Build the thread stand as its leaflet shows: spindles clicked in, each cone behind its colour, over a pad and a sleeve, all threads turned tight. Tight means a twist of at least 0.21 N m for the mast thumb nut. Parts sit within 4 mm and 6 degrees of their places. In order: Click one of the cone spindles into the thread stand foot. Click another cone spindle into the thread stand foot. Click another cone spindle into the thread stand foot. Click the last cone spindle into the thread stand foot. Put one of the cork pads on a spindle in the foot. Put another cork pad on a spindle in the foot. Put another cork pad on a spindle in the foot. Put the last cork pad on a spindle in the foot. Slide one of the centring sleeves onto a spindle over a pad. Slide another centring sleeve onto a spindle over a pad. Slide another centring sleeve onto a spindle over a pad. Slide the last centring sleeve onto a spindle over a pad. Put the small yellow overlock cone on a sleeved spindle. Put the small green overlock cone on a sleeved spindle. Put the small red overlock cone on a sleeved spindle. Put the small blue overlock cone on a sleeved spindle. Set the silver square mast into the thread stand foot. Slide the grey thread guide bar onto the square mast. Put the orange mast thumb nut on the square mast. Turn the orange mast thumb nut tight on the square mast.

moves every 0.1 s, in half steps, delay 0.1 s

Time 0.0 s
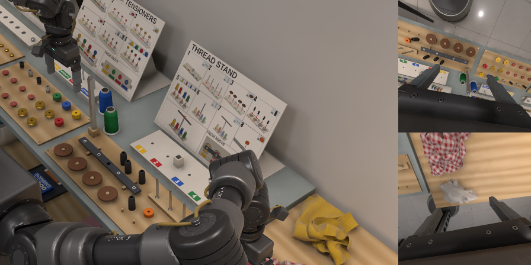C540 R536783472500600500571500429110e514699417 L420774628500600500429500571110e359694623

hold
B501500495
B504500482
R500500498 L502500500 B507500465
B510500449
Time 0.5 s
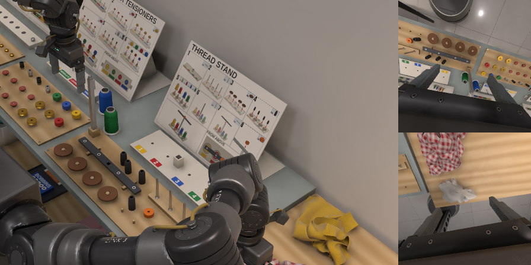C540 R536783468501600500568499427110e513699414 L425774627500600500432500573110e362694623

R505504495 L508500497 B512499439
R503502495 B513499434
B512499436
B511499442
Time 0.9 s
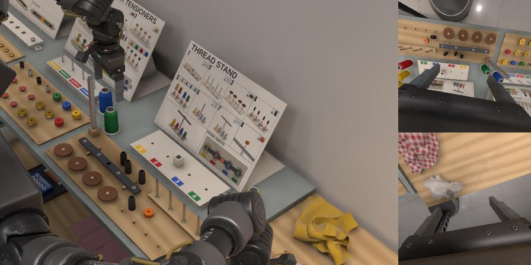C540 R535783442500600500554500416110e502699395 L455775619500600500446500584110e390694628

B509499453
B507500467
B503500485
R499498506 L495500505
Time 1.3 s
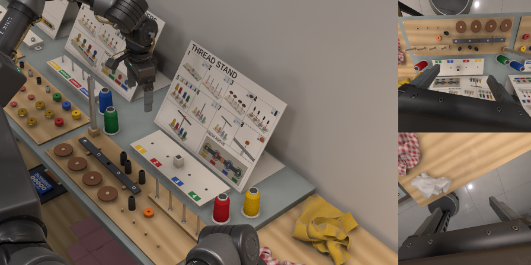C540 R531783425500600500543500410110e491699381 L474774611500600500458500591110e414694627

hold
R496498503
hold
L504500497
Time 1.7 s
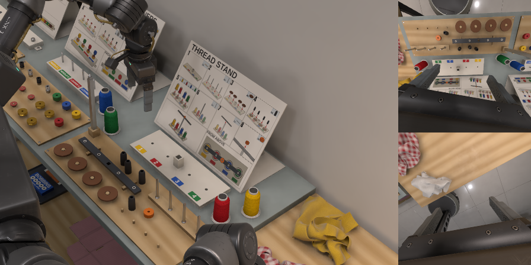C540 R530783426501600500543500410110e491699381 L473775612500600500457500590110e414694628

hold
hold
hold
hold
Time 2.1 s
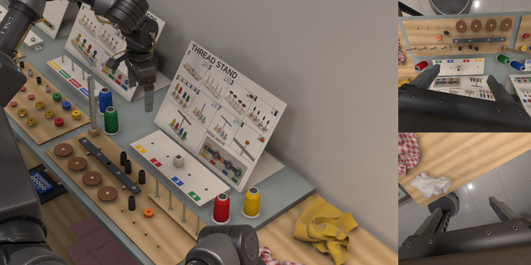C540 R530783426500600500543500410110e491699381 L474775612500600500458500591110e415694628

R500492500e500492500 L500492500e500492500
R500478500e500478500 L500476500e500478500
R500462500e500462500 L500460500e500462500
R498450500e498454500 L500452500e500454498
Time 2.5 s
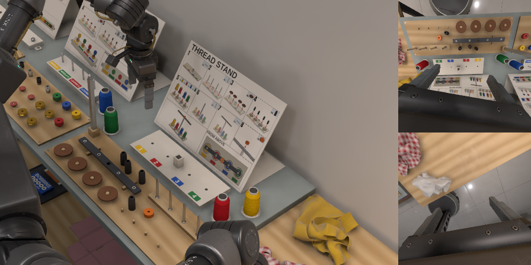C540 R531780426500600500543500410110e490696381 L474771612500600500457500591110e414691628

R498448500e498452500 L498450500e500454498
R500456500e500456500 L498456500e500458500
R502468500e504462499 L500466500e500462502
R502486500e504480499 Le502478502
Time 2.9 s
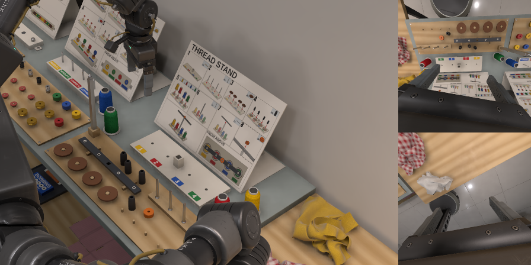C540 R530769426500600500543500410110e490686381 L473761612500600500457500591110e414682627

R500498500
L500500500
hold
hold
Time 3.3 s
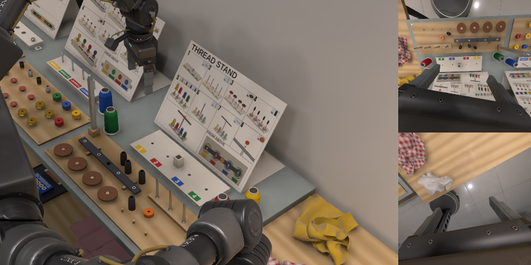C540 R531769426500600500543500410110e491684381 L474760612500600500458500591110e414679628

L506518487500504500460
L516540473500510500460
L526564459500516500460
L534580448500520500460
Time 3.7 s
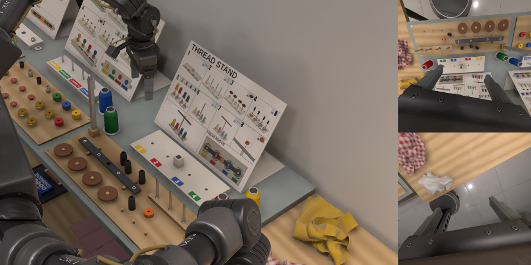C540 R530768426500600500543500410110e491684381 L476766608500600500462500593089e417681627

L537588443500522500460
L535588441500522498463e567544477
L533588442500522498500e564544473
L533586444500522500500e566550469
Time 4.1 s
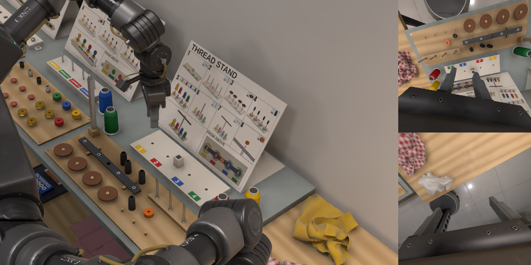C540 R531769426500600500543500410110e491684381 L483785595500600500478500597031e432690624

L535588443500524500500e567556464
L535588443500524498500e562558461
L533590444500522498500e560562458
L532588446500520500500e555560454
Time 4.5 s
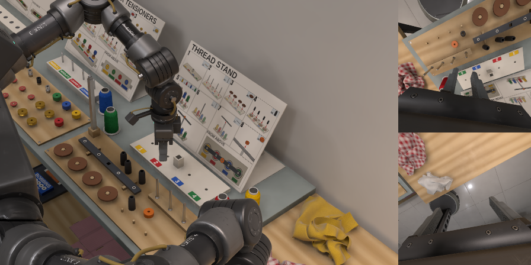C540 R531769426500600500543500410110e491684381 L491804583500600500495500600030e446702616

L527574457500518498500
L519562468500514498500
L511552482500508500500
R498498500 L505544493500504500500
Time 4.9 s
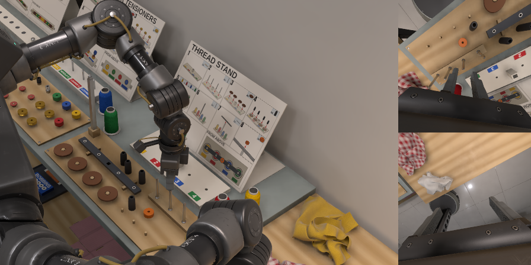C540 R531769426500600500543500410110e491684381 L496820574500600500507500600030e456714607

L500530498
L498514500
L500504500
hold
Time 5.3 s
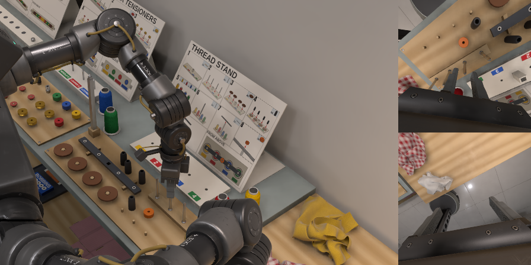C540 R530768426500600500543500410110e490684381 L497826574500600500509500600030e458720606

hold
hold
L498514500
L498532500498500498500
L498552500
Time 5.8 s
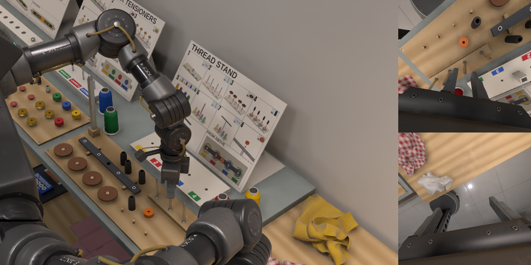C540 R530768426500600500543500410110e490684381 L497827574500600500508500600030e458721606

L498562502
L500554500e504554499
L502536500e500544502
L500520500e498526502
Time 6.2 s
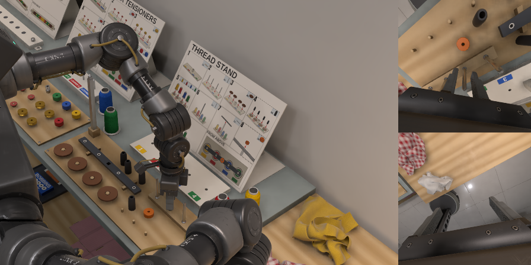C540 R530768426500600500543500410110e490684381 L496839574500600499509501600030e459731606

L498510500e498514502
hold
hold
hold
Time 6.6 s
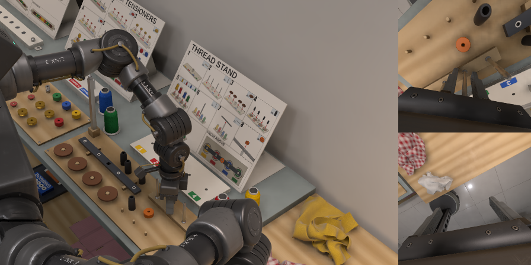C540 R530768426500600500543500410110e490684381 L496842574500600499509501600030e459735606

L500500500500500500470
hold
hold
hold
hold
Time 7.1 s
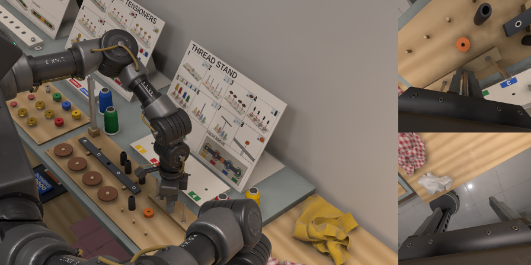C540 R530769426500600500543500410110e490684381 L496842574500600499509501600009e459735606

hold
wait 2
L500482500
L501464504
L508456525500510500500
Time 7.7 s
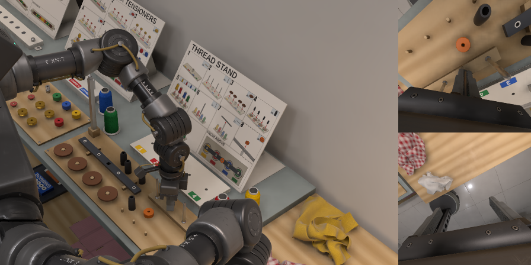C540 R530769426500600500543500410110e490684381 L496840574500600499509501600007e458734606

L516458548500522500500
L523468565500528500500
L526480573500530500500
L527488577502530500500
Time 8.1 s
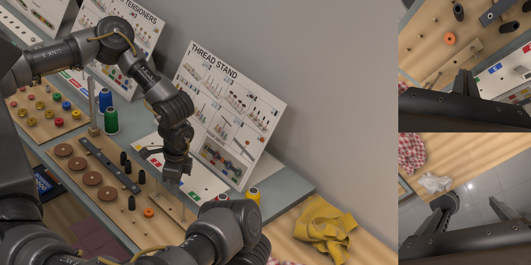C540 R530768426500600500543500410110e490684381 L500832583501600499522501598007e456727610

L529490576502532500500e492502513
L527492577500532500500e492514512
L524496573500530500500e495516509
L521498563502526500500e501516504
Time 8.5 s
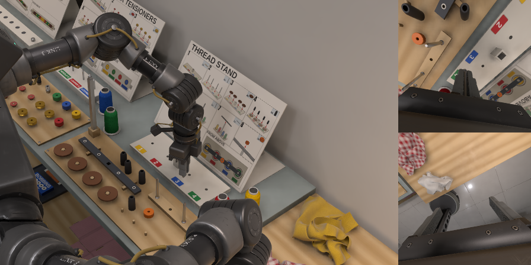C540 R530768426500600500543500410110e490684381 L506830599500600499544501590007e454727613

L516504548502520500500e502520498
L511518529
L506532509
L500528502
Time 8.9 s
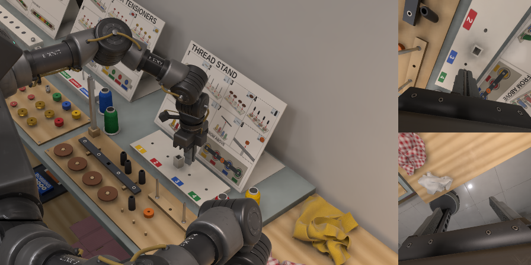C540 R530768426500600500543500410110e490684381 L509831610500600500557500582007e455732612

L500516502
L498508500
L498504498
L500502500
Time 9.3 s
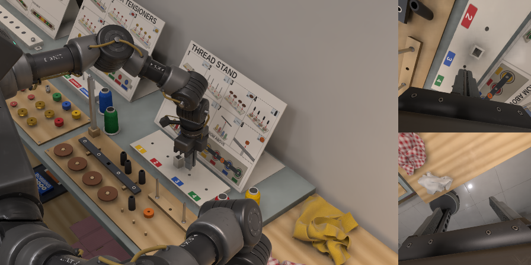C540 R530769426500600500543500410110e490684381 L510836611500600500557500582007e455735611

hold
hold
hold
L500508500498502500500
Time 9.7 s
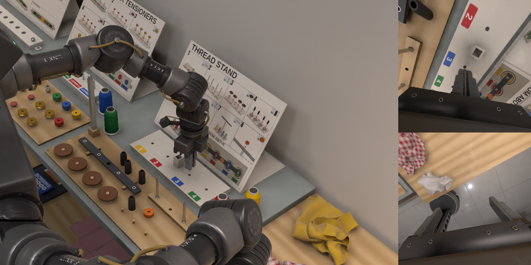C540 R530769426500600500543500410110e490684381 L510836611500600500557500583007e455735611

L500516500
L500520500
L502518500
L500516500
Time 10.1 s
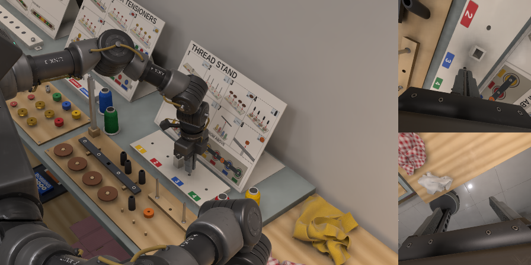C540 R530768426500600500543500410110e490684381 L510839611500600499557501582007e456738610

L498512500e498518500
L498512500
hold
hold
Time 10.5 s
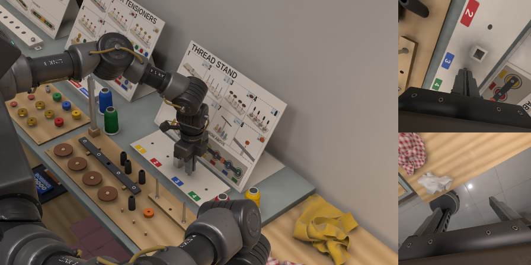C540 R530768426500600500543500410110e491684381 L510840610501600499557500582007e455740610

hold
L498496500
L498482500
L500476502
L500480500
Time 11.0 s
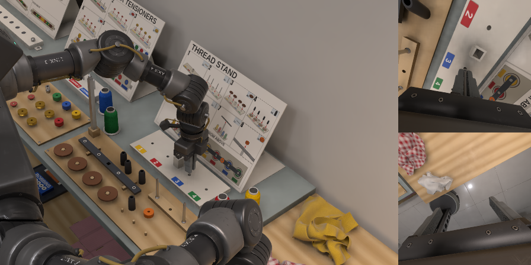C540 R531769426500600500543500410110e490684381 L510838611500600499557501582007e455739611

L500488498
L500494500
hold
hold
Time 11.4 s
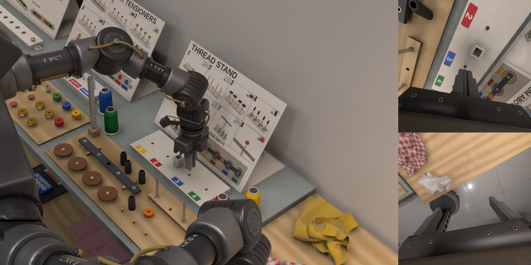C540 R530768426500600500543500410110e490684381 L510836610500600499557501582007e455737611

hold
hold
L498508500
L498518502502500500500
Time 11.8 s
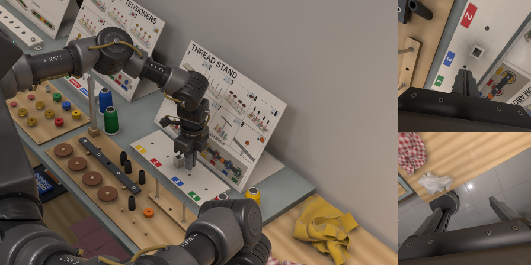C540 R530768426500600500543500410110e490684381 L510836611500600499557501582007e455737611

L498522502
L500518500
L500514500
L500512500
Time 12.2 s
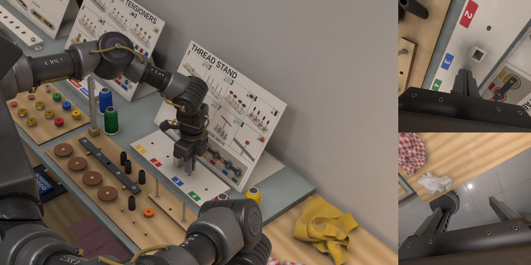C540 R530768426500600500543500410110e490684381 L509841611500600500557500582007e455740611

L500510500
hold
hold
hold
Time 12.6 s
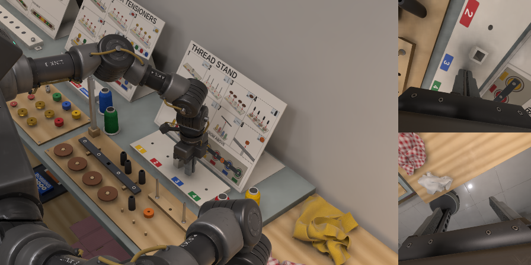C540 R530769426500600500543500410110e490684381 L509842611500600500557500582007e455741610

L500508500
L500520500
L500528500
L500534502
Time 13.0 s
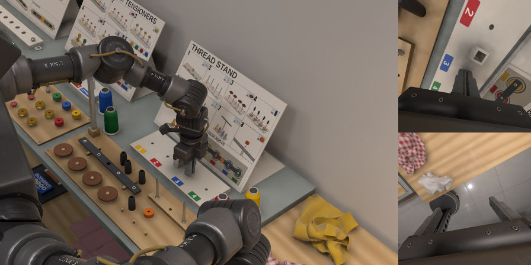C540 R530768425501600500543500410110e491684381 L509843611500600500557500582007e456742609

L500540502
L498542502
L498542502
hold
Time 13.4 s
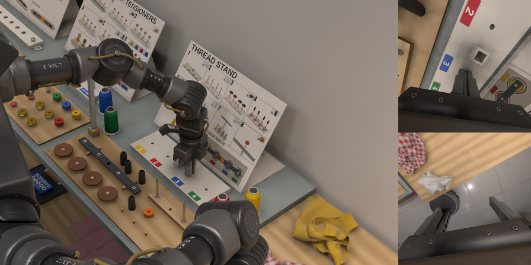C540 R529768425501600500543500410110e491684381 L510843611501600500557500582007e456744608

hold
L498524502
L498508502
L498500502
L498494502
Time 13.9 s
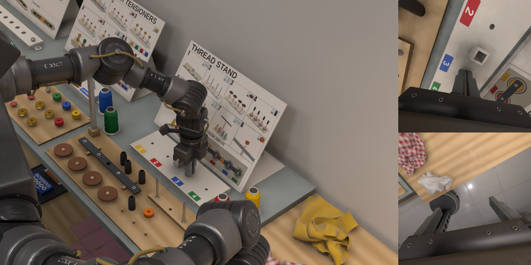C540 R530769426500600500543500410110e490684381 L510843611500600500557500582007e456743610

hold
hold
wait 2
L500496500
L500498500500500500519
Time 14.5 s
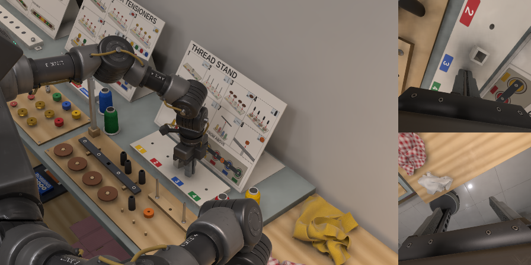C540 R531768426500600500543500410110e490684381 L510843611500600500557500582007e455743610

hold
L498500500
L498502500500500502500
hold
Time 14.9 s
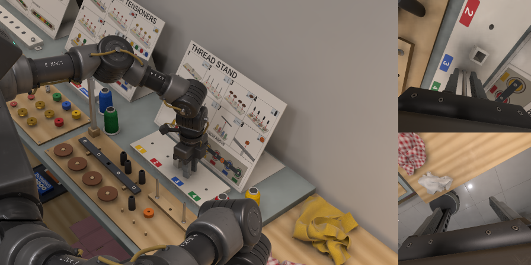C540 R530768426500600500543500410110e491684381 L509843611501600500557500582026e455743610

hold
hold
hold
L500478500
L500452500
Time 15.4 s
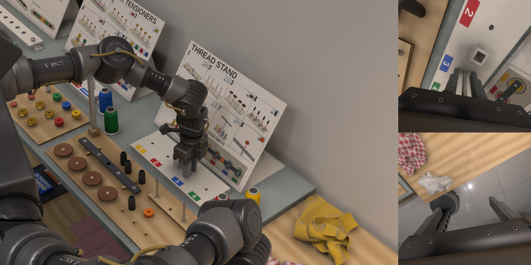C540 R530768426500600500543500410110e491684381 L509843611500600500557500582026e455743610

L500420500
L499404492e493424517
L503410467e499432504
L506428436500500500504e506448489
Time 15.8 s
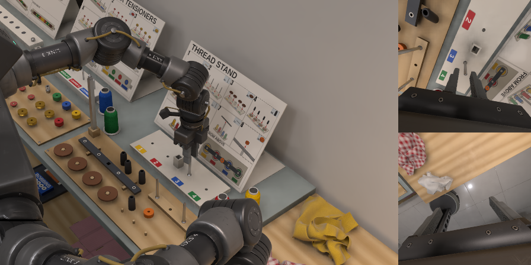C540 R530768426500600500543500410110e491684381 L510825610500600500557500582026e454731613

L509454411
L511478399
L512492391
L510492391
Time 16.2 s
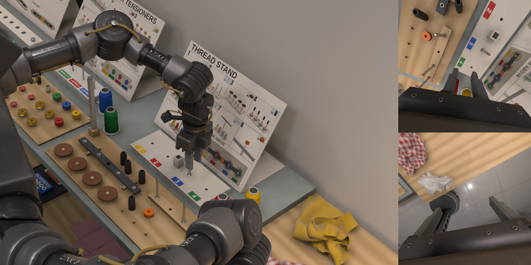C540 R530769426500600500543500410110e491684381 L512817590500600500557500582030e457724609

L510492393
L510492393
L510494393e529498432
L509502399e527500431
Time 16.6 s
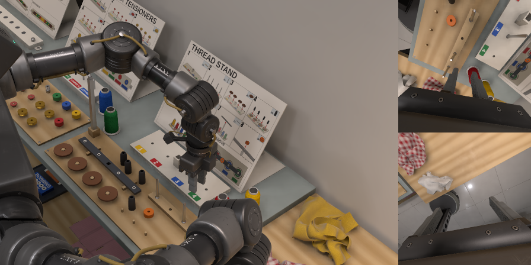C540 R530768426500600500543500410110e491684381 L514815566500600500557500582030e464724596

L507520422
L504538451
L503546479
L501544496
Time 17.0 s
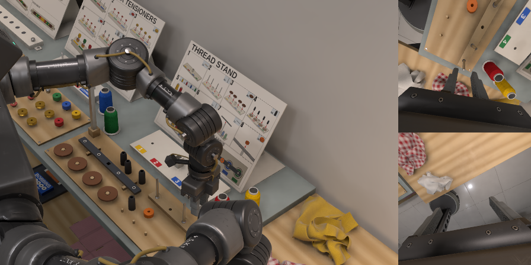C540 R530769425500600500543500410110e491684381 L516821551500600500557500582030e468727584

L500530500
L498516500
L500504500
hold
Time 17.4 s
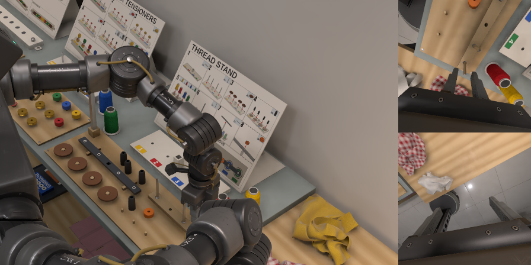C540 R530768426500600500543500410110e491684381 L516826551500600500557500582030e469732582

hold
hold
L500514500
L500532500
L500552500
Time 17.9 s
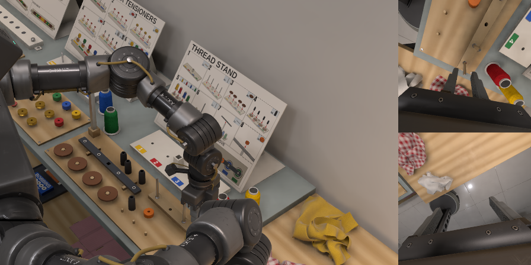C540 R530768426500600500543500410110e491684381 L516827551500600500557500582030e469733582

L500564500
L498556500
L498536500
L500518500
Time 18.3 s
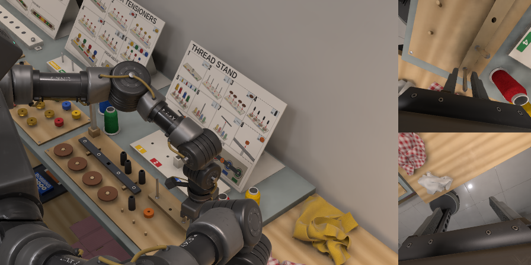C540 R530769426500600500543500410110e491684381 L516839551500600500557500582030e469742579

L500510500
L500504500
hold
hold
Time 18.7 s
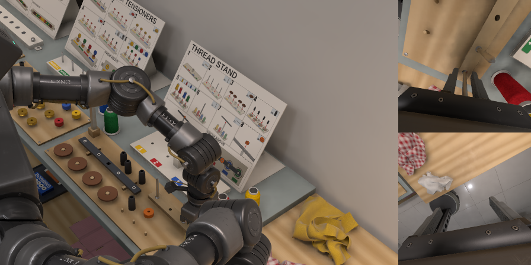C540 R530768426500600500543500410110e491684381 L516842551500600500557500582030e469744578

L500500500500500500470
hold
hold
hold
hold
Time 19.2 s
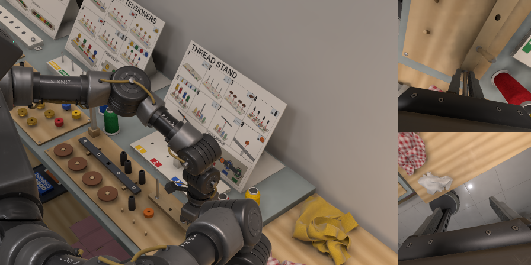C540 R530768426500600500543500410110e491684381 L516842551500600500557500582010e469744578

hold
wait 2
L500480502
L501462506
L503456532500504500500
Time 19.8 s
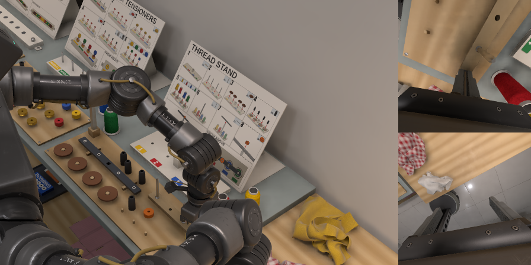C540 R530769426500600500543500410110e491684381 L516841551500600500557500582007e469743579

L506458560500510502500e492460536
L512468581500514500500e491466542
L513482589500516500500e490478538
L514488595500516500500
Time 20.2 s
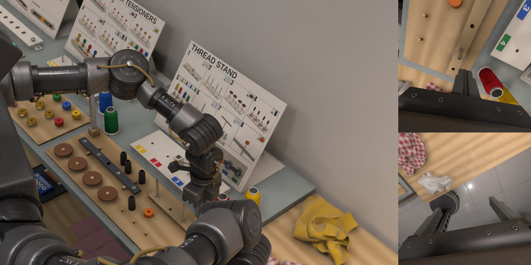C540 R530768426500600500543500410110e490684381 L517832562500600500563500578007e468736586

L512490595500516500500
L512492593500516500500
L513496591500514500500
L511500577502512500500
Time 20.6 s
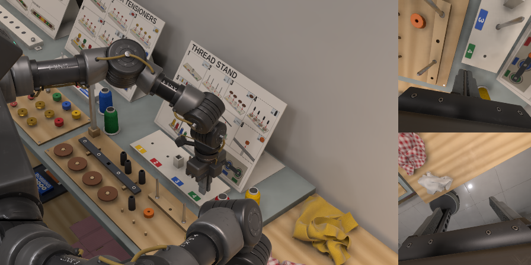C540 R530769426500600500543500410110e491684381 L520830582500600500572500570007e465734593

L508504560502510500500
L504518534
L502530512
L500528502
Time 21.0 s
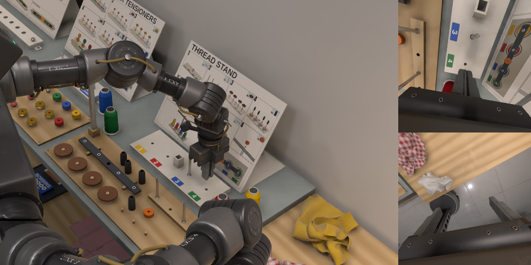C540 R530768426500600500543500410110e491684381 L522832596500600500576500565007e465736594

L500518500
L500508500
L500504500
hold
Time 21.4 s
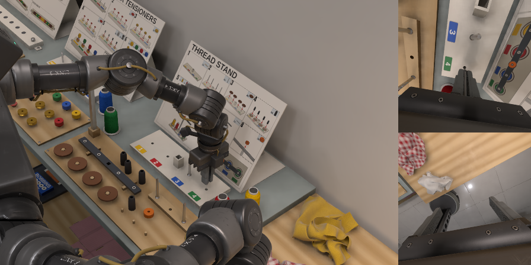C540 R530769426500600500543500410110e491684381 L522836596500600500576500565007e465740592

hold
hold
L500508500
L500516498
L500520498
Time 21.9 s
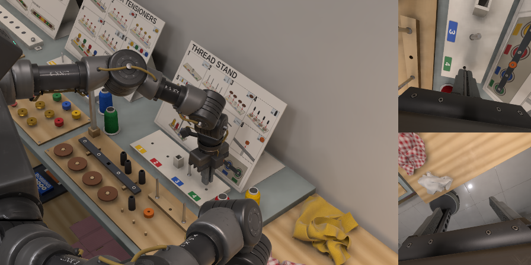C540 R530768426500600500543500410110e491684381 L522837596500600500576500565007e465741592

L500518500
L500514502
L500514500
hold
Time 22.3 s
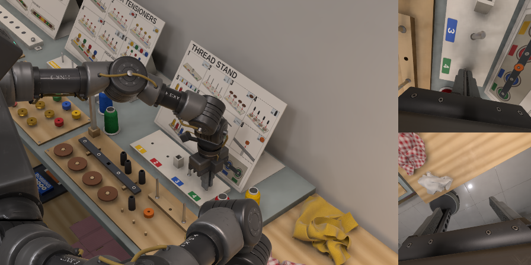C540 R530769426500600500543500410110e491684381 L522841596500600500576500565007e465744590

hold
hold
hold
L500510500
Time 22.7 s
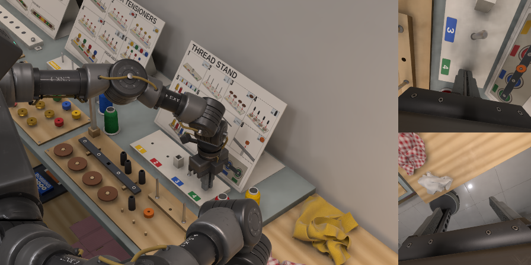C540 R530768426500600500543500410110e491684381 L522842596500600500576500565007e465745589

L500522500
L500528500
L500532500
L500538500
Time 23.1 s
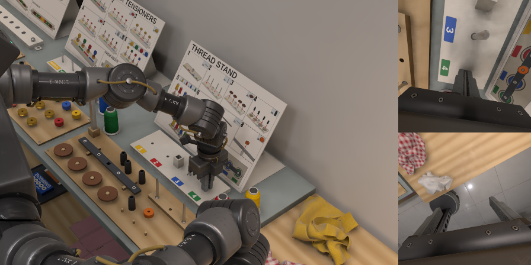C540 R529768425501600500543500410110e491684381 L522843596500600500576500565007e466747587

L500544500
hold
hold
hold
L500526500
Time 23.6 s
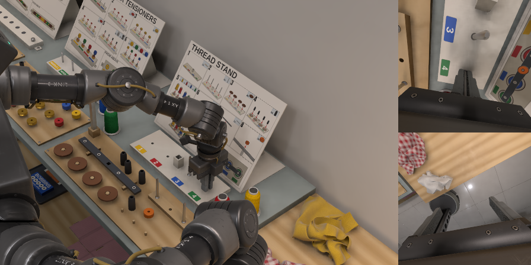C540 R529768425501600500543500410110e491684381 L522843596500600500576500565007e466749586

L500508500
L500500500
L500494500
hold
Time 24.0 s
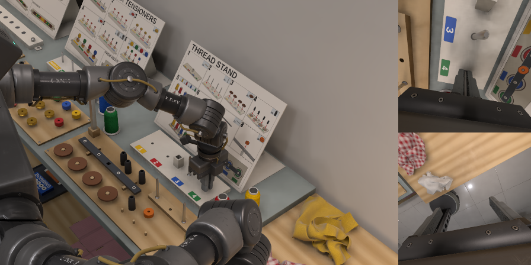C540 R530769426500600500543500410110e491684381 L522843596500600500576500565007e465746589

L500494500500500500500
hold
hold
L500496500
L500498500500500500519
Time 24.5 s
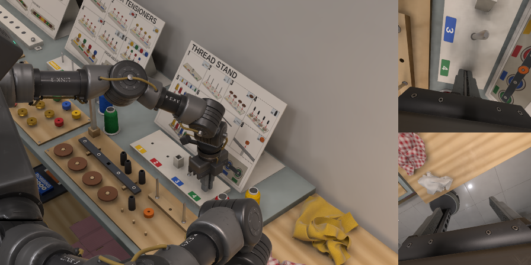C540 R531768426500600500543500410110e490684381 L522843596500600500576500565007e465746589

hold
L500500500
hold
hold
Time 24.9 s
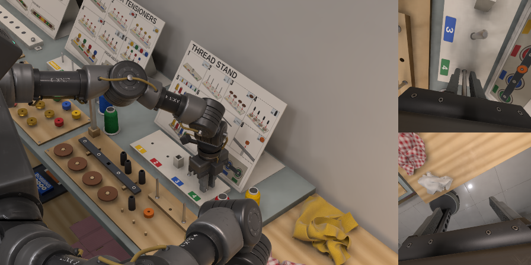C540 R530768426500600500543500410110e491684381 L522843596500600500576500565026e465746589

hold
hold
hold
L500476500500504500500
L500450500500508500500
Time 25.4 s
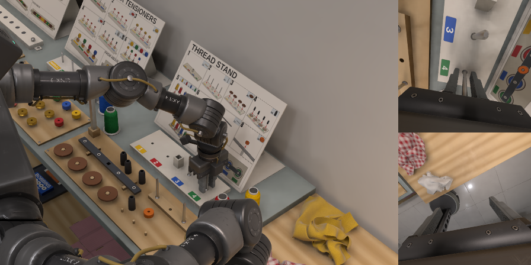C540 R530768426500600500543500410110e491684381 L522843596500600500577500564026e465747589

L498420500500516500500
L495404493500524500500
L485408470500526500500
L470426442500528500504
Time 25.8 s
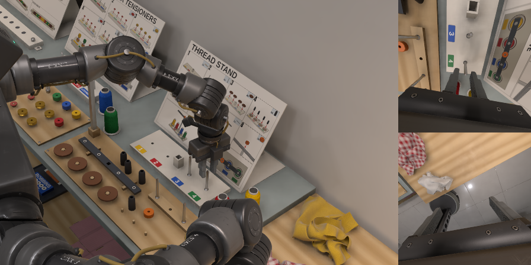C540 R530768426500600500543500410110e491684381 L522825594501600500585499553026e464733595

L460452421500528500500
L454474408500528502500
L453488402498528502500
L456496406498528502500
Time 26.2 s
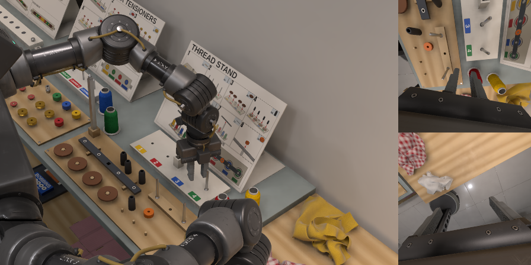C540 R530768426500600500543500410110e491684381 L513816577500600500594499534026e462721600

L463514425500524500500e509498480
L476534453500518500500e509512482
L488546478
L497546492498504500500
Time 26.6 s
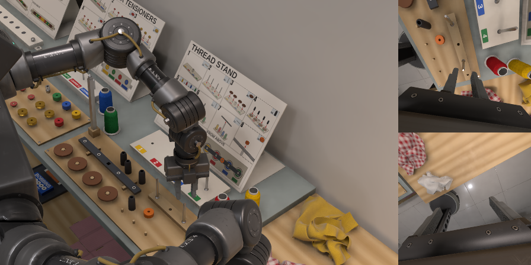C540 R530769426500600500543500410110e490684381 L506820563500600500598500518030e463721596

L500532500
L500516502500500500500
hold
hold
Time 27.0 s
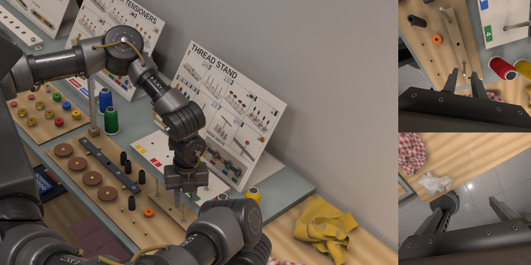C540 R530768426500600500543500410110e490684381 L506826562500600500598500518030e464726595

hold
hold
L498516502
L498534500
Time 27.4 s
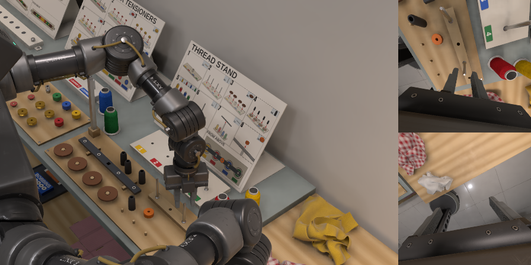C540 R530768426500600500543500410110e490684381 L506826562500600500598500518030e464726595

L498552498
L500562500
L500554500
L500538500
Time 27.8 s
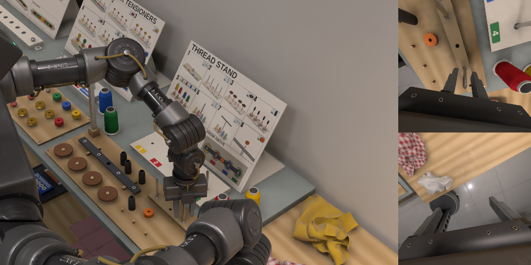C540 R530769426500600500543500410110e490684381 L506838562500600500598500518030e465734594

L500520500
L500510500
hold
hold
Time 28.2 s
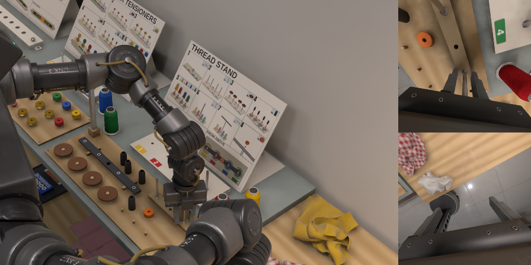C540 R530768426500600500543500410110e490684381 L506842562500600500598500518030e465738593

L500500500500500500470
hold
hold
hold
hold
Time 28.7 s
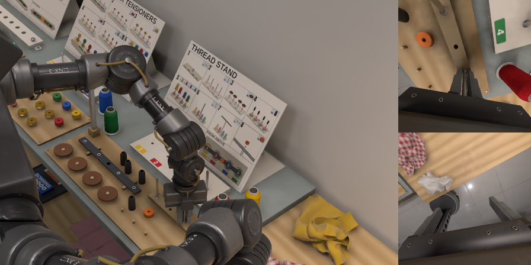C540 R530768426500600500543500410110e490684381 L506842562500600500598500518007e465738593

hold
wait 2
L498480500
L497460507
L494454536e491456530
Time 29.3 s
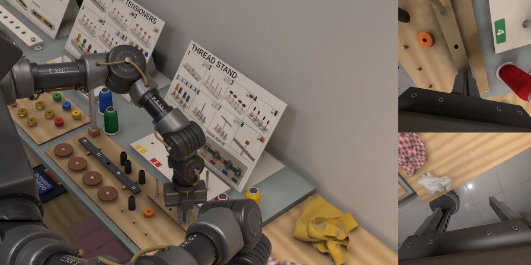C540 R530769426500600500543500410110e490684381 L506841562500600500598500518007e465737593

L487456567
L482466588
L480478597
L480484599
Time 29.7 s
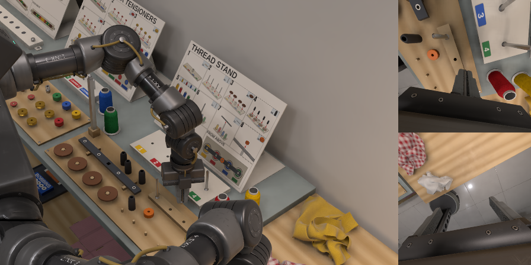C540 R530769426500600500543500410110e491684381 L503832575500600500598500518007e460729603

L480486599
L482486596
L482486598e461482547
L482488598e459492547
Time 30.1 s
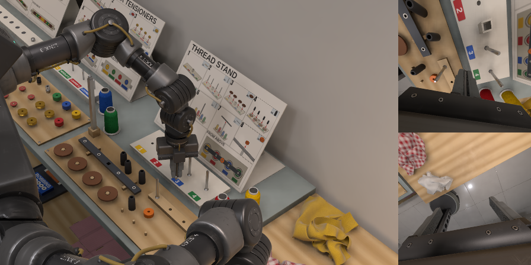C540 R530769426500600500543500410110e491684381 L499828596500600500598500518007e451726617

L480490599e459502545
L480494599
L481502594e467512532
L486514575e476524524
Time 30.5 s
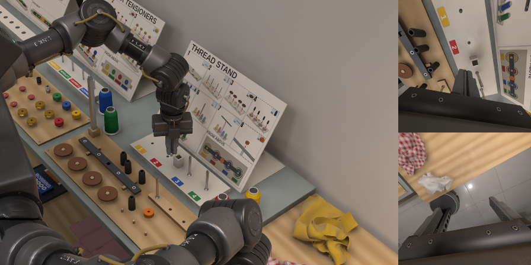C540 R530768426500600500543500410110e491683381 L495826618500600500598500518007e442725626

L489524555e486526513
L495534529e499528504
L498540511
L500530500
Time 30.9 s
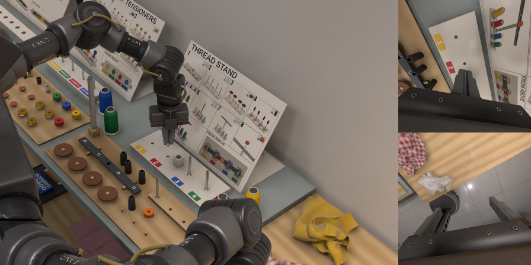C540 R530768426500600500543500410110e490684381 L492831630500600500598500518007e439730629

L500518498
L500508500
L500504500
hold
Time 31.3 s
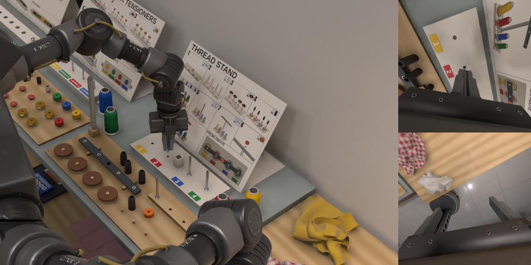C540 R530768426500600500543500410110e490684381 L492836631500600500598500518007e440734629

hold
hold
L500508500
L498518500
L498520498
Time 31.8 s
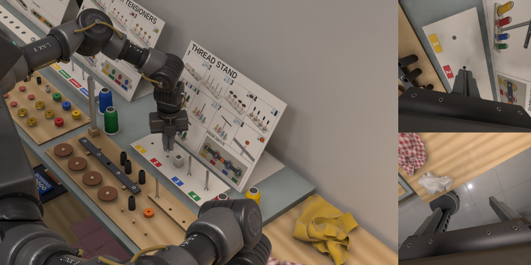C540 R530768426500600500543500410110e490684381 L493837631500600500598500518007e440735628

L500516500
L502514500
L500514500
hold
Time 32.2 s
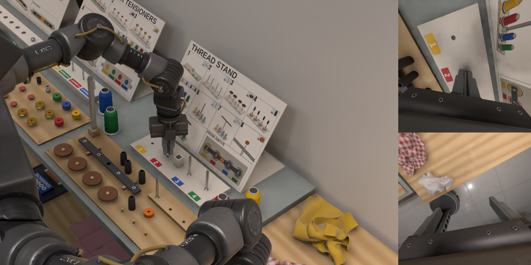C540 R530768426500600500543500410110e490684381 L492841630500600500598500518007e441737628

hold
hold
L500510500
L500522500
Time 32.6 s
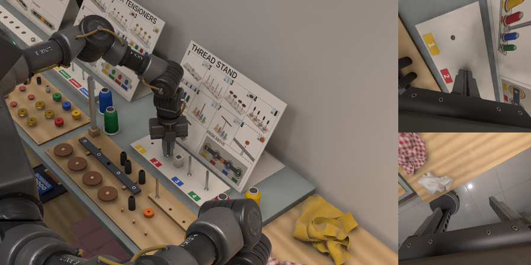C540 R530768426500600500543500410110e490684381 L492842631500600500598500518007e441738628

L500526500
L500534500
L500540500
L500544500
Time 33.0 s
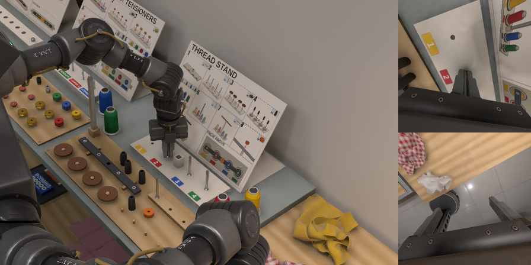C540 R530768425501600500543500410110e491684381 L492843630500600500598500518007e441740627

hold
hold
L498526500
L498508500
L500500500
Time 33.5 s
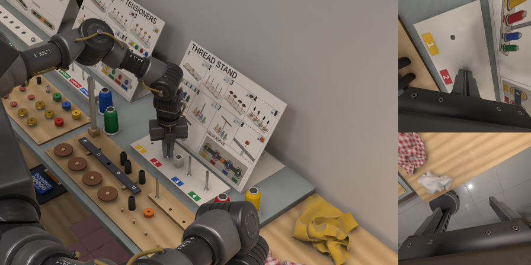C540 R530769425501600500543500410110e491684381 L492843630500600500598500518007e441740627

L500494500
hold
hold
hold
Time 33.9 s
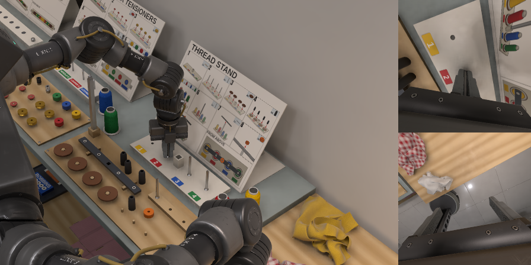C540 R530768426500600500543500410110e490684381 L492843630500600500598500518007e441739627

hold
L500496500
L500498500500500500519
hold
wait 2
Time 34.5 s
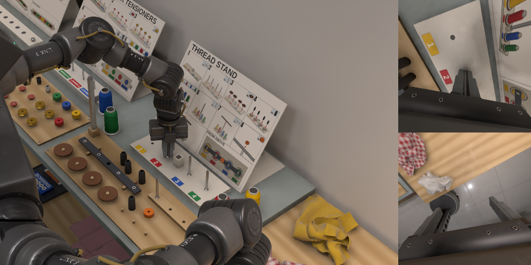C540 R530768426500600500543500410110e490684381 L493843630500600500598500518014e441739627

hold
hold
hold
L500480500
L500456498
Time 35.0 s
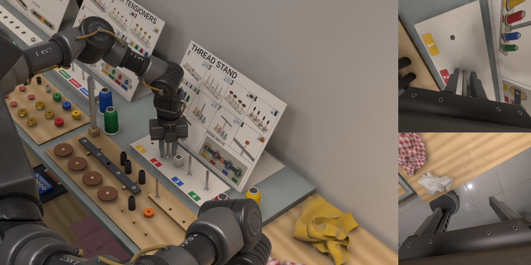C540 R530768426500600500543500410110e490684381 L492843630500600500598500518026e441739627

L499428492e490446514
L497410482e488430512
L494406466
L491416447500500500504
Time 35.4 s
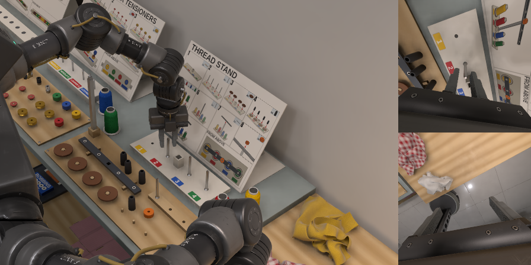C540 R530768426500600500543500410110e491684381 L492829629500600500598500518026e438729630

L490438427
L487460413
L488480403
L489494398
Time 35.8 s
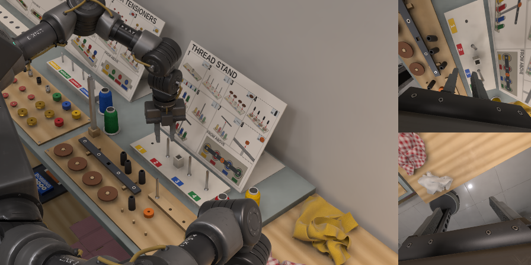C540 R530768426500600500543500410110e490684381 L490815614501600500598499518030e437719630

L487508401e532504472
L486518403e535508468
L489530425
L492538451
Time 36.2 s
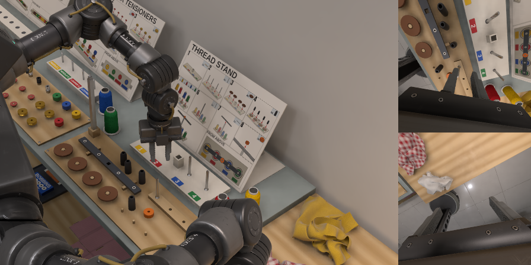C540 R530768426500600500543500410110e491684381 L488816592501600500598499518030e443720625

L496542474
L499542492
L500528500
L500514500
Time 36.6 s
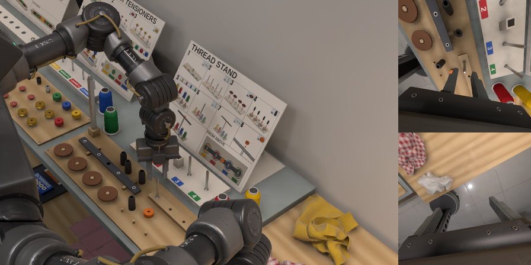C540 R530768426500600500543500410110e490684381 L487824585500600500598500518030e447726622

L500504500
hold
hold
hold
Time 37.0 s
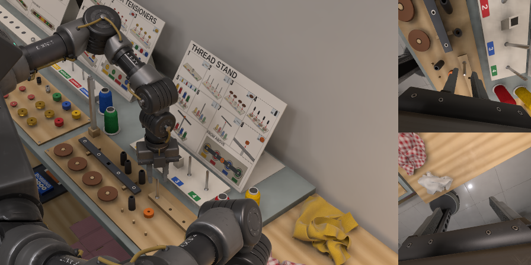C540 R530768426500600500543500410110e490684381 L487826585500600500598500518030e447728621

L500516500
L500532500
L498552500
L500562500
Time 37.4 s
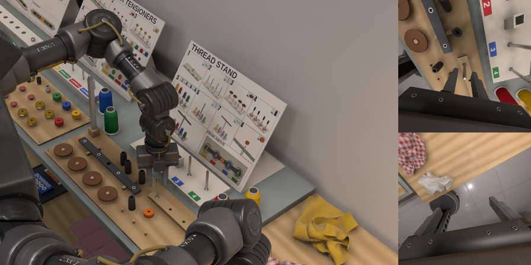C540 R530768426500600500543500410110e490684381 L487831585500600500598500518030e448730621

L500556500
L500538500500500500500
L498520500
L500508500
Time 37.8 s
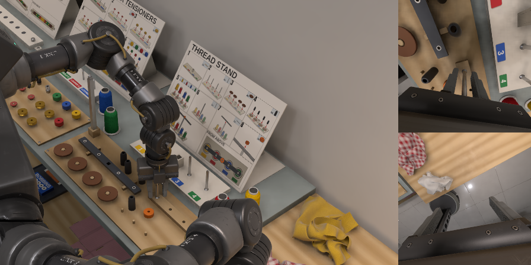C540 R530768426500600500543500410110e490684381 L486842585500600500598500518030e448738620

hold
hold
L500500500500500500470
hold
hold
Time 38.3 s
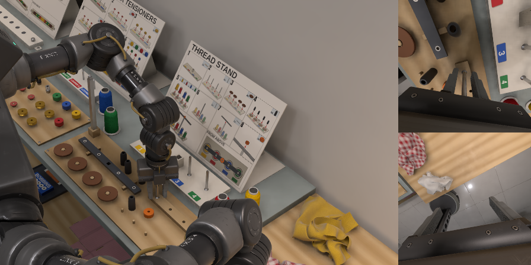C540 R530768426500600500543500410110e490684381 L487842585500600500598500518030e449739619

hold
hold
hold
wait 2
L498482500e500482502
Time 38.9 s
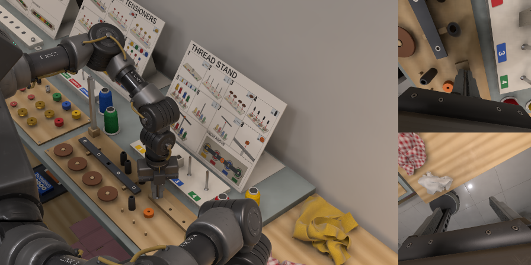C540 R530768426500600500543500410110e490684381 L487842585500600500598500518007e449739619

L499462504e497468507
L496456535e480460524
L491460568e466468540
L489472591e455474546
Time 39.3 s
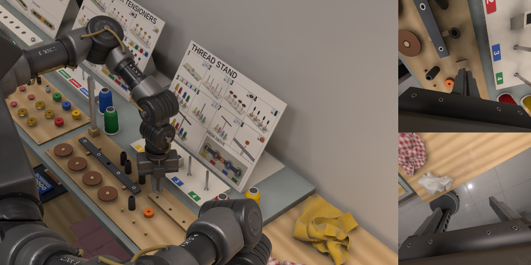C540 R531768426500600500543500410110e491684381 L486836588500600500598500518007e447734622

L489482601
L489490601
L491492601
L490492599
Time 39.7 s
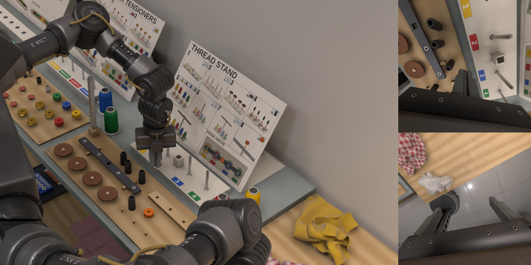C540 R530768426500600500543500410110e490684381 L484831609500600500598500518007e437729631

L489492601
L488494599e471492521
L490496597e480492513
L492500583e486502511
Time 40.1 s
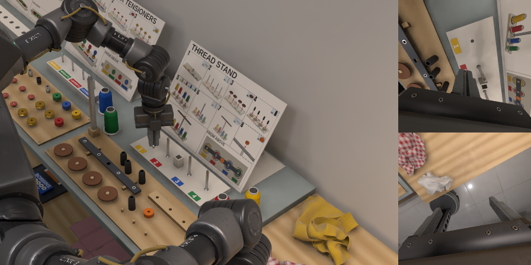C540 R530768426500600500543500410110e490684381 L481830631500600500598500518007e429728637

L494504562e487520508
L496518539
L497532519
L499528506
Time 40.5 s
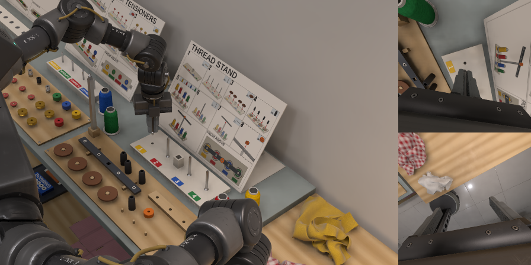C540 R530768426500600500543500410110e490684381 L480832645500600500598500518007e427731638

L498518500
L500508498
L500504498
hold
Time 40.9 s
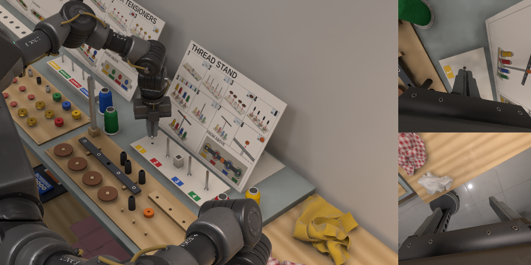C540 R530768426500600500543500410110e490684381 L480836646500600500598500518007e428734638

hold
L500510500
L500518498
L500520498
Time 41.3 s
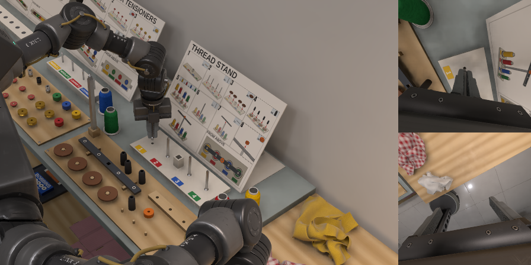C540 R530768426500600500543500410110e490684381 L480838646500600500598500518007e428735638

L502516500
L500514500
L500512500
L500508500
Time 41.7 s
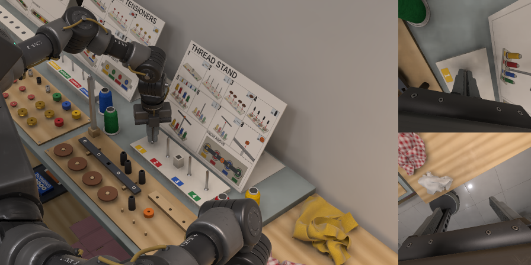C540 R530768426500600500543500410110e490684381 L480841645500600500598500518007e429738637

hold
hold
hold
L500510500
L500522500
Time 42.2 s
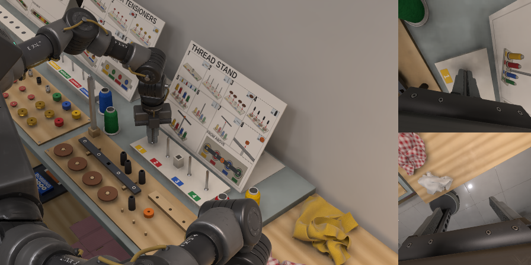C540 R530768426500600500543500410110e490684381 L480842645500600500598500518007e429739637

L500526500
L500534500
L500540500
L500542500
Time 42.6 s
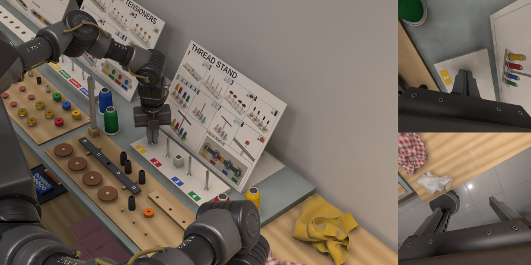C540 R530768425501600500543500410110e491684381 L480843645500600500598500518007e430740636

L500544500
hold
hold
L498526500
L500510500
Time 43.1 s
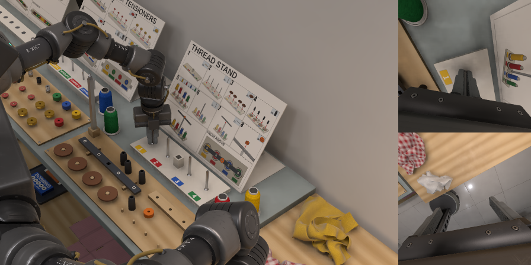C540 R529769425501600500543500410110e491684381 L480843645500600501598500518007e430741636

L500500500
L500496500
L500494500
hold
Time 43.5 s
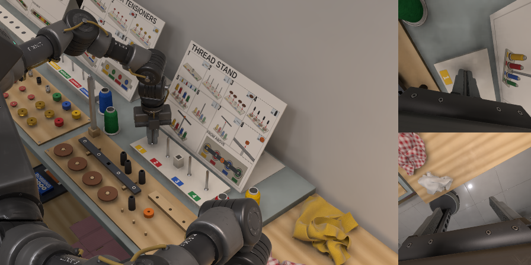C540 R530768426500600500543500409110e490684381 L480843645500600500598500518007e429740637

hold
hold
L500496500
L500500500500500500519
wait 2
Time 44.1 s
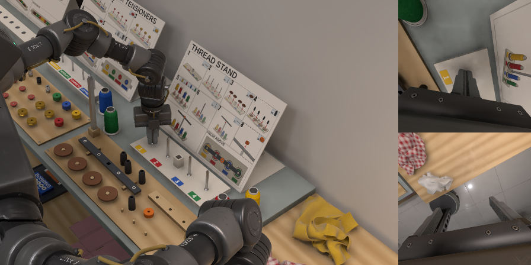C540 R530768426500600500543500410110e490684381 L480843645500600500598500518007e429740636

L500500500
hold
hold
hold
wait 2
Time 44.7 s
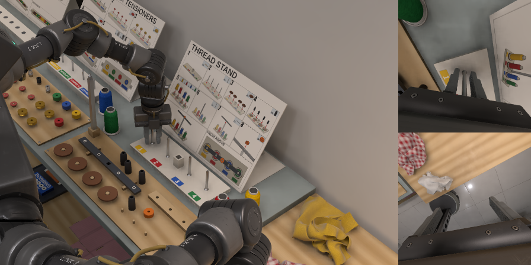C540 R530768426500600500543500410110e490684381 L480843646500600500598500518026e429740636

hold
L500478498
L500454498
L498426500500502500500e486448513
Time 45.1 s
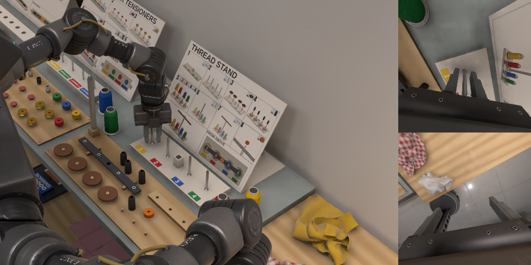C540 R530768426500600500543500410110e490684381 L480840645500600500598500518026e429739637

L494408499500506500500e480430515
L481400497500506500500
L466406493498506500500
L444426491498506500500
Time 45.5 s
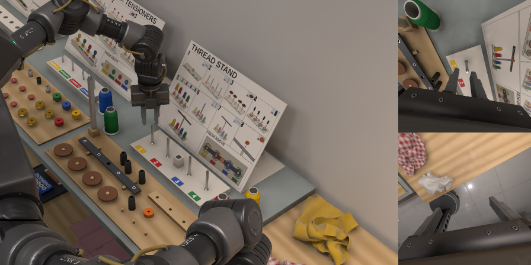C540 R530769426500600500543500410110e491684381 L477821645500600500599500514026e423725640

L423444489500504500540
L408470485500504502540
L402490484498506502540
L398504483498506500538e411500523
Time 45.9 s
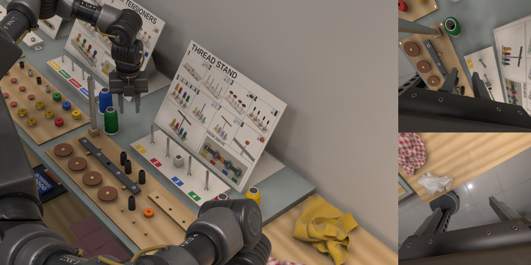C540 R530768426500600500543500410110e491684381 L460811642500600500599500510043e407718647

L400510482500504500500
L400512482500504500500
L400512482498506500500
L402518482498506502500
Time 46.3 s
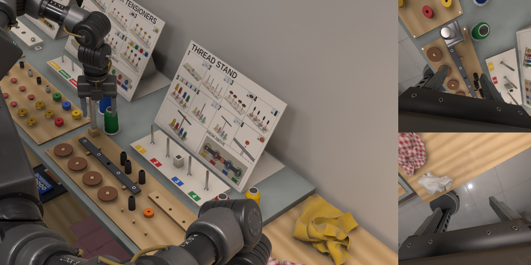C540 R530768426500600500543500410110e490684381 L438812638501600500600499507074e386719651

L404526484500506502500
L412540484
L423554487500504500500
L446558491498506500500
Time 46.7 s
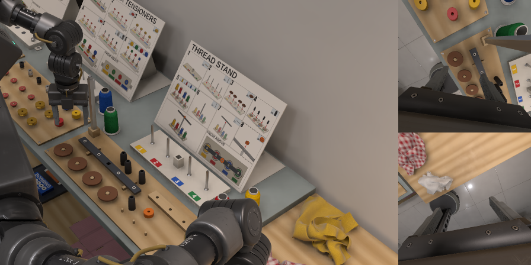C540 R530768426500600500543500410110e490684381 L418820634500600500600500503074e367726652

L471556495
L488550498
Re500500500 L498542500e508522501
L502528500e506516501
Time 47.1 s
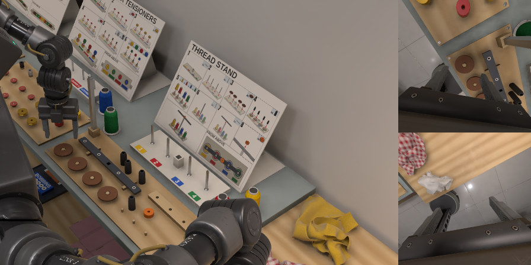C540 R530768426500600500543500410110e490684381 L412831634500600499600500501074e362731651

L500514500e504508499
Le500502500
hold
hold
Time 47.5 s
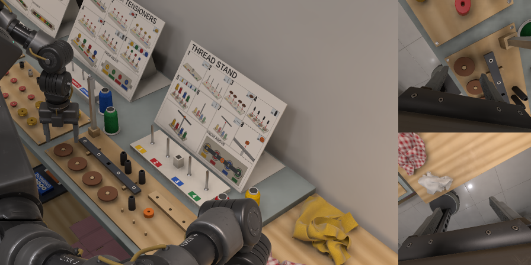C540 R530768426500600500543500410110e491684381 L412834634500600499600500501074e363733651

L498524500
L496546501
L496548501
L500538500502500500500
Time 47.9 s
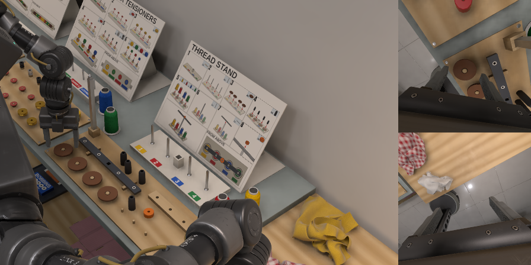C540 R530768426500600500543500410110e491684381 L411840634500600499600500501074e364735651

L500522498
hold
L500500500
L500500500500500500478
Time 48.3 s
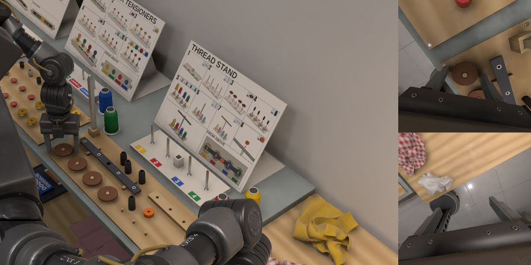C540 R530768426500600500543500410110e491684381 L412844633500600500600500501074e367737652

hold
hold
hold
hold
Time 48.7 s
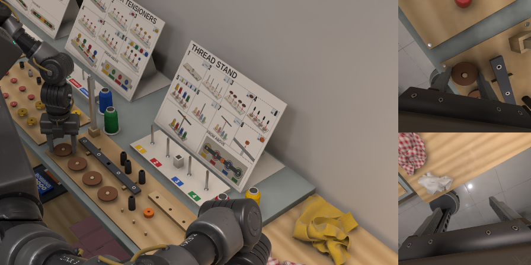C540 R530768426500600500543500410110e491684381 L412845634500600500600500500058e367737652

hold
L500482500500500500492
L500460500
L502430500
L508408501
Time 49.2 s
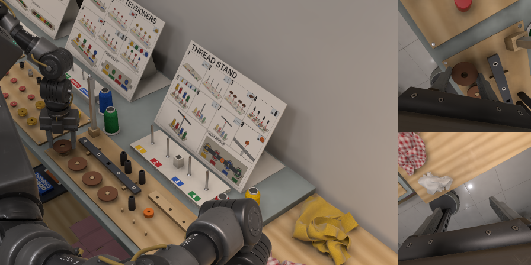C540 R530768426500600500543500410110e491684381 L412839634500600500600500500058e365736651

L525402504
L544410507
L567428511
L585450514
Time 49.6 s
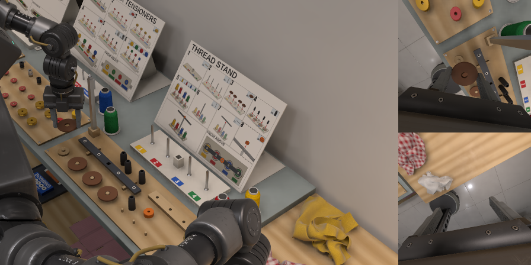C540 R530768426500600500543500410110e491684381 L418818635500600500600500501058e363730651

L596472516e592472503
L602488517e599468498
L605498519e604474491
L602504517e595490488
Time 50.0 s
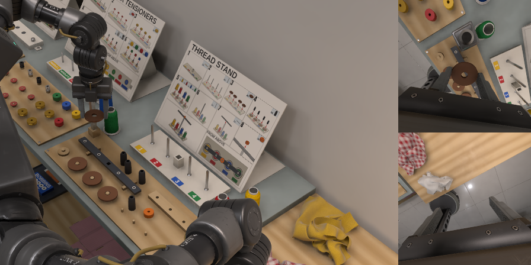C540 R530768426500600500543500410110e490684381 L440813638499600500600501501058e382724652

L602504517e594494482
L602506517
L602508517
L600510516
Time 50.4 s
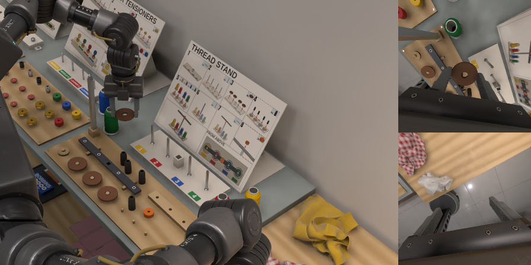C540 R530768426500600500543500410110e490684381 L462814642500600500600500501058e404722648

L582512515
L563516512
L536526506
L514534502
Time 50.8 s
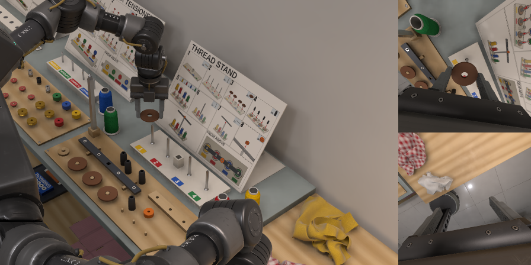C540 R531769426500600500543500410110e490684381 L479818645500600500600500500058e422724641

L502526502
L500514502
hold
hold
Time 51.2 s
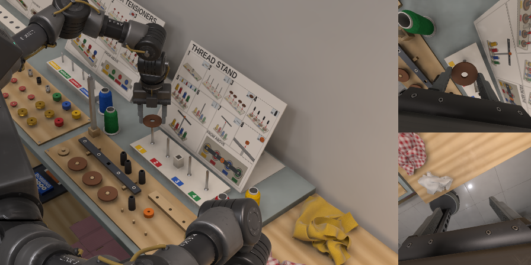C540 R530768426500600500543500410110e490684381 L480823646500600500600500501058e424728640

hold
L498518500
L498540502
L498572502
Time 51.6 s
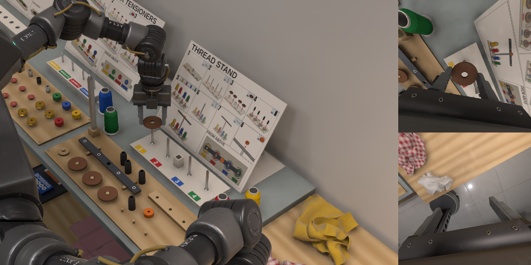C540 R530768426500600500543500410110e490684381 L480825645500600500600500501058e425729640

L500590502
L500578500e516544487
L500552500
L500528500
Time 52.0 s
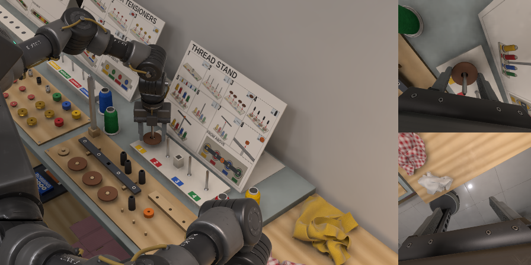C540 R531768426500600500543500410110e490684381 L480841646500600500600500500058e428739637

L500516498500500500510
hold
hold
hold
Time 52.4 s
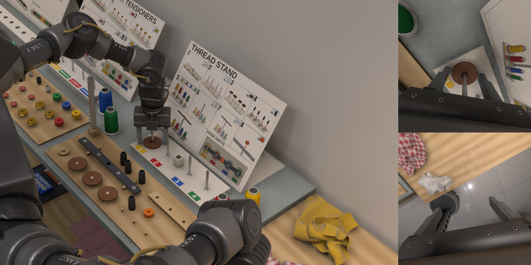C540 R530768426500600500543500410110e491684381 L480844646500600500600500501067e429742636

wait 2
L498480502
L498454502
L500424500
L495404495
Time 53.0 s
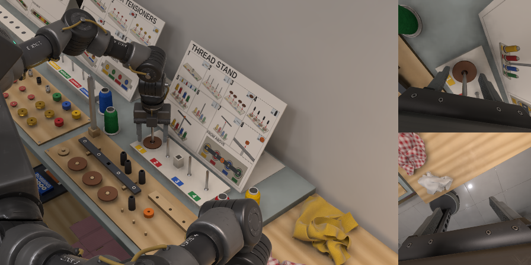C540 R530769426500600500543500410110e491684381 L480840646500600500600500501068e428739637

L480398489
L464404482
L443424473e436450529
L425448464498500500506e428460528
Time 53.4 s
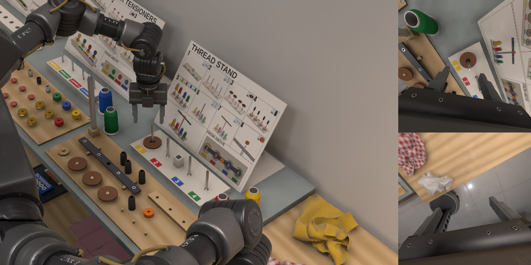C540 R530769426500600500543500410110e491684381 L476819644500600500600500501068e420726642

L410474456
L405492453
L405504453
L405512453
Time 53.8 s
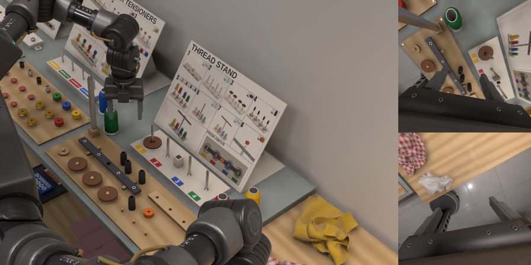C540 R530768426500600500543500410110e490684381 L458812635500600500600500501074e403721648

L405520453
L407526453e443512510
L412540456e452522506
L422552460e462534504
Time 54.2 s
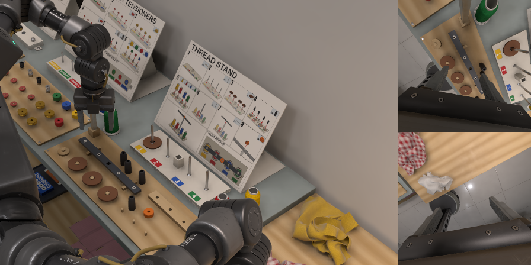C540 R530768426500600500543500410110e491684381 L438815625500600500600500501074e388724651

L447558472e476536504
L471556485e494528501
Re500500500 L487552494e506526499
L498546498
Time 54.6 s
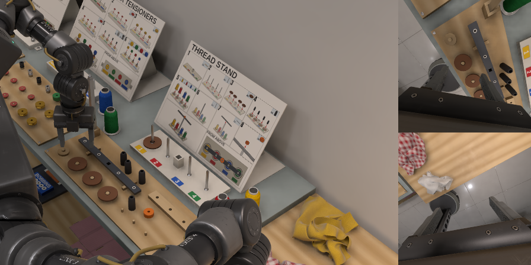C540 R530768426500600500543500410110e490684381 L425827618500600500600500501074e383731652

L500530500
L500514500
L500504500
hold
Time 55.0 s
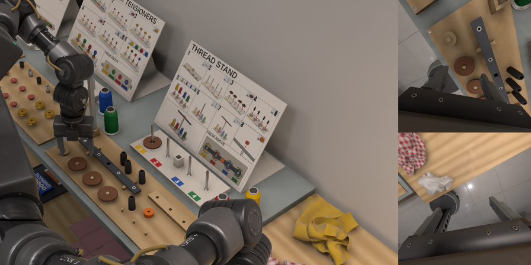C540 R530768426500600500543500410110e491684381 L425834618500600500600500501074e384734652

hold
L498522500
L498544500502500500500
L498548500
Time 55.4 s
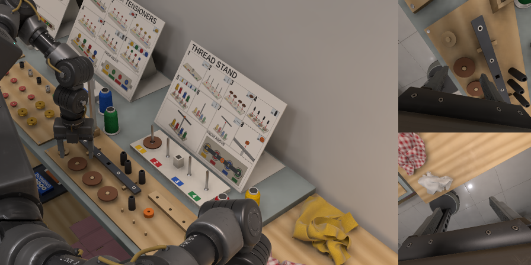C540 R530769426500600500543500410110e491684381 L425838618500600500600500500074e385735652

L500540500
L500522500
hold
hold
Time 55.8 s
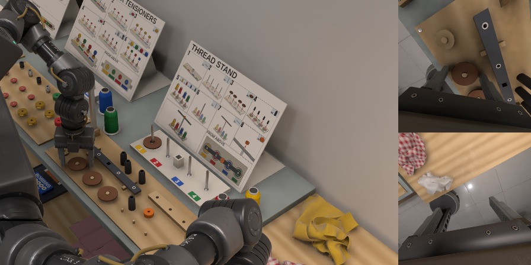C540 R530768426500600500543500410110e491684381 L425845618500600500600500501074e387740651

L500500500500500500478
L500500500
hold
hold
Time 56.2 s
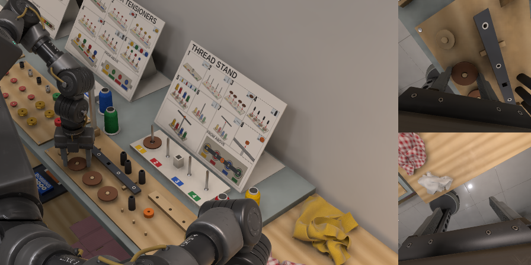C540 R530768426500600500543500410110e491684381 L425844618500600500600500501058e387740651

hold
L500500500500500500492
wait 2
L500482500
L506462499
L536452496
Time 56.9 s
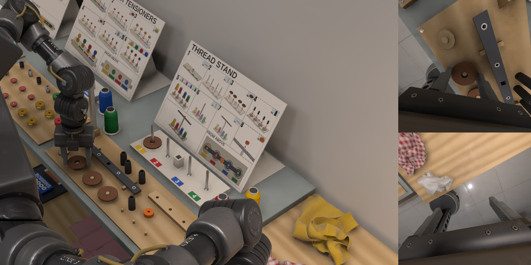C540 R530768426500600500543500410110e491684381 L425842618500600500600500501058e386740651

L570450492
L592456491e583466488
L602466491
L602472491
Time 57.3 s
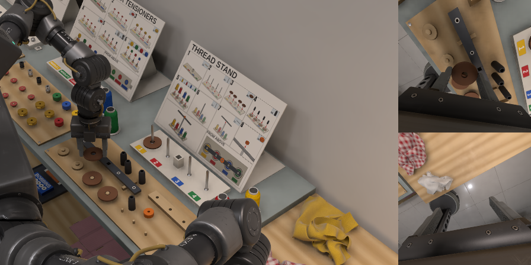C540 R530769426500600500543500410110e490684381 L440832617500600500600500500058e397733650

L602474491
L602476491
L602474491
L602474489
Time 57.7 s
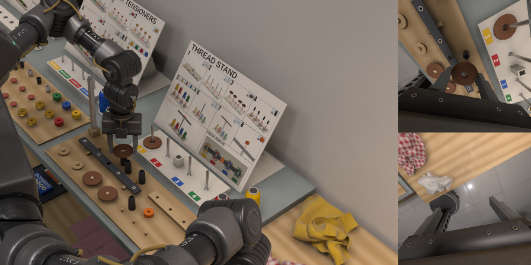C540 R530768426500600500543500410110e490684381 L463826615499600500600501501058e415730644

L604474489e578480455
L602476491
L602476491
L600478491
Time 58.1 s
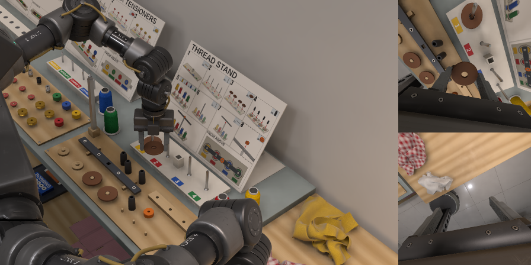C540 R530769426500600500543500410110e491684381 L485821613499600500600501501058e432726635

L600478491
L586486492
L568496495
L540516499
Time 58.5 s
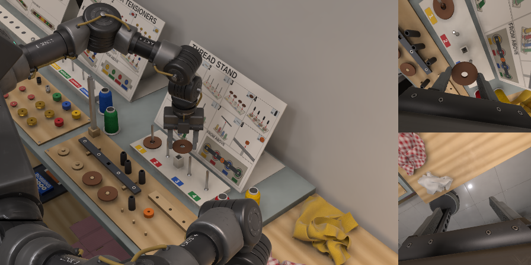C540 R530769426500600500543500410110e491684381 L505817611499600500600501500058e448726621

L518530501
L504526501
L500514502
hold
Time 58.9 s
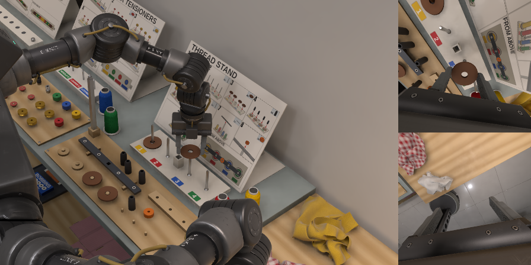C540 R530768426500600500543500410110e491684381 L509822611500600500600500501058e453730615

L500502498
L500500498
hold
L498502502
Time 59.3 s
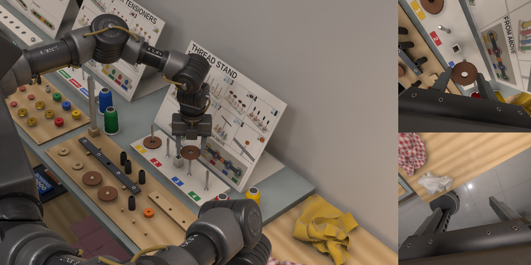C540 R530769426500600500543500410110e491684381 L509822611500600500600500501058e453730615

L498518502
L498538500
L500570500
L502590500
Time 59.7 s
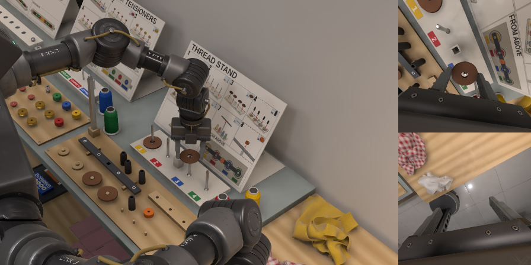C540 R530768426500600500543500410110e491684381 L509828611500600500600500500058e453733614

L500580500
L500552500
L498528502
L500514500500500498510
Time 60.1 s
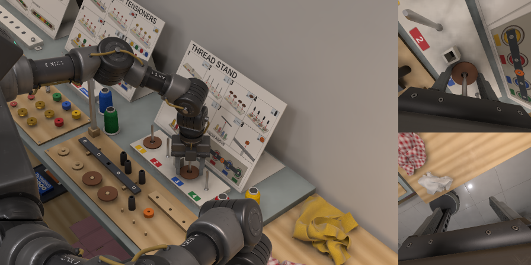C540 R531769426500600500543500410110e491684381 L509843611500600500600500501058e455744610

L500506500
hold
hold
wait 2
L498480500
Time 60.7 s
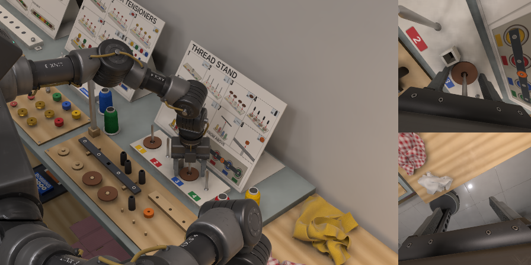C540 R530769426500600500543500410110e491684381 L509844611500600500600500501067e455745610

L498454500e498458514
L500422500500500500500e495440521
L493406497e488430526
L465414486e467436546
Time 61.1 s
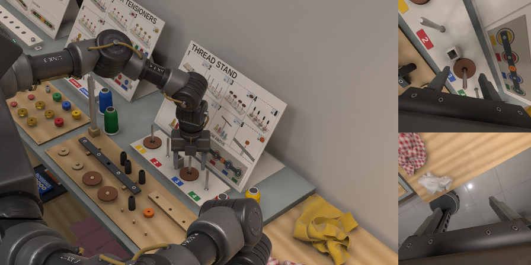C540 R530769426500600500543500410110e491684381 L509835611500600500600500501068e454738613

L437434476500500500506
L416472469
L403498466
L398512462498500502500
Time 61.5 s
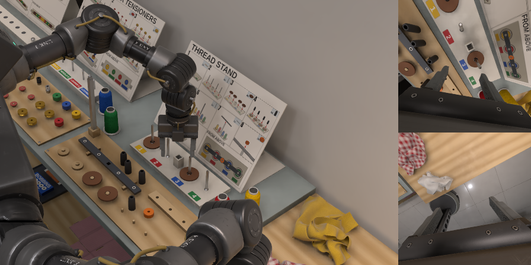C540 R530768426500600500543500410110e490684381 L498821606501600501600499500074e444727624

L400514458
L400514458e461506531
L398512460
L398512460
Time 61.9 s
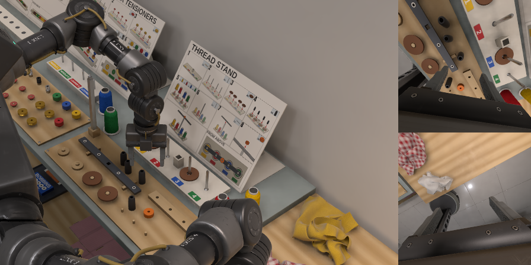C540 R530768426500600500543500410110e491684381 L476824598500600500600500500074e434729633

L402516462
L420518469
L439522478
L465532486
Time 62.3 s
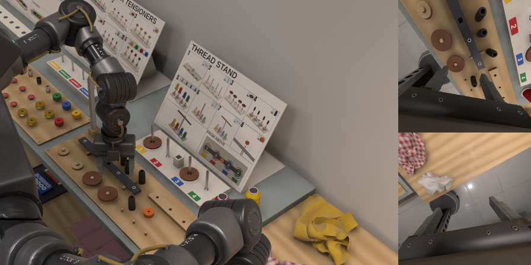C540 R530768426500600500543500410110e491684381 L455827590501600500600499501074e428733637

L487538494
L496530499
L498516500e504506497
hold
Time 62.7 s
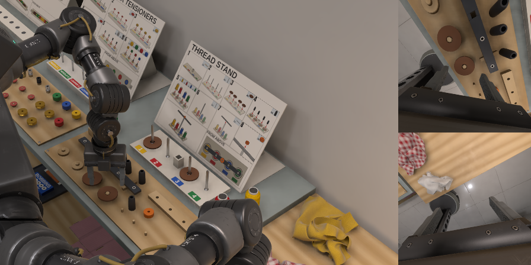C540 R530769426500600500543500410110e491683381 L451834588500600500600500501074e428739637

hold
hold
hold
L500524498
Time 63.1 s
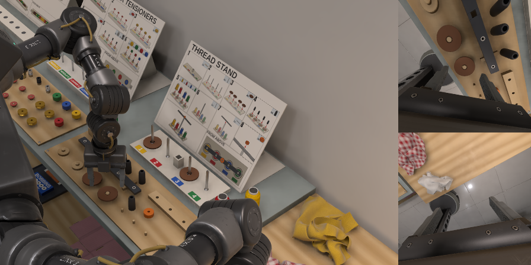C540 R530768426500600500543500410110e490684381 L451834588500600500600500500074e428738637

L499546494
L499550496
L502538498
L500522500
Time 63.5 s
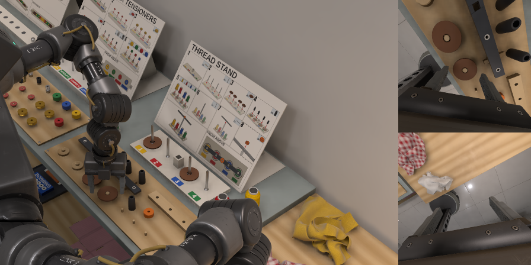C540 R530768426500600500543500410110e490684381 L451842587500600500600500500074e429744636

hold
hold
L500500500500500500478
L500500500
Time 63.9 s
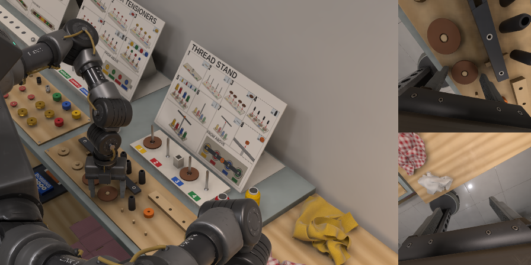C540 R530768426500600500543500410110e490684381 L451845587500600500600500500074e428747636

hold
hold
hold
L500498500500500500492
hold
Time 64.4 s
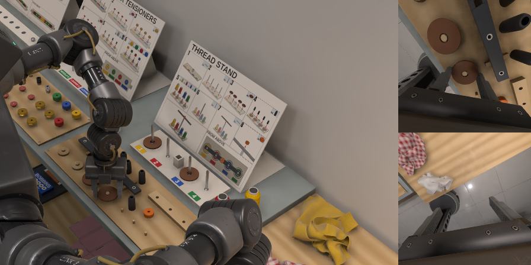C540 R530768426500600500543500410110e490684381 L451845587500600500600500500058e429747636

L500500500
hold
L498498500
L498482500
L506464501
L535452504
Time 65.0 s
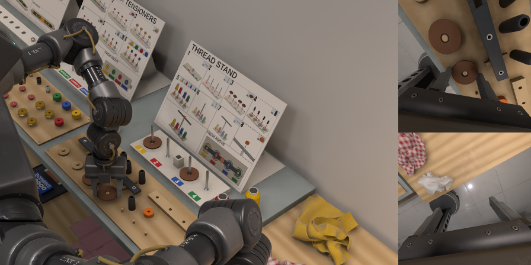C540 R530768426500600500543500410110e490684381 L451843587500600500600500500058e428746636

L566448507
L589452509e535454480
L597462512e540458473
L599468512
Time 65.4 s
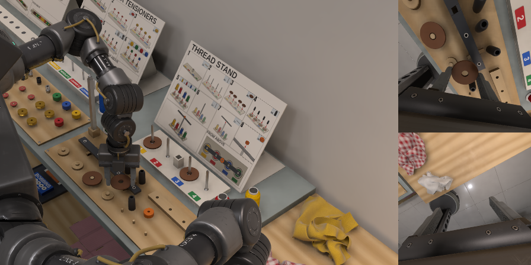C540 R530768426500600500543500410110e490684381 L463832588500600500600500500058e433737634

L599470512
L597470512
L597470512
L600470514
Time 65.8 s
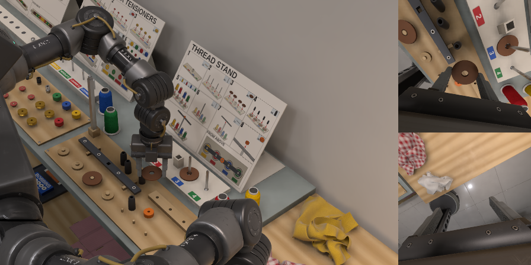C540 R530768426500600500543500410110e491684381 L485826591499600500600501500058e443731626

L600472514
L599474512
L597476512
L585482510
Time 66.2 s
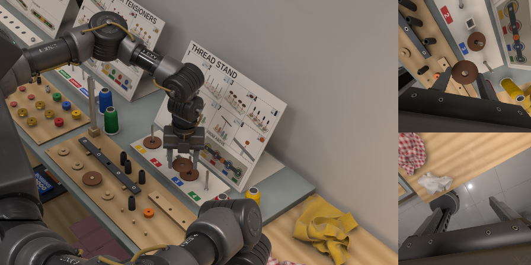C540 R530768426500600500543500410110e491684381 L506820594499600500600501500058e454728613

L564496509
L540514508
L519528505
L507526503
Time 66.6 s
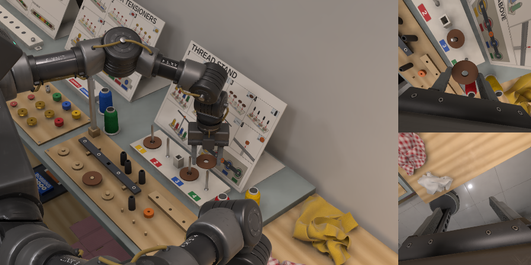C540 R530769426500600500543500410110e491684381 L521819595499600500600501500058e463730598

L500516502
hold
L498502500
hold
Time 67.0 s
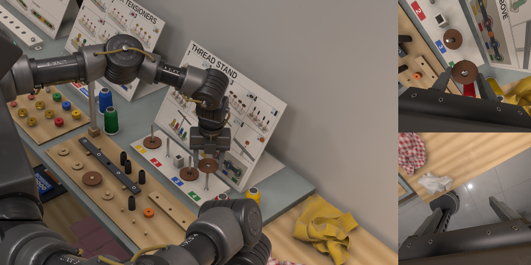C540 R530768426500600500543500410110e491684381 L522822596500600500600500500058e464733596

hold
L500518498
L499540494
L499570496
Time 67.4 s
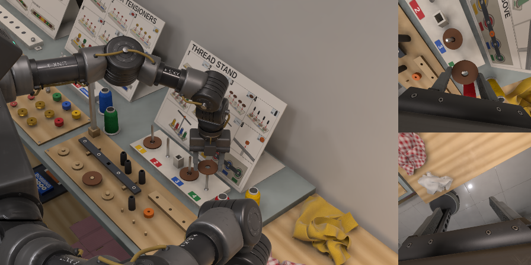C540 R530768426500600500543500410110e491684381 L522825595499600500600501500058e464734596

L502590500
L502580500
L502552500
L498528500
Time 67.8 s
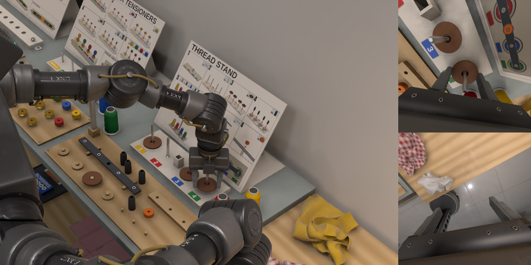C540 R531769426500600500543500410110e490684381 L522841595499600500600501500058e465747589

L498516498500500498510
hold
L500502502500500500500
hold
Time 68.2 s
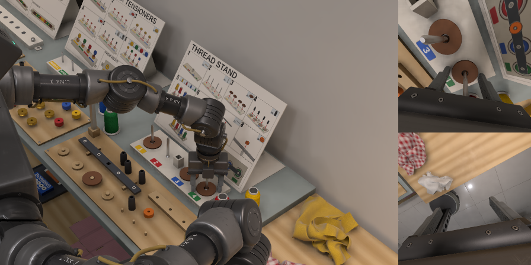C540 R530768426500600500543500410110e491684381 L522844595500600500600500500068e465750588

hold
hold
hold
L500478500
L500452500
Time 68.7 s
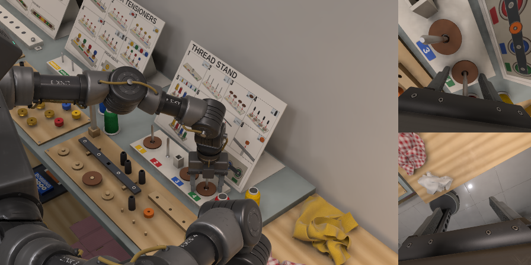C540 R530769426500600500543500410110e491684381 L522844595500600500600500500068e465750587

L498420502e493432546
L490402502e489416553
L474396502
L452406504
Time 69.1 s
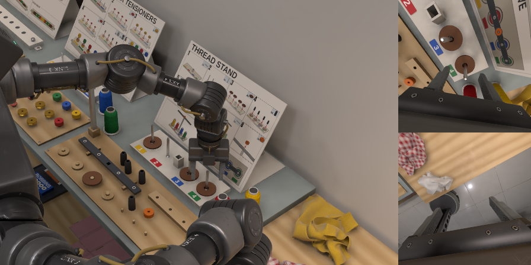C540 R531769426500600500543500410110e491684381 L521829595500600500600500500068e464737596

L426430508e446434588
L404460510498500500506e436448590
L391490512e428472589
L389510513
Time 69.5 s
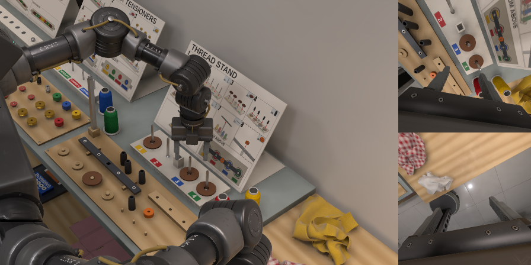C540 R530769426500600500543500410110e491684381 L507814596501600500600499500068e452722615

L388522511
L390524510
L390526508
L390526510500500502500
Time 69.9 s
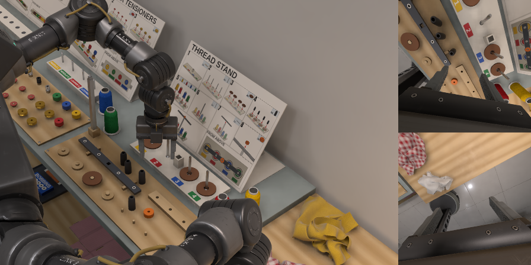C540 R530768426500600500543500410110e490684381 L483817599501600500600499500074e437723631

L392524510e435512545
L392524510e436508539
L390526510e431514538
L396528509
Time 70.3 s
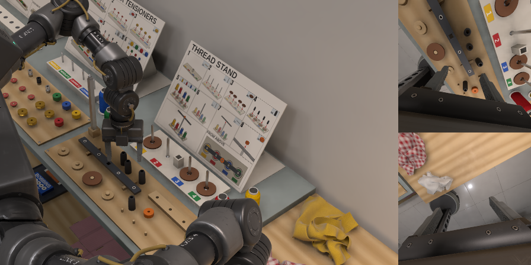C540 R530768426500600500543500410110e490684381 L459822601501600500600499500074e422726641

L414528508
L434528507
L460532505
L482536503
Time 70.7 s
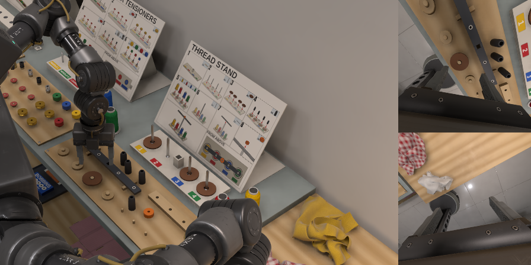C540 R530768426500600500543500410110e491684381 L440828603501600500600499500074e409731647

L494528501
L500516500
hold
hold
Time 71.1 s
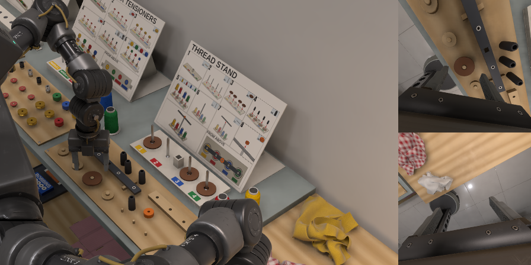C540 R530769426500600500543500410110e491684381 L438834603500600500600500500074e408736647

hold
L498524498
L498546498
L500548500
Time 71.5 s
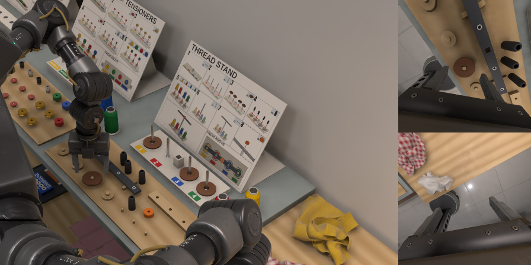C540 R530768426500600500543500410110e491684381 L438838603500600500600500500074e408737647

L502538502
L500522500
hold
hold
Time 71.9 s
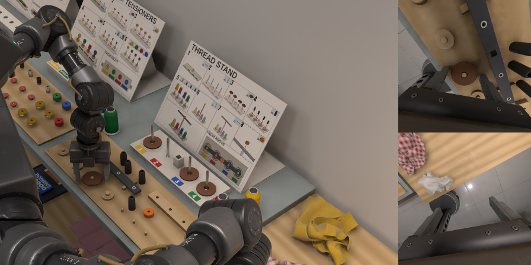C540 R530768426500600500543500410110e491684381 L438845603500600500600500500074e408743646

L500498500500500500478
hold
hold
hold
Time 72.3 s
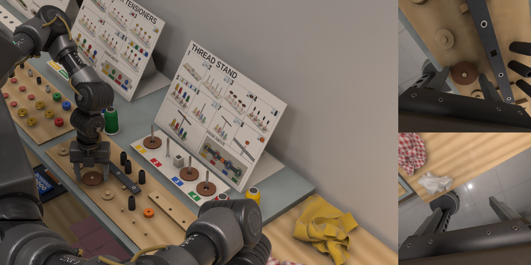C540 R530768426500600500543500410110e491684381 L438844603500600500600500500062e408743646

L500500500
hold
L500500500500500500492
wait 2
L500482500
L505462503
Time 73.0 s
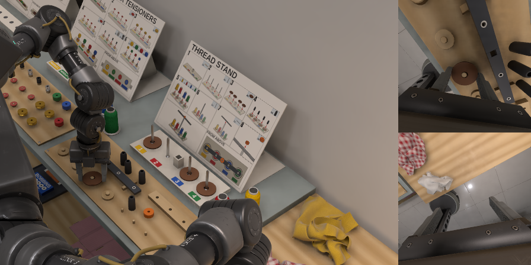C540 R530768426500600500543500410110e491684381 L438844603500600500600500500058e408743646

L531450515e509456503
L560444531e520448497
L580448539
L588458542
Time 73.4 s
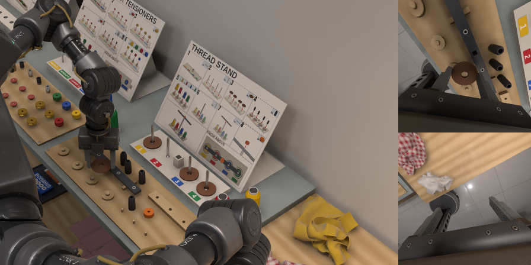C540 R530768426500600500543500410110e491684381 L447833607500600500600500500058e410735646

L591464546
L591464546
L589466546
L591466546e552474471
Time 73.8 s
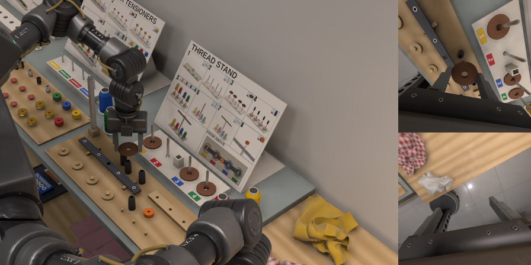C540 R530768426500600500543500410110e491684381 L466825617500600500600500500058e417729643

L590468544
L588468544
L578478540
L558492531
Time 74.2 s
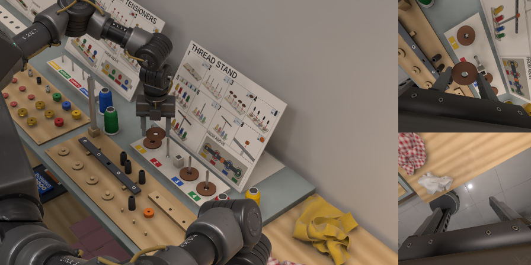C540 R530768426500600500543500410110e490684381 L485818627500600500600500500058e429724637

L536512518
L518528509
L505526505
L500514502
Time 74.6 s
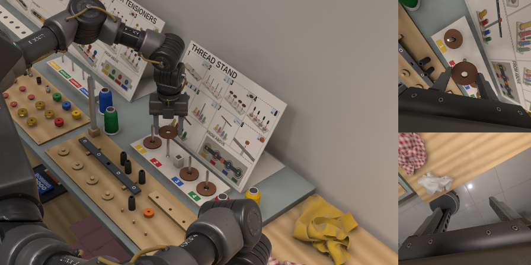C540 R530769426500600500543500410110e490684381 L492821630500600500600500500058e436727632

L498504500
hold
hold
L500500500
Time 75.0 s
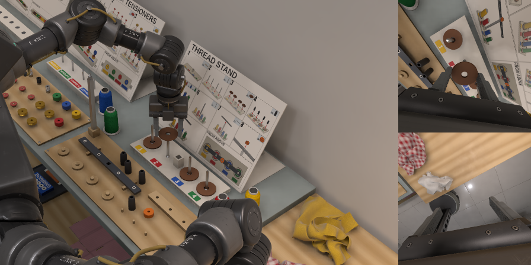C540 R530768426500600500543500410110e490684381 L492822631500600500600500500058e436728631

L500504500
L500518500
L500538502
L500570500
L500590500
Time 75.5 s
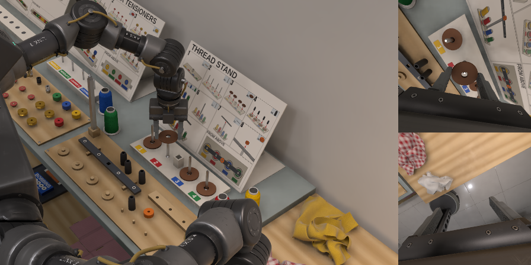C540 R530768426500600500543500410110e490684381 L492827631500600500600500500058e437731631

L500580500
L500552500
L498528500
L500514500500500500510
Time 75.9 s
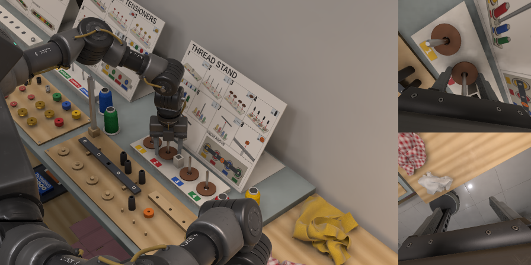C540 R531769426500600500543500410110e490684381 L492843631500600500600500500058e440742628

Le507500495
hold
hold
hold
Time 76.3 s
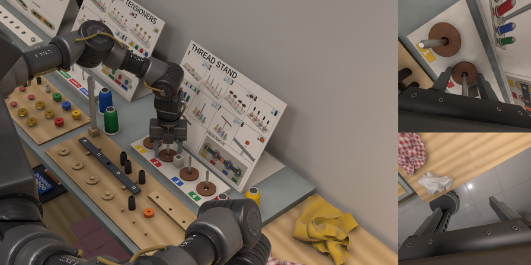C540 R530768426500600500543500410110e490684381 L492844631500600500600500500060e440742627

L500502500
hold
hold
L500482500500502500500
L498458500500504500500
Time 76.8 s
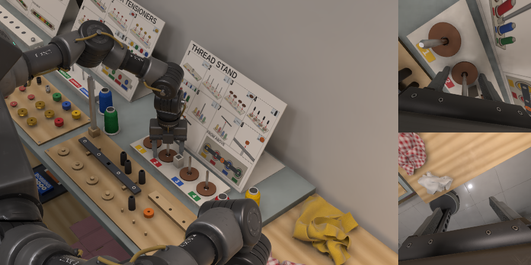C540 R530768426500600500543500410110e490684381 L492844631500600500600500500067e440742627

L494428499500510500500
L485412496500516500500
L470410493500520500500
L451422488500520500470e451436535
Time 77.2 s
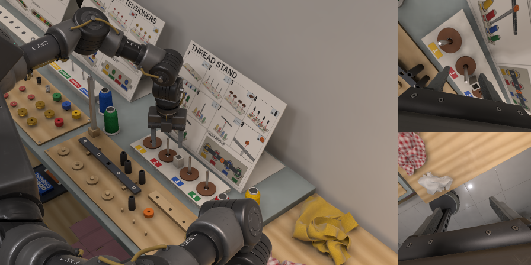C540 R530769426500600500543500410110e490684381 L491831630500600500600500493068e437733631

L428456484498518500500
L412488482498518502500
L406514481500520502500
L412526480500520500500
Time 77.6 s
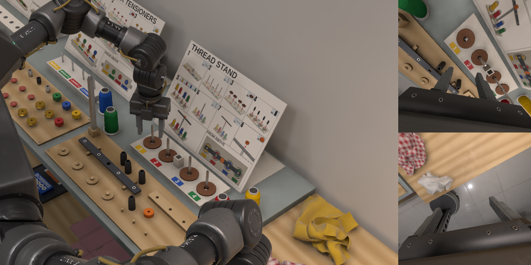C540 R530769426500600500543500410110e491684381 L477820627500600500598500479045e424724640

L426532482498516500500
L447532487498512500500
L468536491e487512506
L489536496e506514497
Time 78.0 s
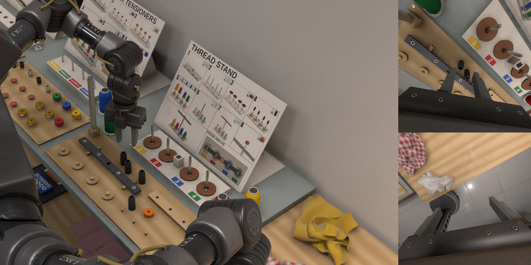C540 R530768426500600500543500410110e490684381 L461826623501600500594500467038e412727645

L498526500e506514497
L500514500e504510497
Le500504500
hold
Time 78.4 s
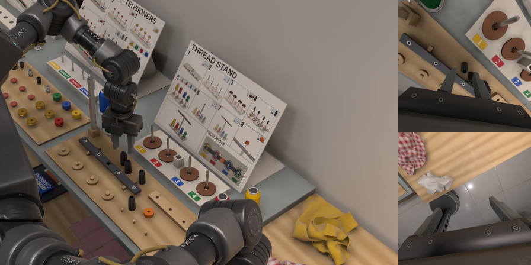C540 R530769426500600500543500410110e490684381 L459832623500600500594500466038e413730645

hold
L500522500
L500544500
L500548502
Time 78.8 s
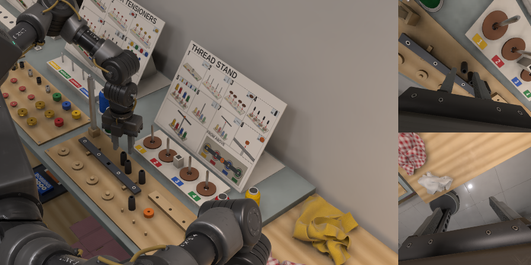C540 R530768426500600500543500410110e491684381 L459834623500600500594500466038e413731645

L498540502
L498522500
hold
hold
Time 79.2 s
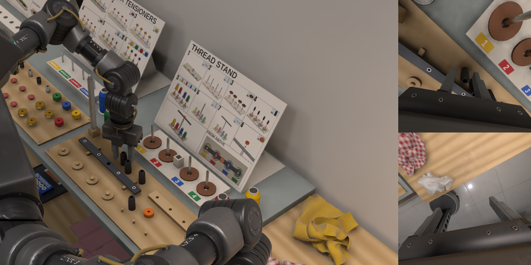C540 R530768426500600500543500410110e490684381 L459842623500600500594500466038e415736644

L500500500500500500478
L500500500
hold
hold
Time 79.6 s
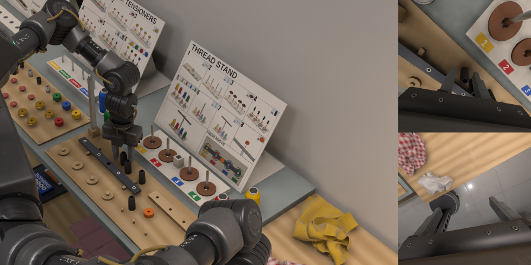C540 R530768426500600500543500410110e490684381 L459842623500600500594500466031e415736644

hold
hold
L500500500500500500496
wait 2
L503480504500502500500
L510460509500504500500
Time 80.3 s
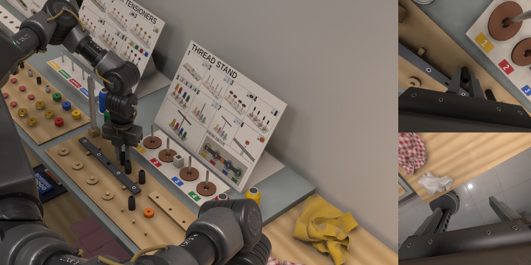C540 R530768426500600500543500410110e490684381 L459842623500600500594500466018e415736644

L524444524500510500500
L537436540500516502500
L545432549500518502500
L547436553502518500500e520454488
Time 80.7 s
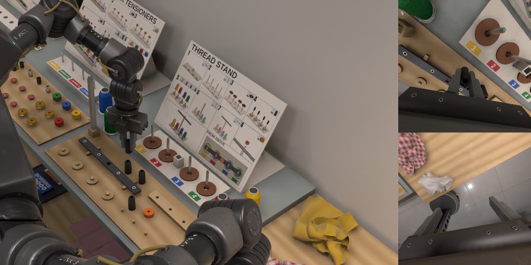C540 R530768426500600500543500410110e491684381 L464831628500600500591500459018e415729645

L550440555502518500500
L550442555500518500500
L542454546500514500500
L535470539502510500500
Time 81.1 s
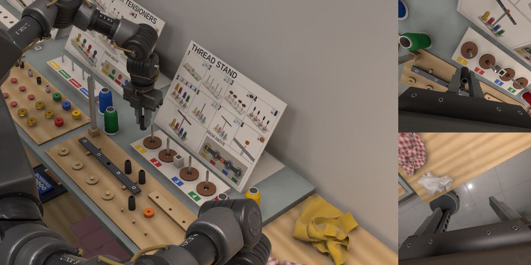C540 R530768426500600500543500410110e491684381 L474818640500600500585500447018e420721642

L520502523502506500500
L510524511
L503526504
L500514500
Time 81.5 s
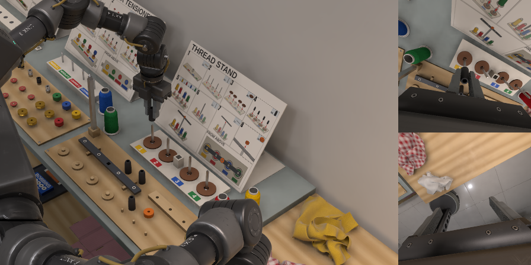C540 R530769426500600500543500410110e491684381 L480817645500600500582500443018e424721639

hold
hold
hold
hold
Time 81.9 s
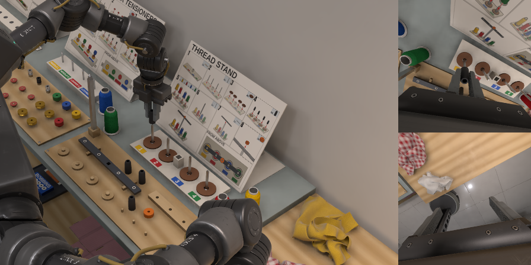C540 R530768426500600500543500410110e491684381 L480818645500600500582500443018e425722639

L500516502
L500536502
L500566502
L500584502
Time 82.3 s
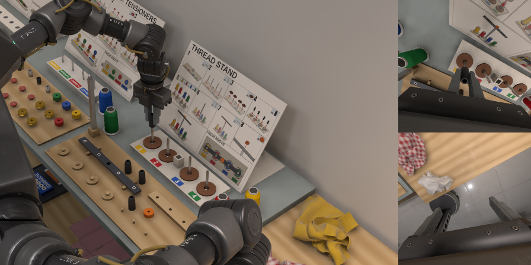C540 R530768426500600500543500410110e491684381 L480824646500600500582500443018e425724639

L500572500
L500548500
L500526500
L500512500500500500513
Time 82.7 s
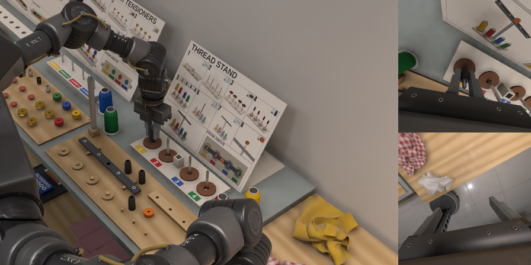C540 R530768426500600500543500410110e491684381 L480838646500600500582500443019e428734637

L500504500
hold
hold
hold
hold
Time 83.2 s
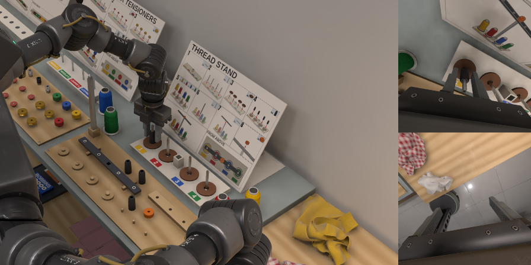C540 R530769426500600500543500410110e491684381 L480839646500600500582500443032e429736637

L497484494500502500500
L491468485500504500500
L479460461500510500500e476462516
L465464437500516500506e469462519
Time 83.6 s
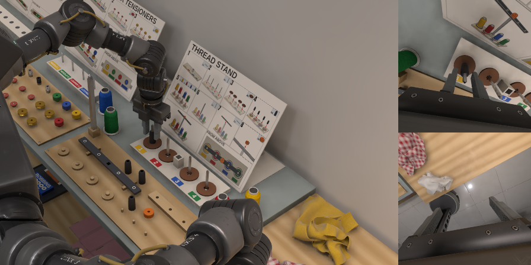C540 R530769426500600500543500410110e491684381 L479835643500600500581500441032e427733638

L459470426500518500500e472468515
L459476424498518500500
L458482420498518500500
L459484424500518500500
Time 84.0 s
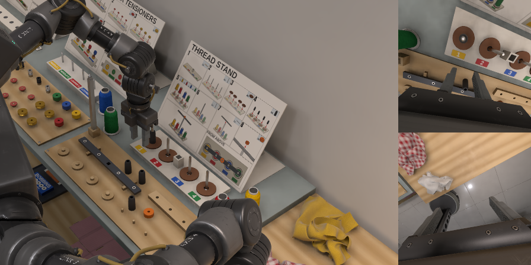C540 R530768426500600500543500410110e491684381 L470828627500600500572500431038e421726641

L467492435500516500500
L473504450498512502500
L485520472
L494530491
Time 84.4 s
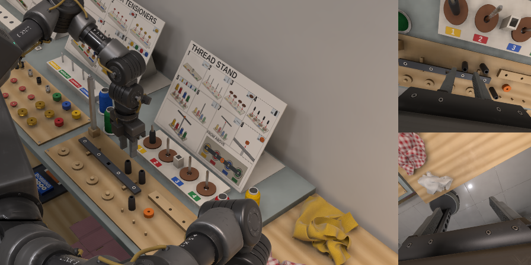C540 R530768426500600500543500410110e491684381 L463828614500600500564500424038e420725642

L500526500
L500514500
hold
hold
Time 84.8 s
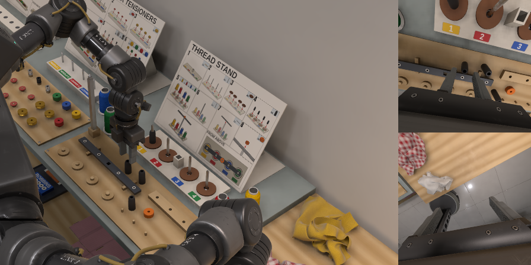C540 R530768426500600500543500410110e491684381 L463832614500600500565500424038e421728642

hold
hold
L500524500
L498544498
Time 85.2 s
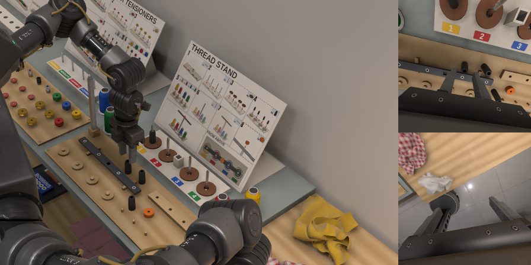C540 R530768426500600500543500410110e491684381 L463832614500600500565500424038e421728642

L498548498
L500538500
L500522500e504510497
Le506498497
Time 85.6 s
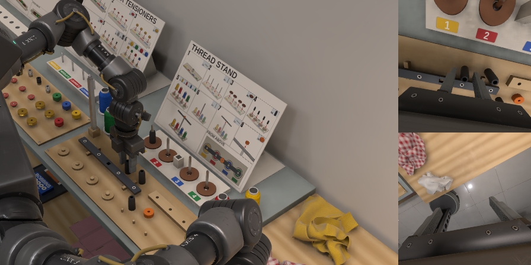C540 R530768426500600500543500410110e491684381 L463842614499600500565500424038e423735641

hold
L500498500500500500478
hold
hold
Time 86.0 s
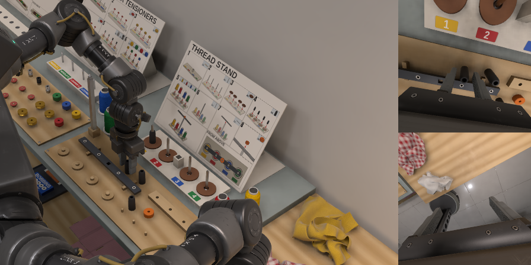C540 R530769426500600500543500410110e491684381 L463842614500600500565500424035e423735640

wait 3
R500500500 L500500500500500500495
hold
hold
L505480503500502498500
L513460508500504498500
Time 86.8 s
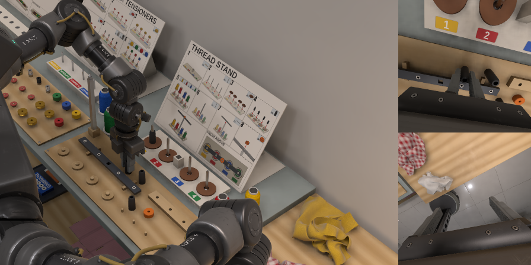C540 R530769426500600500543500410110e491684381 L463842614500600500564500424019e423734640

L532444519500510500500
L552434530500516502500
L565434536500518502500
L571436539500518500500
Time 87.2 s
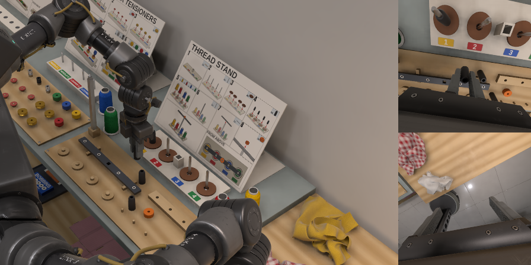C540 R530768426500600500543500410110e491684381 L472829619500600500557500418019e424727640

L572440541500518500500
L567444539502516500500
L561454536502514500500
L547470529500512500500
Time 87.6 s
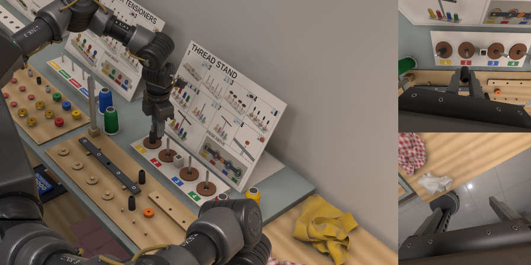C540 R530768426500600500543500410110e491684381 L487816627500600500546500411019e431720635

L531500517
L513524508
L503526504
L500514502
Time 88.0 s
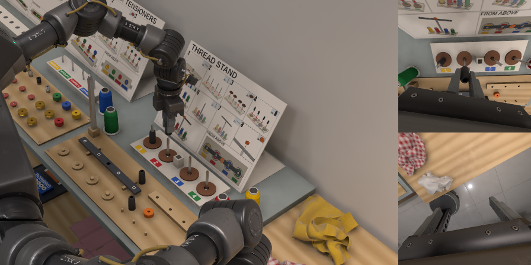C540 R531769426500600500543500410110e491684381 L492817631499600500543500410019e437720630

hold
hold
hold
hold
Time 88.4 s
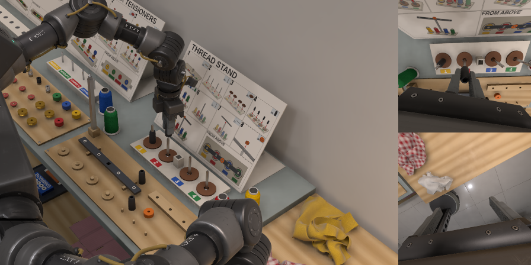C540 R530769426500600500543500410110e491684381 L492818631500600500543500410019e437721630

L498516500
L498536498
L500564498
L500584500
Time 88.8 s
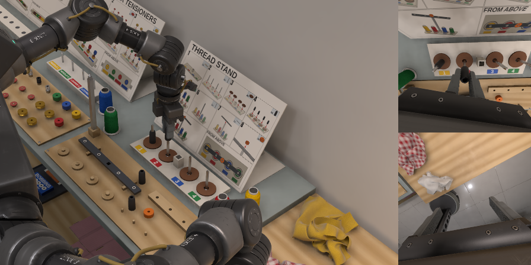C540 R530768426500600500543500410110e491684381 L492824630500600499543500410019e438724630

L500572502502500498500
L500550500
L498526500
L498512500500500500512
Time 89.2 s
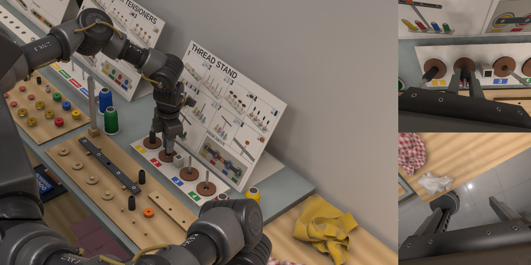C540 R531769426500600500543500410110e491684381 L492838631500600500543500410019e440734629

L500504500
hold
hold
hold
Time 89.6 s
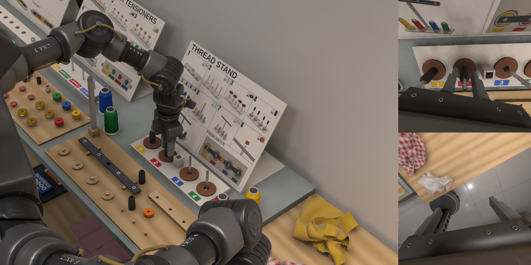C540 R530769426500600500543500410110e491684381 L492839631500600500543500410031e440735628

hold
L498480500
L498456498
L497430494
L492414489
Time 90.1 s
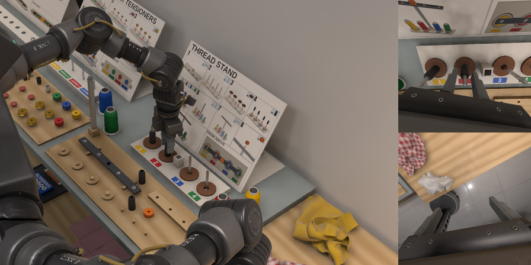C540 R530769426500600500543500410110e491684381 L492834631500600500543500410031e439732629

L482414475
L470430456500500500506
L460470440
L454508429
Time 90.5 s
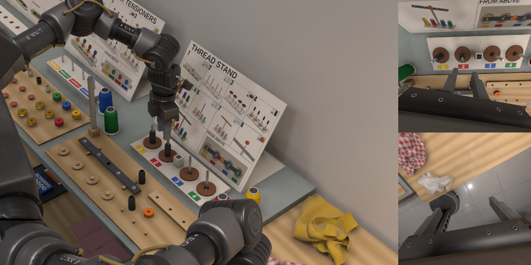C540 R530769426500600500543500410110e491684381 L488817625501600501543500410031e434720633

L451532425
L452542429
L460544442
L473538458
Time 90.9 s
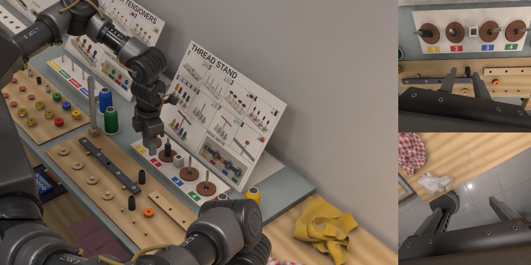C540 R530769426500600500543500410110e491684381 L478822609500600501543501410037e431723635

L486538476
L494538491
L500526500
L500514502
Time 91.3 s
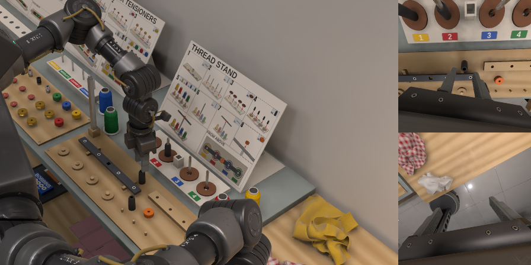C540 R530769426500600500543500410110e491684381 L474830603500600500543500410037e433729634

hold
hold
hold
hold
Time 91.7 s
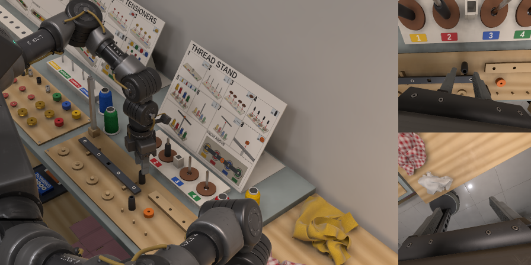C540 R530768426500600500543500410110e491684381 L474832604500600500543500410037e433731634

L498522500
L498544498
L498548498
L500540500
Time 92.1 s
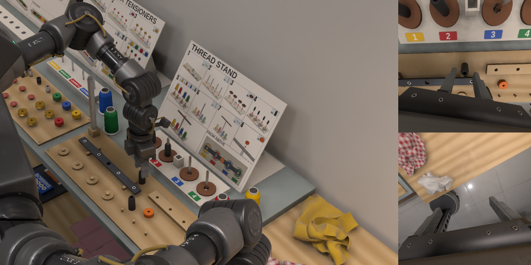C540 R530769426500600500543500410110e491684381 L474837603500600500543500410037e433734634

L500522500
L500506500500502500500
hold
L500500500500500500478
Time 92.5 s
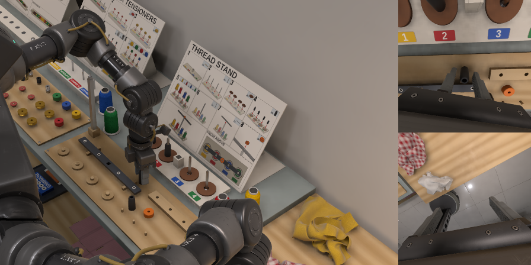C540 R530769426500600500543500410110e491684381 L474842603500600500542500409037e434738633

hold
hold
hold
hold
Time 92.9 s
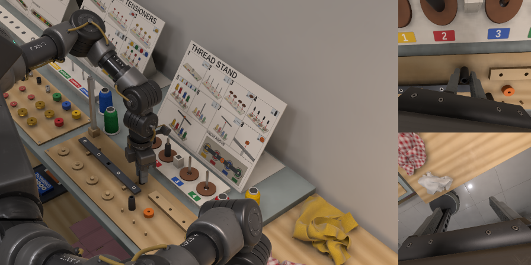C540 R530769426500600500543500410110e491684381 L474842603500600500542500409019e434738633

hold
hold
L498500500500500500496
hold
hold
L500498500
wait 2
L506480501
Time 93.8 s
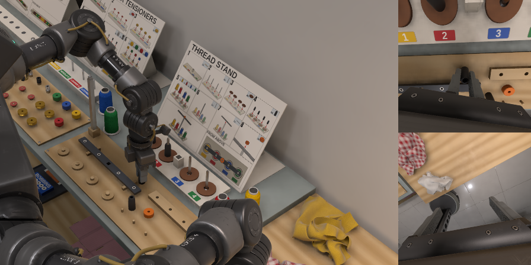C540 R530769426500600500543500410110e491684381 L474842603500600500542500409018e434738633

L517460503e508466497
L540444510
L563436514
L577434513
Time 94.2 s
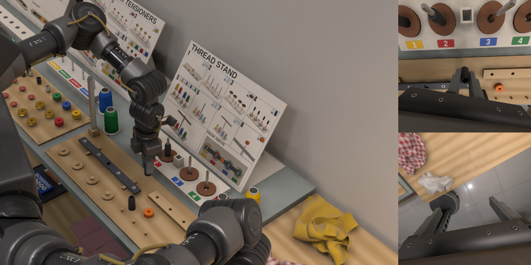C540 R530768426500600500543500410110e491683381 L480833605500600500542500409018e435732632

L584434516
L582440517
L582444517
L569456515
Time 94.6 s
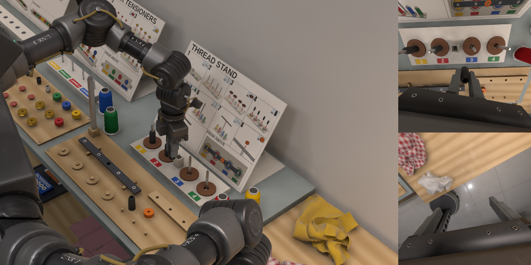C540 R530769426500600500543500410110e491683381 L498819608500600500542500409018e444724625

L557472511
L536500508
L517522505
L505524503
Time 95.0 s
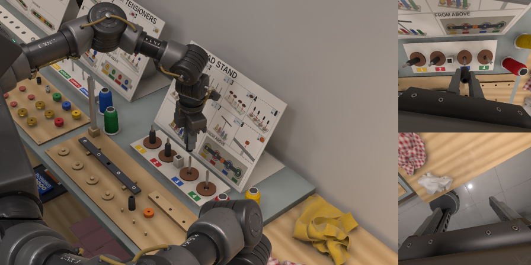C540 R530769426500600500543500410110e491683381 L509816610500600500542500409018e452722616

L500514502
hold
L500502498
hold
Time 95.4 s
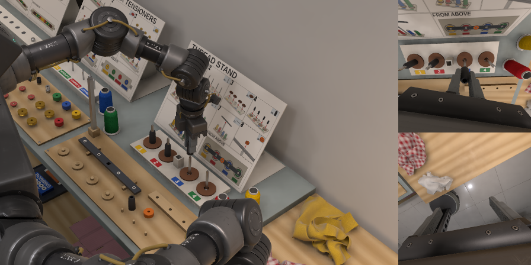C540 R530768426500600500543500410110e491683381 L509818611500600500542500409018e452725615

hold
L500516500
L500536502
L500564502
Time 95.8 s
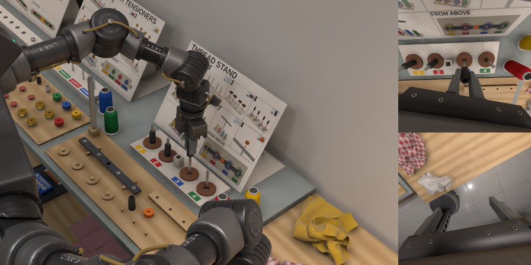C540 R530769426500600500543500410110e491683381 L509821611500600500542500409018e453726615

L500582500
L500572500
L500548500
L500526500
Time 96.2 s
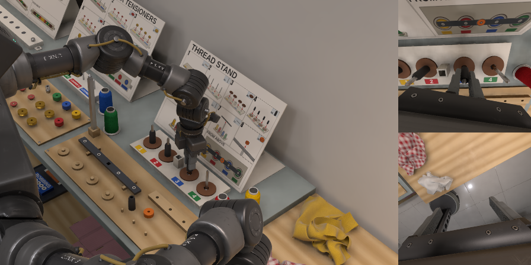C540 R531769426500600500543500410110e491683381 L509836611500600500542500409018e455736612

L500512500500500498514
L500506500
hold
hold
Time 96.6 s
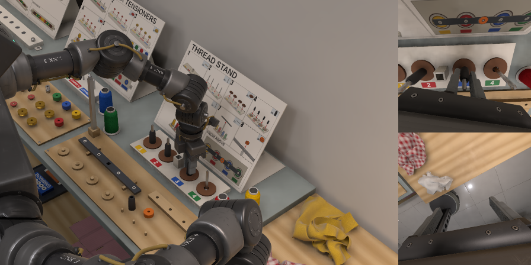C540 R530768426500600500543500410110e491683381 L509839611501600500542500409029e455739611

hold
L498498500
hold
hold
hold
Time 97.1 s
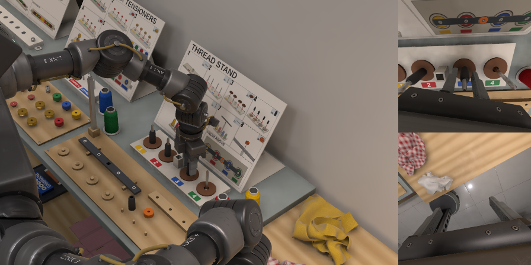C540 R530769426500600500543500410110e491683381 L509839611501600500542500409032e455739611

L500478500
L498452498
L493424493
L482406487
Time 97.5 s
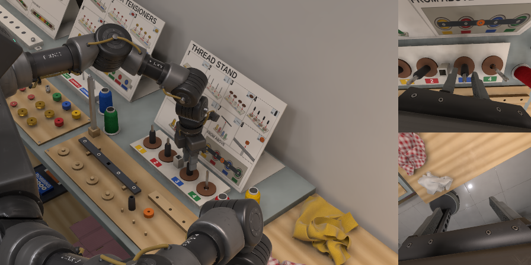C540 R531769426500600500543500410110e491683381 L509832610501600500542500409032e454736613

L462414470
L443434453500500502505
L427468441e467470534
L420498434e471492531
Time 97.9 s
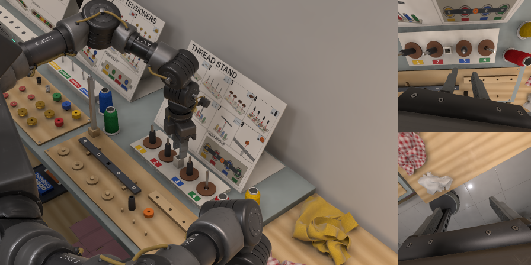C540 R530769426500600500543500410110e491683381 L500815603501600501542500409035e448723621

L418518433e478510524
L420530432e487520516
L420534432e495526507
L424534436e501526504
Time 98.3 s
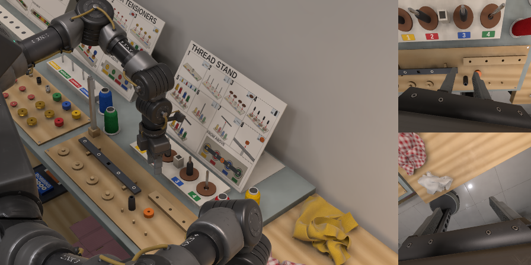C540 R530768426500600500543500410110e491683381 L482820588501600501542500409037e443724626

L437534448e506528499
L451532460e509528492
L472536476
L486538490
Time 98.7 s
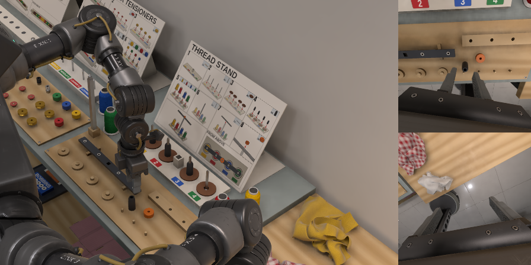C540 R530769426500600500543500410110e491683381 L469827577500600500542500409037e444730625

L495528497
L500514500
L500504500
hold
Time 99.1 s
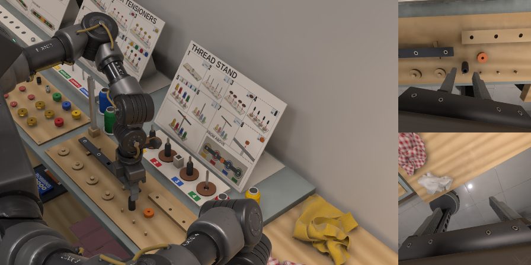C540 R530769426500600500543500410110e491683381 L469832577500600500542500409037e444735624

hold
L500500500
L500504500
L500524500
L500542498
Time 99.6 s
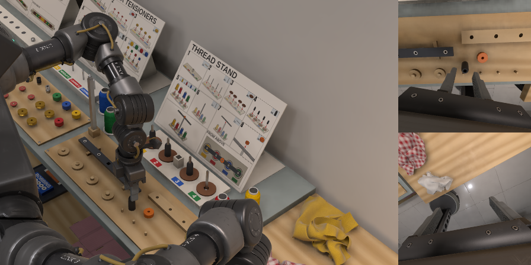C540 R530769426500600500543500410110e491683381 L469832577500600500542500409037e444735624

L500546500
L500538500
L500522500
hold
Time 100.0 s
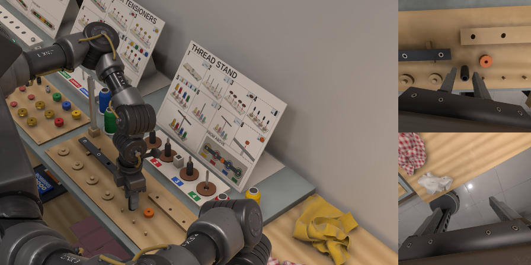C540 R530769426500600500543500410110e491683381 L469841577500600500542500409037e444742623

hold
L500498500500500500478
L500500500
hold
hold
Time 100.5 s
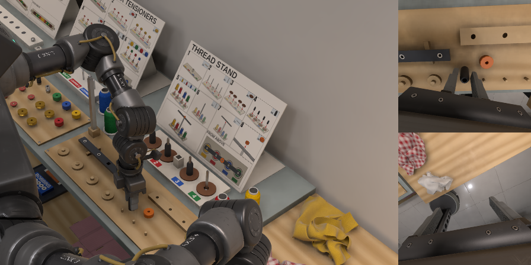C540 R530769426500600500543500410110e491683381 L469842577500600500542500409022e444743623

hold
hold
L507482503500500500495
L517464505
L541452515
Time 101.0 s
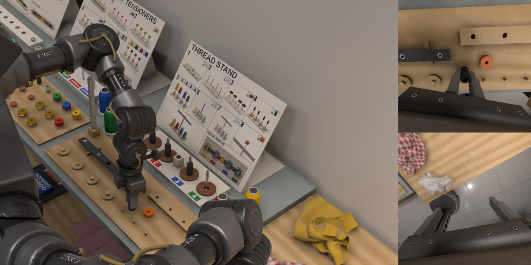C540 R530769426500600500543500410110e491683381 L469841577500600500542500409019e444742623

L565450524e513454492
L578452528e518454485
L582456531
L584458531
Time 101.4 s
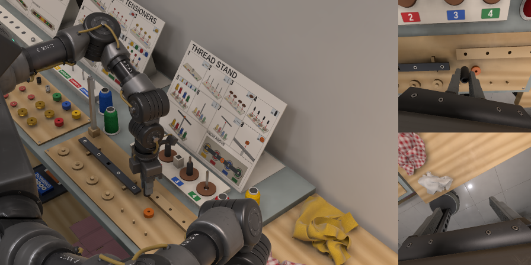C540 R530768426500600500543500410110e491683381 L482830581500600500542500409019e447732622

L582458531
L582460529
L584460529
L584462531
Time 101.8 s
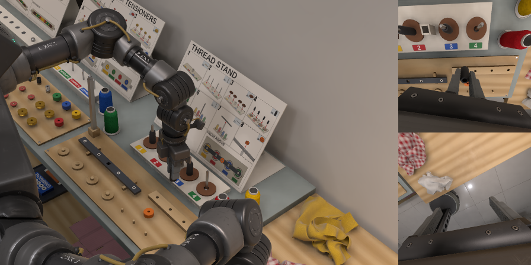C540 R530768426500600500543500410110e491683381 L500821588499600500542500409019e452727616

L580466531
L571476527
L556488521
L535508512
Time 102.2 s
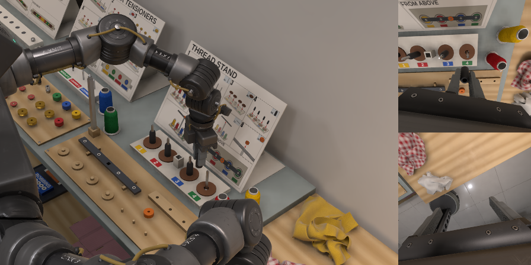C540 R530769426500600500543500410110e491683381 L517814594499600500542500409019e460724603

L515526506
L503526504
L500514502
hold
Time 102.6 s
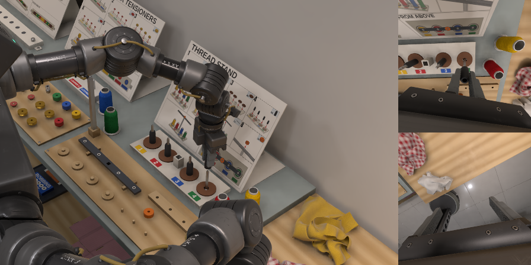C540 R530769426500600500543500410110e491683381 L522818596500600500542500409019e463728597

hold
hold
L498516500
L498536500
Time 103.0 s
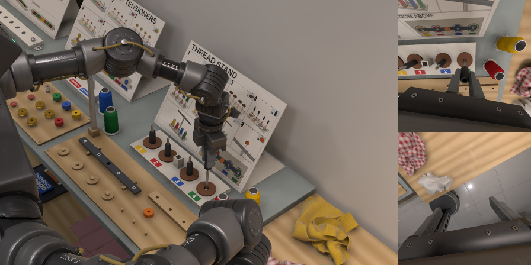C540 R530769426500600500543500410110e491683381 L522818596500600500542500409019e463728597

L500566500
L500584502
L500574500
L500548500
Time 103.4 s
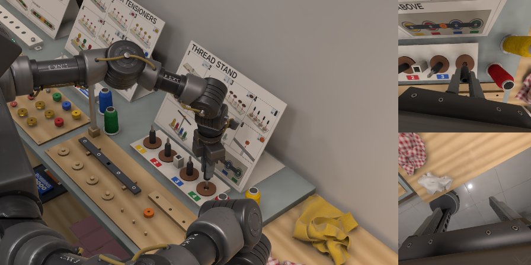C540 R530769426500600500543500410110e491683381 L522831596499600500542500409019e464738594

L500526500
L498514500500500498513
hold
L500502500
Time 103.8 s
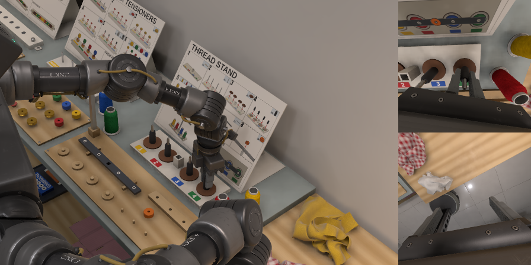C540 R530769426500600500543500410110e491683381 L522838596500600500542500409019e465743591

hold
hold
hold
L500476502502500498500
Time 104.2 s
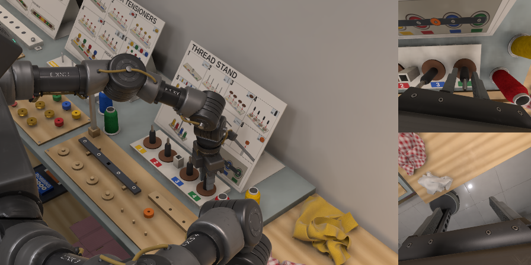C540 R530769426500600500543500410110e491683381 L522839596500600500542500409032e465744592

L500450502503500493500
L505420503507502483500
L512402496511506472500e465412579
L534414472513506467500e480432538
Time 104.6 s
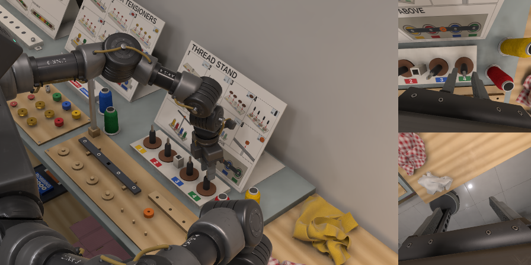C540 R531769426500600500543500410110e491683381 L523826596510599504541500409032e461735601

L558444446513506467530
L577480426513506467500
L582506423513506469500
L570520436512506474500
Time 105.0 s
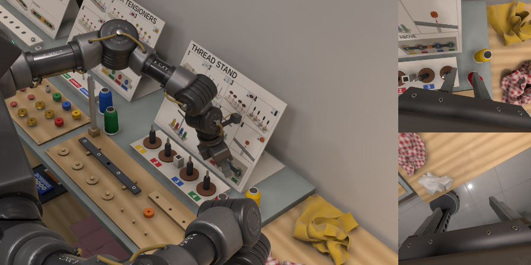C540 R530768426500600500543500410110e491684381 L536816584534593513537499407043e461726602

L556522456509504478500
L539528479504502485500
L528536495
L517528503
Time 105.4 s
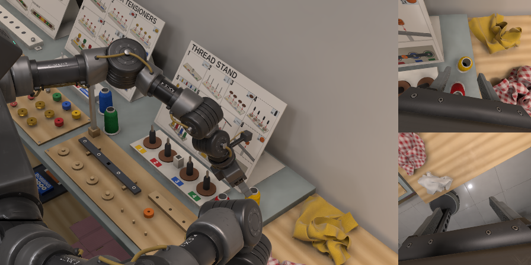C540 R530768426500600500543500410110e491684381 L547821576547587517535499406062e466733591

L507516503
L502506500502500500500
hold
hold
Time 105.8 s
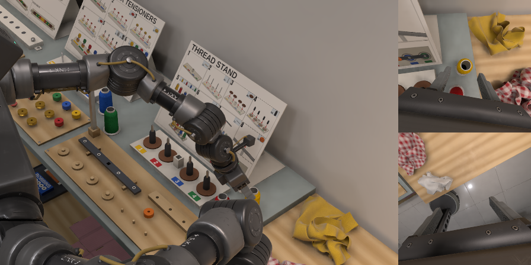C540 R531769426500600500543500410110e491684381 L549825576547587517535500406062e467736589

L498500502
hold
hold
L507510503
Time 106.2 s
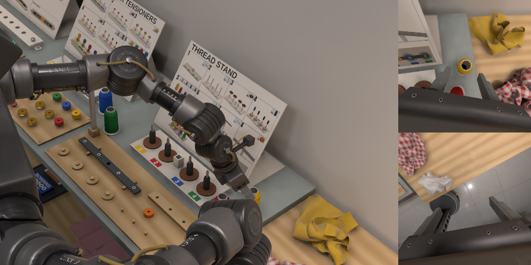C540 R530769426500600500543500410110e491684381 L549825577547587517535500406062e467736589

L513522506
L519536507
L524544510
L520540509
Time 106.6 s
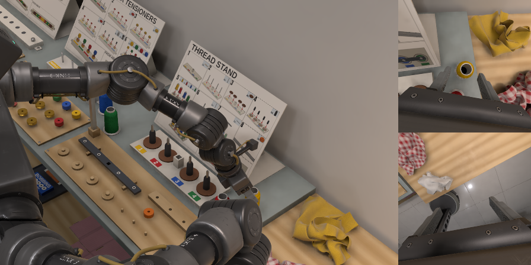C540 R530768426500600500543500410110e491684381 L552830578546587517535500406062e467741585

L513526506
L507514503
L504506501
hold
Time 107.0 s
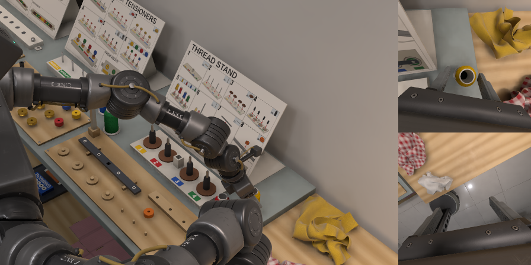C540 R530769426500600500543500410110e491684381 L555836579547587517535500406062e468748579

hold
L500500500500500500476
hold
hold
hold
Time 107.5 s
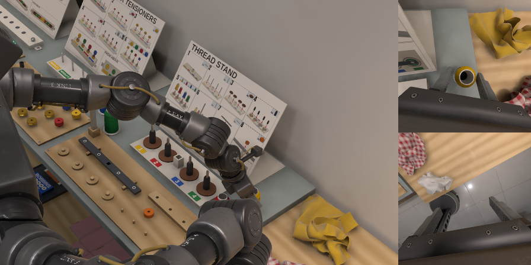C540 R530769426500600500543500410110e491684381 L555836579547587517535500406048e468748578

hold
hold
L500500500500500500495
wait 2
L498478500
L496454503
L490426512
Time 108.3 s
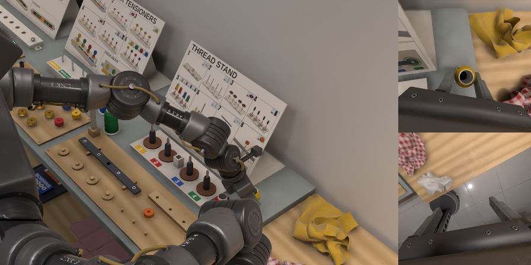C540 R530769426500600500543500410110e491684381 L555834579547587517535500406042e468747579

L477412520
L461412535e477416581
L445428550498500500500e464426589
L433448562e453440595
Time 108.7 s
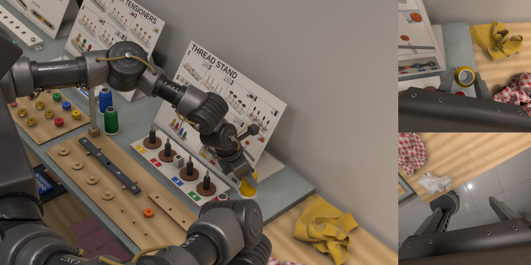C540 R531769426500600500543500410110e491683381 L550817583547586518534500406042e465732592

L426468567
L425480571
L423488572
L421490572
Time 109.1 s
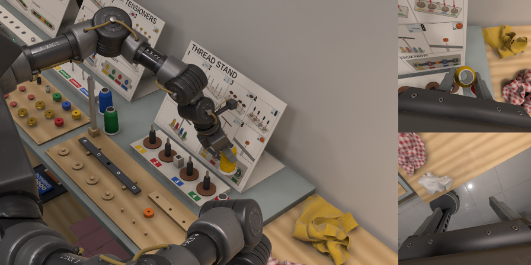C540 R530769426500600500543500410110e491683381 L535809597547587517535500406042e454722613

L421490572
L421490572
L423490572e421486564
L422492570e418486558
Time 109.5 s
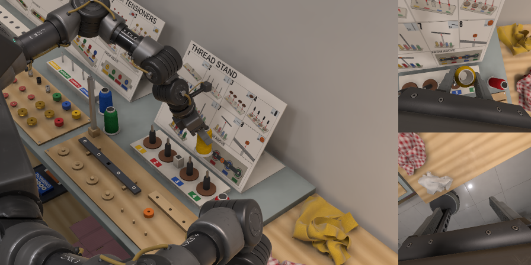C540 R530769426500600500543500410110e491683381 L518806613547587517535500406042e438718629

L424490569e416486553
L422490570
L424490569
L423494572
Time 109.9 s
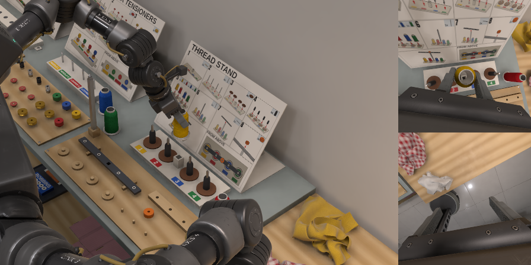C540 R530769426500600500543500410110e491683381 L501804628547587517535500406042e419716641

L424496569
L435500558
L452506542
L474520527
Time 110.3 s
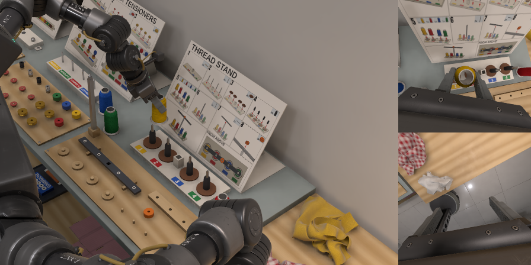C540 R530768426500600500543500410110e491683381 L485804642547587517535499406042e399718649

L488532512
L495528505
L500512502
L500504500
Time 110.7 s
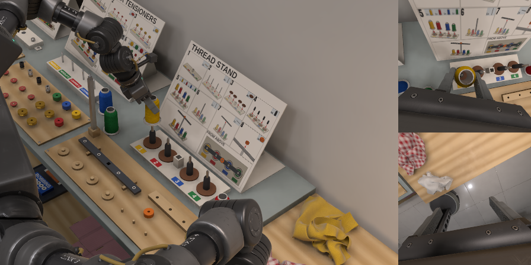C540 R530769426500600500543500410110e491683381 L481809646547587517535500406042e395721650

hold
hold
hold
L500516498e506502499
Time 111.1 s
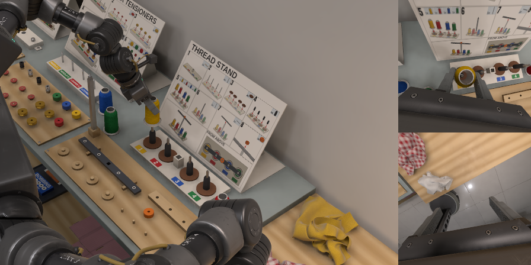C540 R530768426500600500543500410110e491683381 L481809646547587517535500406042e395721650

L498538498
L498566500e509548503
L498584502
L500572502
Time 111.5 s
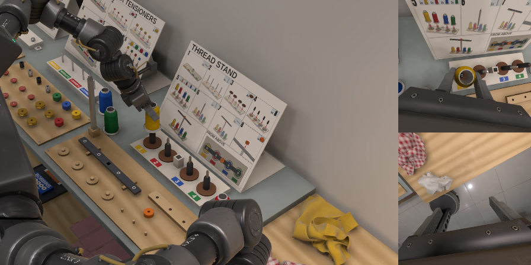C540 R530769426500600500543500410110e491683381 L481818646546587517535500406042e397726650

L500550500
L500526498
L500512498502500500514
hold
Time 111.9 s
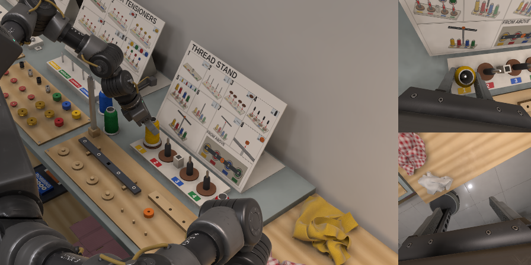C540 R530768426500600500543500410110e491683381 L481830646547587517535500406042e399733650

L498502500500500500500
hold
hold
hold
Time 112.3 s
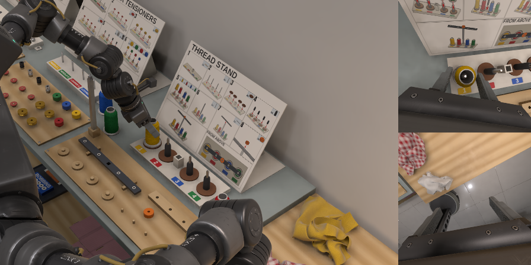C540 R530769426500600500543500410110e491683381 L481830646547587517535500406056e399734650

hold
L500478500498500502500
L498454500497498507500
L490428502494494515500
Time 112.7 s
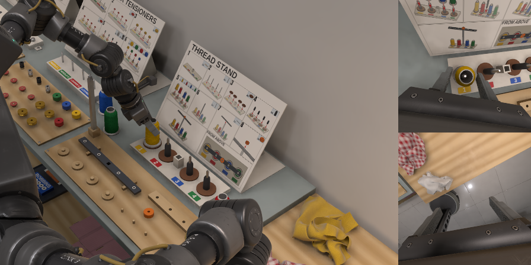C540 R530769426500600500543500410110e491683381 L481827646546587517535500406056e399733650

L481412505491492522500
L460416517488490526500
L438434531489490528506e486446498
L420472544489490528500
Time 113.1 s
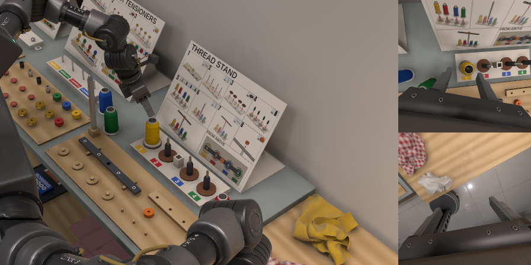C540 R531769426500600500543500410110e491683381 L475810649530594513541499409056e398722650

L411506551487490529500
L407530552486490527500
L413538547488490524500
L427540539489492522500
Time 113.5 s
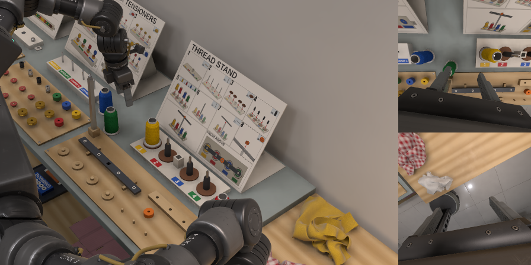C540 R530768426500600500543500410110e491683381 L456812659511599505547499412062e393719650

L450534527491494518500
L470536515
L489538506
L496528503
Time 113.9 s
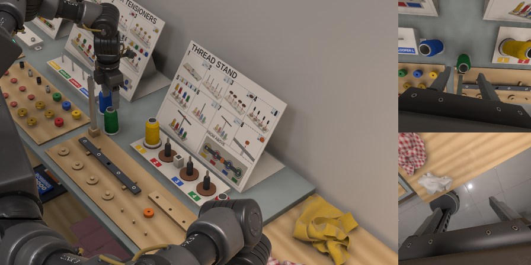C540 R530769426500600500543500410110e491683381 L446820664500600499550499414062e393723651

L500514500
L500504500e500508500
Le498506500
hold
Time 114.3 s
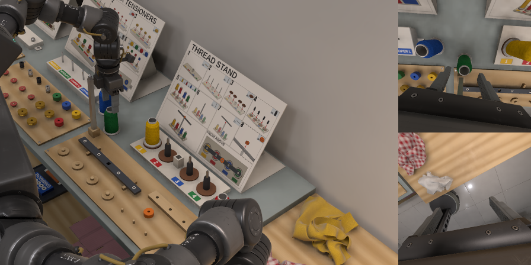C540 R530768426500600500543500410110e491683381 L446823664500600500551500414062e393725651

hold
L500512500
L498526500
L498542500
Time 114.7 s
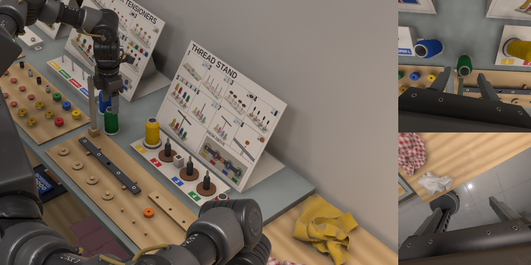C540 R530769426500600500543500410110e491683381 L446825664500600500550500414062e393726651

L500552500
L500544500
L500528500
L500516500
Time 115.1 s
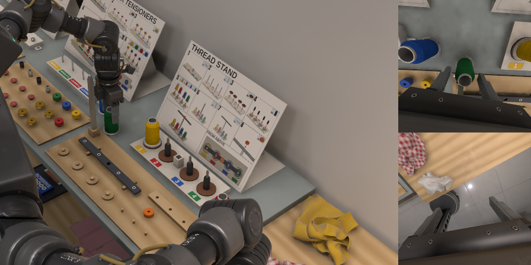C540 R530769426500600500543500410110e491683381 L445834664500600500551500414062e395731651

L500508500
L500502500
hold
L500500500500500500476
hold
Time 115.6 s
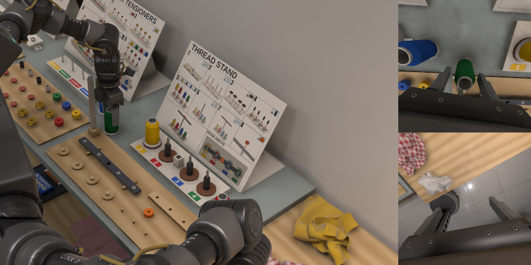C540 R530769426500600500543500410110e491683381 L446836664500600500550500414062e396732650

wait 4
L500500500500500500495
hold
hold
L500478500
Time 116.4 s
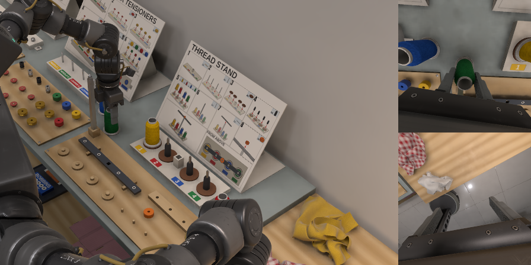C540 R530769426500600500543500410110e491683381 L446836664500600500550500414042e396732650

L500450498
L507420493
L516402485
L532402470
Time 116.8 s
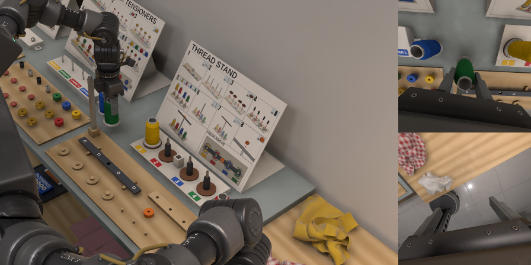C540 R530768426500600500543500410110e491683381 L447824664501600500550500414042e393727651

L547416456
L565438442
L574460433e571470478
L579478428
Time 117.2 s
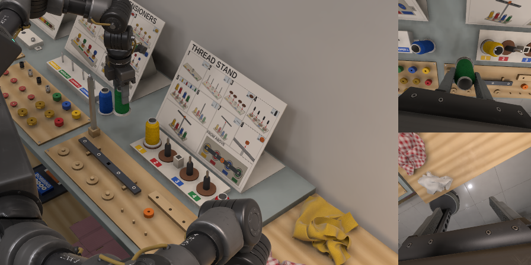C540 R530768426500600500543500410110e491683381 L458808653500600500551500414042e399719649

L583488425
L583494425e589482461
L581494426e588478455
L581494426
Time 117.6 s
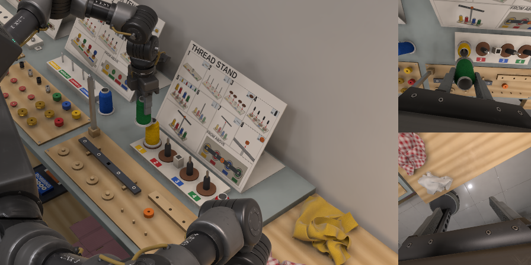C540 R530768426500600500543500410110e491683381 L476805637500600500550500414042e417715642

L581496426
L583494425
L583494425500500500500
L581496428
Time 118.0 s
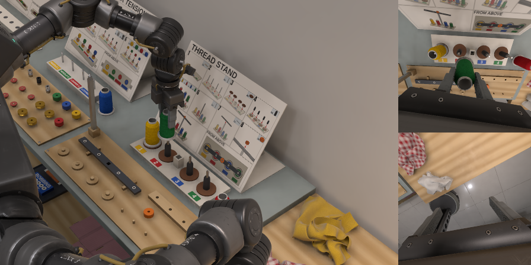C540 R530769426500600500543500410110e491683381 L494804621500600500550500414042e435714631

L581496426
L581496426
L579500428
L567504438
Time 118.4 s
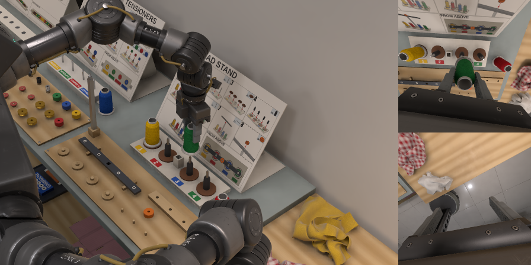C540 R530769426500600500543500410110e491683381 L512803605500600500551500414042e452715615

L551508453
L530522475
L514532489
L504526497
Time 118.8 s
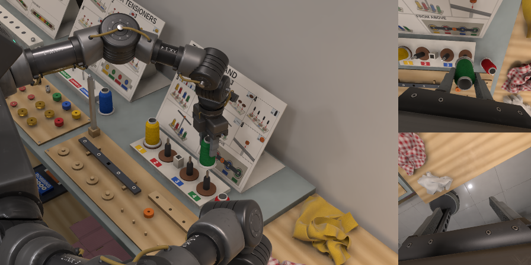C540 R531769426500600500543500410110e491683381 L521807596500600500551500414042e462720599

L500514500
L500504500
hold
hold
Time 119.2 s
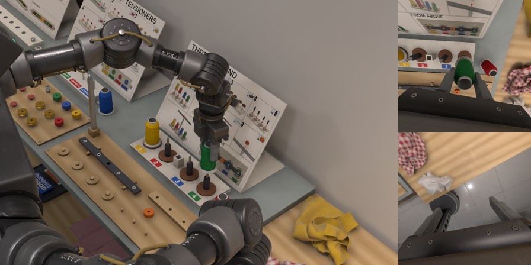C540 R530768426500600500543500410110e491683381 L522810596500600500551500414042e463722598

L498516500
L498538502
L500568502
L502586500
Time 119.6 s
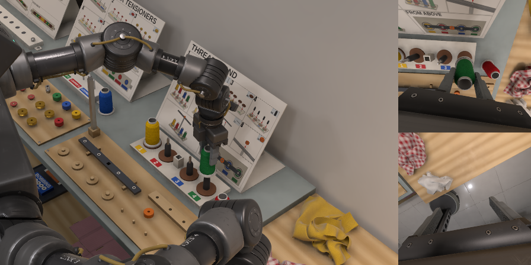C540 R530768426500600500543500410110e491683381 L522815596500600500550500414042e463725598

L500574498
L500548500
L500526500
L498514500500500500514
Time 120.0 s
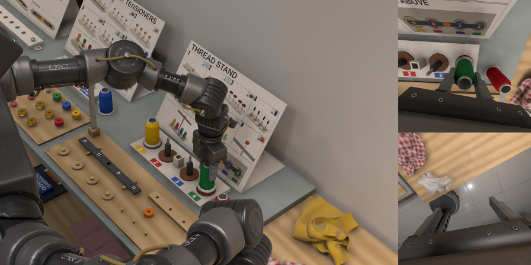C540 R531769426500600500543500410110e491683381 L522830596500600500551500414042e464736595

hold
L500500500
hold
hold
hold
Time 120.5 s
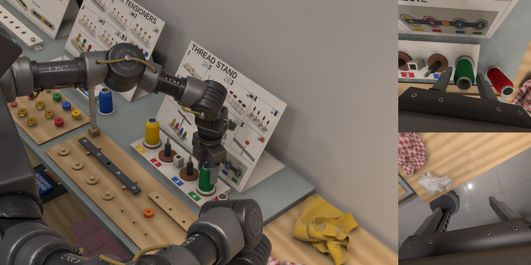C540 R530769426500600500543500410110e491683381 L522831596500600500550500414056e464737594

L500476500502500498500
L500450500502498498500
L501420496503492495500
L506406485505488491500
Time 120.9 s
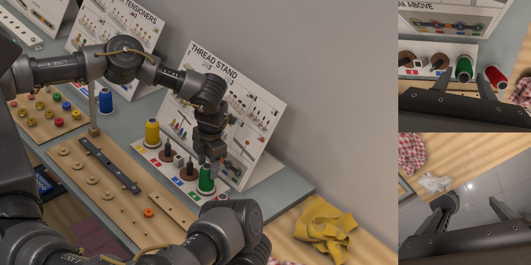C540 R531769426500600500543500410110e491683381 L522824596501600501552500414056e464733596

L511416458506490489500e495434505
L517444432507490491506e508458476
L524492415507488491500e521498454
L526534411507488493500e527530443
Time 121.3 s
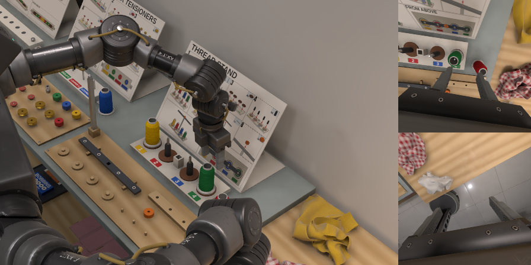C540 R530769426500600500543500410110e491683381 L525808585509599506559500419057e463721598

L522546427505490493500e523534445
L517546446505492493500
L512542474
L507542491
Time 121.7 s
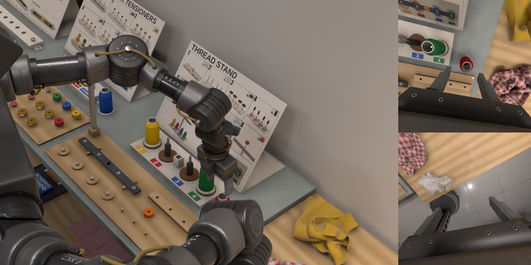C540 R531769426500600500543500410110e491683381 L530818571513599511564500423062e468727586

L504530499
L502516502
hold
hold
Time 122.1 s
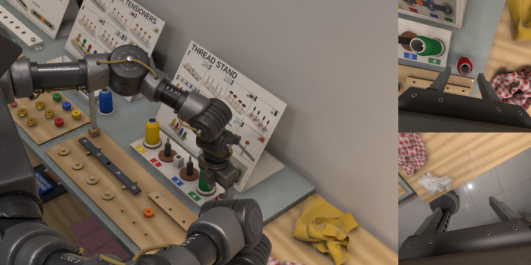C540 R531769426500600500543500410110e491683381 L531823571513598511564500424062e468732583

hold
hold
L502512502
L505526503
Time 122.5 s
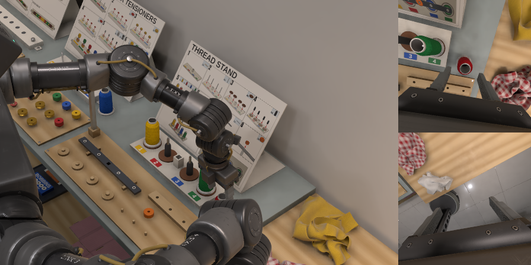C540 R530768426500600500543500410110e491683381 L531823570513598511564500423062e468732583

L505542505
L507550505
L505544505
L505528503
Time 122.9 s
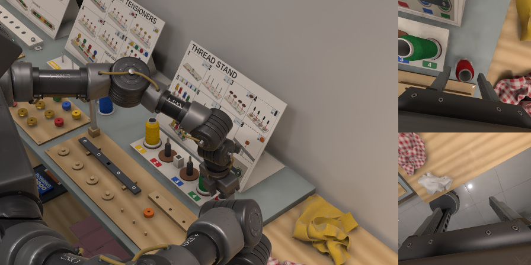C540 R530769426500600500543500410110e491683381 L532833571513599511564500423062e469739580

L503516504
L500510502
hold
hold
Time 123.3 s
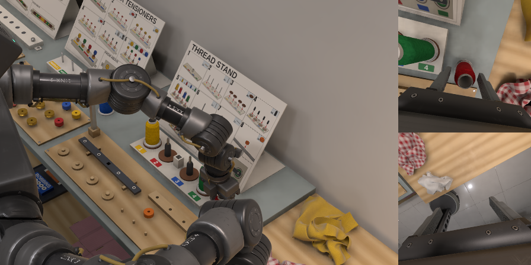C540 R530769426500600500543500410110e491683381 L532836572513598511564500424062e469742578

L500498500500500500476
hold
hold
hold
hold
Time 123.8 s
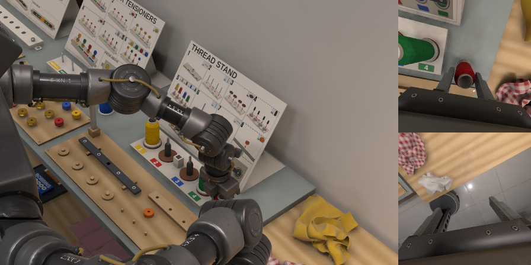C540 R530769426500600500543500410110e491683381 L532836572513598511564500424042e469742578

hold
L500500500500500500496
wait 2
L495478497500498500500
L491452495500496500500
L486424500500494500500
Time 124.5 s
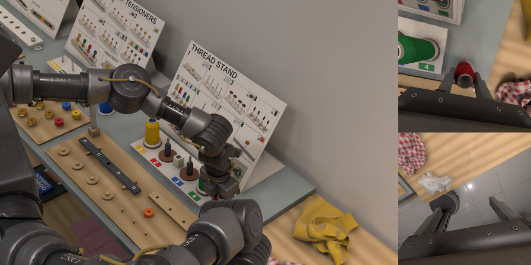C540 R531769426500600500543500410110e491683381 L532835571513598511565500424042e469741579

L477406508500490500500
L467404524500488500500
L460410541498488500500e474422565
L454430563498488502500e467426568
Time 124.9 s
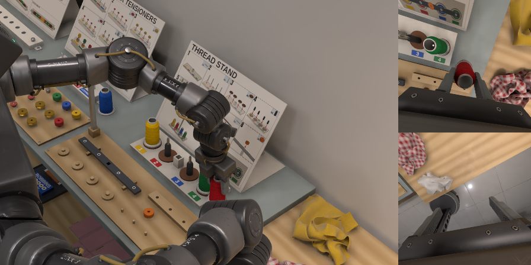C540 R530769426500600500543500410110e491683381 L528816573513598513570500428042e467728589

L448448578500488502500e460442574
L445466586500488500500e454452575
L444478592500488500500e449462573
L446482592498488502500
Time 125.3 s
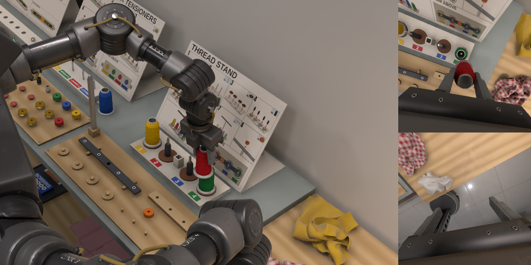C540 R530769426500600500543500410110e491683381 L517804589512598514576500435042e458714605

L448484592500488502500
L447486594500488500500
L448488592500488500500
L447494594500488500500
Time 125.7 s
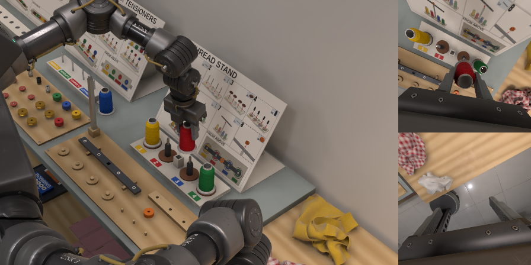C540 R530769426500600500543500410110e491683381 L505801609510598514581500442042e446710620

L448502590500488500500
L459516572500490500500e458506538
L472528551500492502500
L484538527
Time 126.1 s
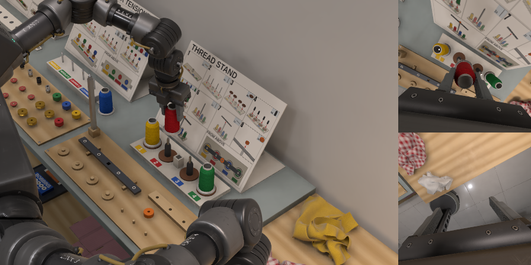C540 R530768426500600500543500410110e491683381 L495801628509599514586499449042e434711631

L495540509
L500528500
L498514500
L498504500
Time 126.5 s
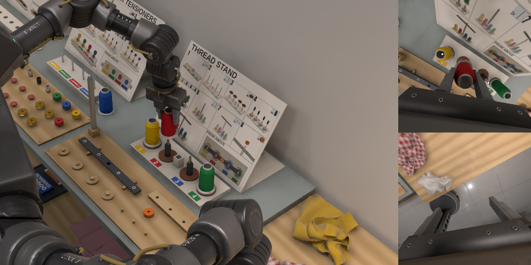C540 R531769426500600500543500410110e491683381 L493809631508599515587500450042e433715633

hold
hold
hold
L502516500
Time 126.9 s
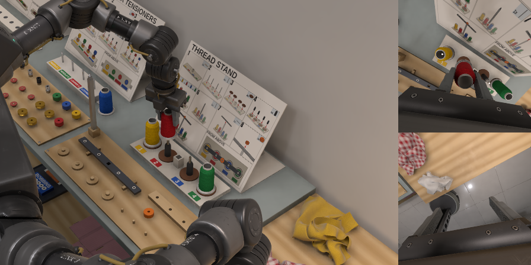C540 R530769426500600500543500410110e491683381 L493810631508599515587500450042e433716633

L500536500502500498500
L498566500
L498586500
L500576500
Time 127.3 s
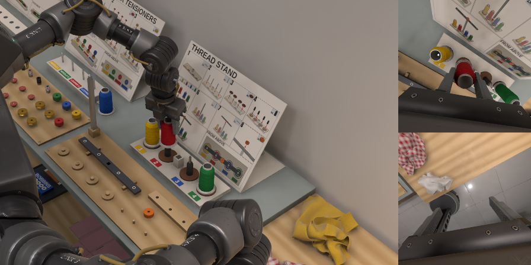C540 R530768426500600500543500410110e491683381 L493820631509598515587500451042e434721633

L502548500
L500524498
L498512498500500500514
hold
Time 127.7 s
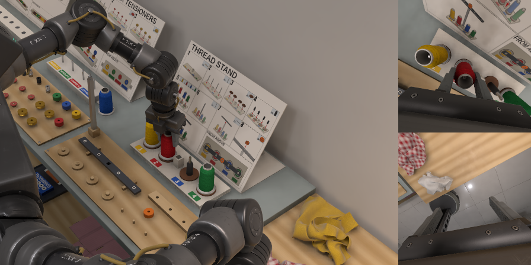C540 R531769426500600500543500410110e491683381 L493830631509598515587500450042e436729632

L500502500
hold
hold
hold
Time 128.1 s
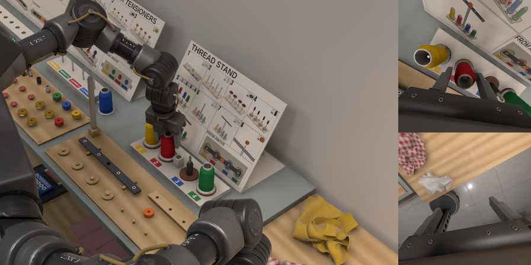C540 R530769426500600500543500410110e491683381 L493831631509598515587500450056e436730632

L500476498500498500500
L498452500498494500500
L496424503496486501500
L492406503496478503500
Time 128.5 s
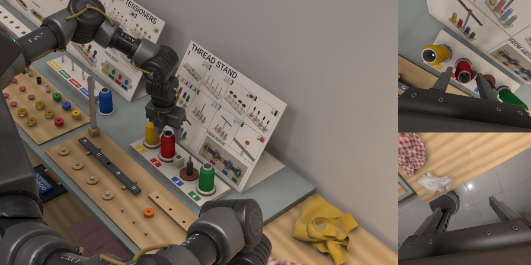C540 R530769426500600500543500410110e491683381 L492824631508599515588500453056e435727633

L484398515496474503500
L471408531494474503500
L452432551494474503500e451458524
L438464567494474503506e444466528
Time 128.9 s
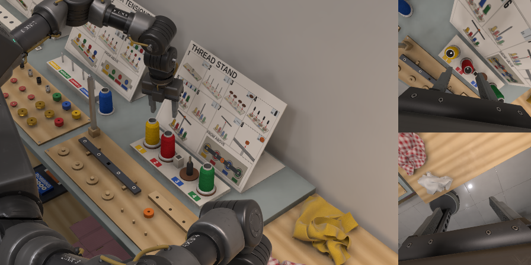C540 R531769426500600500543500410110e491683381 L488803636504599513596499471056e430715635

L430492577494472501500e442482530
L430512579494474501500
L430524577494474501500
L430526577494474501500
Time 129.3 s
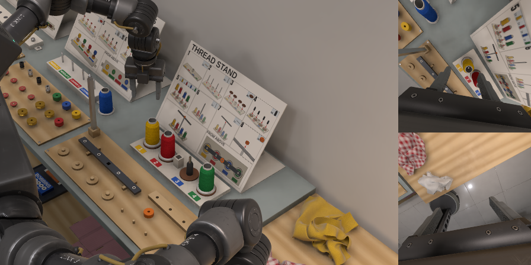C540 R530768426500600500543500410110e491683381 L473802652501600509600499491062e417712642

L432526576496474501500
L432526576496474501500
L431526574496474501500
L432528576496474499500
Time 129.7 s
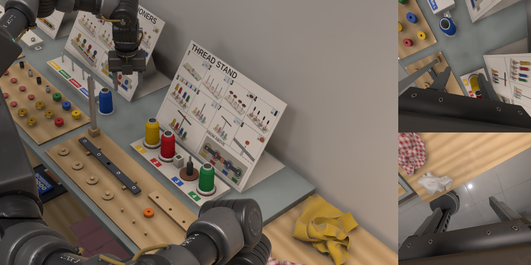C540 R530768426500600500543500410110e491683381 L458808669500600505599500511062e405717647

L434530576496476499500e471516509
L435530572496476499500e477516508
L447528560496478499500e485526507
L459530545498482500500e493534505
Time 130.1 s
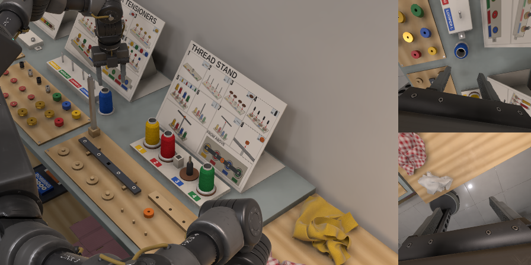C540 R530768426500600500543500410110e491683381 L443814685500600501596500529062e398721650

L476536526500492500500e496538503
L490534512500498500500e504526497
L495528505
L500514500
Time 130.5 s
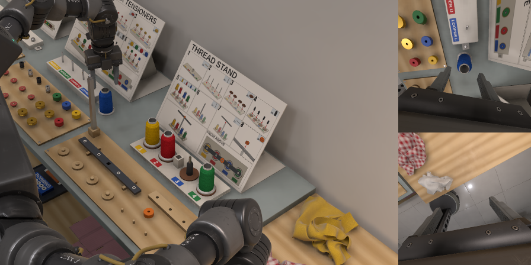C540 R530768426500600500543500410110e491683381 L439822690500600500594500534062e398728650

hold
hold
hold
L500512500
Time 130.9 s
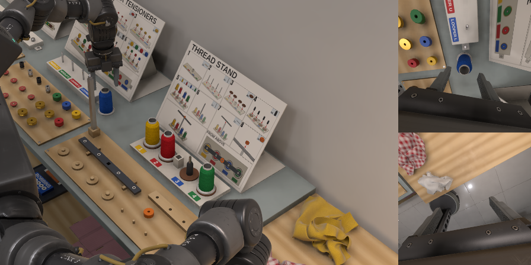C540 R530769426500600500543500410110e491683381 L439823690500600500594500534062e398729650

L498528500
L498544500
L500550500
L500544500
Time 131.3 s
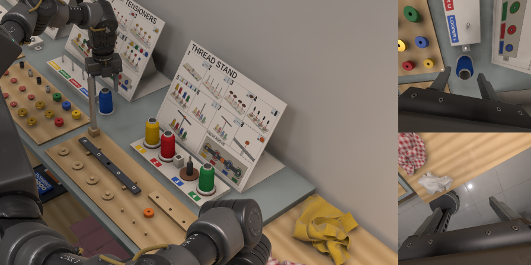C540 R530769426500600500543500410110e491683381 L439830690500600500594500534062e399733650

L500528500
L500516500
L500508498
hold
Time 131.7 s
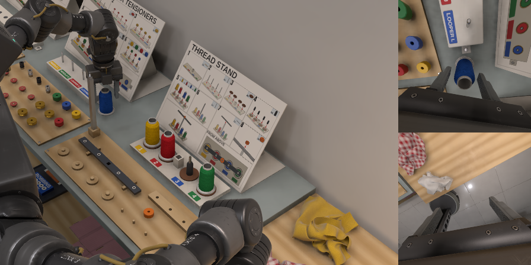C540 R530768426500600500543500410110e491683381 L439836690500600500594500534062e401737649

hold
hold
L500500500500500500477
hold
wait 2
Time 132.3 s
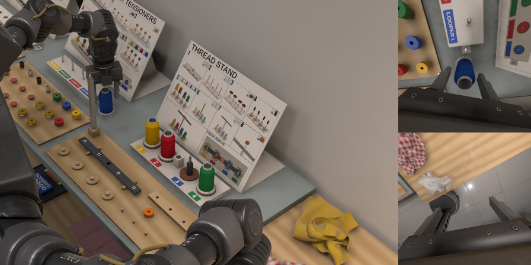C540 R530769426500600500543500410110e491683381 L439836690500600500594500534055e401738649

hold
hold
L500500500500500500496
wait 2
L500478500
L502454498
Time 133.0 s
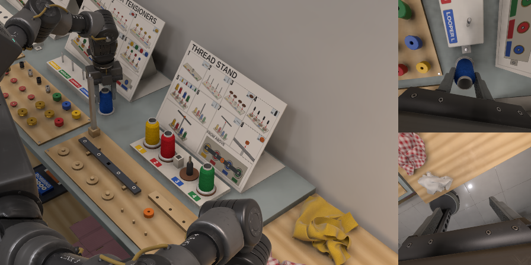C540 R530769426500600500543500410110e491683381 L439836690500600500594500534042e401738649

L508428488
L519412479
L532412462
L544426448
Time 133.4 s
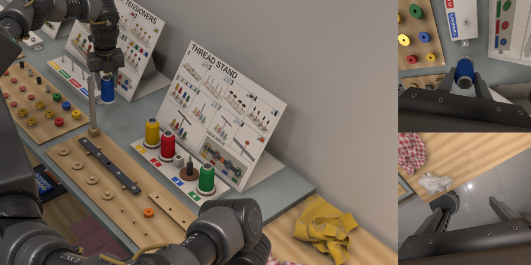C540 R530768426500600500543500410110e491683381 L442820686500600500594500534042e398729650

L555444438e517460493
L563460431
L567474426
L568482424
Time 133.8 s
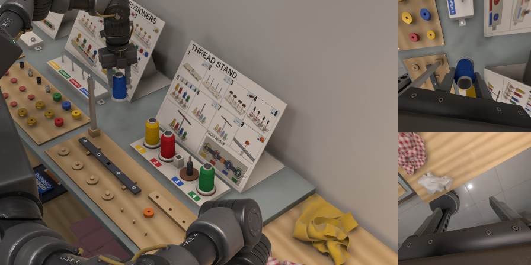C540 R530768426500600500543500410110e491684381 L454809673500600500594500535042e400721649

L568486424e546486484
L566486422e553478479
L568486422e559480474
L568486422
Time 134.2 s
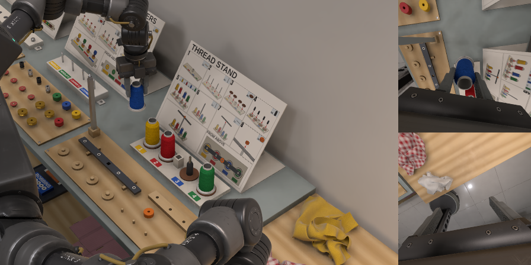C540 R530768426500600500543500410110e491683381 L469806656500600500594500534042e411717645

L566484424
L567486426e563480463
L568486424e566476457
L566486424e563484455
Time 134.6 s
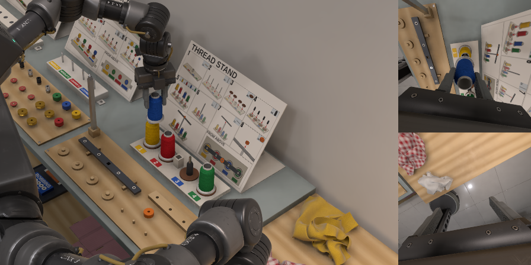C540 R530768426500600500543500410110e491683381 L484803639500600500594500534042e424714638

L566488424
L566488424
L568494424
L565504426
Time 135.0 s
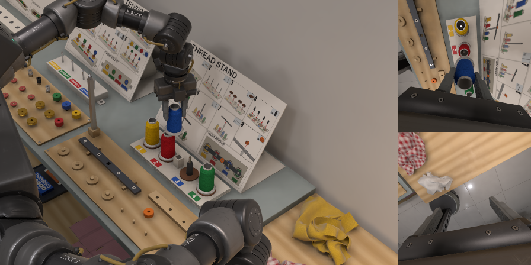C540 R530769426500600500543500410110e491683381 L499800622500600500594500534042e439712628

L551518441
L536528460
L519536481
L505540495
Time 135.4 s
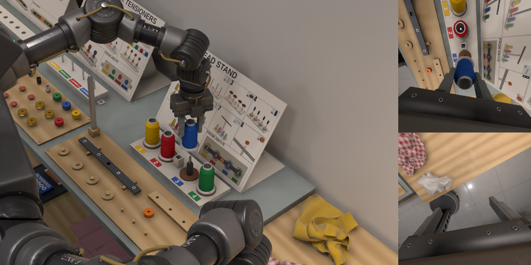C540 R531769426500600500543500410110e491683381 L509805611500600500594500534042e450716617

L500528502
L500514500
L500504500
hold
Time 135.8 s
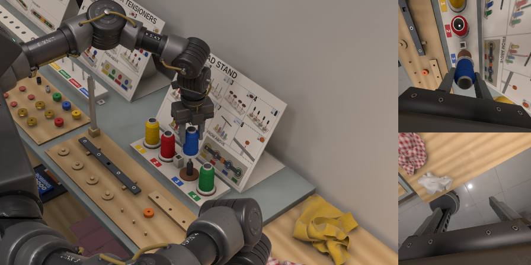C540 R530768426500600500543500410110e491683381 L509810611500600500594500534042e452720615

hold
hold
hold
hold
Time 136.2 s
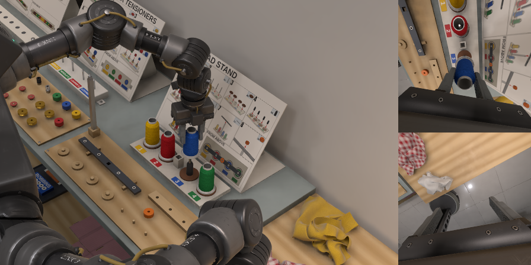C540 R530769426500600500543500410110e491683381 L509810611500600500594500534042e452720616

L500516498
L500536498
L500566498
L502586500
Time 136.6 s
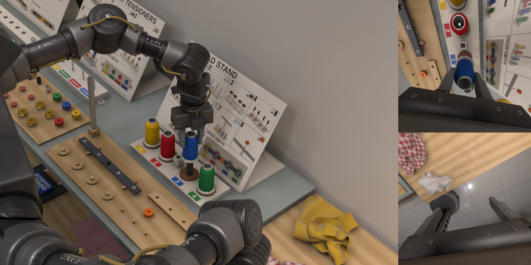C540 R530769426500600500543500410110e491683381 L509815611500600500594500534042e452723615

L500576500
L500550500
L500526500
L498514500500500500514
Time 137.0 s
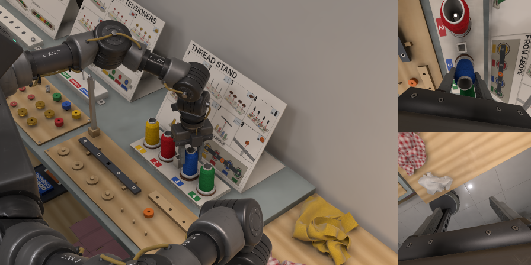C540 R531769426500600500543500410110e491683381 L509830611500600500594500534042e454733613

hold
hold
hold
hold
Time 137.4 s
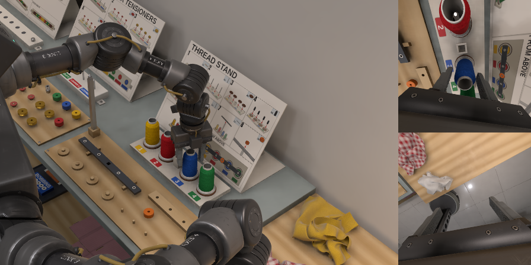C540 R530769426500600500543500410110e491683381 L509831611500600500594500534056e454735613

hold
hold
hold
hold
L500480500e498478502
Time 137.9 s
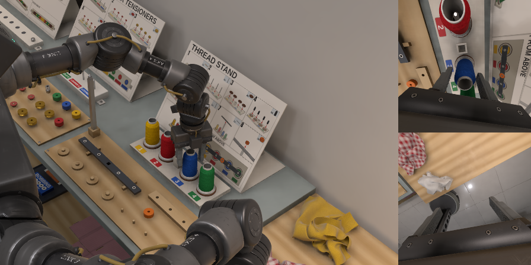C540 R530769426500600500543500410110e491683381 L509831611500600500594500534056e454735613

L500458500
L500432500
L498416498
L498426500
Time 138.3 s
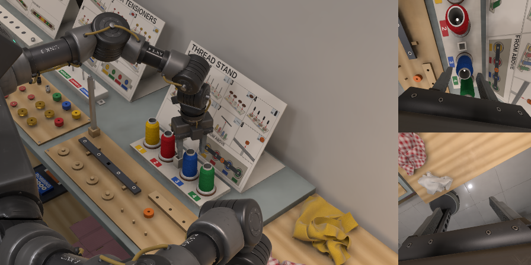C540 R530769426500600500543500410110e491683381 L510820610500600500594500534056e453728614

L498450500500500500500
L500478500
hold
L500500500
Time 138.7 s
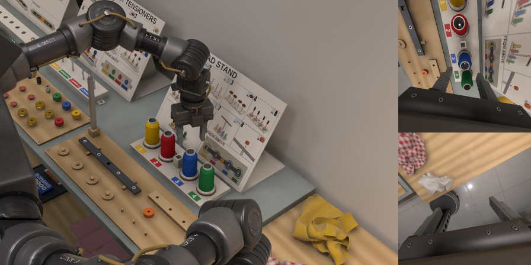C540 R530769426500600500543500410110e491683381 L509811610500600500594500534056e452721616

hold
B500500501
B500500511
B500500528
R501500504 L499502504 B500500543
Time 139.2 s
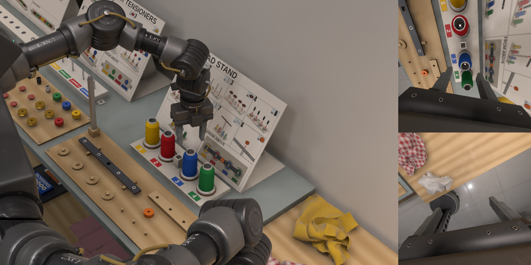C540 R531769427500600500544500410110e492683382 L508811611500600500594500535056e450721616

R499498508 L497504509 B500500546
L497502507 B500500538
B500500519
R499500492 L503496491
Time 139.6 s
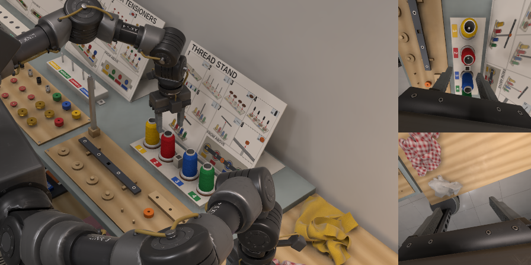C540 R538768447500600500554500416110e505683396 L492812627500600500588500547056e434721623

R502502488
hold
R500500502
hold
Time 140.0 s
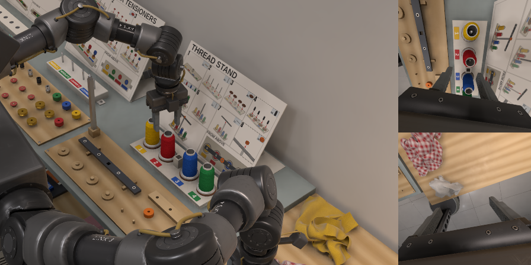C540 R538769446500600500555500416110e505683397 L491811626500600500588500547056e433721623

hold
hold
hold
hold
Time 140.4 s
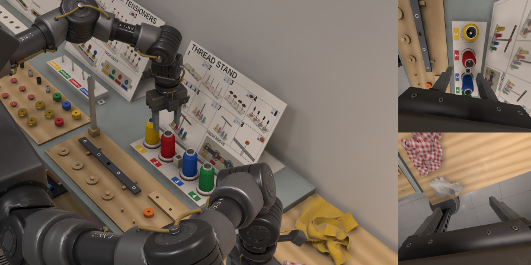C540 R538768447500600500555500416110e505683397 L491811627500600500588500547056e433721623

L487484508500498500500
L468468517500496500484
L444454530500494500500
L425446537500492500500e429448546
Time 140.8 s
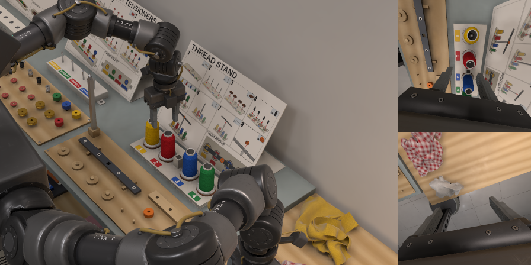C540 R539769447500600500555500416110e505683397 L488808628500600500587500549056e430718626

L414446543500492500500e418444546
L412452543498492500500e412458545
L412454545498490500500
L413454547500490500500e412462531
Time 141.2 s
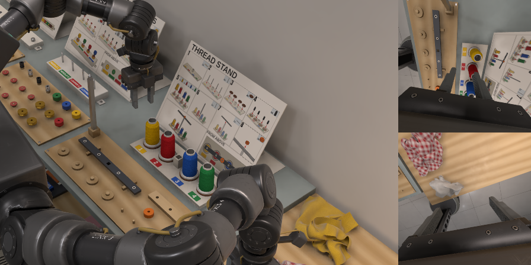C540 R538768446500600500555500416110e505683397 L471797636500600500584500554040e413708636

L413456547500492502500e416456520
L412454545500492502500
L412454543500490502500
L414460543500490500500
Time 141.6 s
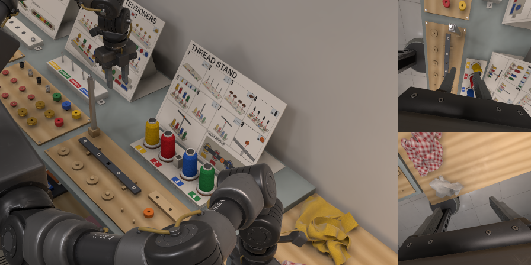C540 R538768447500600500555500416110e505683397 L452787647500600500580500559040e393700642

L425472539498492500500e430478506
L441484532e449476498
L465504518500498502500
L483524509
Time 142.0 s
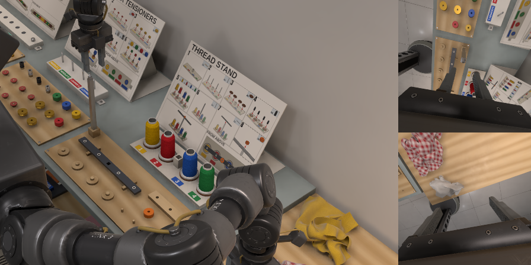C540 R538768447500600500555500416110e505683397 L435780655501600500577500564040e377696643

L497524505
L498514502
L498506500
hold
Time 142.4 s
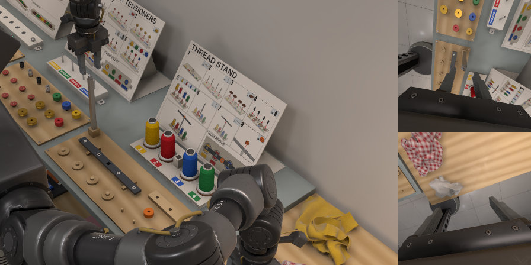C540 R538769447500600500555500416110e505683397 L433784656500600500577500564040e376699644

hold
hold
L500516500500498500500
L498536500
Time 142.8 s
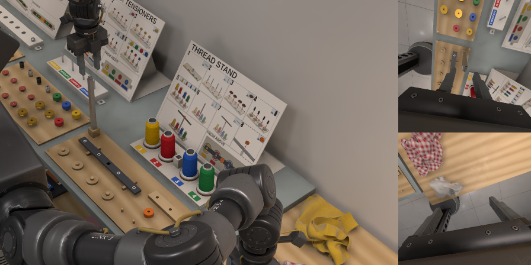C540 R538768446500600500555500416110e505683397 L433785656500600500577500564040e375699644

L496558501
L498570500
L500560500
L500540500
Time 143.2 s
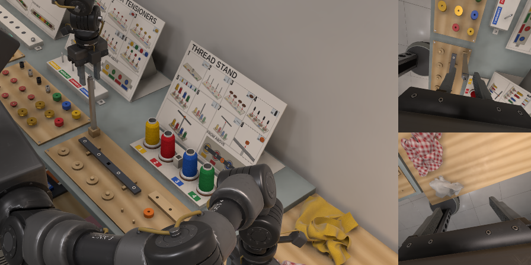C540 R538768447500600500555500416110e505683397 L433796656500600500576500565040e376705646

L500522498
L500512498e495518505
hold
hold
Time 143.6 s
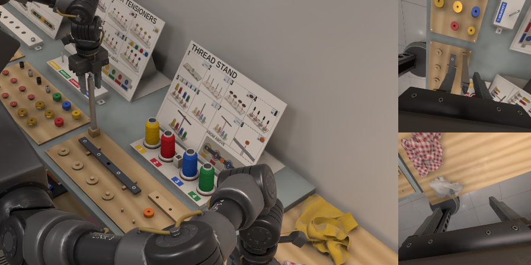C540 R538769446500600500555500416110e505683397 L433802656500600500576500565040e377709647

hold
L500500500500500500460
hold
hold
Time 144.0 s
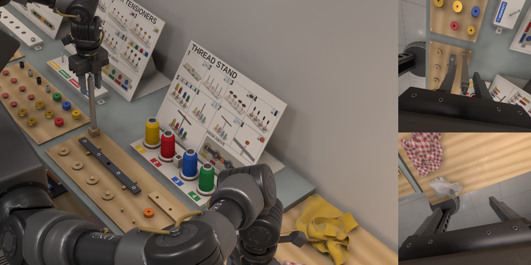C540 R538769447500600500555500416110e505683397 L433802656500600500576500565040e377710647

hold
hold
hold
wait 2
L500478500
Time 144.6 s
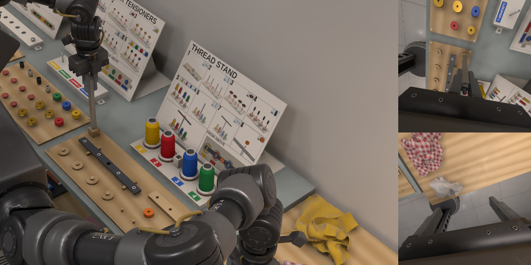C540 R538769447500600500555500416110e505683397 L433802656500600500576500565013e377710647

L502452498
L517432491
L535422480
L561432465
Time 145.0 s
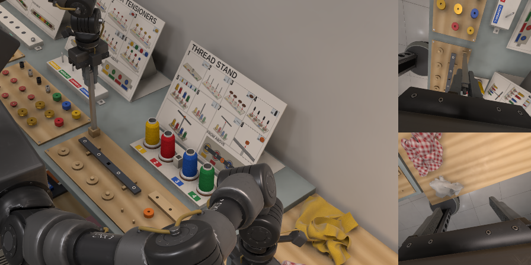C540 R538768447500600500555500416110e505683397 L434794656500600500576500565014e377706647

L582454456
L593468452e586468469
L595472450e588458459
L593470450e586464455
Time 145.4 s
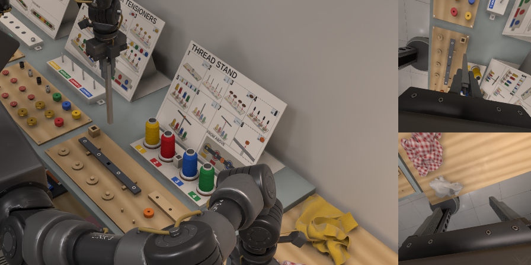C540 R538769447500600500555500416110e505683397 L450783647500600500576500565013e391698642

L591470450e584478456
L593472448e585486451
L591476450e584490447
L591476452e583494441
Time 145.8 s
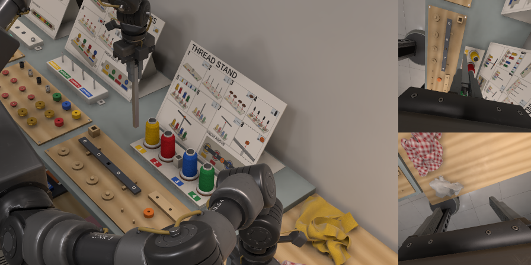C540 R538768447500600500555500416110e505683397 L470776636500600500576500565013e411693631

L595478450e586498431
L593492450e587510427
L587508453e583522427
L565528465e562530447
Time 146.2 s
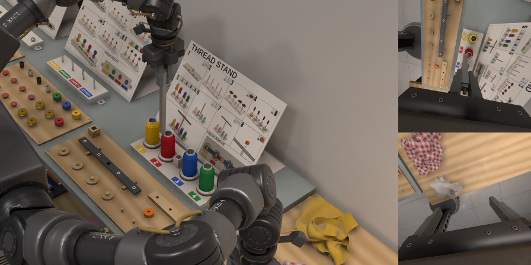C540 R538769447500600500555500416110e505683397 L491773625500600500576501565013e430693617

L539544481
L517552493
L502546500
L496532503
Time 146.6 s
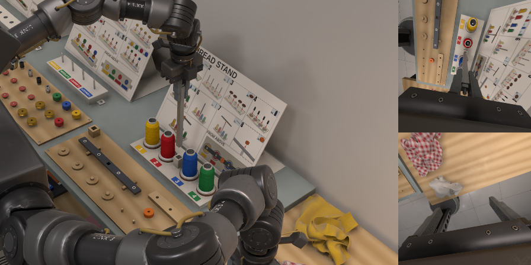C540 R538769446500600500555500416110e505683397 L501781620500600500576500565013e440700609

L498520500
L500508498
L500504498
hold
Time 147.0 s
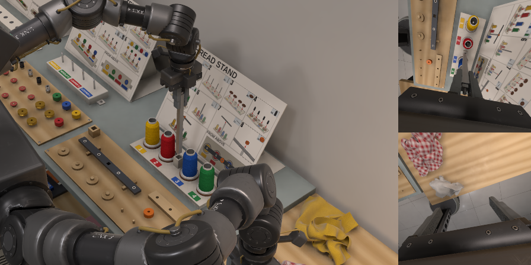C540 R538768447500600500555500416110e505683397 L501787620500600500576500565013e440703610

hold
hold
hold
L500508502
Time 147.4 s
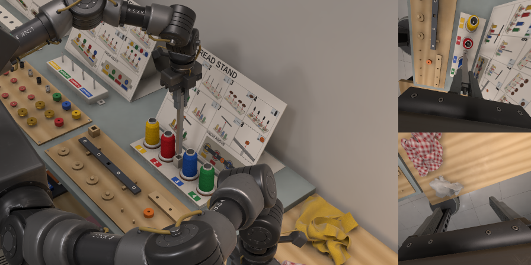C540 R538768447500600500555500416110e505683397 L501787620500600500576500565013e440704610

L500520502
L498524502
L498518502
L500514502
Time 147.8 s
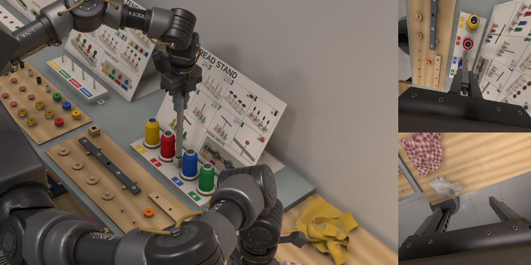C540 R538769446500600500555500416110e505683397 L501790620500600500576500565013e441706611

L500510500
L500506498
hold
hold
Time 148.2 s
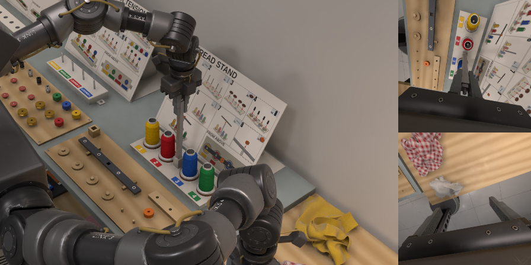C540 R538769447500600500555500416110e505683397 L501793620500600500576500565013e441708611

hold
L498506500
L498514500
L500528500
L500534500
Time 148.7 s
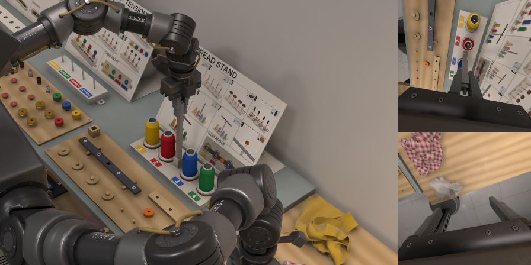C540 R538769447500600500555500416110e505683397 L501795620500600500576500565013e441709612

L500526500
L500514500500500500522
hold
hold
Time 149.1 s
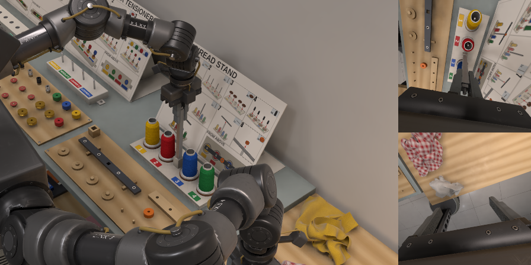C540 R538769447500600500555500416110e505683397 L501800621500600500576500565013e442712612

hold
hold
hold
hold
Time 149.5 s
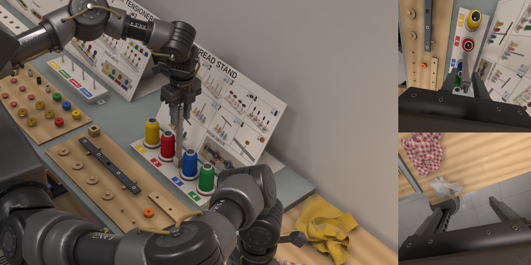C540 R538769447500600500555500416110e505683397 L501800620500600500576500565035e442712612

hold
hold
hold
hold
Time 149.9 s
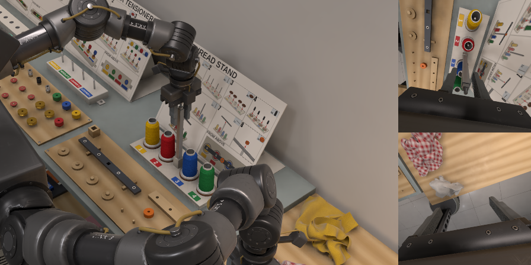C540 R538769446500600500555500416110e505683397 L501800620500600500576500565035e442712612

L498476500
L498450500
L498420500
L491404497
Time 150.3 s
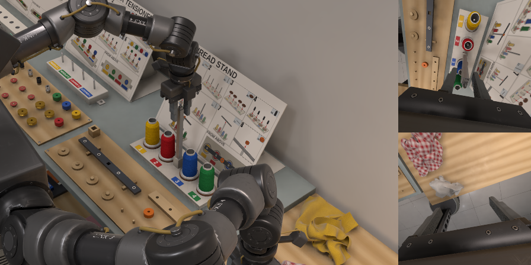C540 R538769447500600500555500416110e505683397 L501795621500600500576500565035e441709612

L469410497e463430510
L443440497
L425496498
L419548499
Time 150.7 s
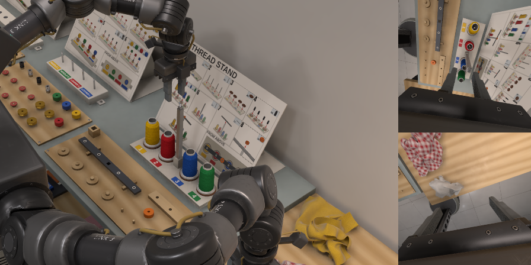C540 R539769446500600500555500416110e505683397 L495778620500600501576500565035e433696615

L421576499
L427582498
L430582495500502500500e453540548
L428582494e456540542
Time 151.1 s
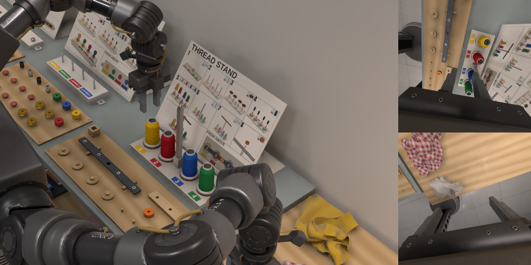C540 R538768447500600500555500416110e505683397 L477791620500600500576500565035e420702629

L426580494
L426582496
L431584499
L433584499
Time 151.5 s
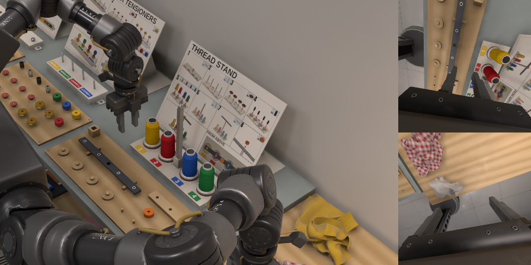C540 R538768446500600500555500416110e505683397 L462809618500600501577499564035e411712638

L445572497
L459560497e480534513
L477550498
L490542500
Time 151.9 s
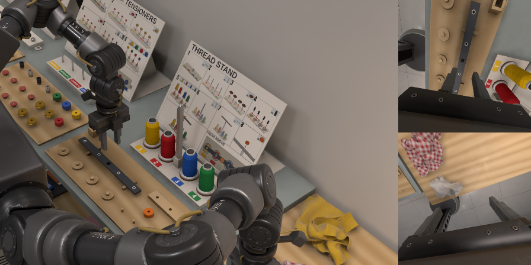C540 R538768447500600500555500416110e505683397 L450825618500600500577500564035e405722642

L496530501
L500514500
L500506500
hold
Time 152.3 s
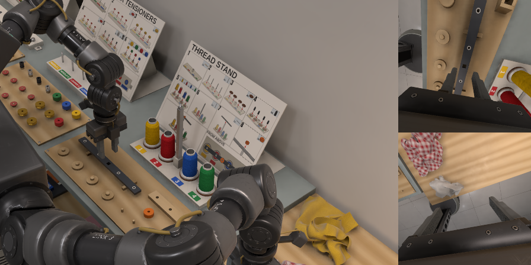C540 R538769447500600500555500416110e505683397 L448832618500600500577500564035e405727642

hold
hold
L498522500
L498546500
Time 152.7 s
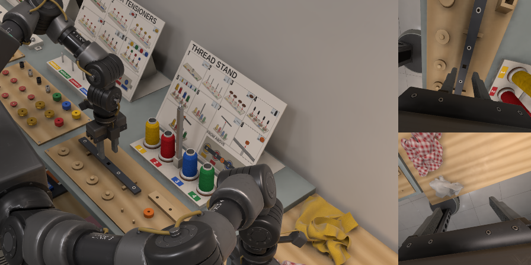C540 R538768447500600500555500416110e505683397 L448832618500600500577500564035e405727642

L498554500e496552501
L500546500
L498532500
L500516500
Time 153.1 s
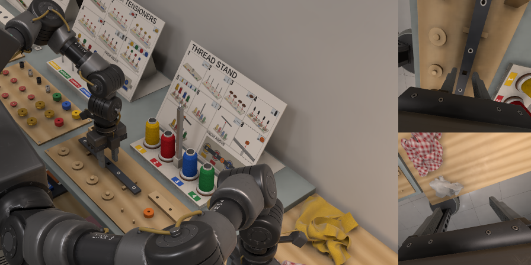C540 R538768447500600500555500416110e505683397 L448842618500600500577500564035e406736642

L500506500
hold
hold
L500500500498500500464
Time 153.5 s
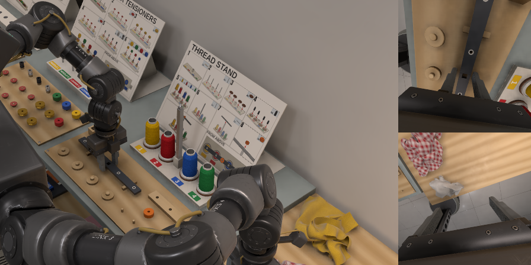C540 R538769446500600500555500416110e505683397 L448845618500600500577500564035e406738642

hold
hold
hold
hold
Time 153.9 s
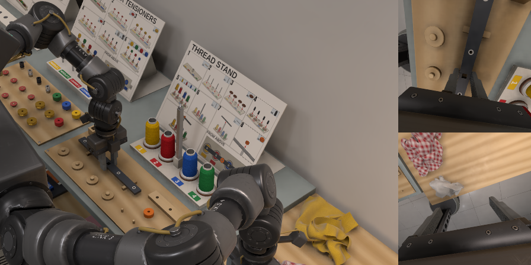C540 R538769447500600500555500416110e505683397 L448845618500600500577500564023e406738642

hold
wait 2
L502478500
L510456500
L531436501
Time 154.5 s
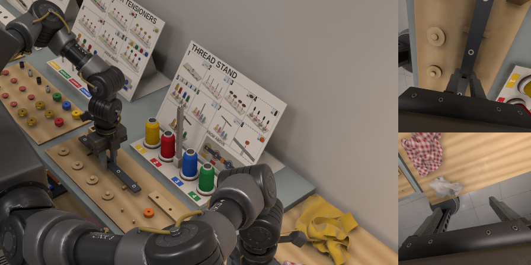C540 R538768447500600500555500416110e505683397 L449842618500600500577500564023e406737642

L547422500
L555416503
L559416502e532442483
L559420502e535444478
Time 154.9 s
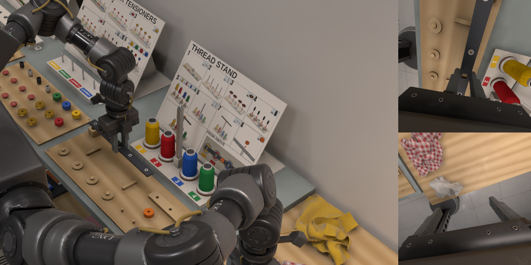C540 R538769447500600500555500416110e505683397 L459825618500600500577500564023e409727640

L561420502e536446474
L561418502
L559420502
L561420504
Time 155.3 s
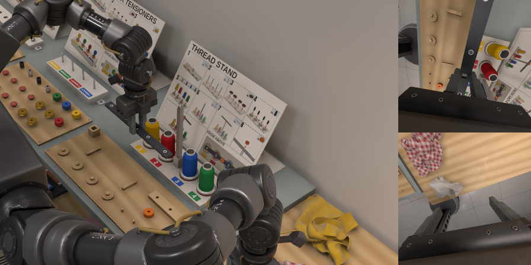C540 R538769447500600500555500416110e505683397 L472807619500600499577500564023e417715635

L561422504
L561420502e540440451
L561420502e541438442
L563420504502498500500e543454440
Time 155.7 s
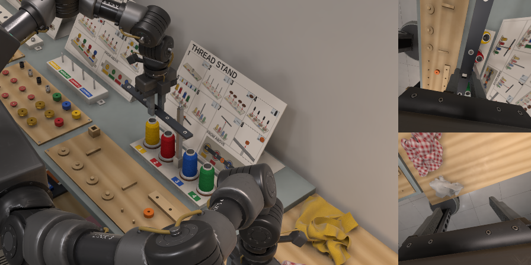C540 R538768447500600500555500416110e505683397 L486790620500600499577501564023e425704626

L563428504e552468433
L557448503
L547472502
L527506504
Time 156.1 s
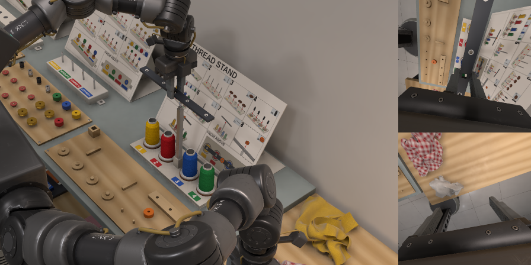C540 R538769446500600500555500416110e505683397 L499777620500600500576500565023e436697612

L509530503
L500532502
L498520502500500498500
L500510500
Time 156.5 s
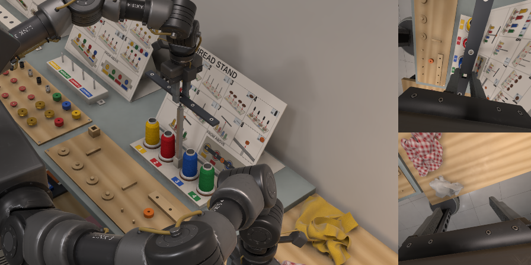C540 R538768447500600500555500416110e505683397 L501781621500600500576500565023e440700609

L500504498
hold
hold
hold
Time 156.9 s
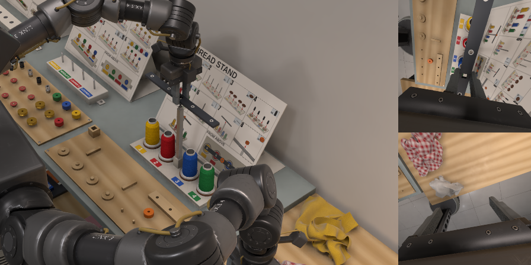C540 R538769446500600500555500416110e505683397 L501782620500600500576500565023e440701610

hold
hold
L498504500
L498512500
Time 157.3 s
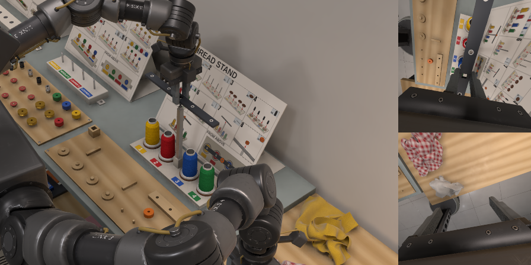C540 R538768447500600500555500416110e505683397 L501782621500600500576500565023e440701610

L500526500
L500536502
L500528502
L500516500
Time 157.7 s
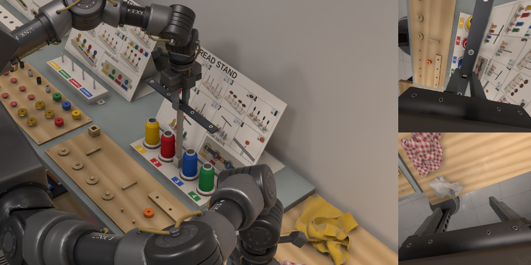C540 R538769447500600500555500416110e505683397 L501788621500600500576500565023e440704611

L500508500
L498506498
hold
hold
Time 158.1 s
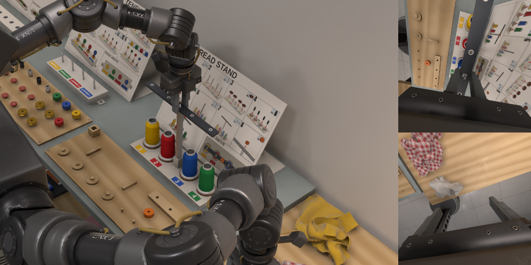C540 R538769446500600500555500416110e505683397 L501790620500600500576500565023e440706612

hold
L500500500500500500513
hold
hold
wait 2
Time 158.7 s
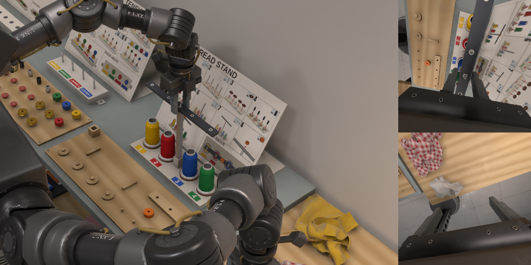C540 R538769446500600500555500416110e505683397 L501790620500600500576500565036e440706612

hold
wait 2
L500476500500498500500
L497454492500492500500
L486450466500484500500
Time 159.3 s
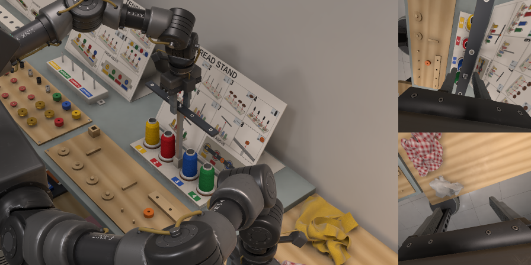C540 R538769447500600500555500416110e505683397 L501789621500600500576500565036e440705611

L473468438500476500514e477456508
L467504422500470500500
L464544417498468500500
L468568418498470500500
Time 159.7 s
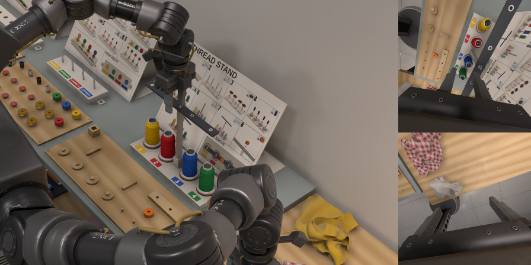C540 R538768446500600500555500416110e505683397 L496783609501600501564499577046e436698613

L471572424498470500500
L471574424498470500500
L469574422500470500500e519550495
L469576424500470500500e522550488
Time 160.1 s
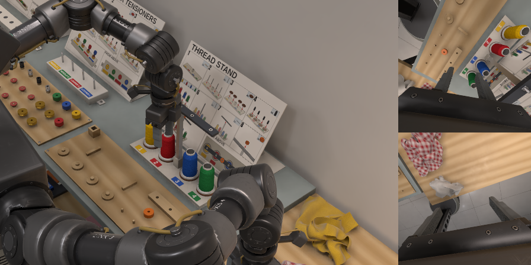C540 R538769447500600500555500416110e505683397 L489798592500600500544500590050e437709617

L472580430498470500500
L476586439498470500500
L479590449500470500500
L486582466500476500500
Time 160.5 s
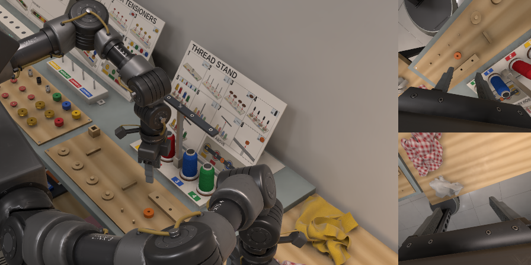C540 R538768446500600500555500416110e505683397 L483816576500600500523500597050e442722614

L491568481500482500500
L495554493500490500500
L497546496500496500500e505530491
L500532500e503518493
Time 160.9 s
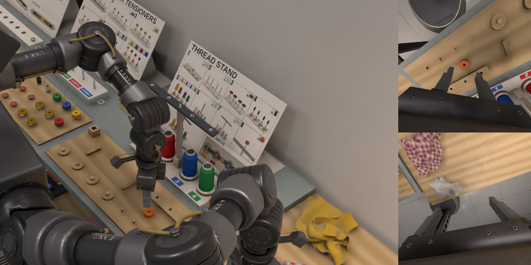C540 R538769446500600500555500416110e505683397 L481831571500600500509500600050e445735611

L500516500e498508500
hold
hold
hold
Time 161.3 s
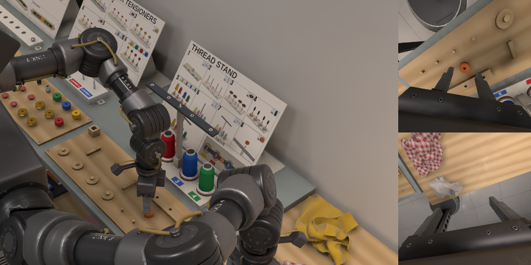C540 R538769447500600500555500416110e505684397 L481836571500600500508500600050e445737610

hold
L500522500
L500544500
L498548498
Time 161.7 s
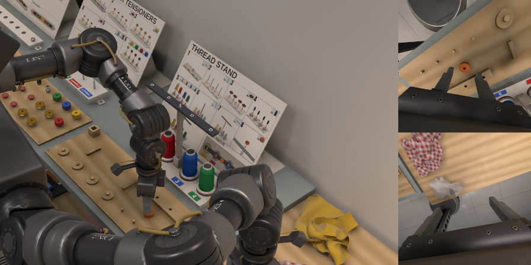C540 R538768446500600500555500416110e505683397 L481838571500600500508500600050e445739610

L500538500
L498522500
L498506500
hold
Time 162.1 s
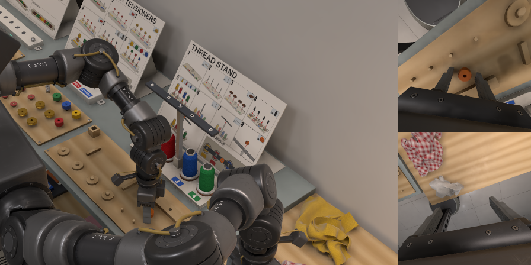C540 R538769447500600500555500416110e505683397 L481846571500600500508500600050e445745608

L500500500500500500460
L500500500498500500460
L500500500498500500460
L500500500500500500465
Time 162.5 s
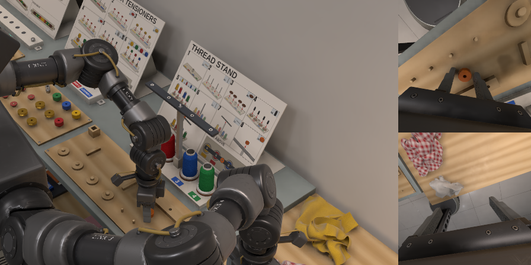C540 R538769446500600500555500416110e505683397 L481846571500600500509500600035e445745608

hold
hold
hold
hold
L501480504500498500500
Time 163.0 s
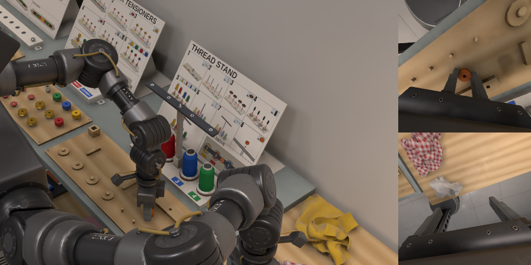C540 R538769446500600500555500416110e505683397 L481846571500600500509500600029e445745608

L504456512500496500500
L511432529500490500500e493444519
L517418544500484500500
L521412553500482500500
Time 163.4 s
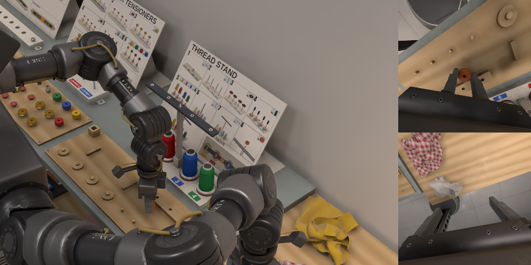C540 R538768447500600500555500416110e505683397 L482837574500600500505500600029e444738611

L519416556500482500500
L522416557500484500500
L522418557500482502500e486430511
L523416555500482500500e488422502
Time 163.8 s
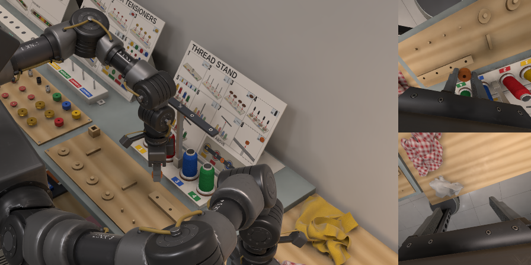C540 R538769447500600500555500416110e506683397 L487819586500600500491500600029e440726617

L523416555500482500500e486434502
L522416557500482500500e488444500
L522418559500482500500e488436492
L522418559500484500500e493438485
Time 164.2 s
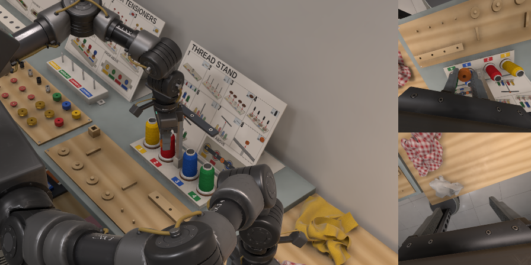C540 R538768446500600500555500416110e505683397 L492800598500600500478500597029e437711617

L524418557500484500500e499450480
L524418559500482500500e504452473
L524424559502482500500e509456466
L521442553502486500500e516470465
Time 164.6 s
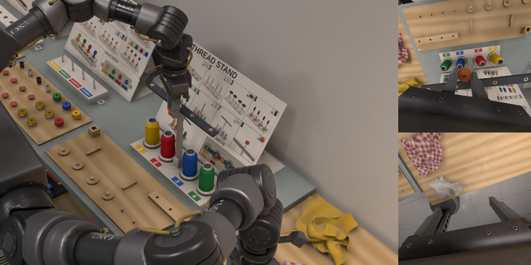C540 R538769447500600500555500416110e505683397 L497782611500600499465501594029e436699613

L518468546502490500500e520494472
L511504529500494500500
L504530512
L501534504
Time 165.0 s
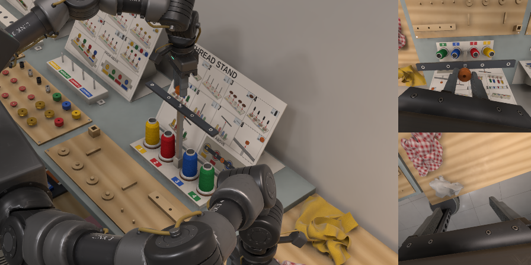C540 R538769446500600500555500416110e505683397 L501775620500600500457500590029e439696608

L498520500
L498510498
L500504498
hold
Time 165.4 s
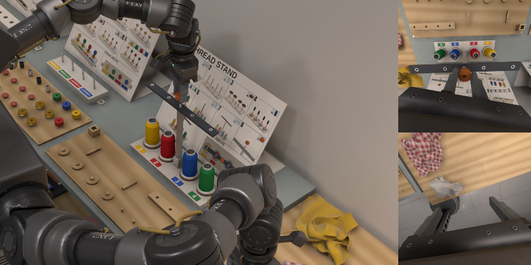C540 R538768447500600500555500416110e505683397 L501780621500600500457500590029e440699609

hold
hold
L500510500
L500520500
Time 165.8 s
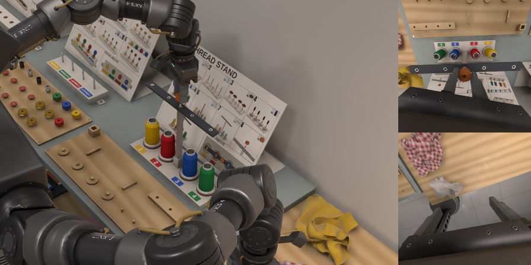C540 R538769447500600500555500416110e505683397 L501780621500600500457500590029e440700609

L500522500
L500518502
L500514502
L500510500
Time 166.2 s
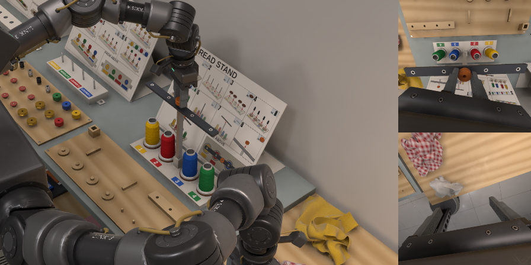C540 R538769447500600500555500416110e505683397 L501785621500600500457500590029e440702610

hold
L498502500
hold
L500500500
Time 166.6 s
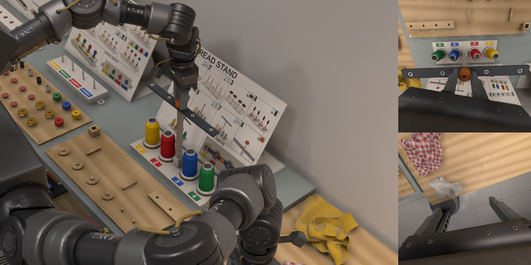C540 R538768446500600500555500416110e505683397 L501786621500600500457500590029e440703610

L500500500500508500500
L500500500500544500500
L500500500500584500500
L500500500500602500500
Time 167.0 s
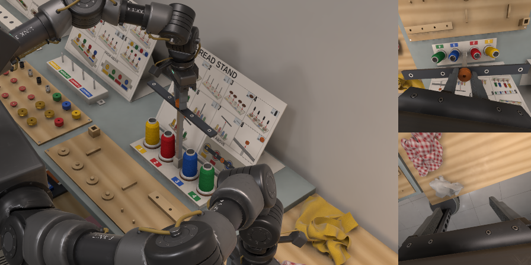C540 R538769447500600500555500416110e505683397 L501786621500600500470500595029e440702610

L500500500500604500500e498494498
L500500500500608500500e498504502
L500500500500606500500e498504502
L500500500500606500500e498498500
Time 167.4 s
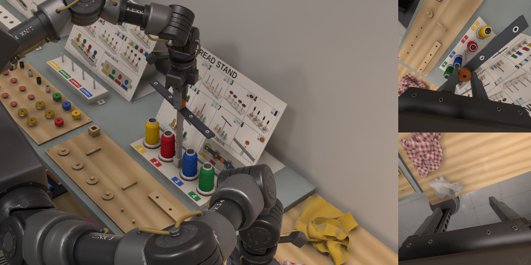C540 R538769446500600500555500416110e505683397 L501786621500600500547500588029e440701609

L500500500500606500500e498498500
L500500500500606500500e498502502
L500500500500604498500e500500502
L500500500500604498500e498498502
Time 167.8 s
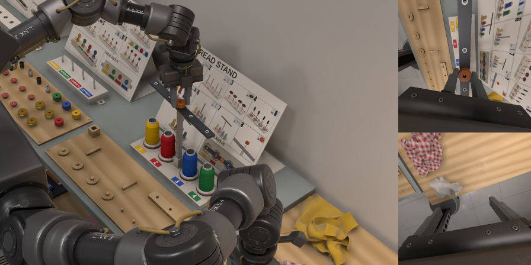C540 R538768447500600500555500416110e505683397 L501786621500600500596500528029e440701609

L500500498500606498500e500500502
L500500500500608500500e500500500
L500500500500608500500e500502500
L500500500500608498500e499502504
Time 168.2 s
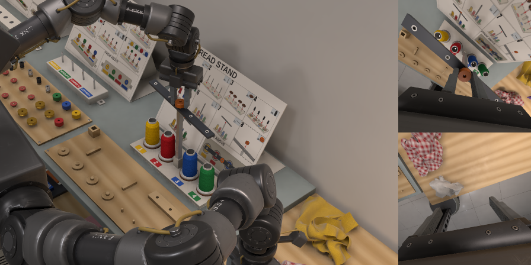C540 R538768447500600500555500416110e505683397 L501786621500600500587500451029e440701609

L500500500500606498500e499500504
L500500500500606500500e500500500
L500500500500606500500e500506502
L500500500500606500500
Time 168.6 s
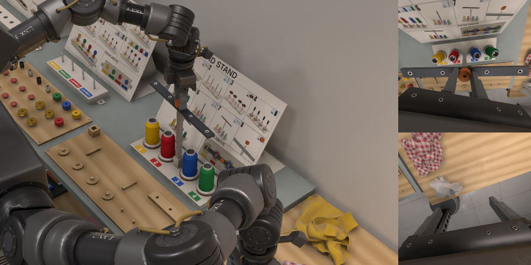C540 R538768447500600500555500416110e505683397 L501786621500600500525500403029e440701609

L500500500500606500500e500496498
L500500498500608500500e498502502
L498500500500606500500e500502502
L500500500498606500500e500500500
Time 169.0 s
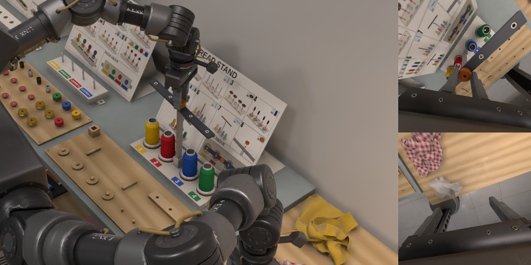C540 R538769446500600500555500416110e505683397 L501786621500600501448500415029e440701609

L500500500498606500500e500498498
L500500500500606500500
L498500500500600500500
L498500500500564500500
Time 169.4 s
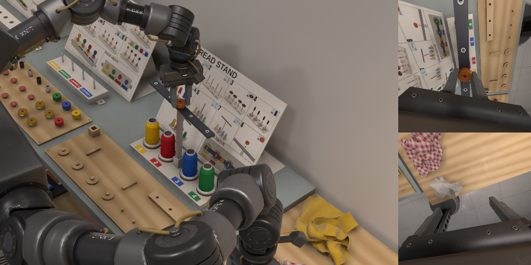C540 R538769447500600500555500416110e505683397 L501786621500600500403500477029e440700609

hold
hold
L500500500500500500500
L500500500500500500510
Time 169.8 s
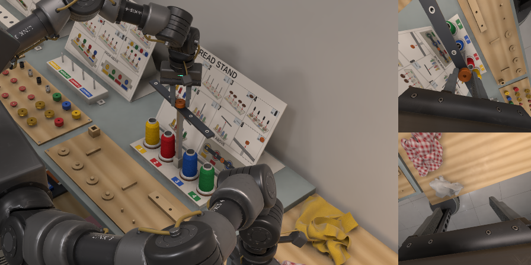C540 R538768447500600500555500416110e505683397 L501786621500600500400500505029e440698608

hold
hold
hold
L500500500500494500500
L500500500500456500500
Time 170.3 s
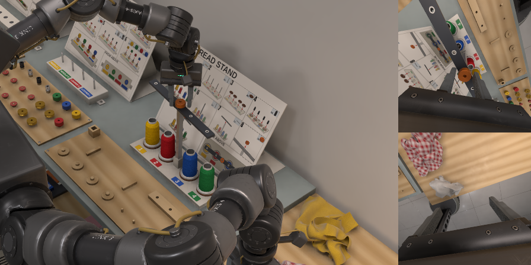C540 R538769447500600500555500416110e505683397 L501786621500600500400500505039e440698608

L500500500500414500500
L500500500500396500500
L498500500500394500500
L498500502500394500500
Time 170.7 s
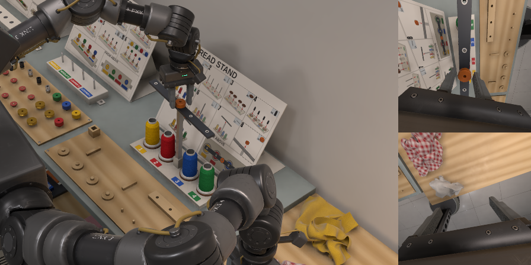C540 R538769446500600500555500416110e505683397 L501786621500600500411500454039e440701609

L500500500500394500500
L500500500500394500500e502508502
L500500500500394500500
L500500500500394500500e500500500
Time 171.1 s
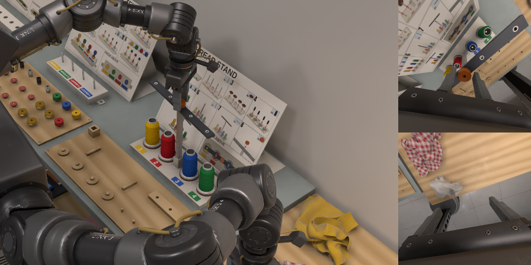C540 R538768447500600500555500416110e505683397 L501786621500600500471500404039e441705611

L498500500500394500500e502496498
L498498500500394500500e500492498
L500500500500392500500e498498500
L500500500500392500500e500500500
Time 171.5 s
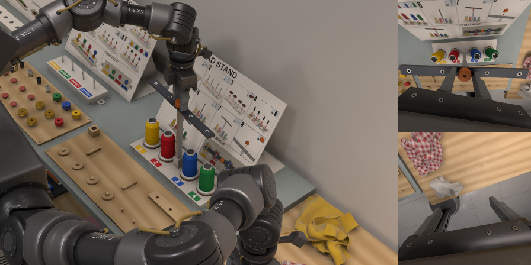C540 R538769447500600500555500416110e505683397 L501786621500600500549500413039e440704611

L500500500500394500500e500500500
L500500500500392500500e498498500
L500500500500394500500e500500500
L500498500500394500500e500502500
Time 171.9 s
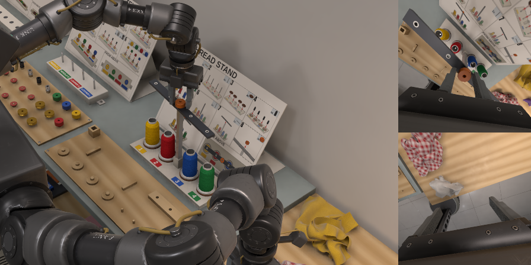C540 R538769447500600500555500416110e505683397 L501786621500600500597500476039e440704611

L500500500500394500500e498500500
L498500500500392500500e500500500
L498500500500392500500e500498500
L500500500500394500500
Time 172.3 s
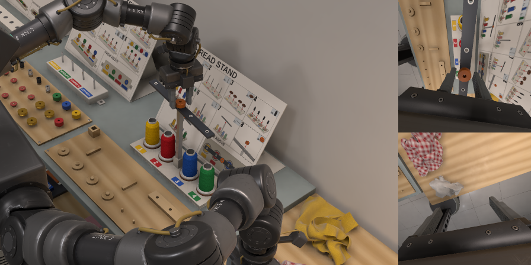C540 R538769447500600500555500416110e505683397 L501786621500600500585500553039e440704611

L500500500500394500500e500500500
L498500500498394500500e498494500
L500498498500394500500e498498500
L500500500500394500500e500502500
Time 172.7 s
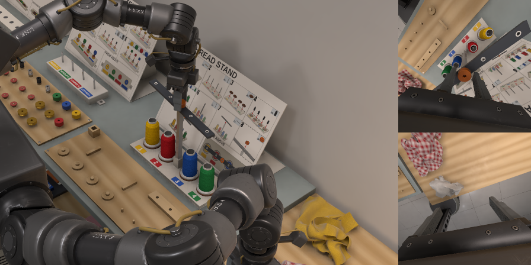C540 R538768447500600500555500416110e505683397 L501786621500600500521500598039e440704611

L500500500500400500500e500498498
L500500500500438500500
L500500500500478500500
hold
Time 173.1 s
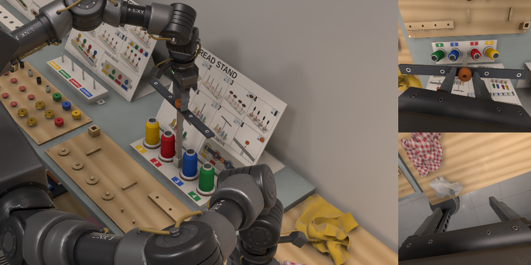C540 R538769447500600500555500416110e505683397 L501786621500600500456500590039e441705611

L498500500500500500461
hold
L500498500
hold
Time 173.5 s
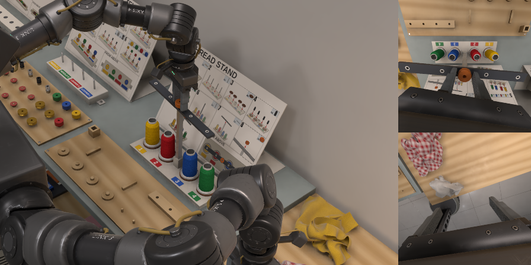C540 R538768447500600500555500416110e505683397 L501786621500600500454500589029e441705611

L500498500500508500500
L500498500500546500500
L500498500500588498500
L500498500500608498500
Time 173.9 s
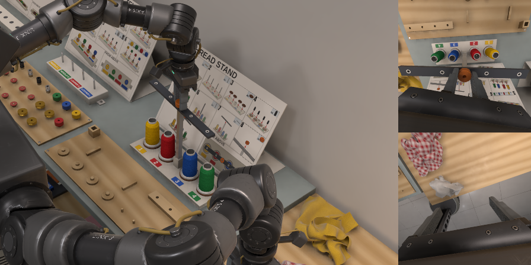C540 R538769447500600500555500416110e505683397 L501786621500600500467500595029e441704610

L500498500500610500500
L500498498500610500500e499490496
L500498498500610500500e498500502
L500498500500610500500e498504502
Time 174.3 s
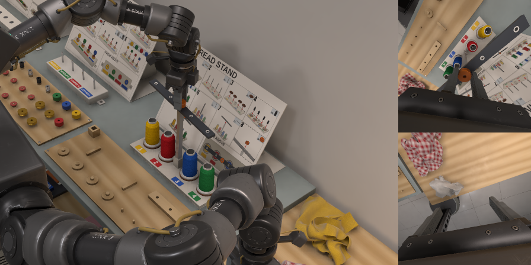C540 R538768447500600500555500416110e505683397 L501786621500600500547500588029e440701609

L500498500500608500500
L498498498500610500500e498498500
L498498498500610500500e498500502
L500498500500610500500e498502502
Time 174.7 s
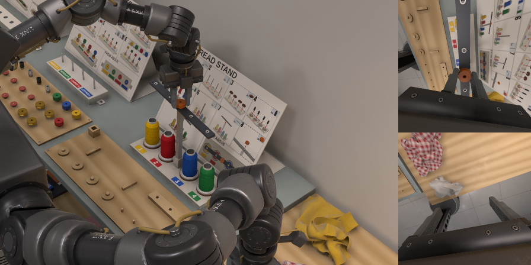C540 R538768447500600500555500416110e505683397 L501786621500600500597500526029e440701609

L500498500500610500500e500500500
L500498500500610500500e500502500
L500498500500610500500e500502500
L500498500500610500500
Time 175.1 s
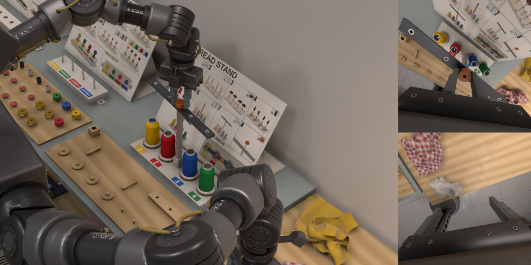C540 R538769447500600500555500416110e505683397 L501786621500600500584500446029e440701610

L500498500500610500500e496496501
L498498498500610500500e498502502
L498498500500610500500e498502502
L500500500500610500500e498502502
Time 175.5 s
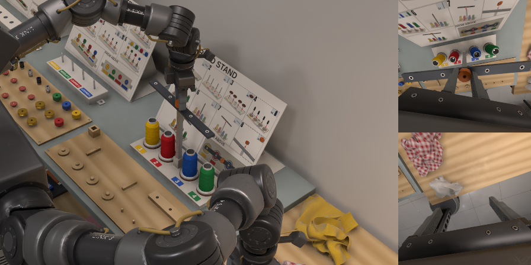C540 R538769447500600500555500416110e505683397 L501786621500600500517500401029e440701609

L500500500500610500500e496500503
L500500500500610500500e498496498
L500498500500608500500e498498500
L500498500500608500500e496500503
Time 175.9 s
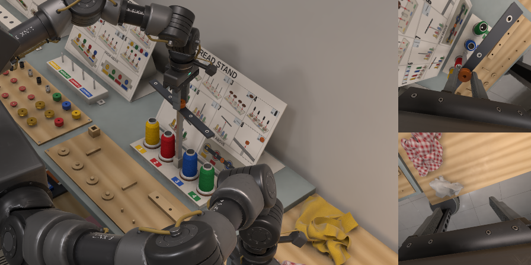C540 R538769447500600500555500416110e505683397 L501787621500600500438500421029e440701609

L500498500500610500500
L500498500500612500500
L500498500500604500500
L498498500500564500500
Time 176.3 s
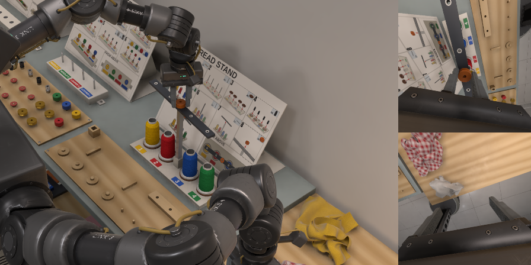C540 R538769447500600500555500416110e505683397 L501787621500600500400500492029e440699608

hold
hold
hold
L500498500500500500500
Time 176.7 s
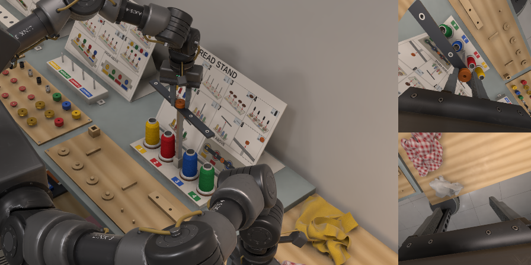C540 R538769447500600500555500416110e505683397 L501787621500600500402500520029e440697607

hold
L500498498500500500510
hold
hold
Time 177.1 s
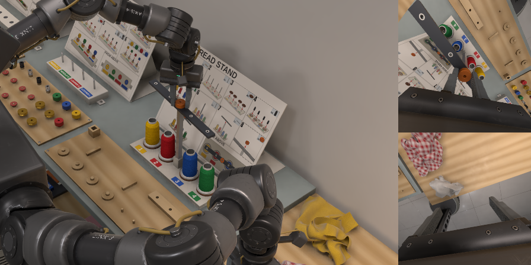C540 R538769447500600500555500416110e505683397 L501786621500600500402500520037e440697607

L498500500
L498502500500476500500
L500500500500432500500
L500500502500400500500
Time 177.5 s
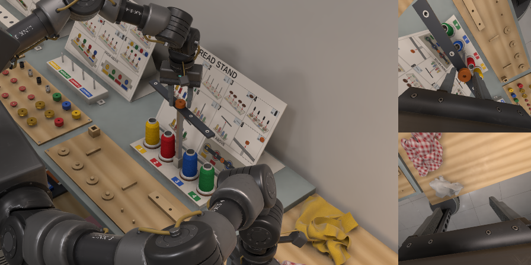C540 R538769446500600500555500416110e505683397 L501786621500600500400500506039e440697608

L500500502500392500500
L498500500500392500500
L500500500500392500500
L500500500500392500500
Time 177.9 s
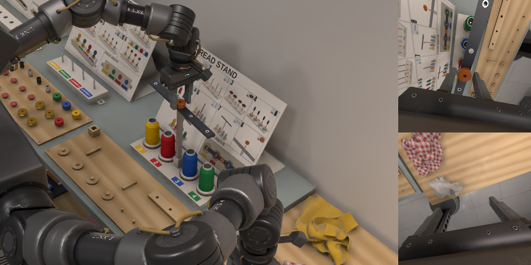C540 R538769447500600500555500416110e505683397 L501786621500600500427500432039e440702610

L500500500500392500500e501512504
L498500500500390500500e498502502
L498500500500390500500e500496500
L500498500500390500500e498496500
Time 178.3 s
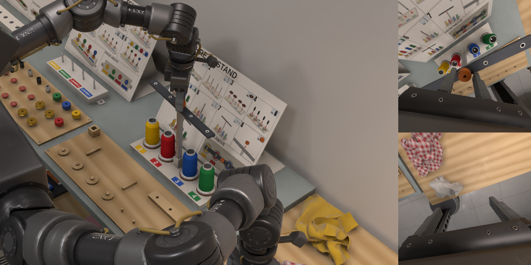C540 R538769447500600500555500416110e505683397 L501787621500600500500500400039e441705611

L500498500500390500500e500498500
L500500500500390500500e500500500
L500500500500392500500e500502500
L500500500500392500500e500500500
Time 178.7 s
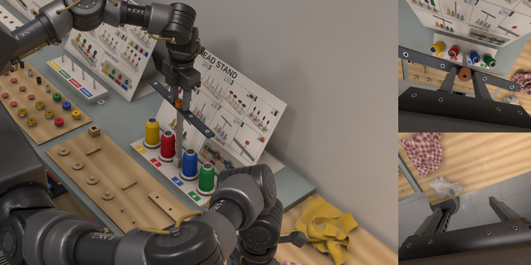C540 R538769447500600500555500416110e505683397 L501787621500600500574500432039e440705611

L500500500500392500500e500500500
L500500500500390500500e500500500
L498500500500390500500e502500500
L500500500500390500500e500500500
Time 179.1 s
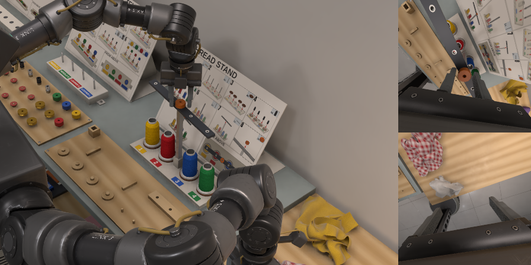C540 R538768447500600500555500416110e505683397 L501787621500600500600500508039e440705611

L500500500500392500500e500502500
L500500500500392500500e500502500
L498498500500390500500e500498500
L498500500500390500500e500498500
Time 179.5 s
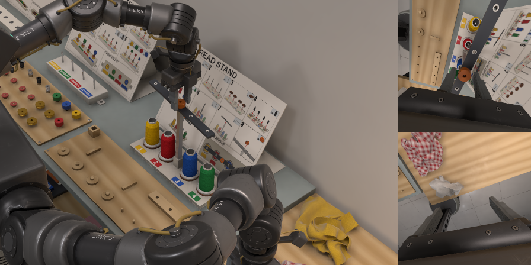C540 R538769447500600500555500416110e505683397 L501787621500600500562500578039e440705611

L500500500500392500500e500498498
L500500500498392500500e498500500
L500498500498390500500e500502500
L500500500500390500500e500502500
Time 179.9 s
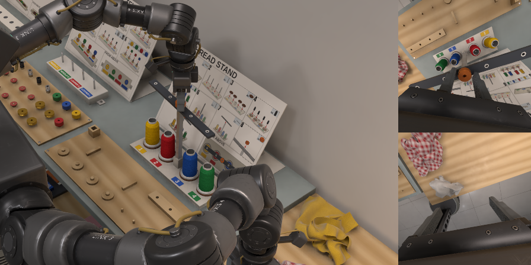C540 R538769446500600500555500416110e505683397 L501786621500600500485500599039e440705611

L500500500500390500500
L500500500500416500500
L498500500500460500500
hold
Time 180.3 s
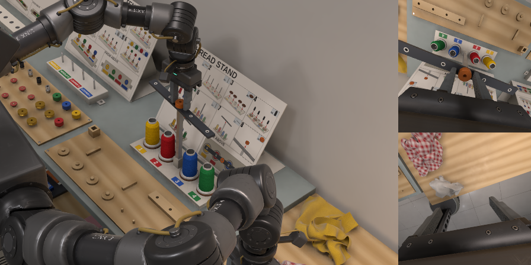C540 R538768447500600500555500416110e505683397 L501786621500600500426500567039e441707611

hold
L500500500500500500461
hold
hold
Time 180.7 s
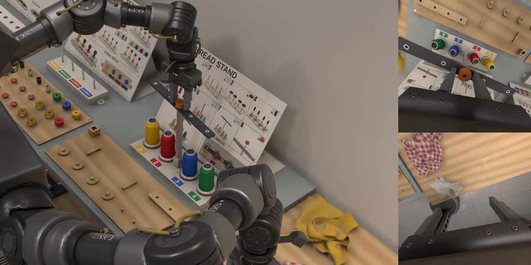C540 R538768447500600500555500416110e505683397 L501786621500600500425500566039e441707611

hold
hold
hold
L500500500500526500500
L500500500500570500500e495480497
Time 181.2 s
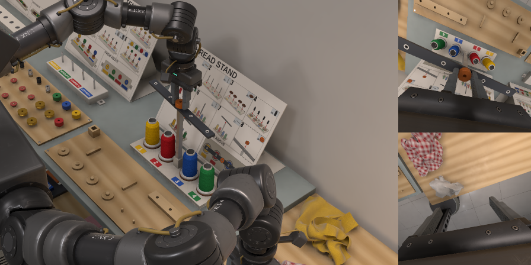C540 R538769447500600500555500416110e505683397 L501786621500600500425500566029e441707611

L500500498500598500500
L500500498500608500500
L500500500500608500500
L500500500500610500500
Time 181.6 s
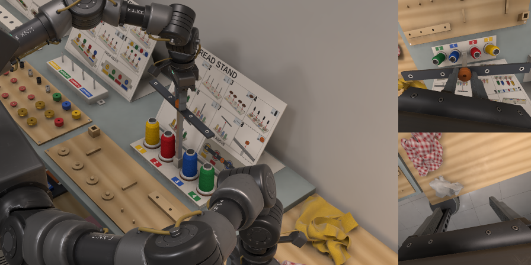C540 R538769446500600500555500416110e505683397 L501787621500600500480500598029e440703610

L500500500500610500500e500496498
L500500500500610500500
L500500500500608500500e498502502
L498500500500610500500e497504505
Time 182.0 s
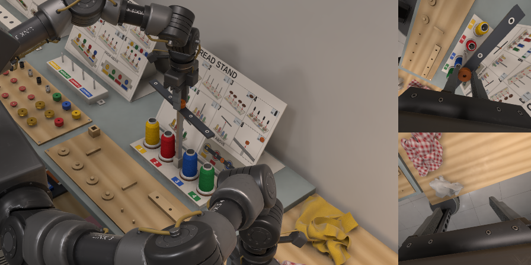C540 R538769447500600500555500416110e505683397 L501787621500600500558500581029e440701609

L500500500500612500500
L500500500500610500500e500502500
L500500500500610500500
L500500502500610500500e498502502
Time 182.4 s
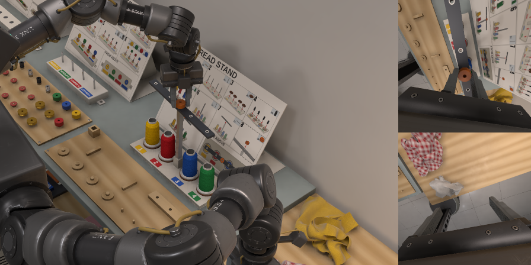C540 R538768447500600500555500416110e505683397 L501787621500600500599500512029e440701609

L500500500500610498500e497504507
L500500500500610498500e497502505
L500500500500612498500e498500502
L500500500500610498500e500500502
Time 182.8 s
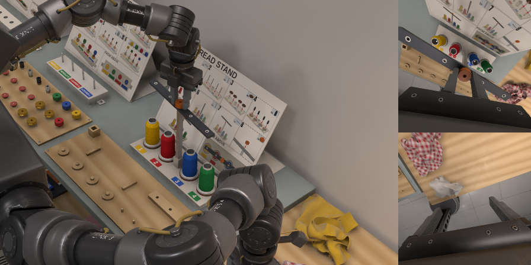C540 R538769447500600500555500416110e505683397 L501787621500600500576500435029e440701609

L500500500500610500500e498500502
L500500500500610500500e496500503
L500500500500610498500e498498502
L500500500500610500500e498498500
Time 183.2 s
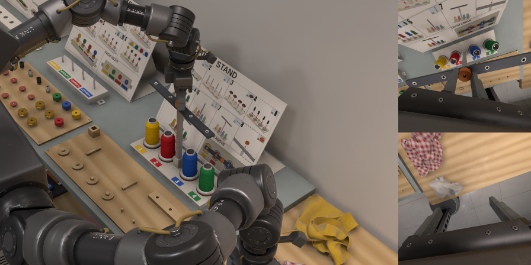C540 R538769447500600500555500416110e505683397 L501787621500600500503500400029e440701609

L500500500500610500500e500500500
L500500500498610500500e500500500
L500500500500610500500e500502502
L500500498500608500500
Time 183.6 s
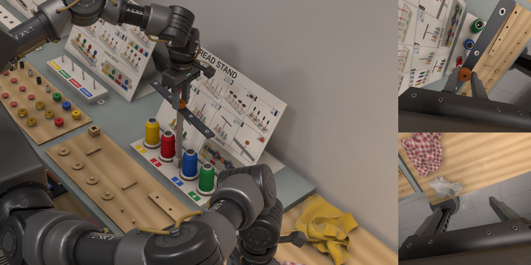C540 R538769447500600500555500416110e505683397 L501787621500600500428500430029e440701609

L500500500498608500500
L500500500500610500500
L500500500500586500500
L500500500500542500500
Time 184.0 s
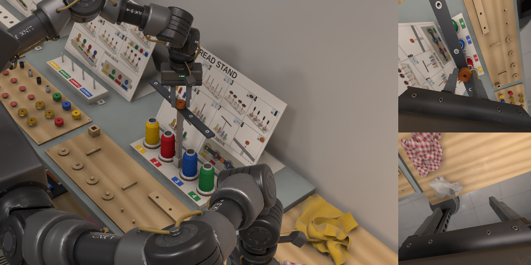C540 R538768447500600500555500416110e505683397 L501787621500600500400500505029e440698608

hold
hold
hold
L500500500500500500510
hold
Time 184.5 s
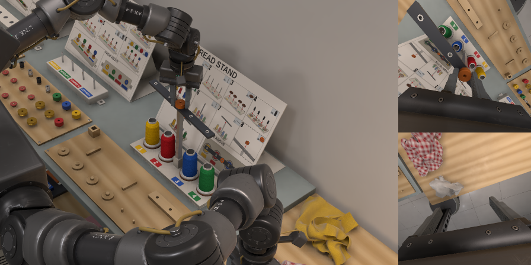C540 R538769447500600500555500416110e505683397 L501787621500600500403500523029e440697607

hold
hold
L498500500500476500500
L498500500500432500500
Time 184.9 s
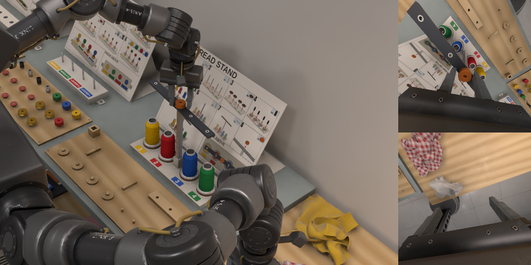C540 R538769447500600500555500416110e505683397 L501787621500600500403500523039e440697607

L500500500500400500500
L500500500500392500500
L500500502500390500500
L500498500500392500500
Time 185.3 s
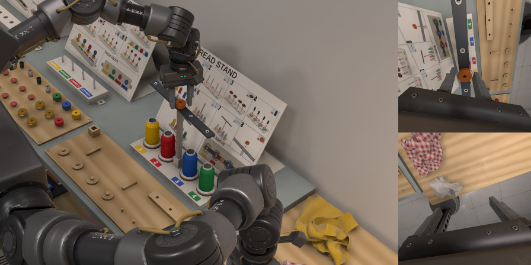C540 R538768447500600500555500416110e505683397 L501787621500600500408500460039e440701609

L498500500500390500500
L498500500500390500500e501516506
L500500500500390500500e500504500
L500498500500392500500e500496498
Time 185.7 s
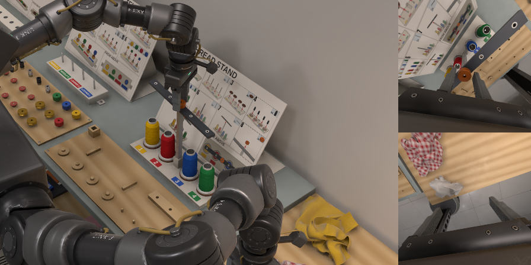C540 R538769447500600500555500416110e505683397 L501787621500600500467500406039e441705611

L500498500500392500500e500498500
L500500500500392500500e502502500
L500502500500390500500e500502500
L500500500500390500500e500500500
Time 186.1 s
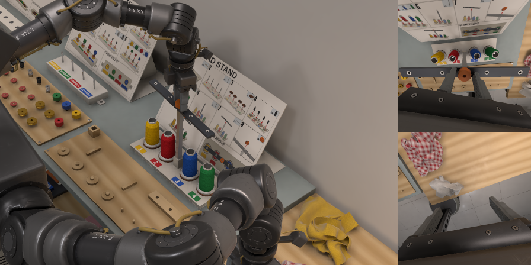C540 R538768446500600500555500416110e505683397 L501787621500600500546500411039e441705611

L500498500500392500500e500498500
L498500500500390500500e500500500
L498500500500392500500e500500500
L500498500500390500500e500500500
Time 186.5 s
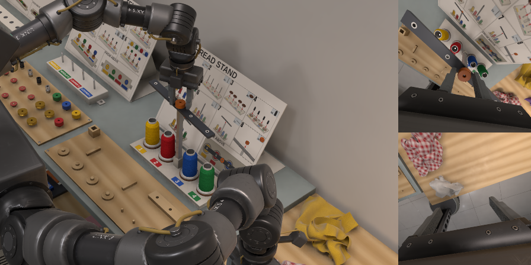C540 R538769447500600500555500416110e505683397 L501787621500600500597500474039e441705611

L500500500500392500500e500500500
L498502500500392500500e500498500
L500500500500392500500e498498500
L500498500500390500500e500502500
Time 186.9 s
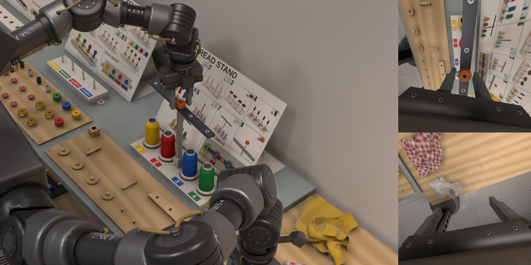C540 R538769447500600500555500416110e505683397 L501787621500600500585500553039e440705611

L500500500500390500500e498500500
L500500500500392500500e498500500
L500500500498392500500e500502500
L500500500498390500500e500502500
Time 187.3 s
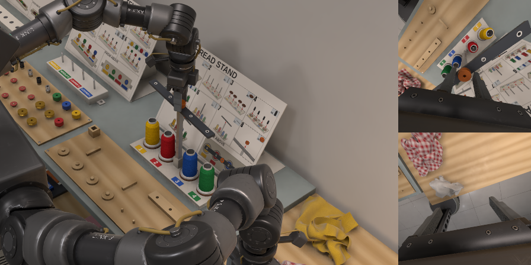C540 R538769447500600500555500416110e505683397 L501787621500600501519499598039e440705611

L498500500500390500500e500498500
L498500500500392500500
L500498500500416500500
L500500500500458500500
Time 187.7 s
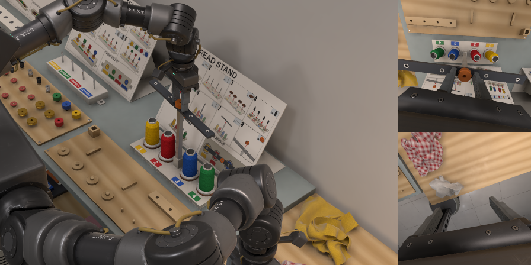C540 R538769446500600500555500416110e505683397 L501787621500600500441500581039e441706611

hold
hold
L498500500500500500461
hold
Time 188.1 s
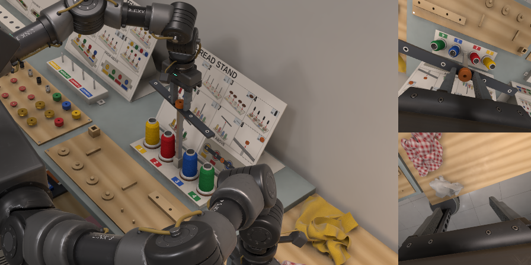C540 R538769447500600500555500416110e505683397 L501787621500600500427500569039e441707611

hold
hold
L500500500500524500500e499488496
L500500500500568500500
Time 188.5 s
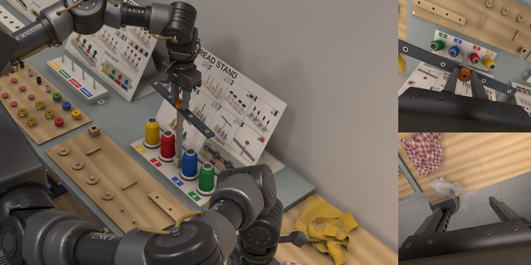C540 R538769447500600500555500416110e505683397 L501787621500600500429500570029e441707612

L500500500500600500500
L500500500500608500500
L500500500500610500500
L500500500500610500500e499488496
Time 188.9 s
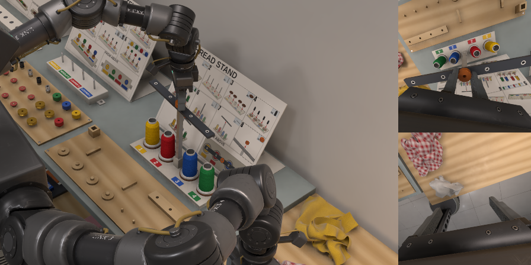C540 R538769446500600500555500416110e505683397 L501787621500600500493500600029e440703610

L500500500500610500500e500494498
L500500500500610500500e500498498
L500500498500610500500e500498498
L500500498500608500500e498504502
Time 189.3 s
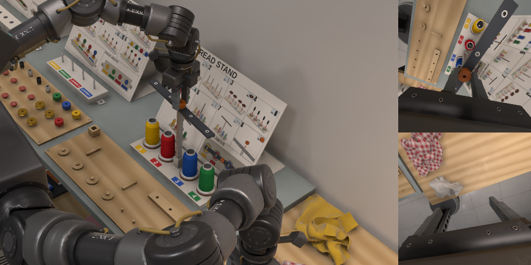C540 R538769447500600500555500416110e505683397 L501787621500600500569500573029e440701610

L500500500500610500500
L500500500500608500500e498498500
L500500500500608500500e498504502
L500500500500608500500e500504502
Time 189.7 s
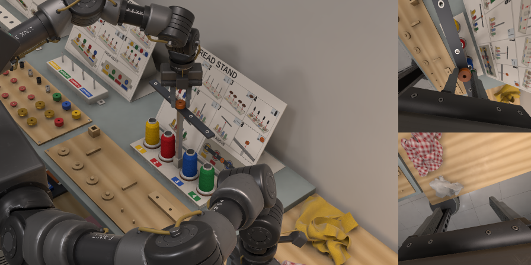C540 R538768447500600500555500416110e505683397 L501787621500600500600500500029e440701609

L500500500500610500500e496500503
L500500500500612500500e498498500
L500500500500610500500e498500500
L500500500500608500500e496502503
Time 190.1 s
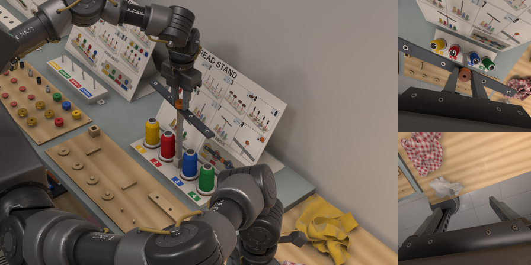C540 R538768447500600500555500416110e505683397 L501787621500600500567500426029e440701609

L500500500500610500500e496500503
L500500500500610500500e496500503
L500500500500610500500e498498500
L500500500500610500500e498498500
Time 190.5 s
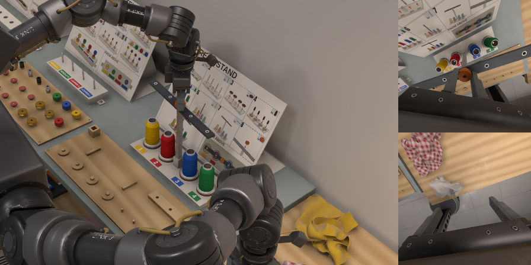C540 R538769447500600500555500416110e505683397 L501787621500600500491500400029e440701609

L500500500500608500500e498502502
L500500500500610500500e498500502
L500500500498610500500e498498500
L500500500500610500500
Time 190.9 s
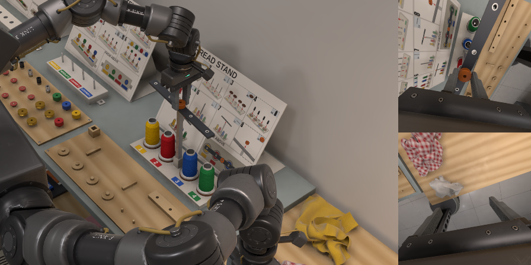C540 R538768447500600500555500416110e505683397 L501787621500600500421500438029e440701609

L500500500500610500500
L500500500500608500500
L500500500500586500500
L500500500500542500500
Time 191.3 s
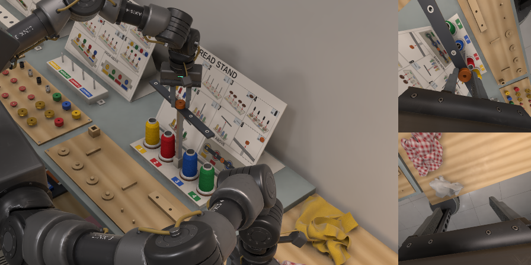C540 R538769446500600500555500416110e505683397 L501787621500600500401500514029e440698608

hold
hold
L500500500500500500510
hold
hold
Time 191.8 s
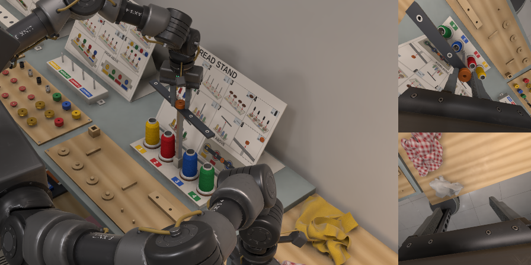C540 R538768447500600500555500416110e505683397 L501787621500600500403500524029e440697607

hold
L498498500500492500500
L498498500500456500500
L500500500500418500500
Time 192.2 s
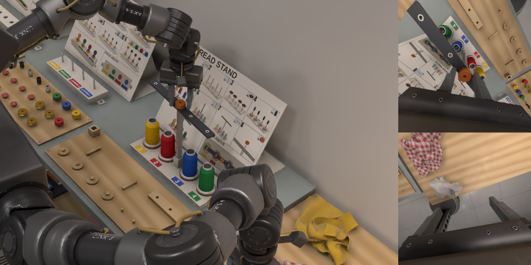C540 R538769447500600500555500416110e505683397 L501787621500600500402500518039e440697607

L500502500500400500500
L500500500500394500500
L500500502500396500500
L500500502500396500500
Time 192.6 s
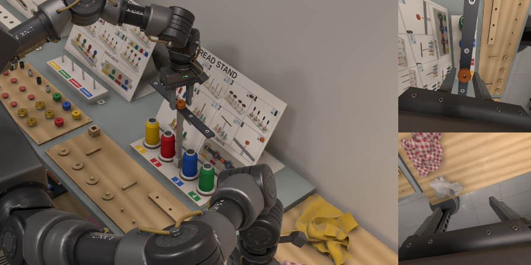C540 R538769447500600500555500416110e505683397 L501787621500600500416500446039e440701609

L498500500500396500500
L498498500500396500500
L500500500500396500500e498504502
L500500500500396500500e500496498
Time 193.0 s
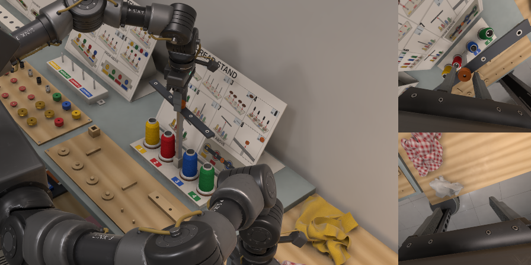C540 R538769447500600500555500416110e505683397 L501787621500600500479500402039e441706611

L500498498500396500500e500498500
L500498498500396500500e500500500
L500500500500396500500e500500500
L500502500500396500500e498498500
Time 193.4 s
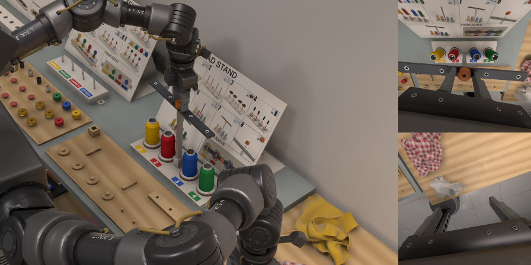C540 R538769446500600500555500416110e505683397 L501787621500600500554500416039e441705611

L500500502500398500500e500498500
L498498500500398500500e502500500
L498498500500394500500e500500500
L500500500500394500500e500502500
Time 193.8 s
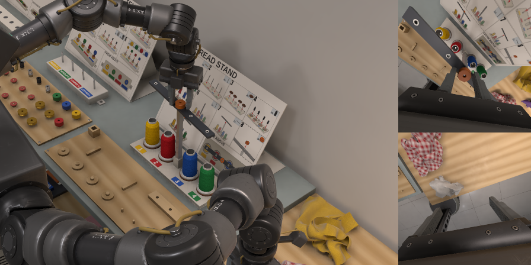C540 R538769447500600500555500416110e505683397 L501787621500600500598500479039e441705611

L500500500500398500500e500500500
L500500500500398500500e500500500
L498500500500396500500e500500500
L500500500500396500500e500502500
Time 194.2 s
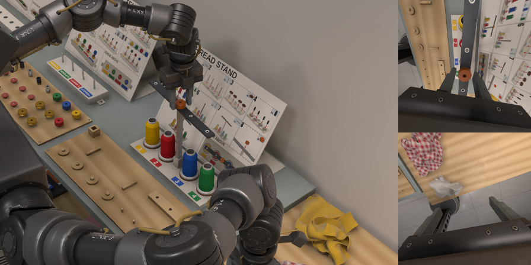C540 R538769447500600500555500416110e505683397 L501787621500600500584500554039e440705611

L500500500500396500500e500500500
L500500500500404500500e498498500
L498500500500440500500
hold
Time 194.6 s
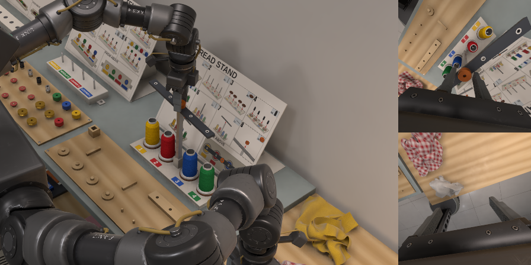C540 R538769447500600500555500416110e505683397 L501787621500600501528499596039e440705611

L500500500498496500500
L500500500498500500461
hold
hold
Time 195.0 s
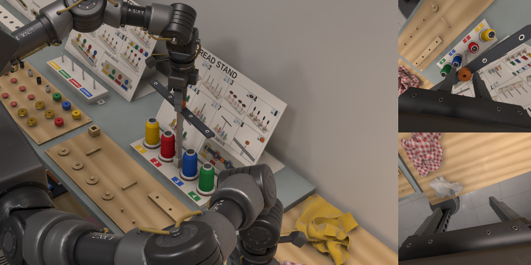C540 R538769447500600500555500416110e505683397 L501787621500600500524500597035e441705611

hold
L500500500500508500500
L500500500500544500500
L500500500502582500500e497476492
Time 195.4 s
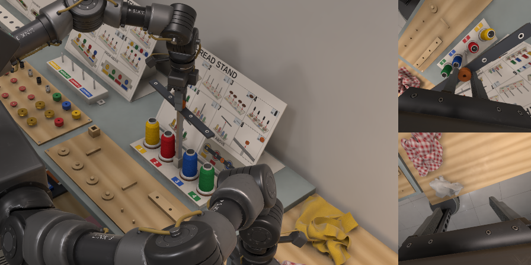C540 R538768447500600500555500416110e505683397 L501787621500600500530500595029e441705611

L500500500502598500500
L498500500500602500500e497486496
L500500500500604500500e498498500
L500500500500604500500e496502503
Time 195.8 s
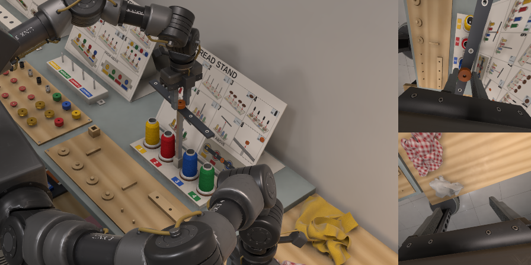C540 R538768446500600500555500416110e505683397 L501787621500600500586500550029e440701610

L500500500500604500500
L500500500500602498500e498498502
L500500500500602498500e499502504
L500498500500604500500e498502502
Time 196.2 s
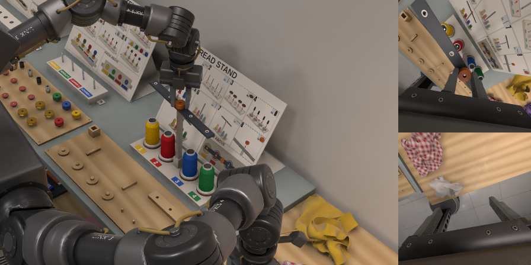C540 R538768446500600500555500416110e505683397 L501787621500600500597500476029e440701609

L500498500500604500500e498502502
L500498500500602498500
L500498500500604498500e500496500
L500498500500606500500e500502500
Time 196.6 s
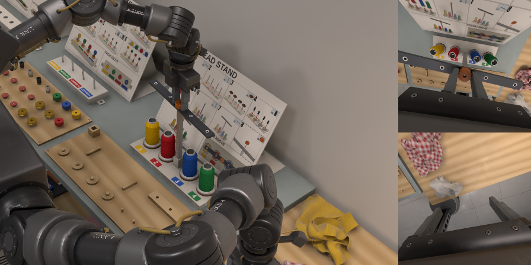C540 R538769447500600500555500416110e505683397 L501787621500600500552500414029e440701609

L500498500500604500500e500504502
L500498500500604500500
L500498500500602500500e498498500
L500498498500596500500e497506505
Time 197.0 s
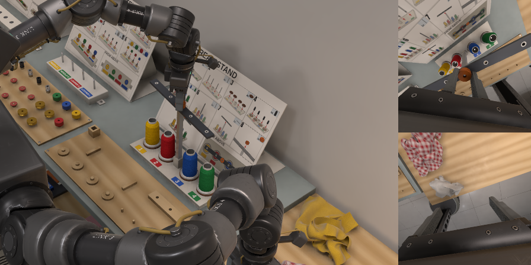C540 R538769447500600500555500416110e505683397 L501787621499600500477500403029e440701609

L500500500498562500500
L500500500498522500500
L500500498500506500500
hold
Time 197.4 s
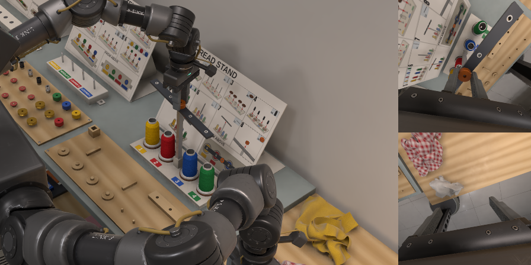C540 R538769447500600500555500416110e505683397 L501787621500600500444500417028e440702609

L498500500500502500500
L498500500500490500500
L500500500500478500518
L500500500500482500500
hold
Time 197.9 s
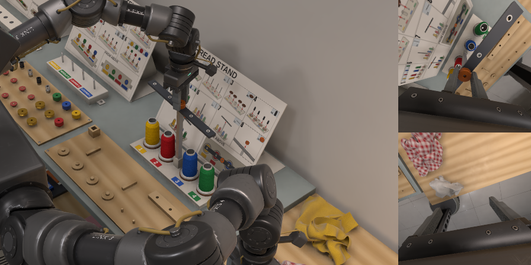C540 R538769447500600500555500416110e505683397 L501787621500600500451500413028e440702610

hold
L498496500
L498478500
L498456498
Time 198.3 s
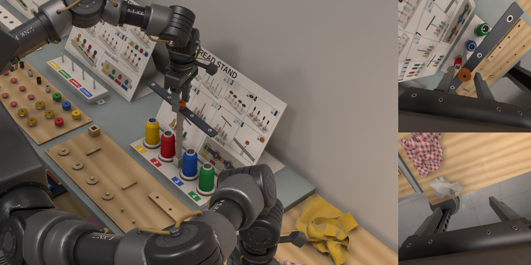C540 R538769447500600500555500416110e505683397 L501787621500600500453500412046e440702610

L490432489
L476420480
L453436461
L435460448
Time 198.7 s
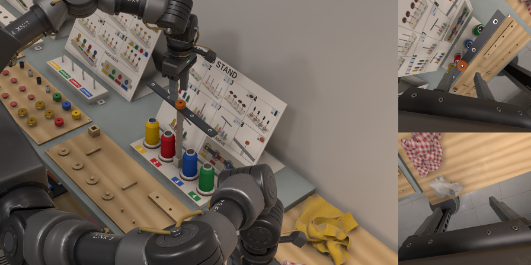C540 R538769447500600500555500416110e505683397 L499774619500600500453500412046e437693609

L437482452e446460529
L449494460e459470519
L460498464
L469498473
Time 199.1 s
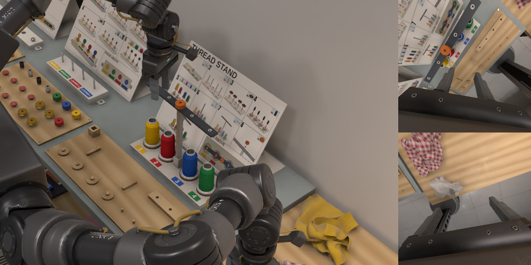C540 R538768447500600500555500416110e505683397 L486768608500600501453501412046e425684615

L483500485
L493500495
hold
hold
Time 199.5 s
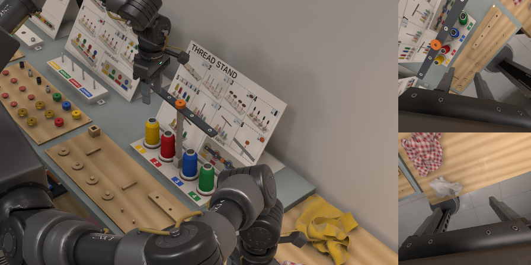C540 R538769446500600500555500416110e505683397 L482768604500600500453500412046e422683617

hold
hold
hold
hold
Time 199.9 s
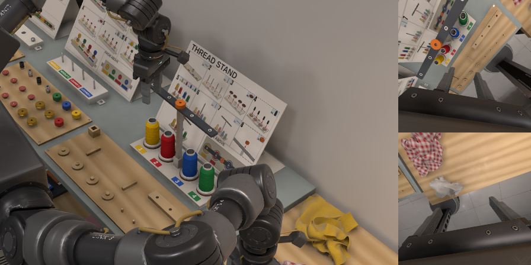C540 R538769447500600500555500416110e505683397 L482768605500600500453500412046e422683617

hold
hold
hold
hold
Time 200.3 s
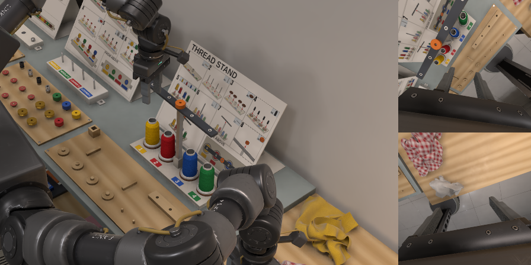C540 R538768447500600500555500416110e505683397 L482768605500600500453500412046e422683617

L500500500
done
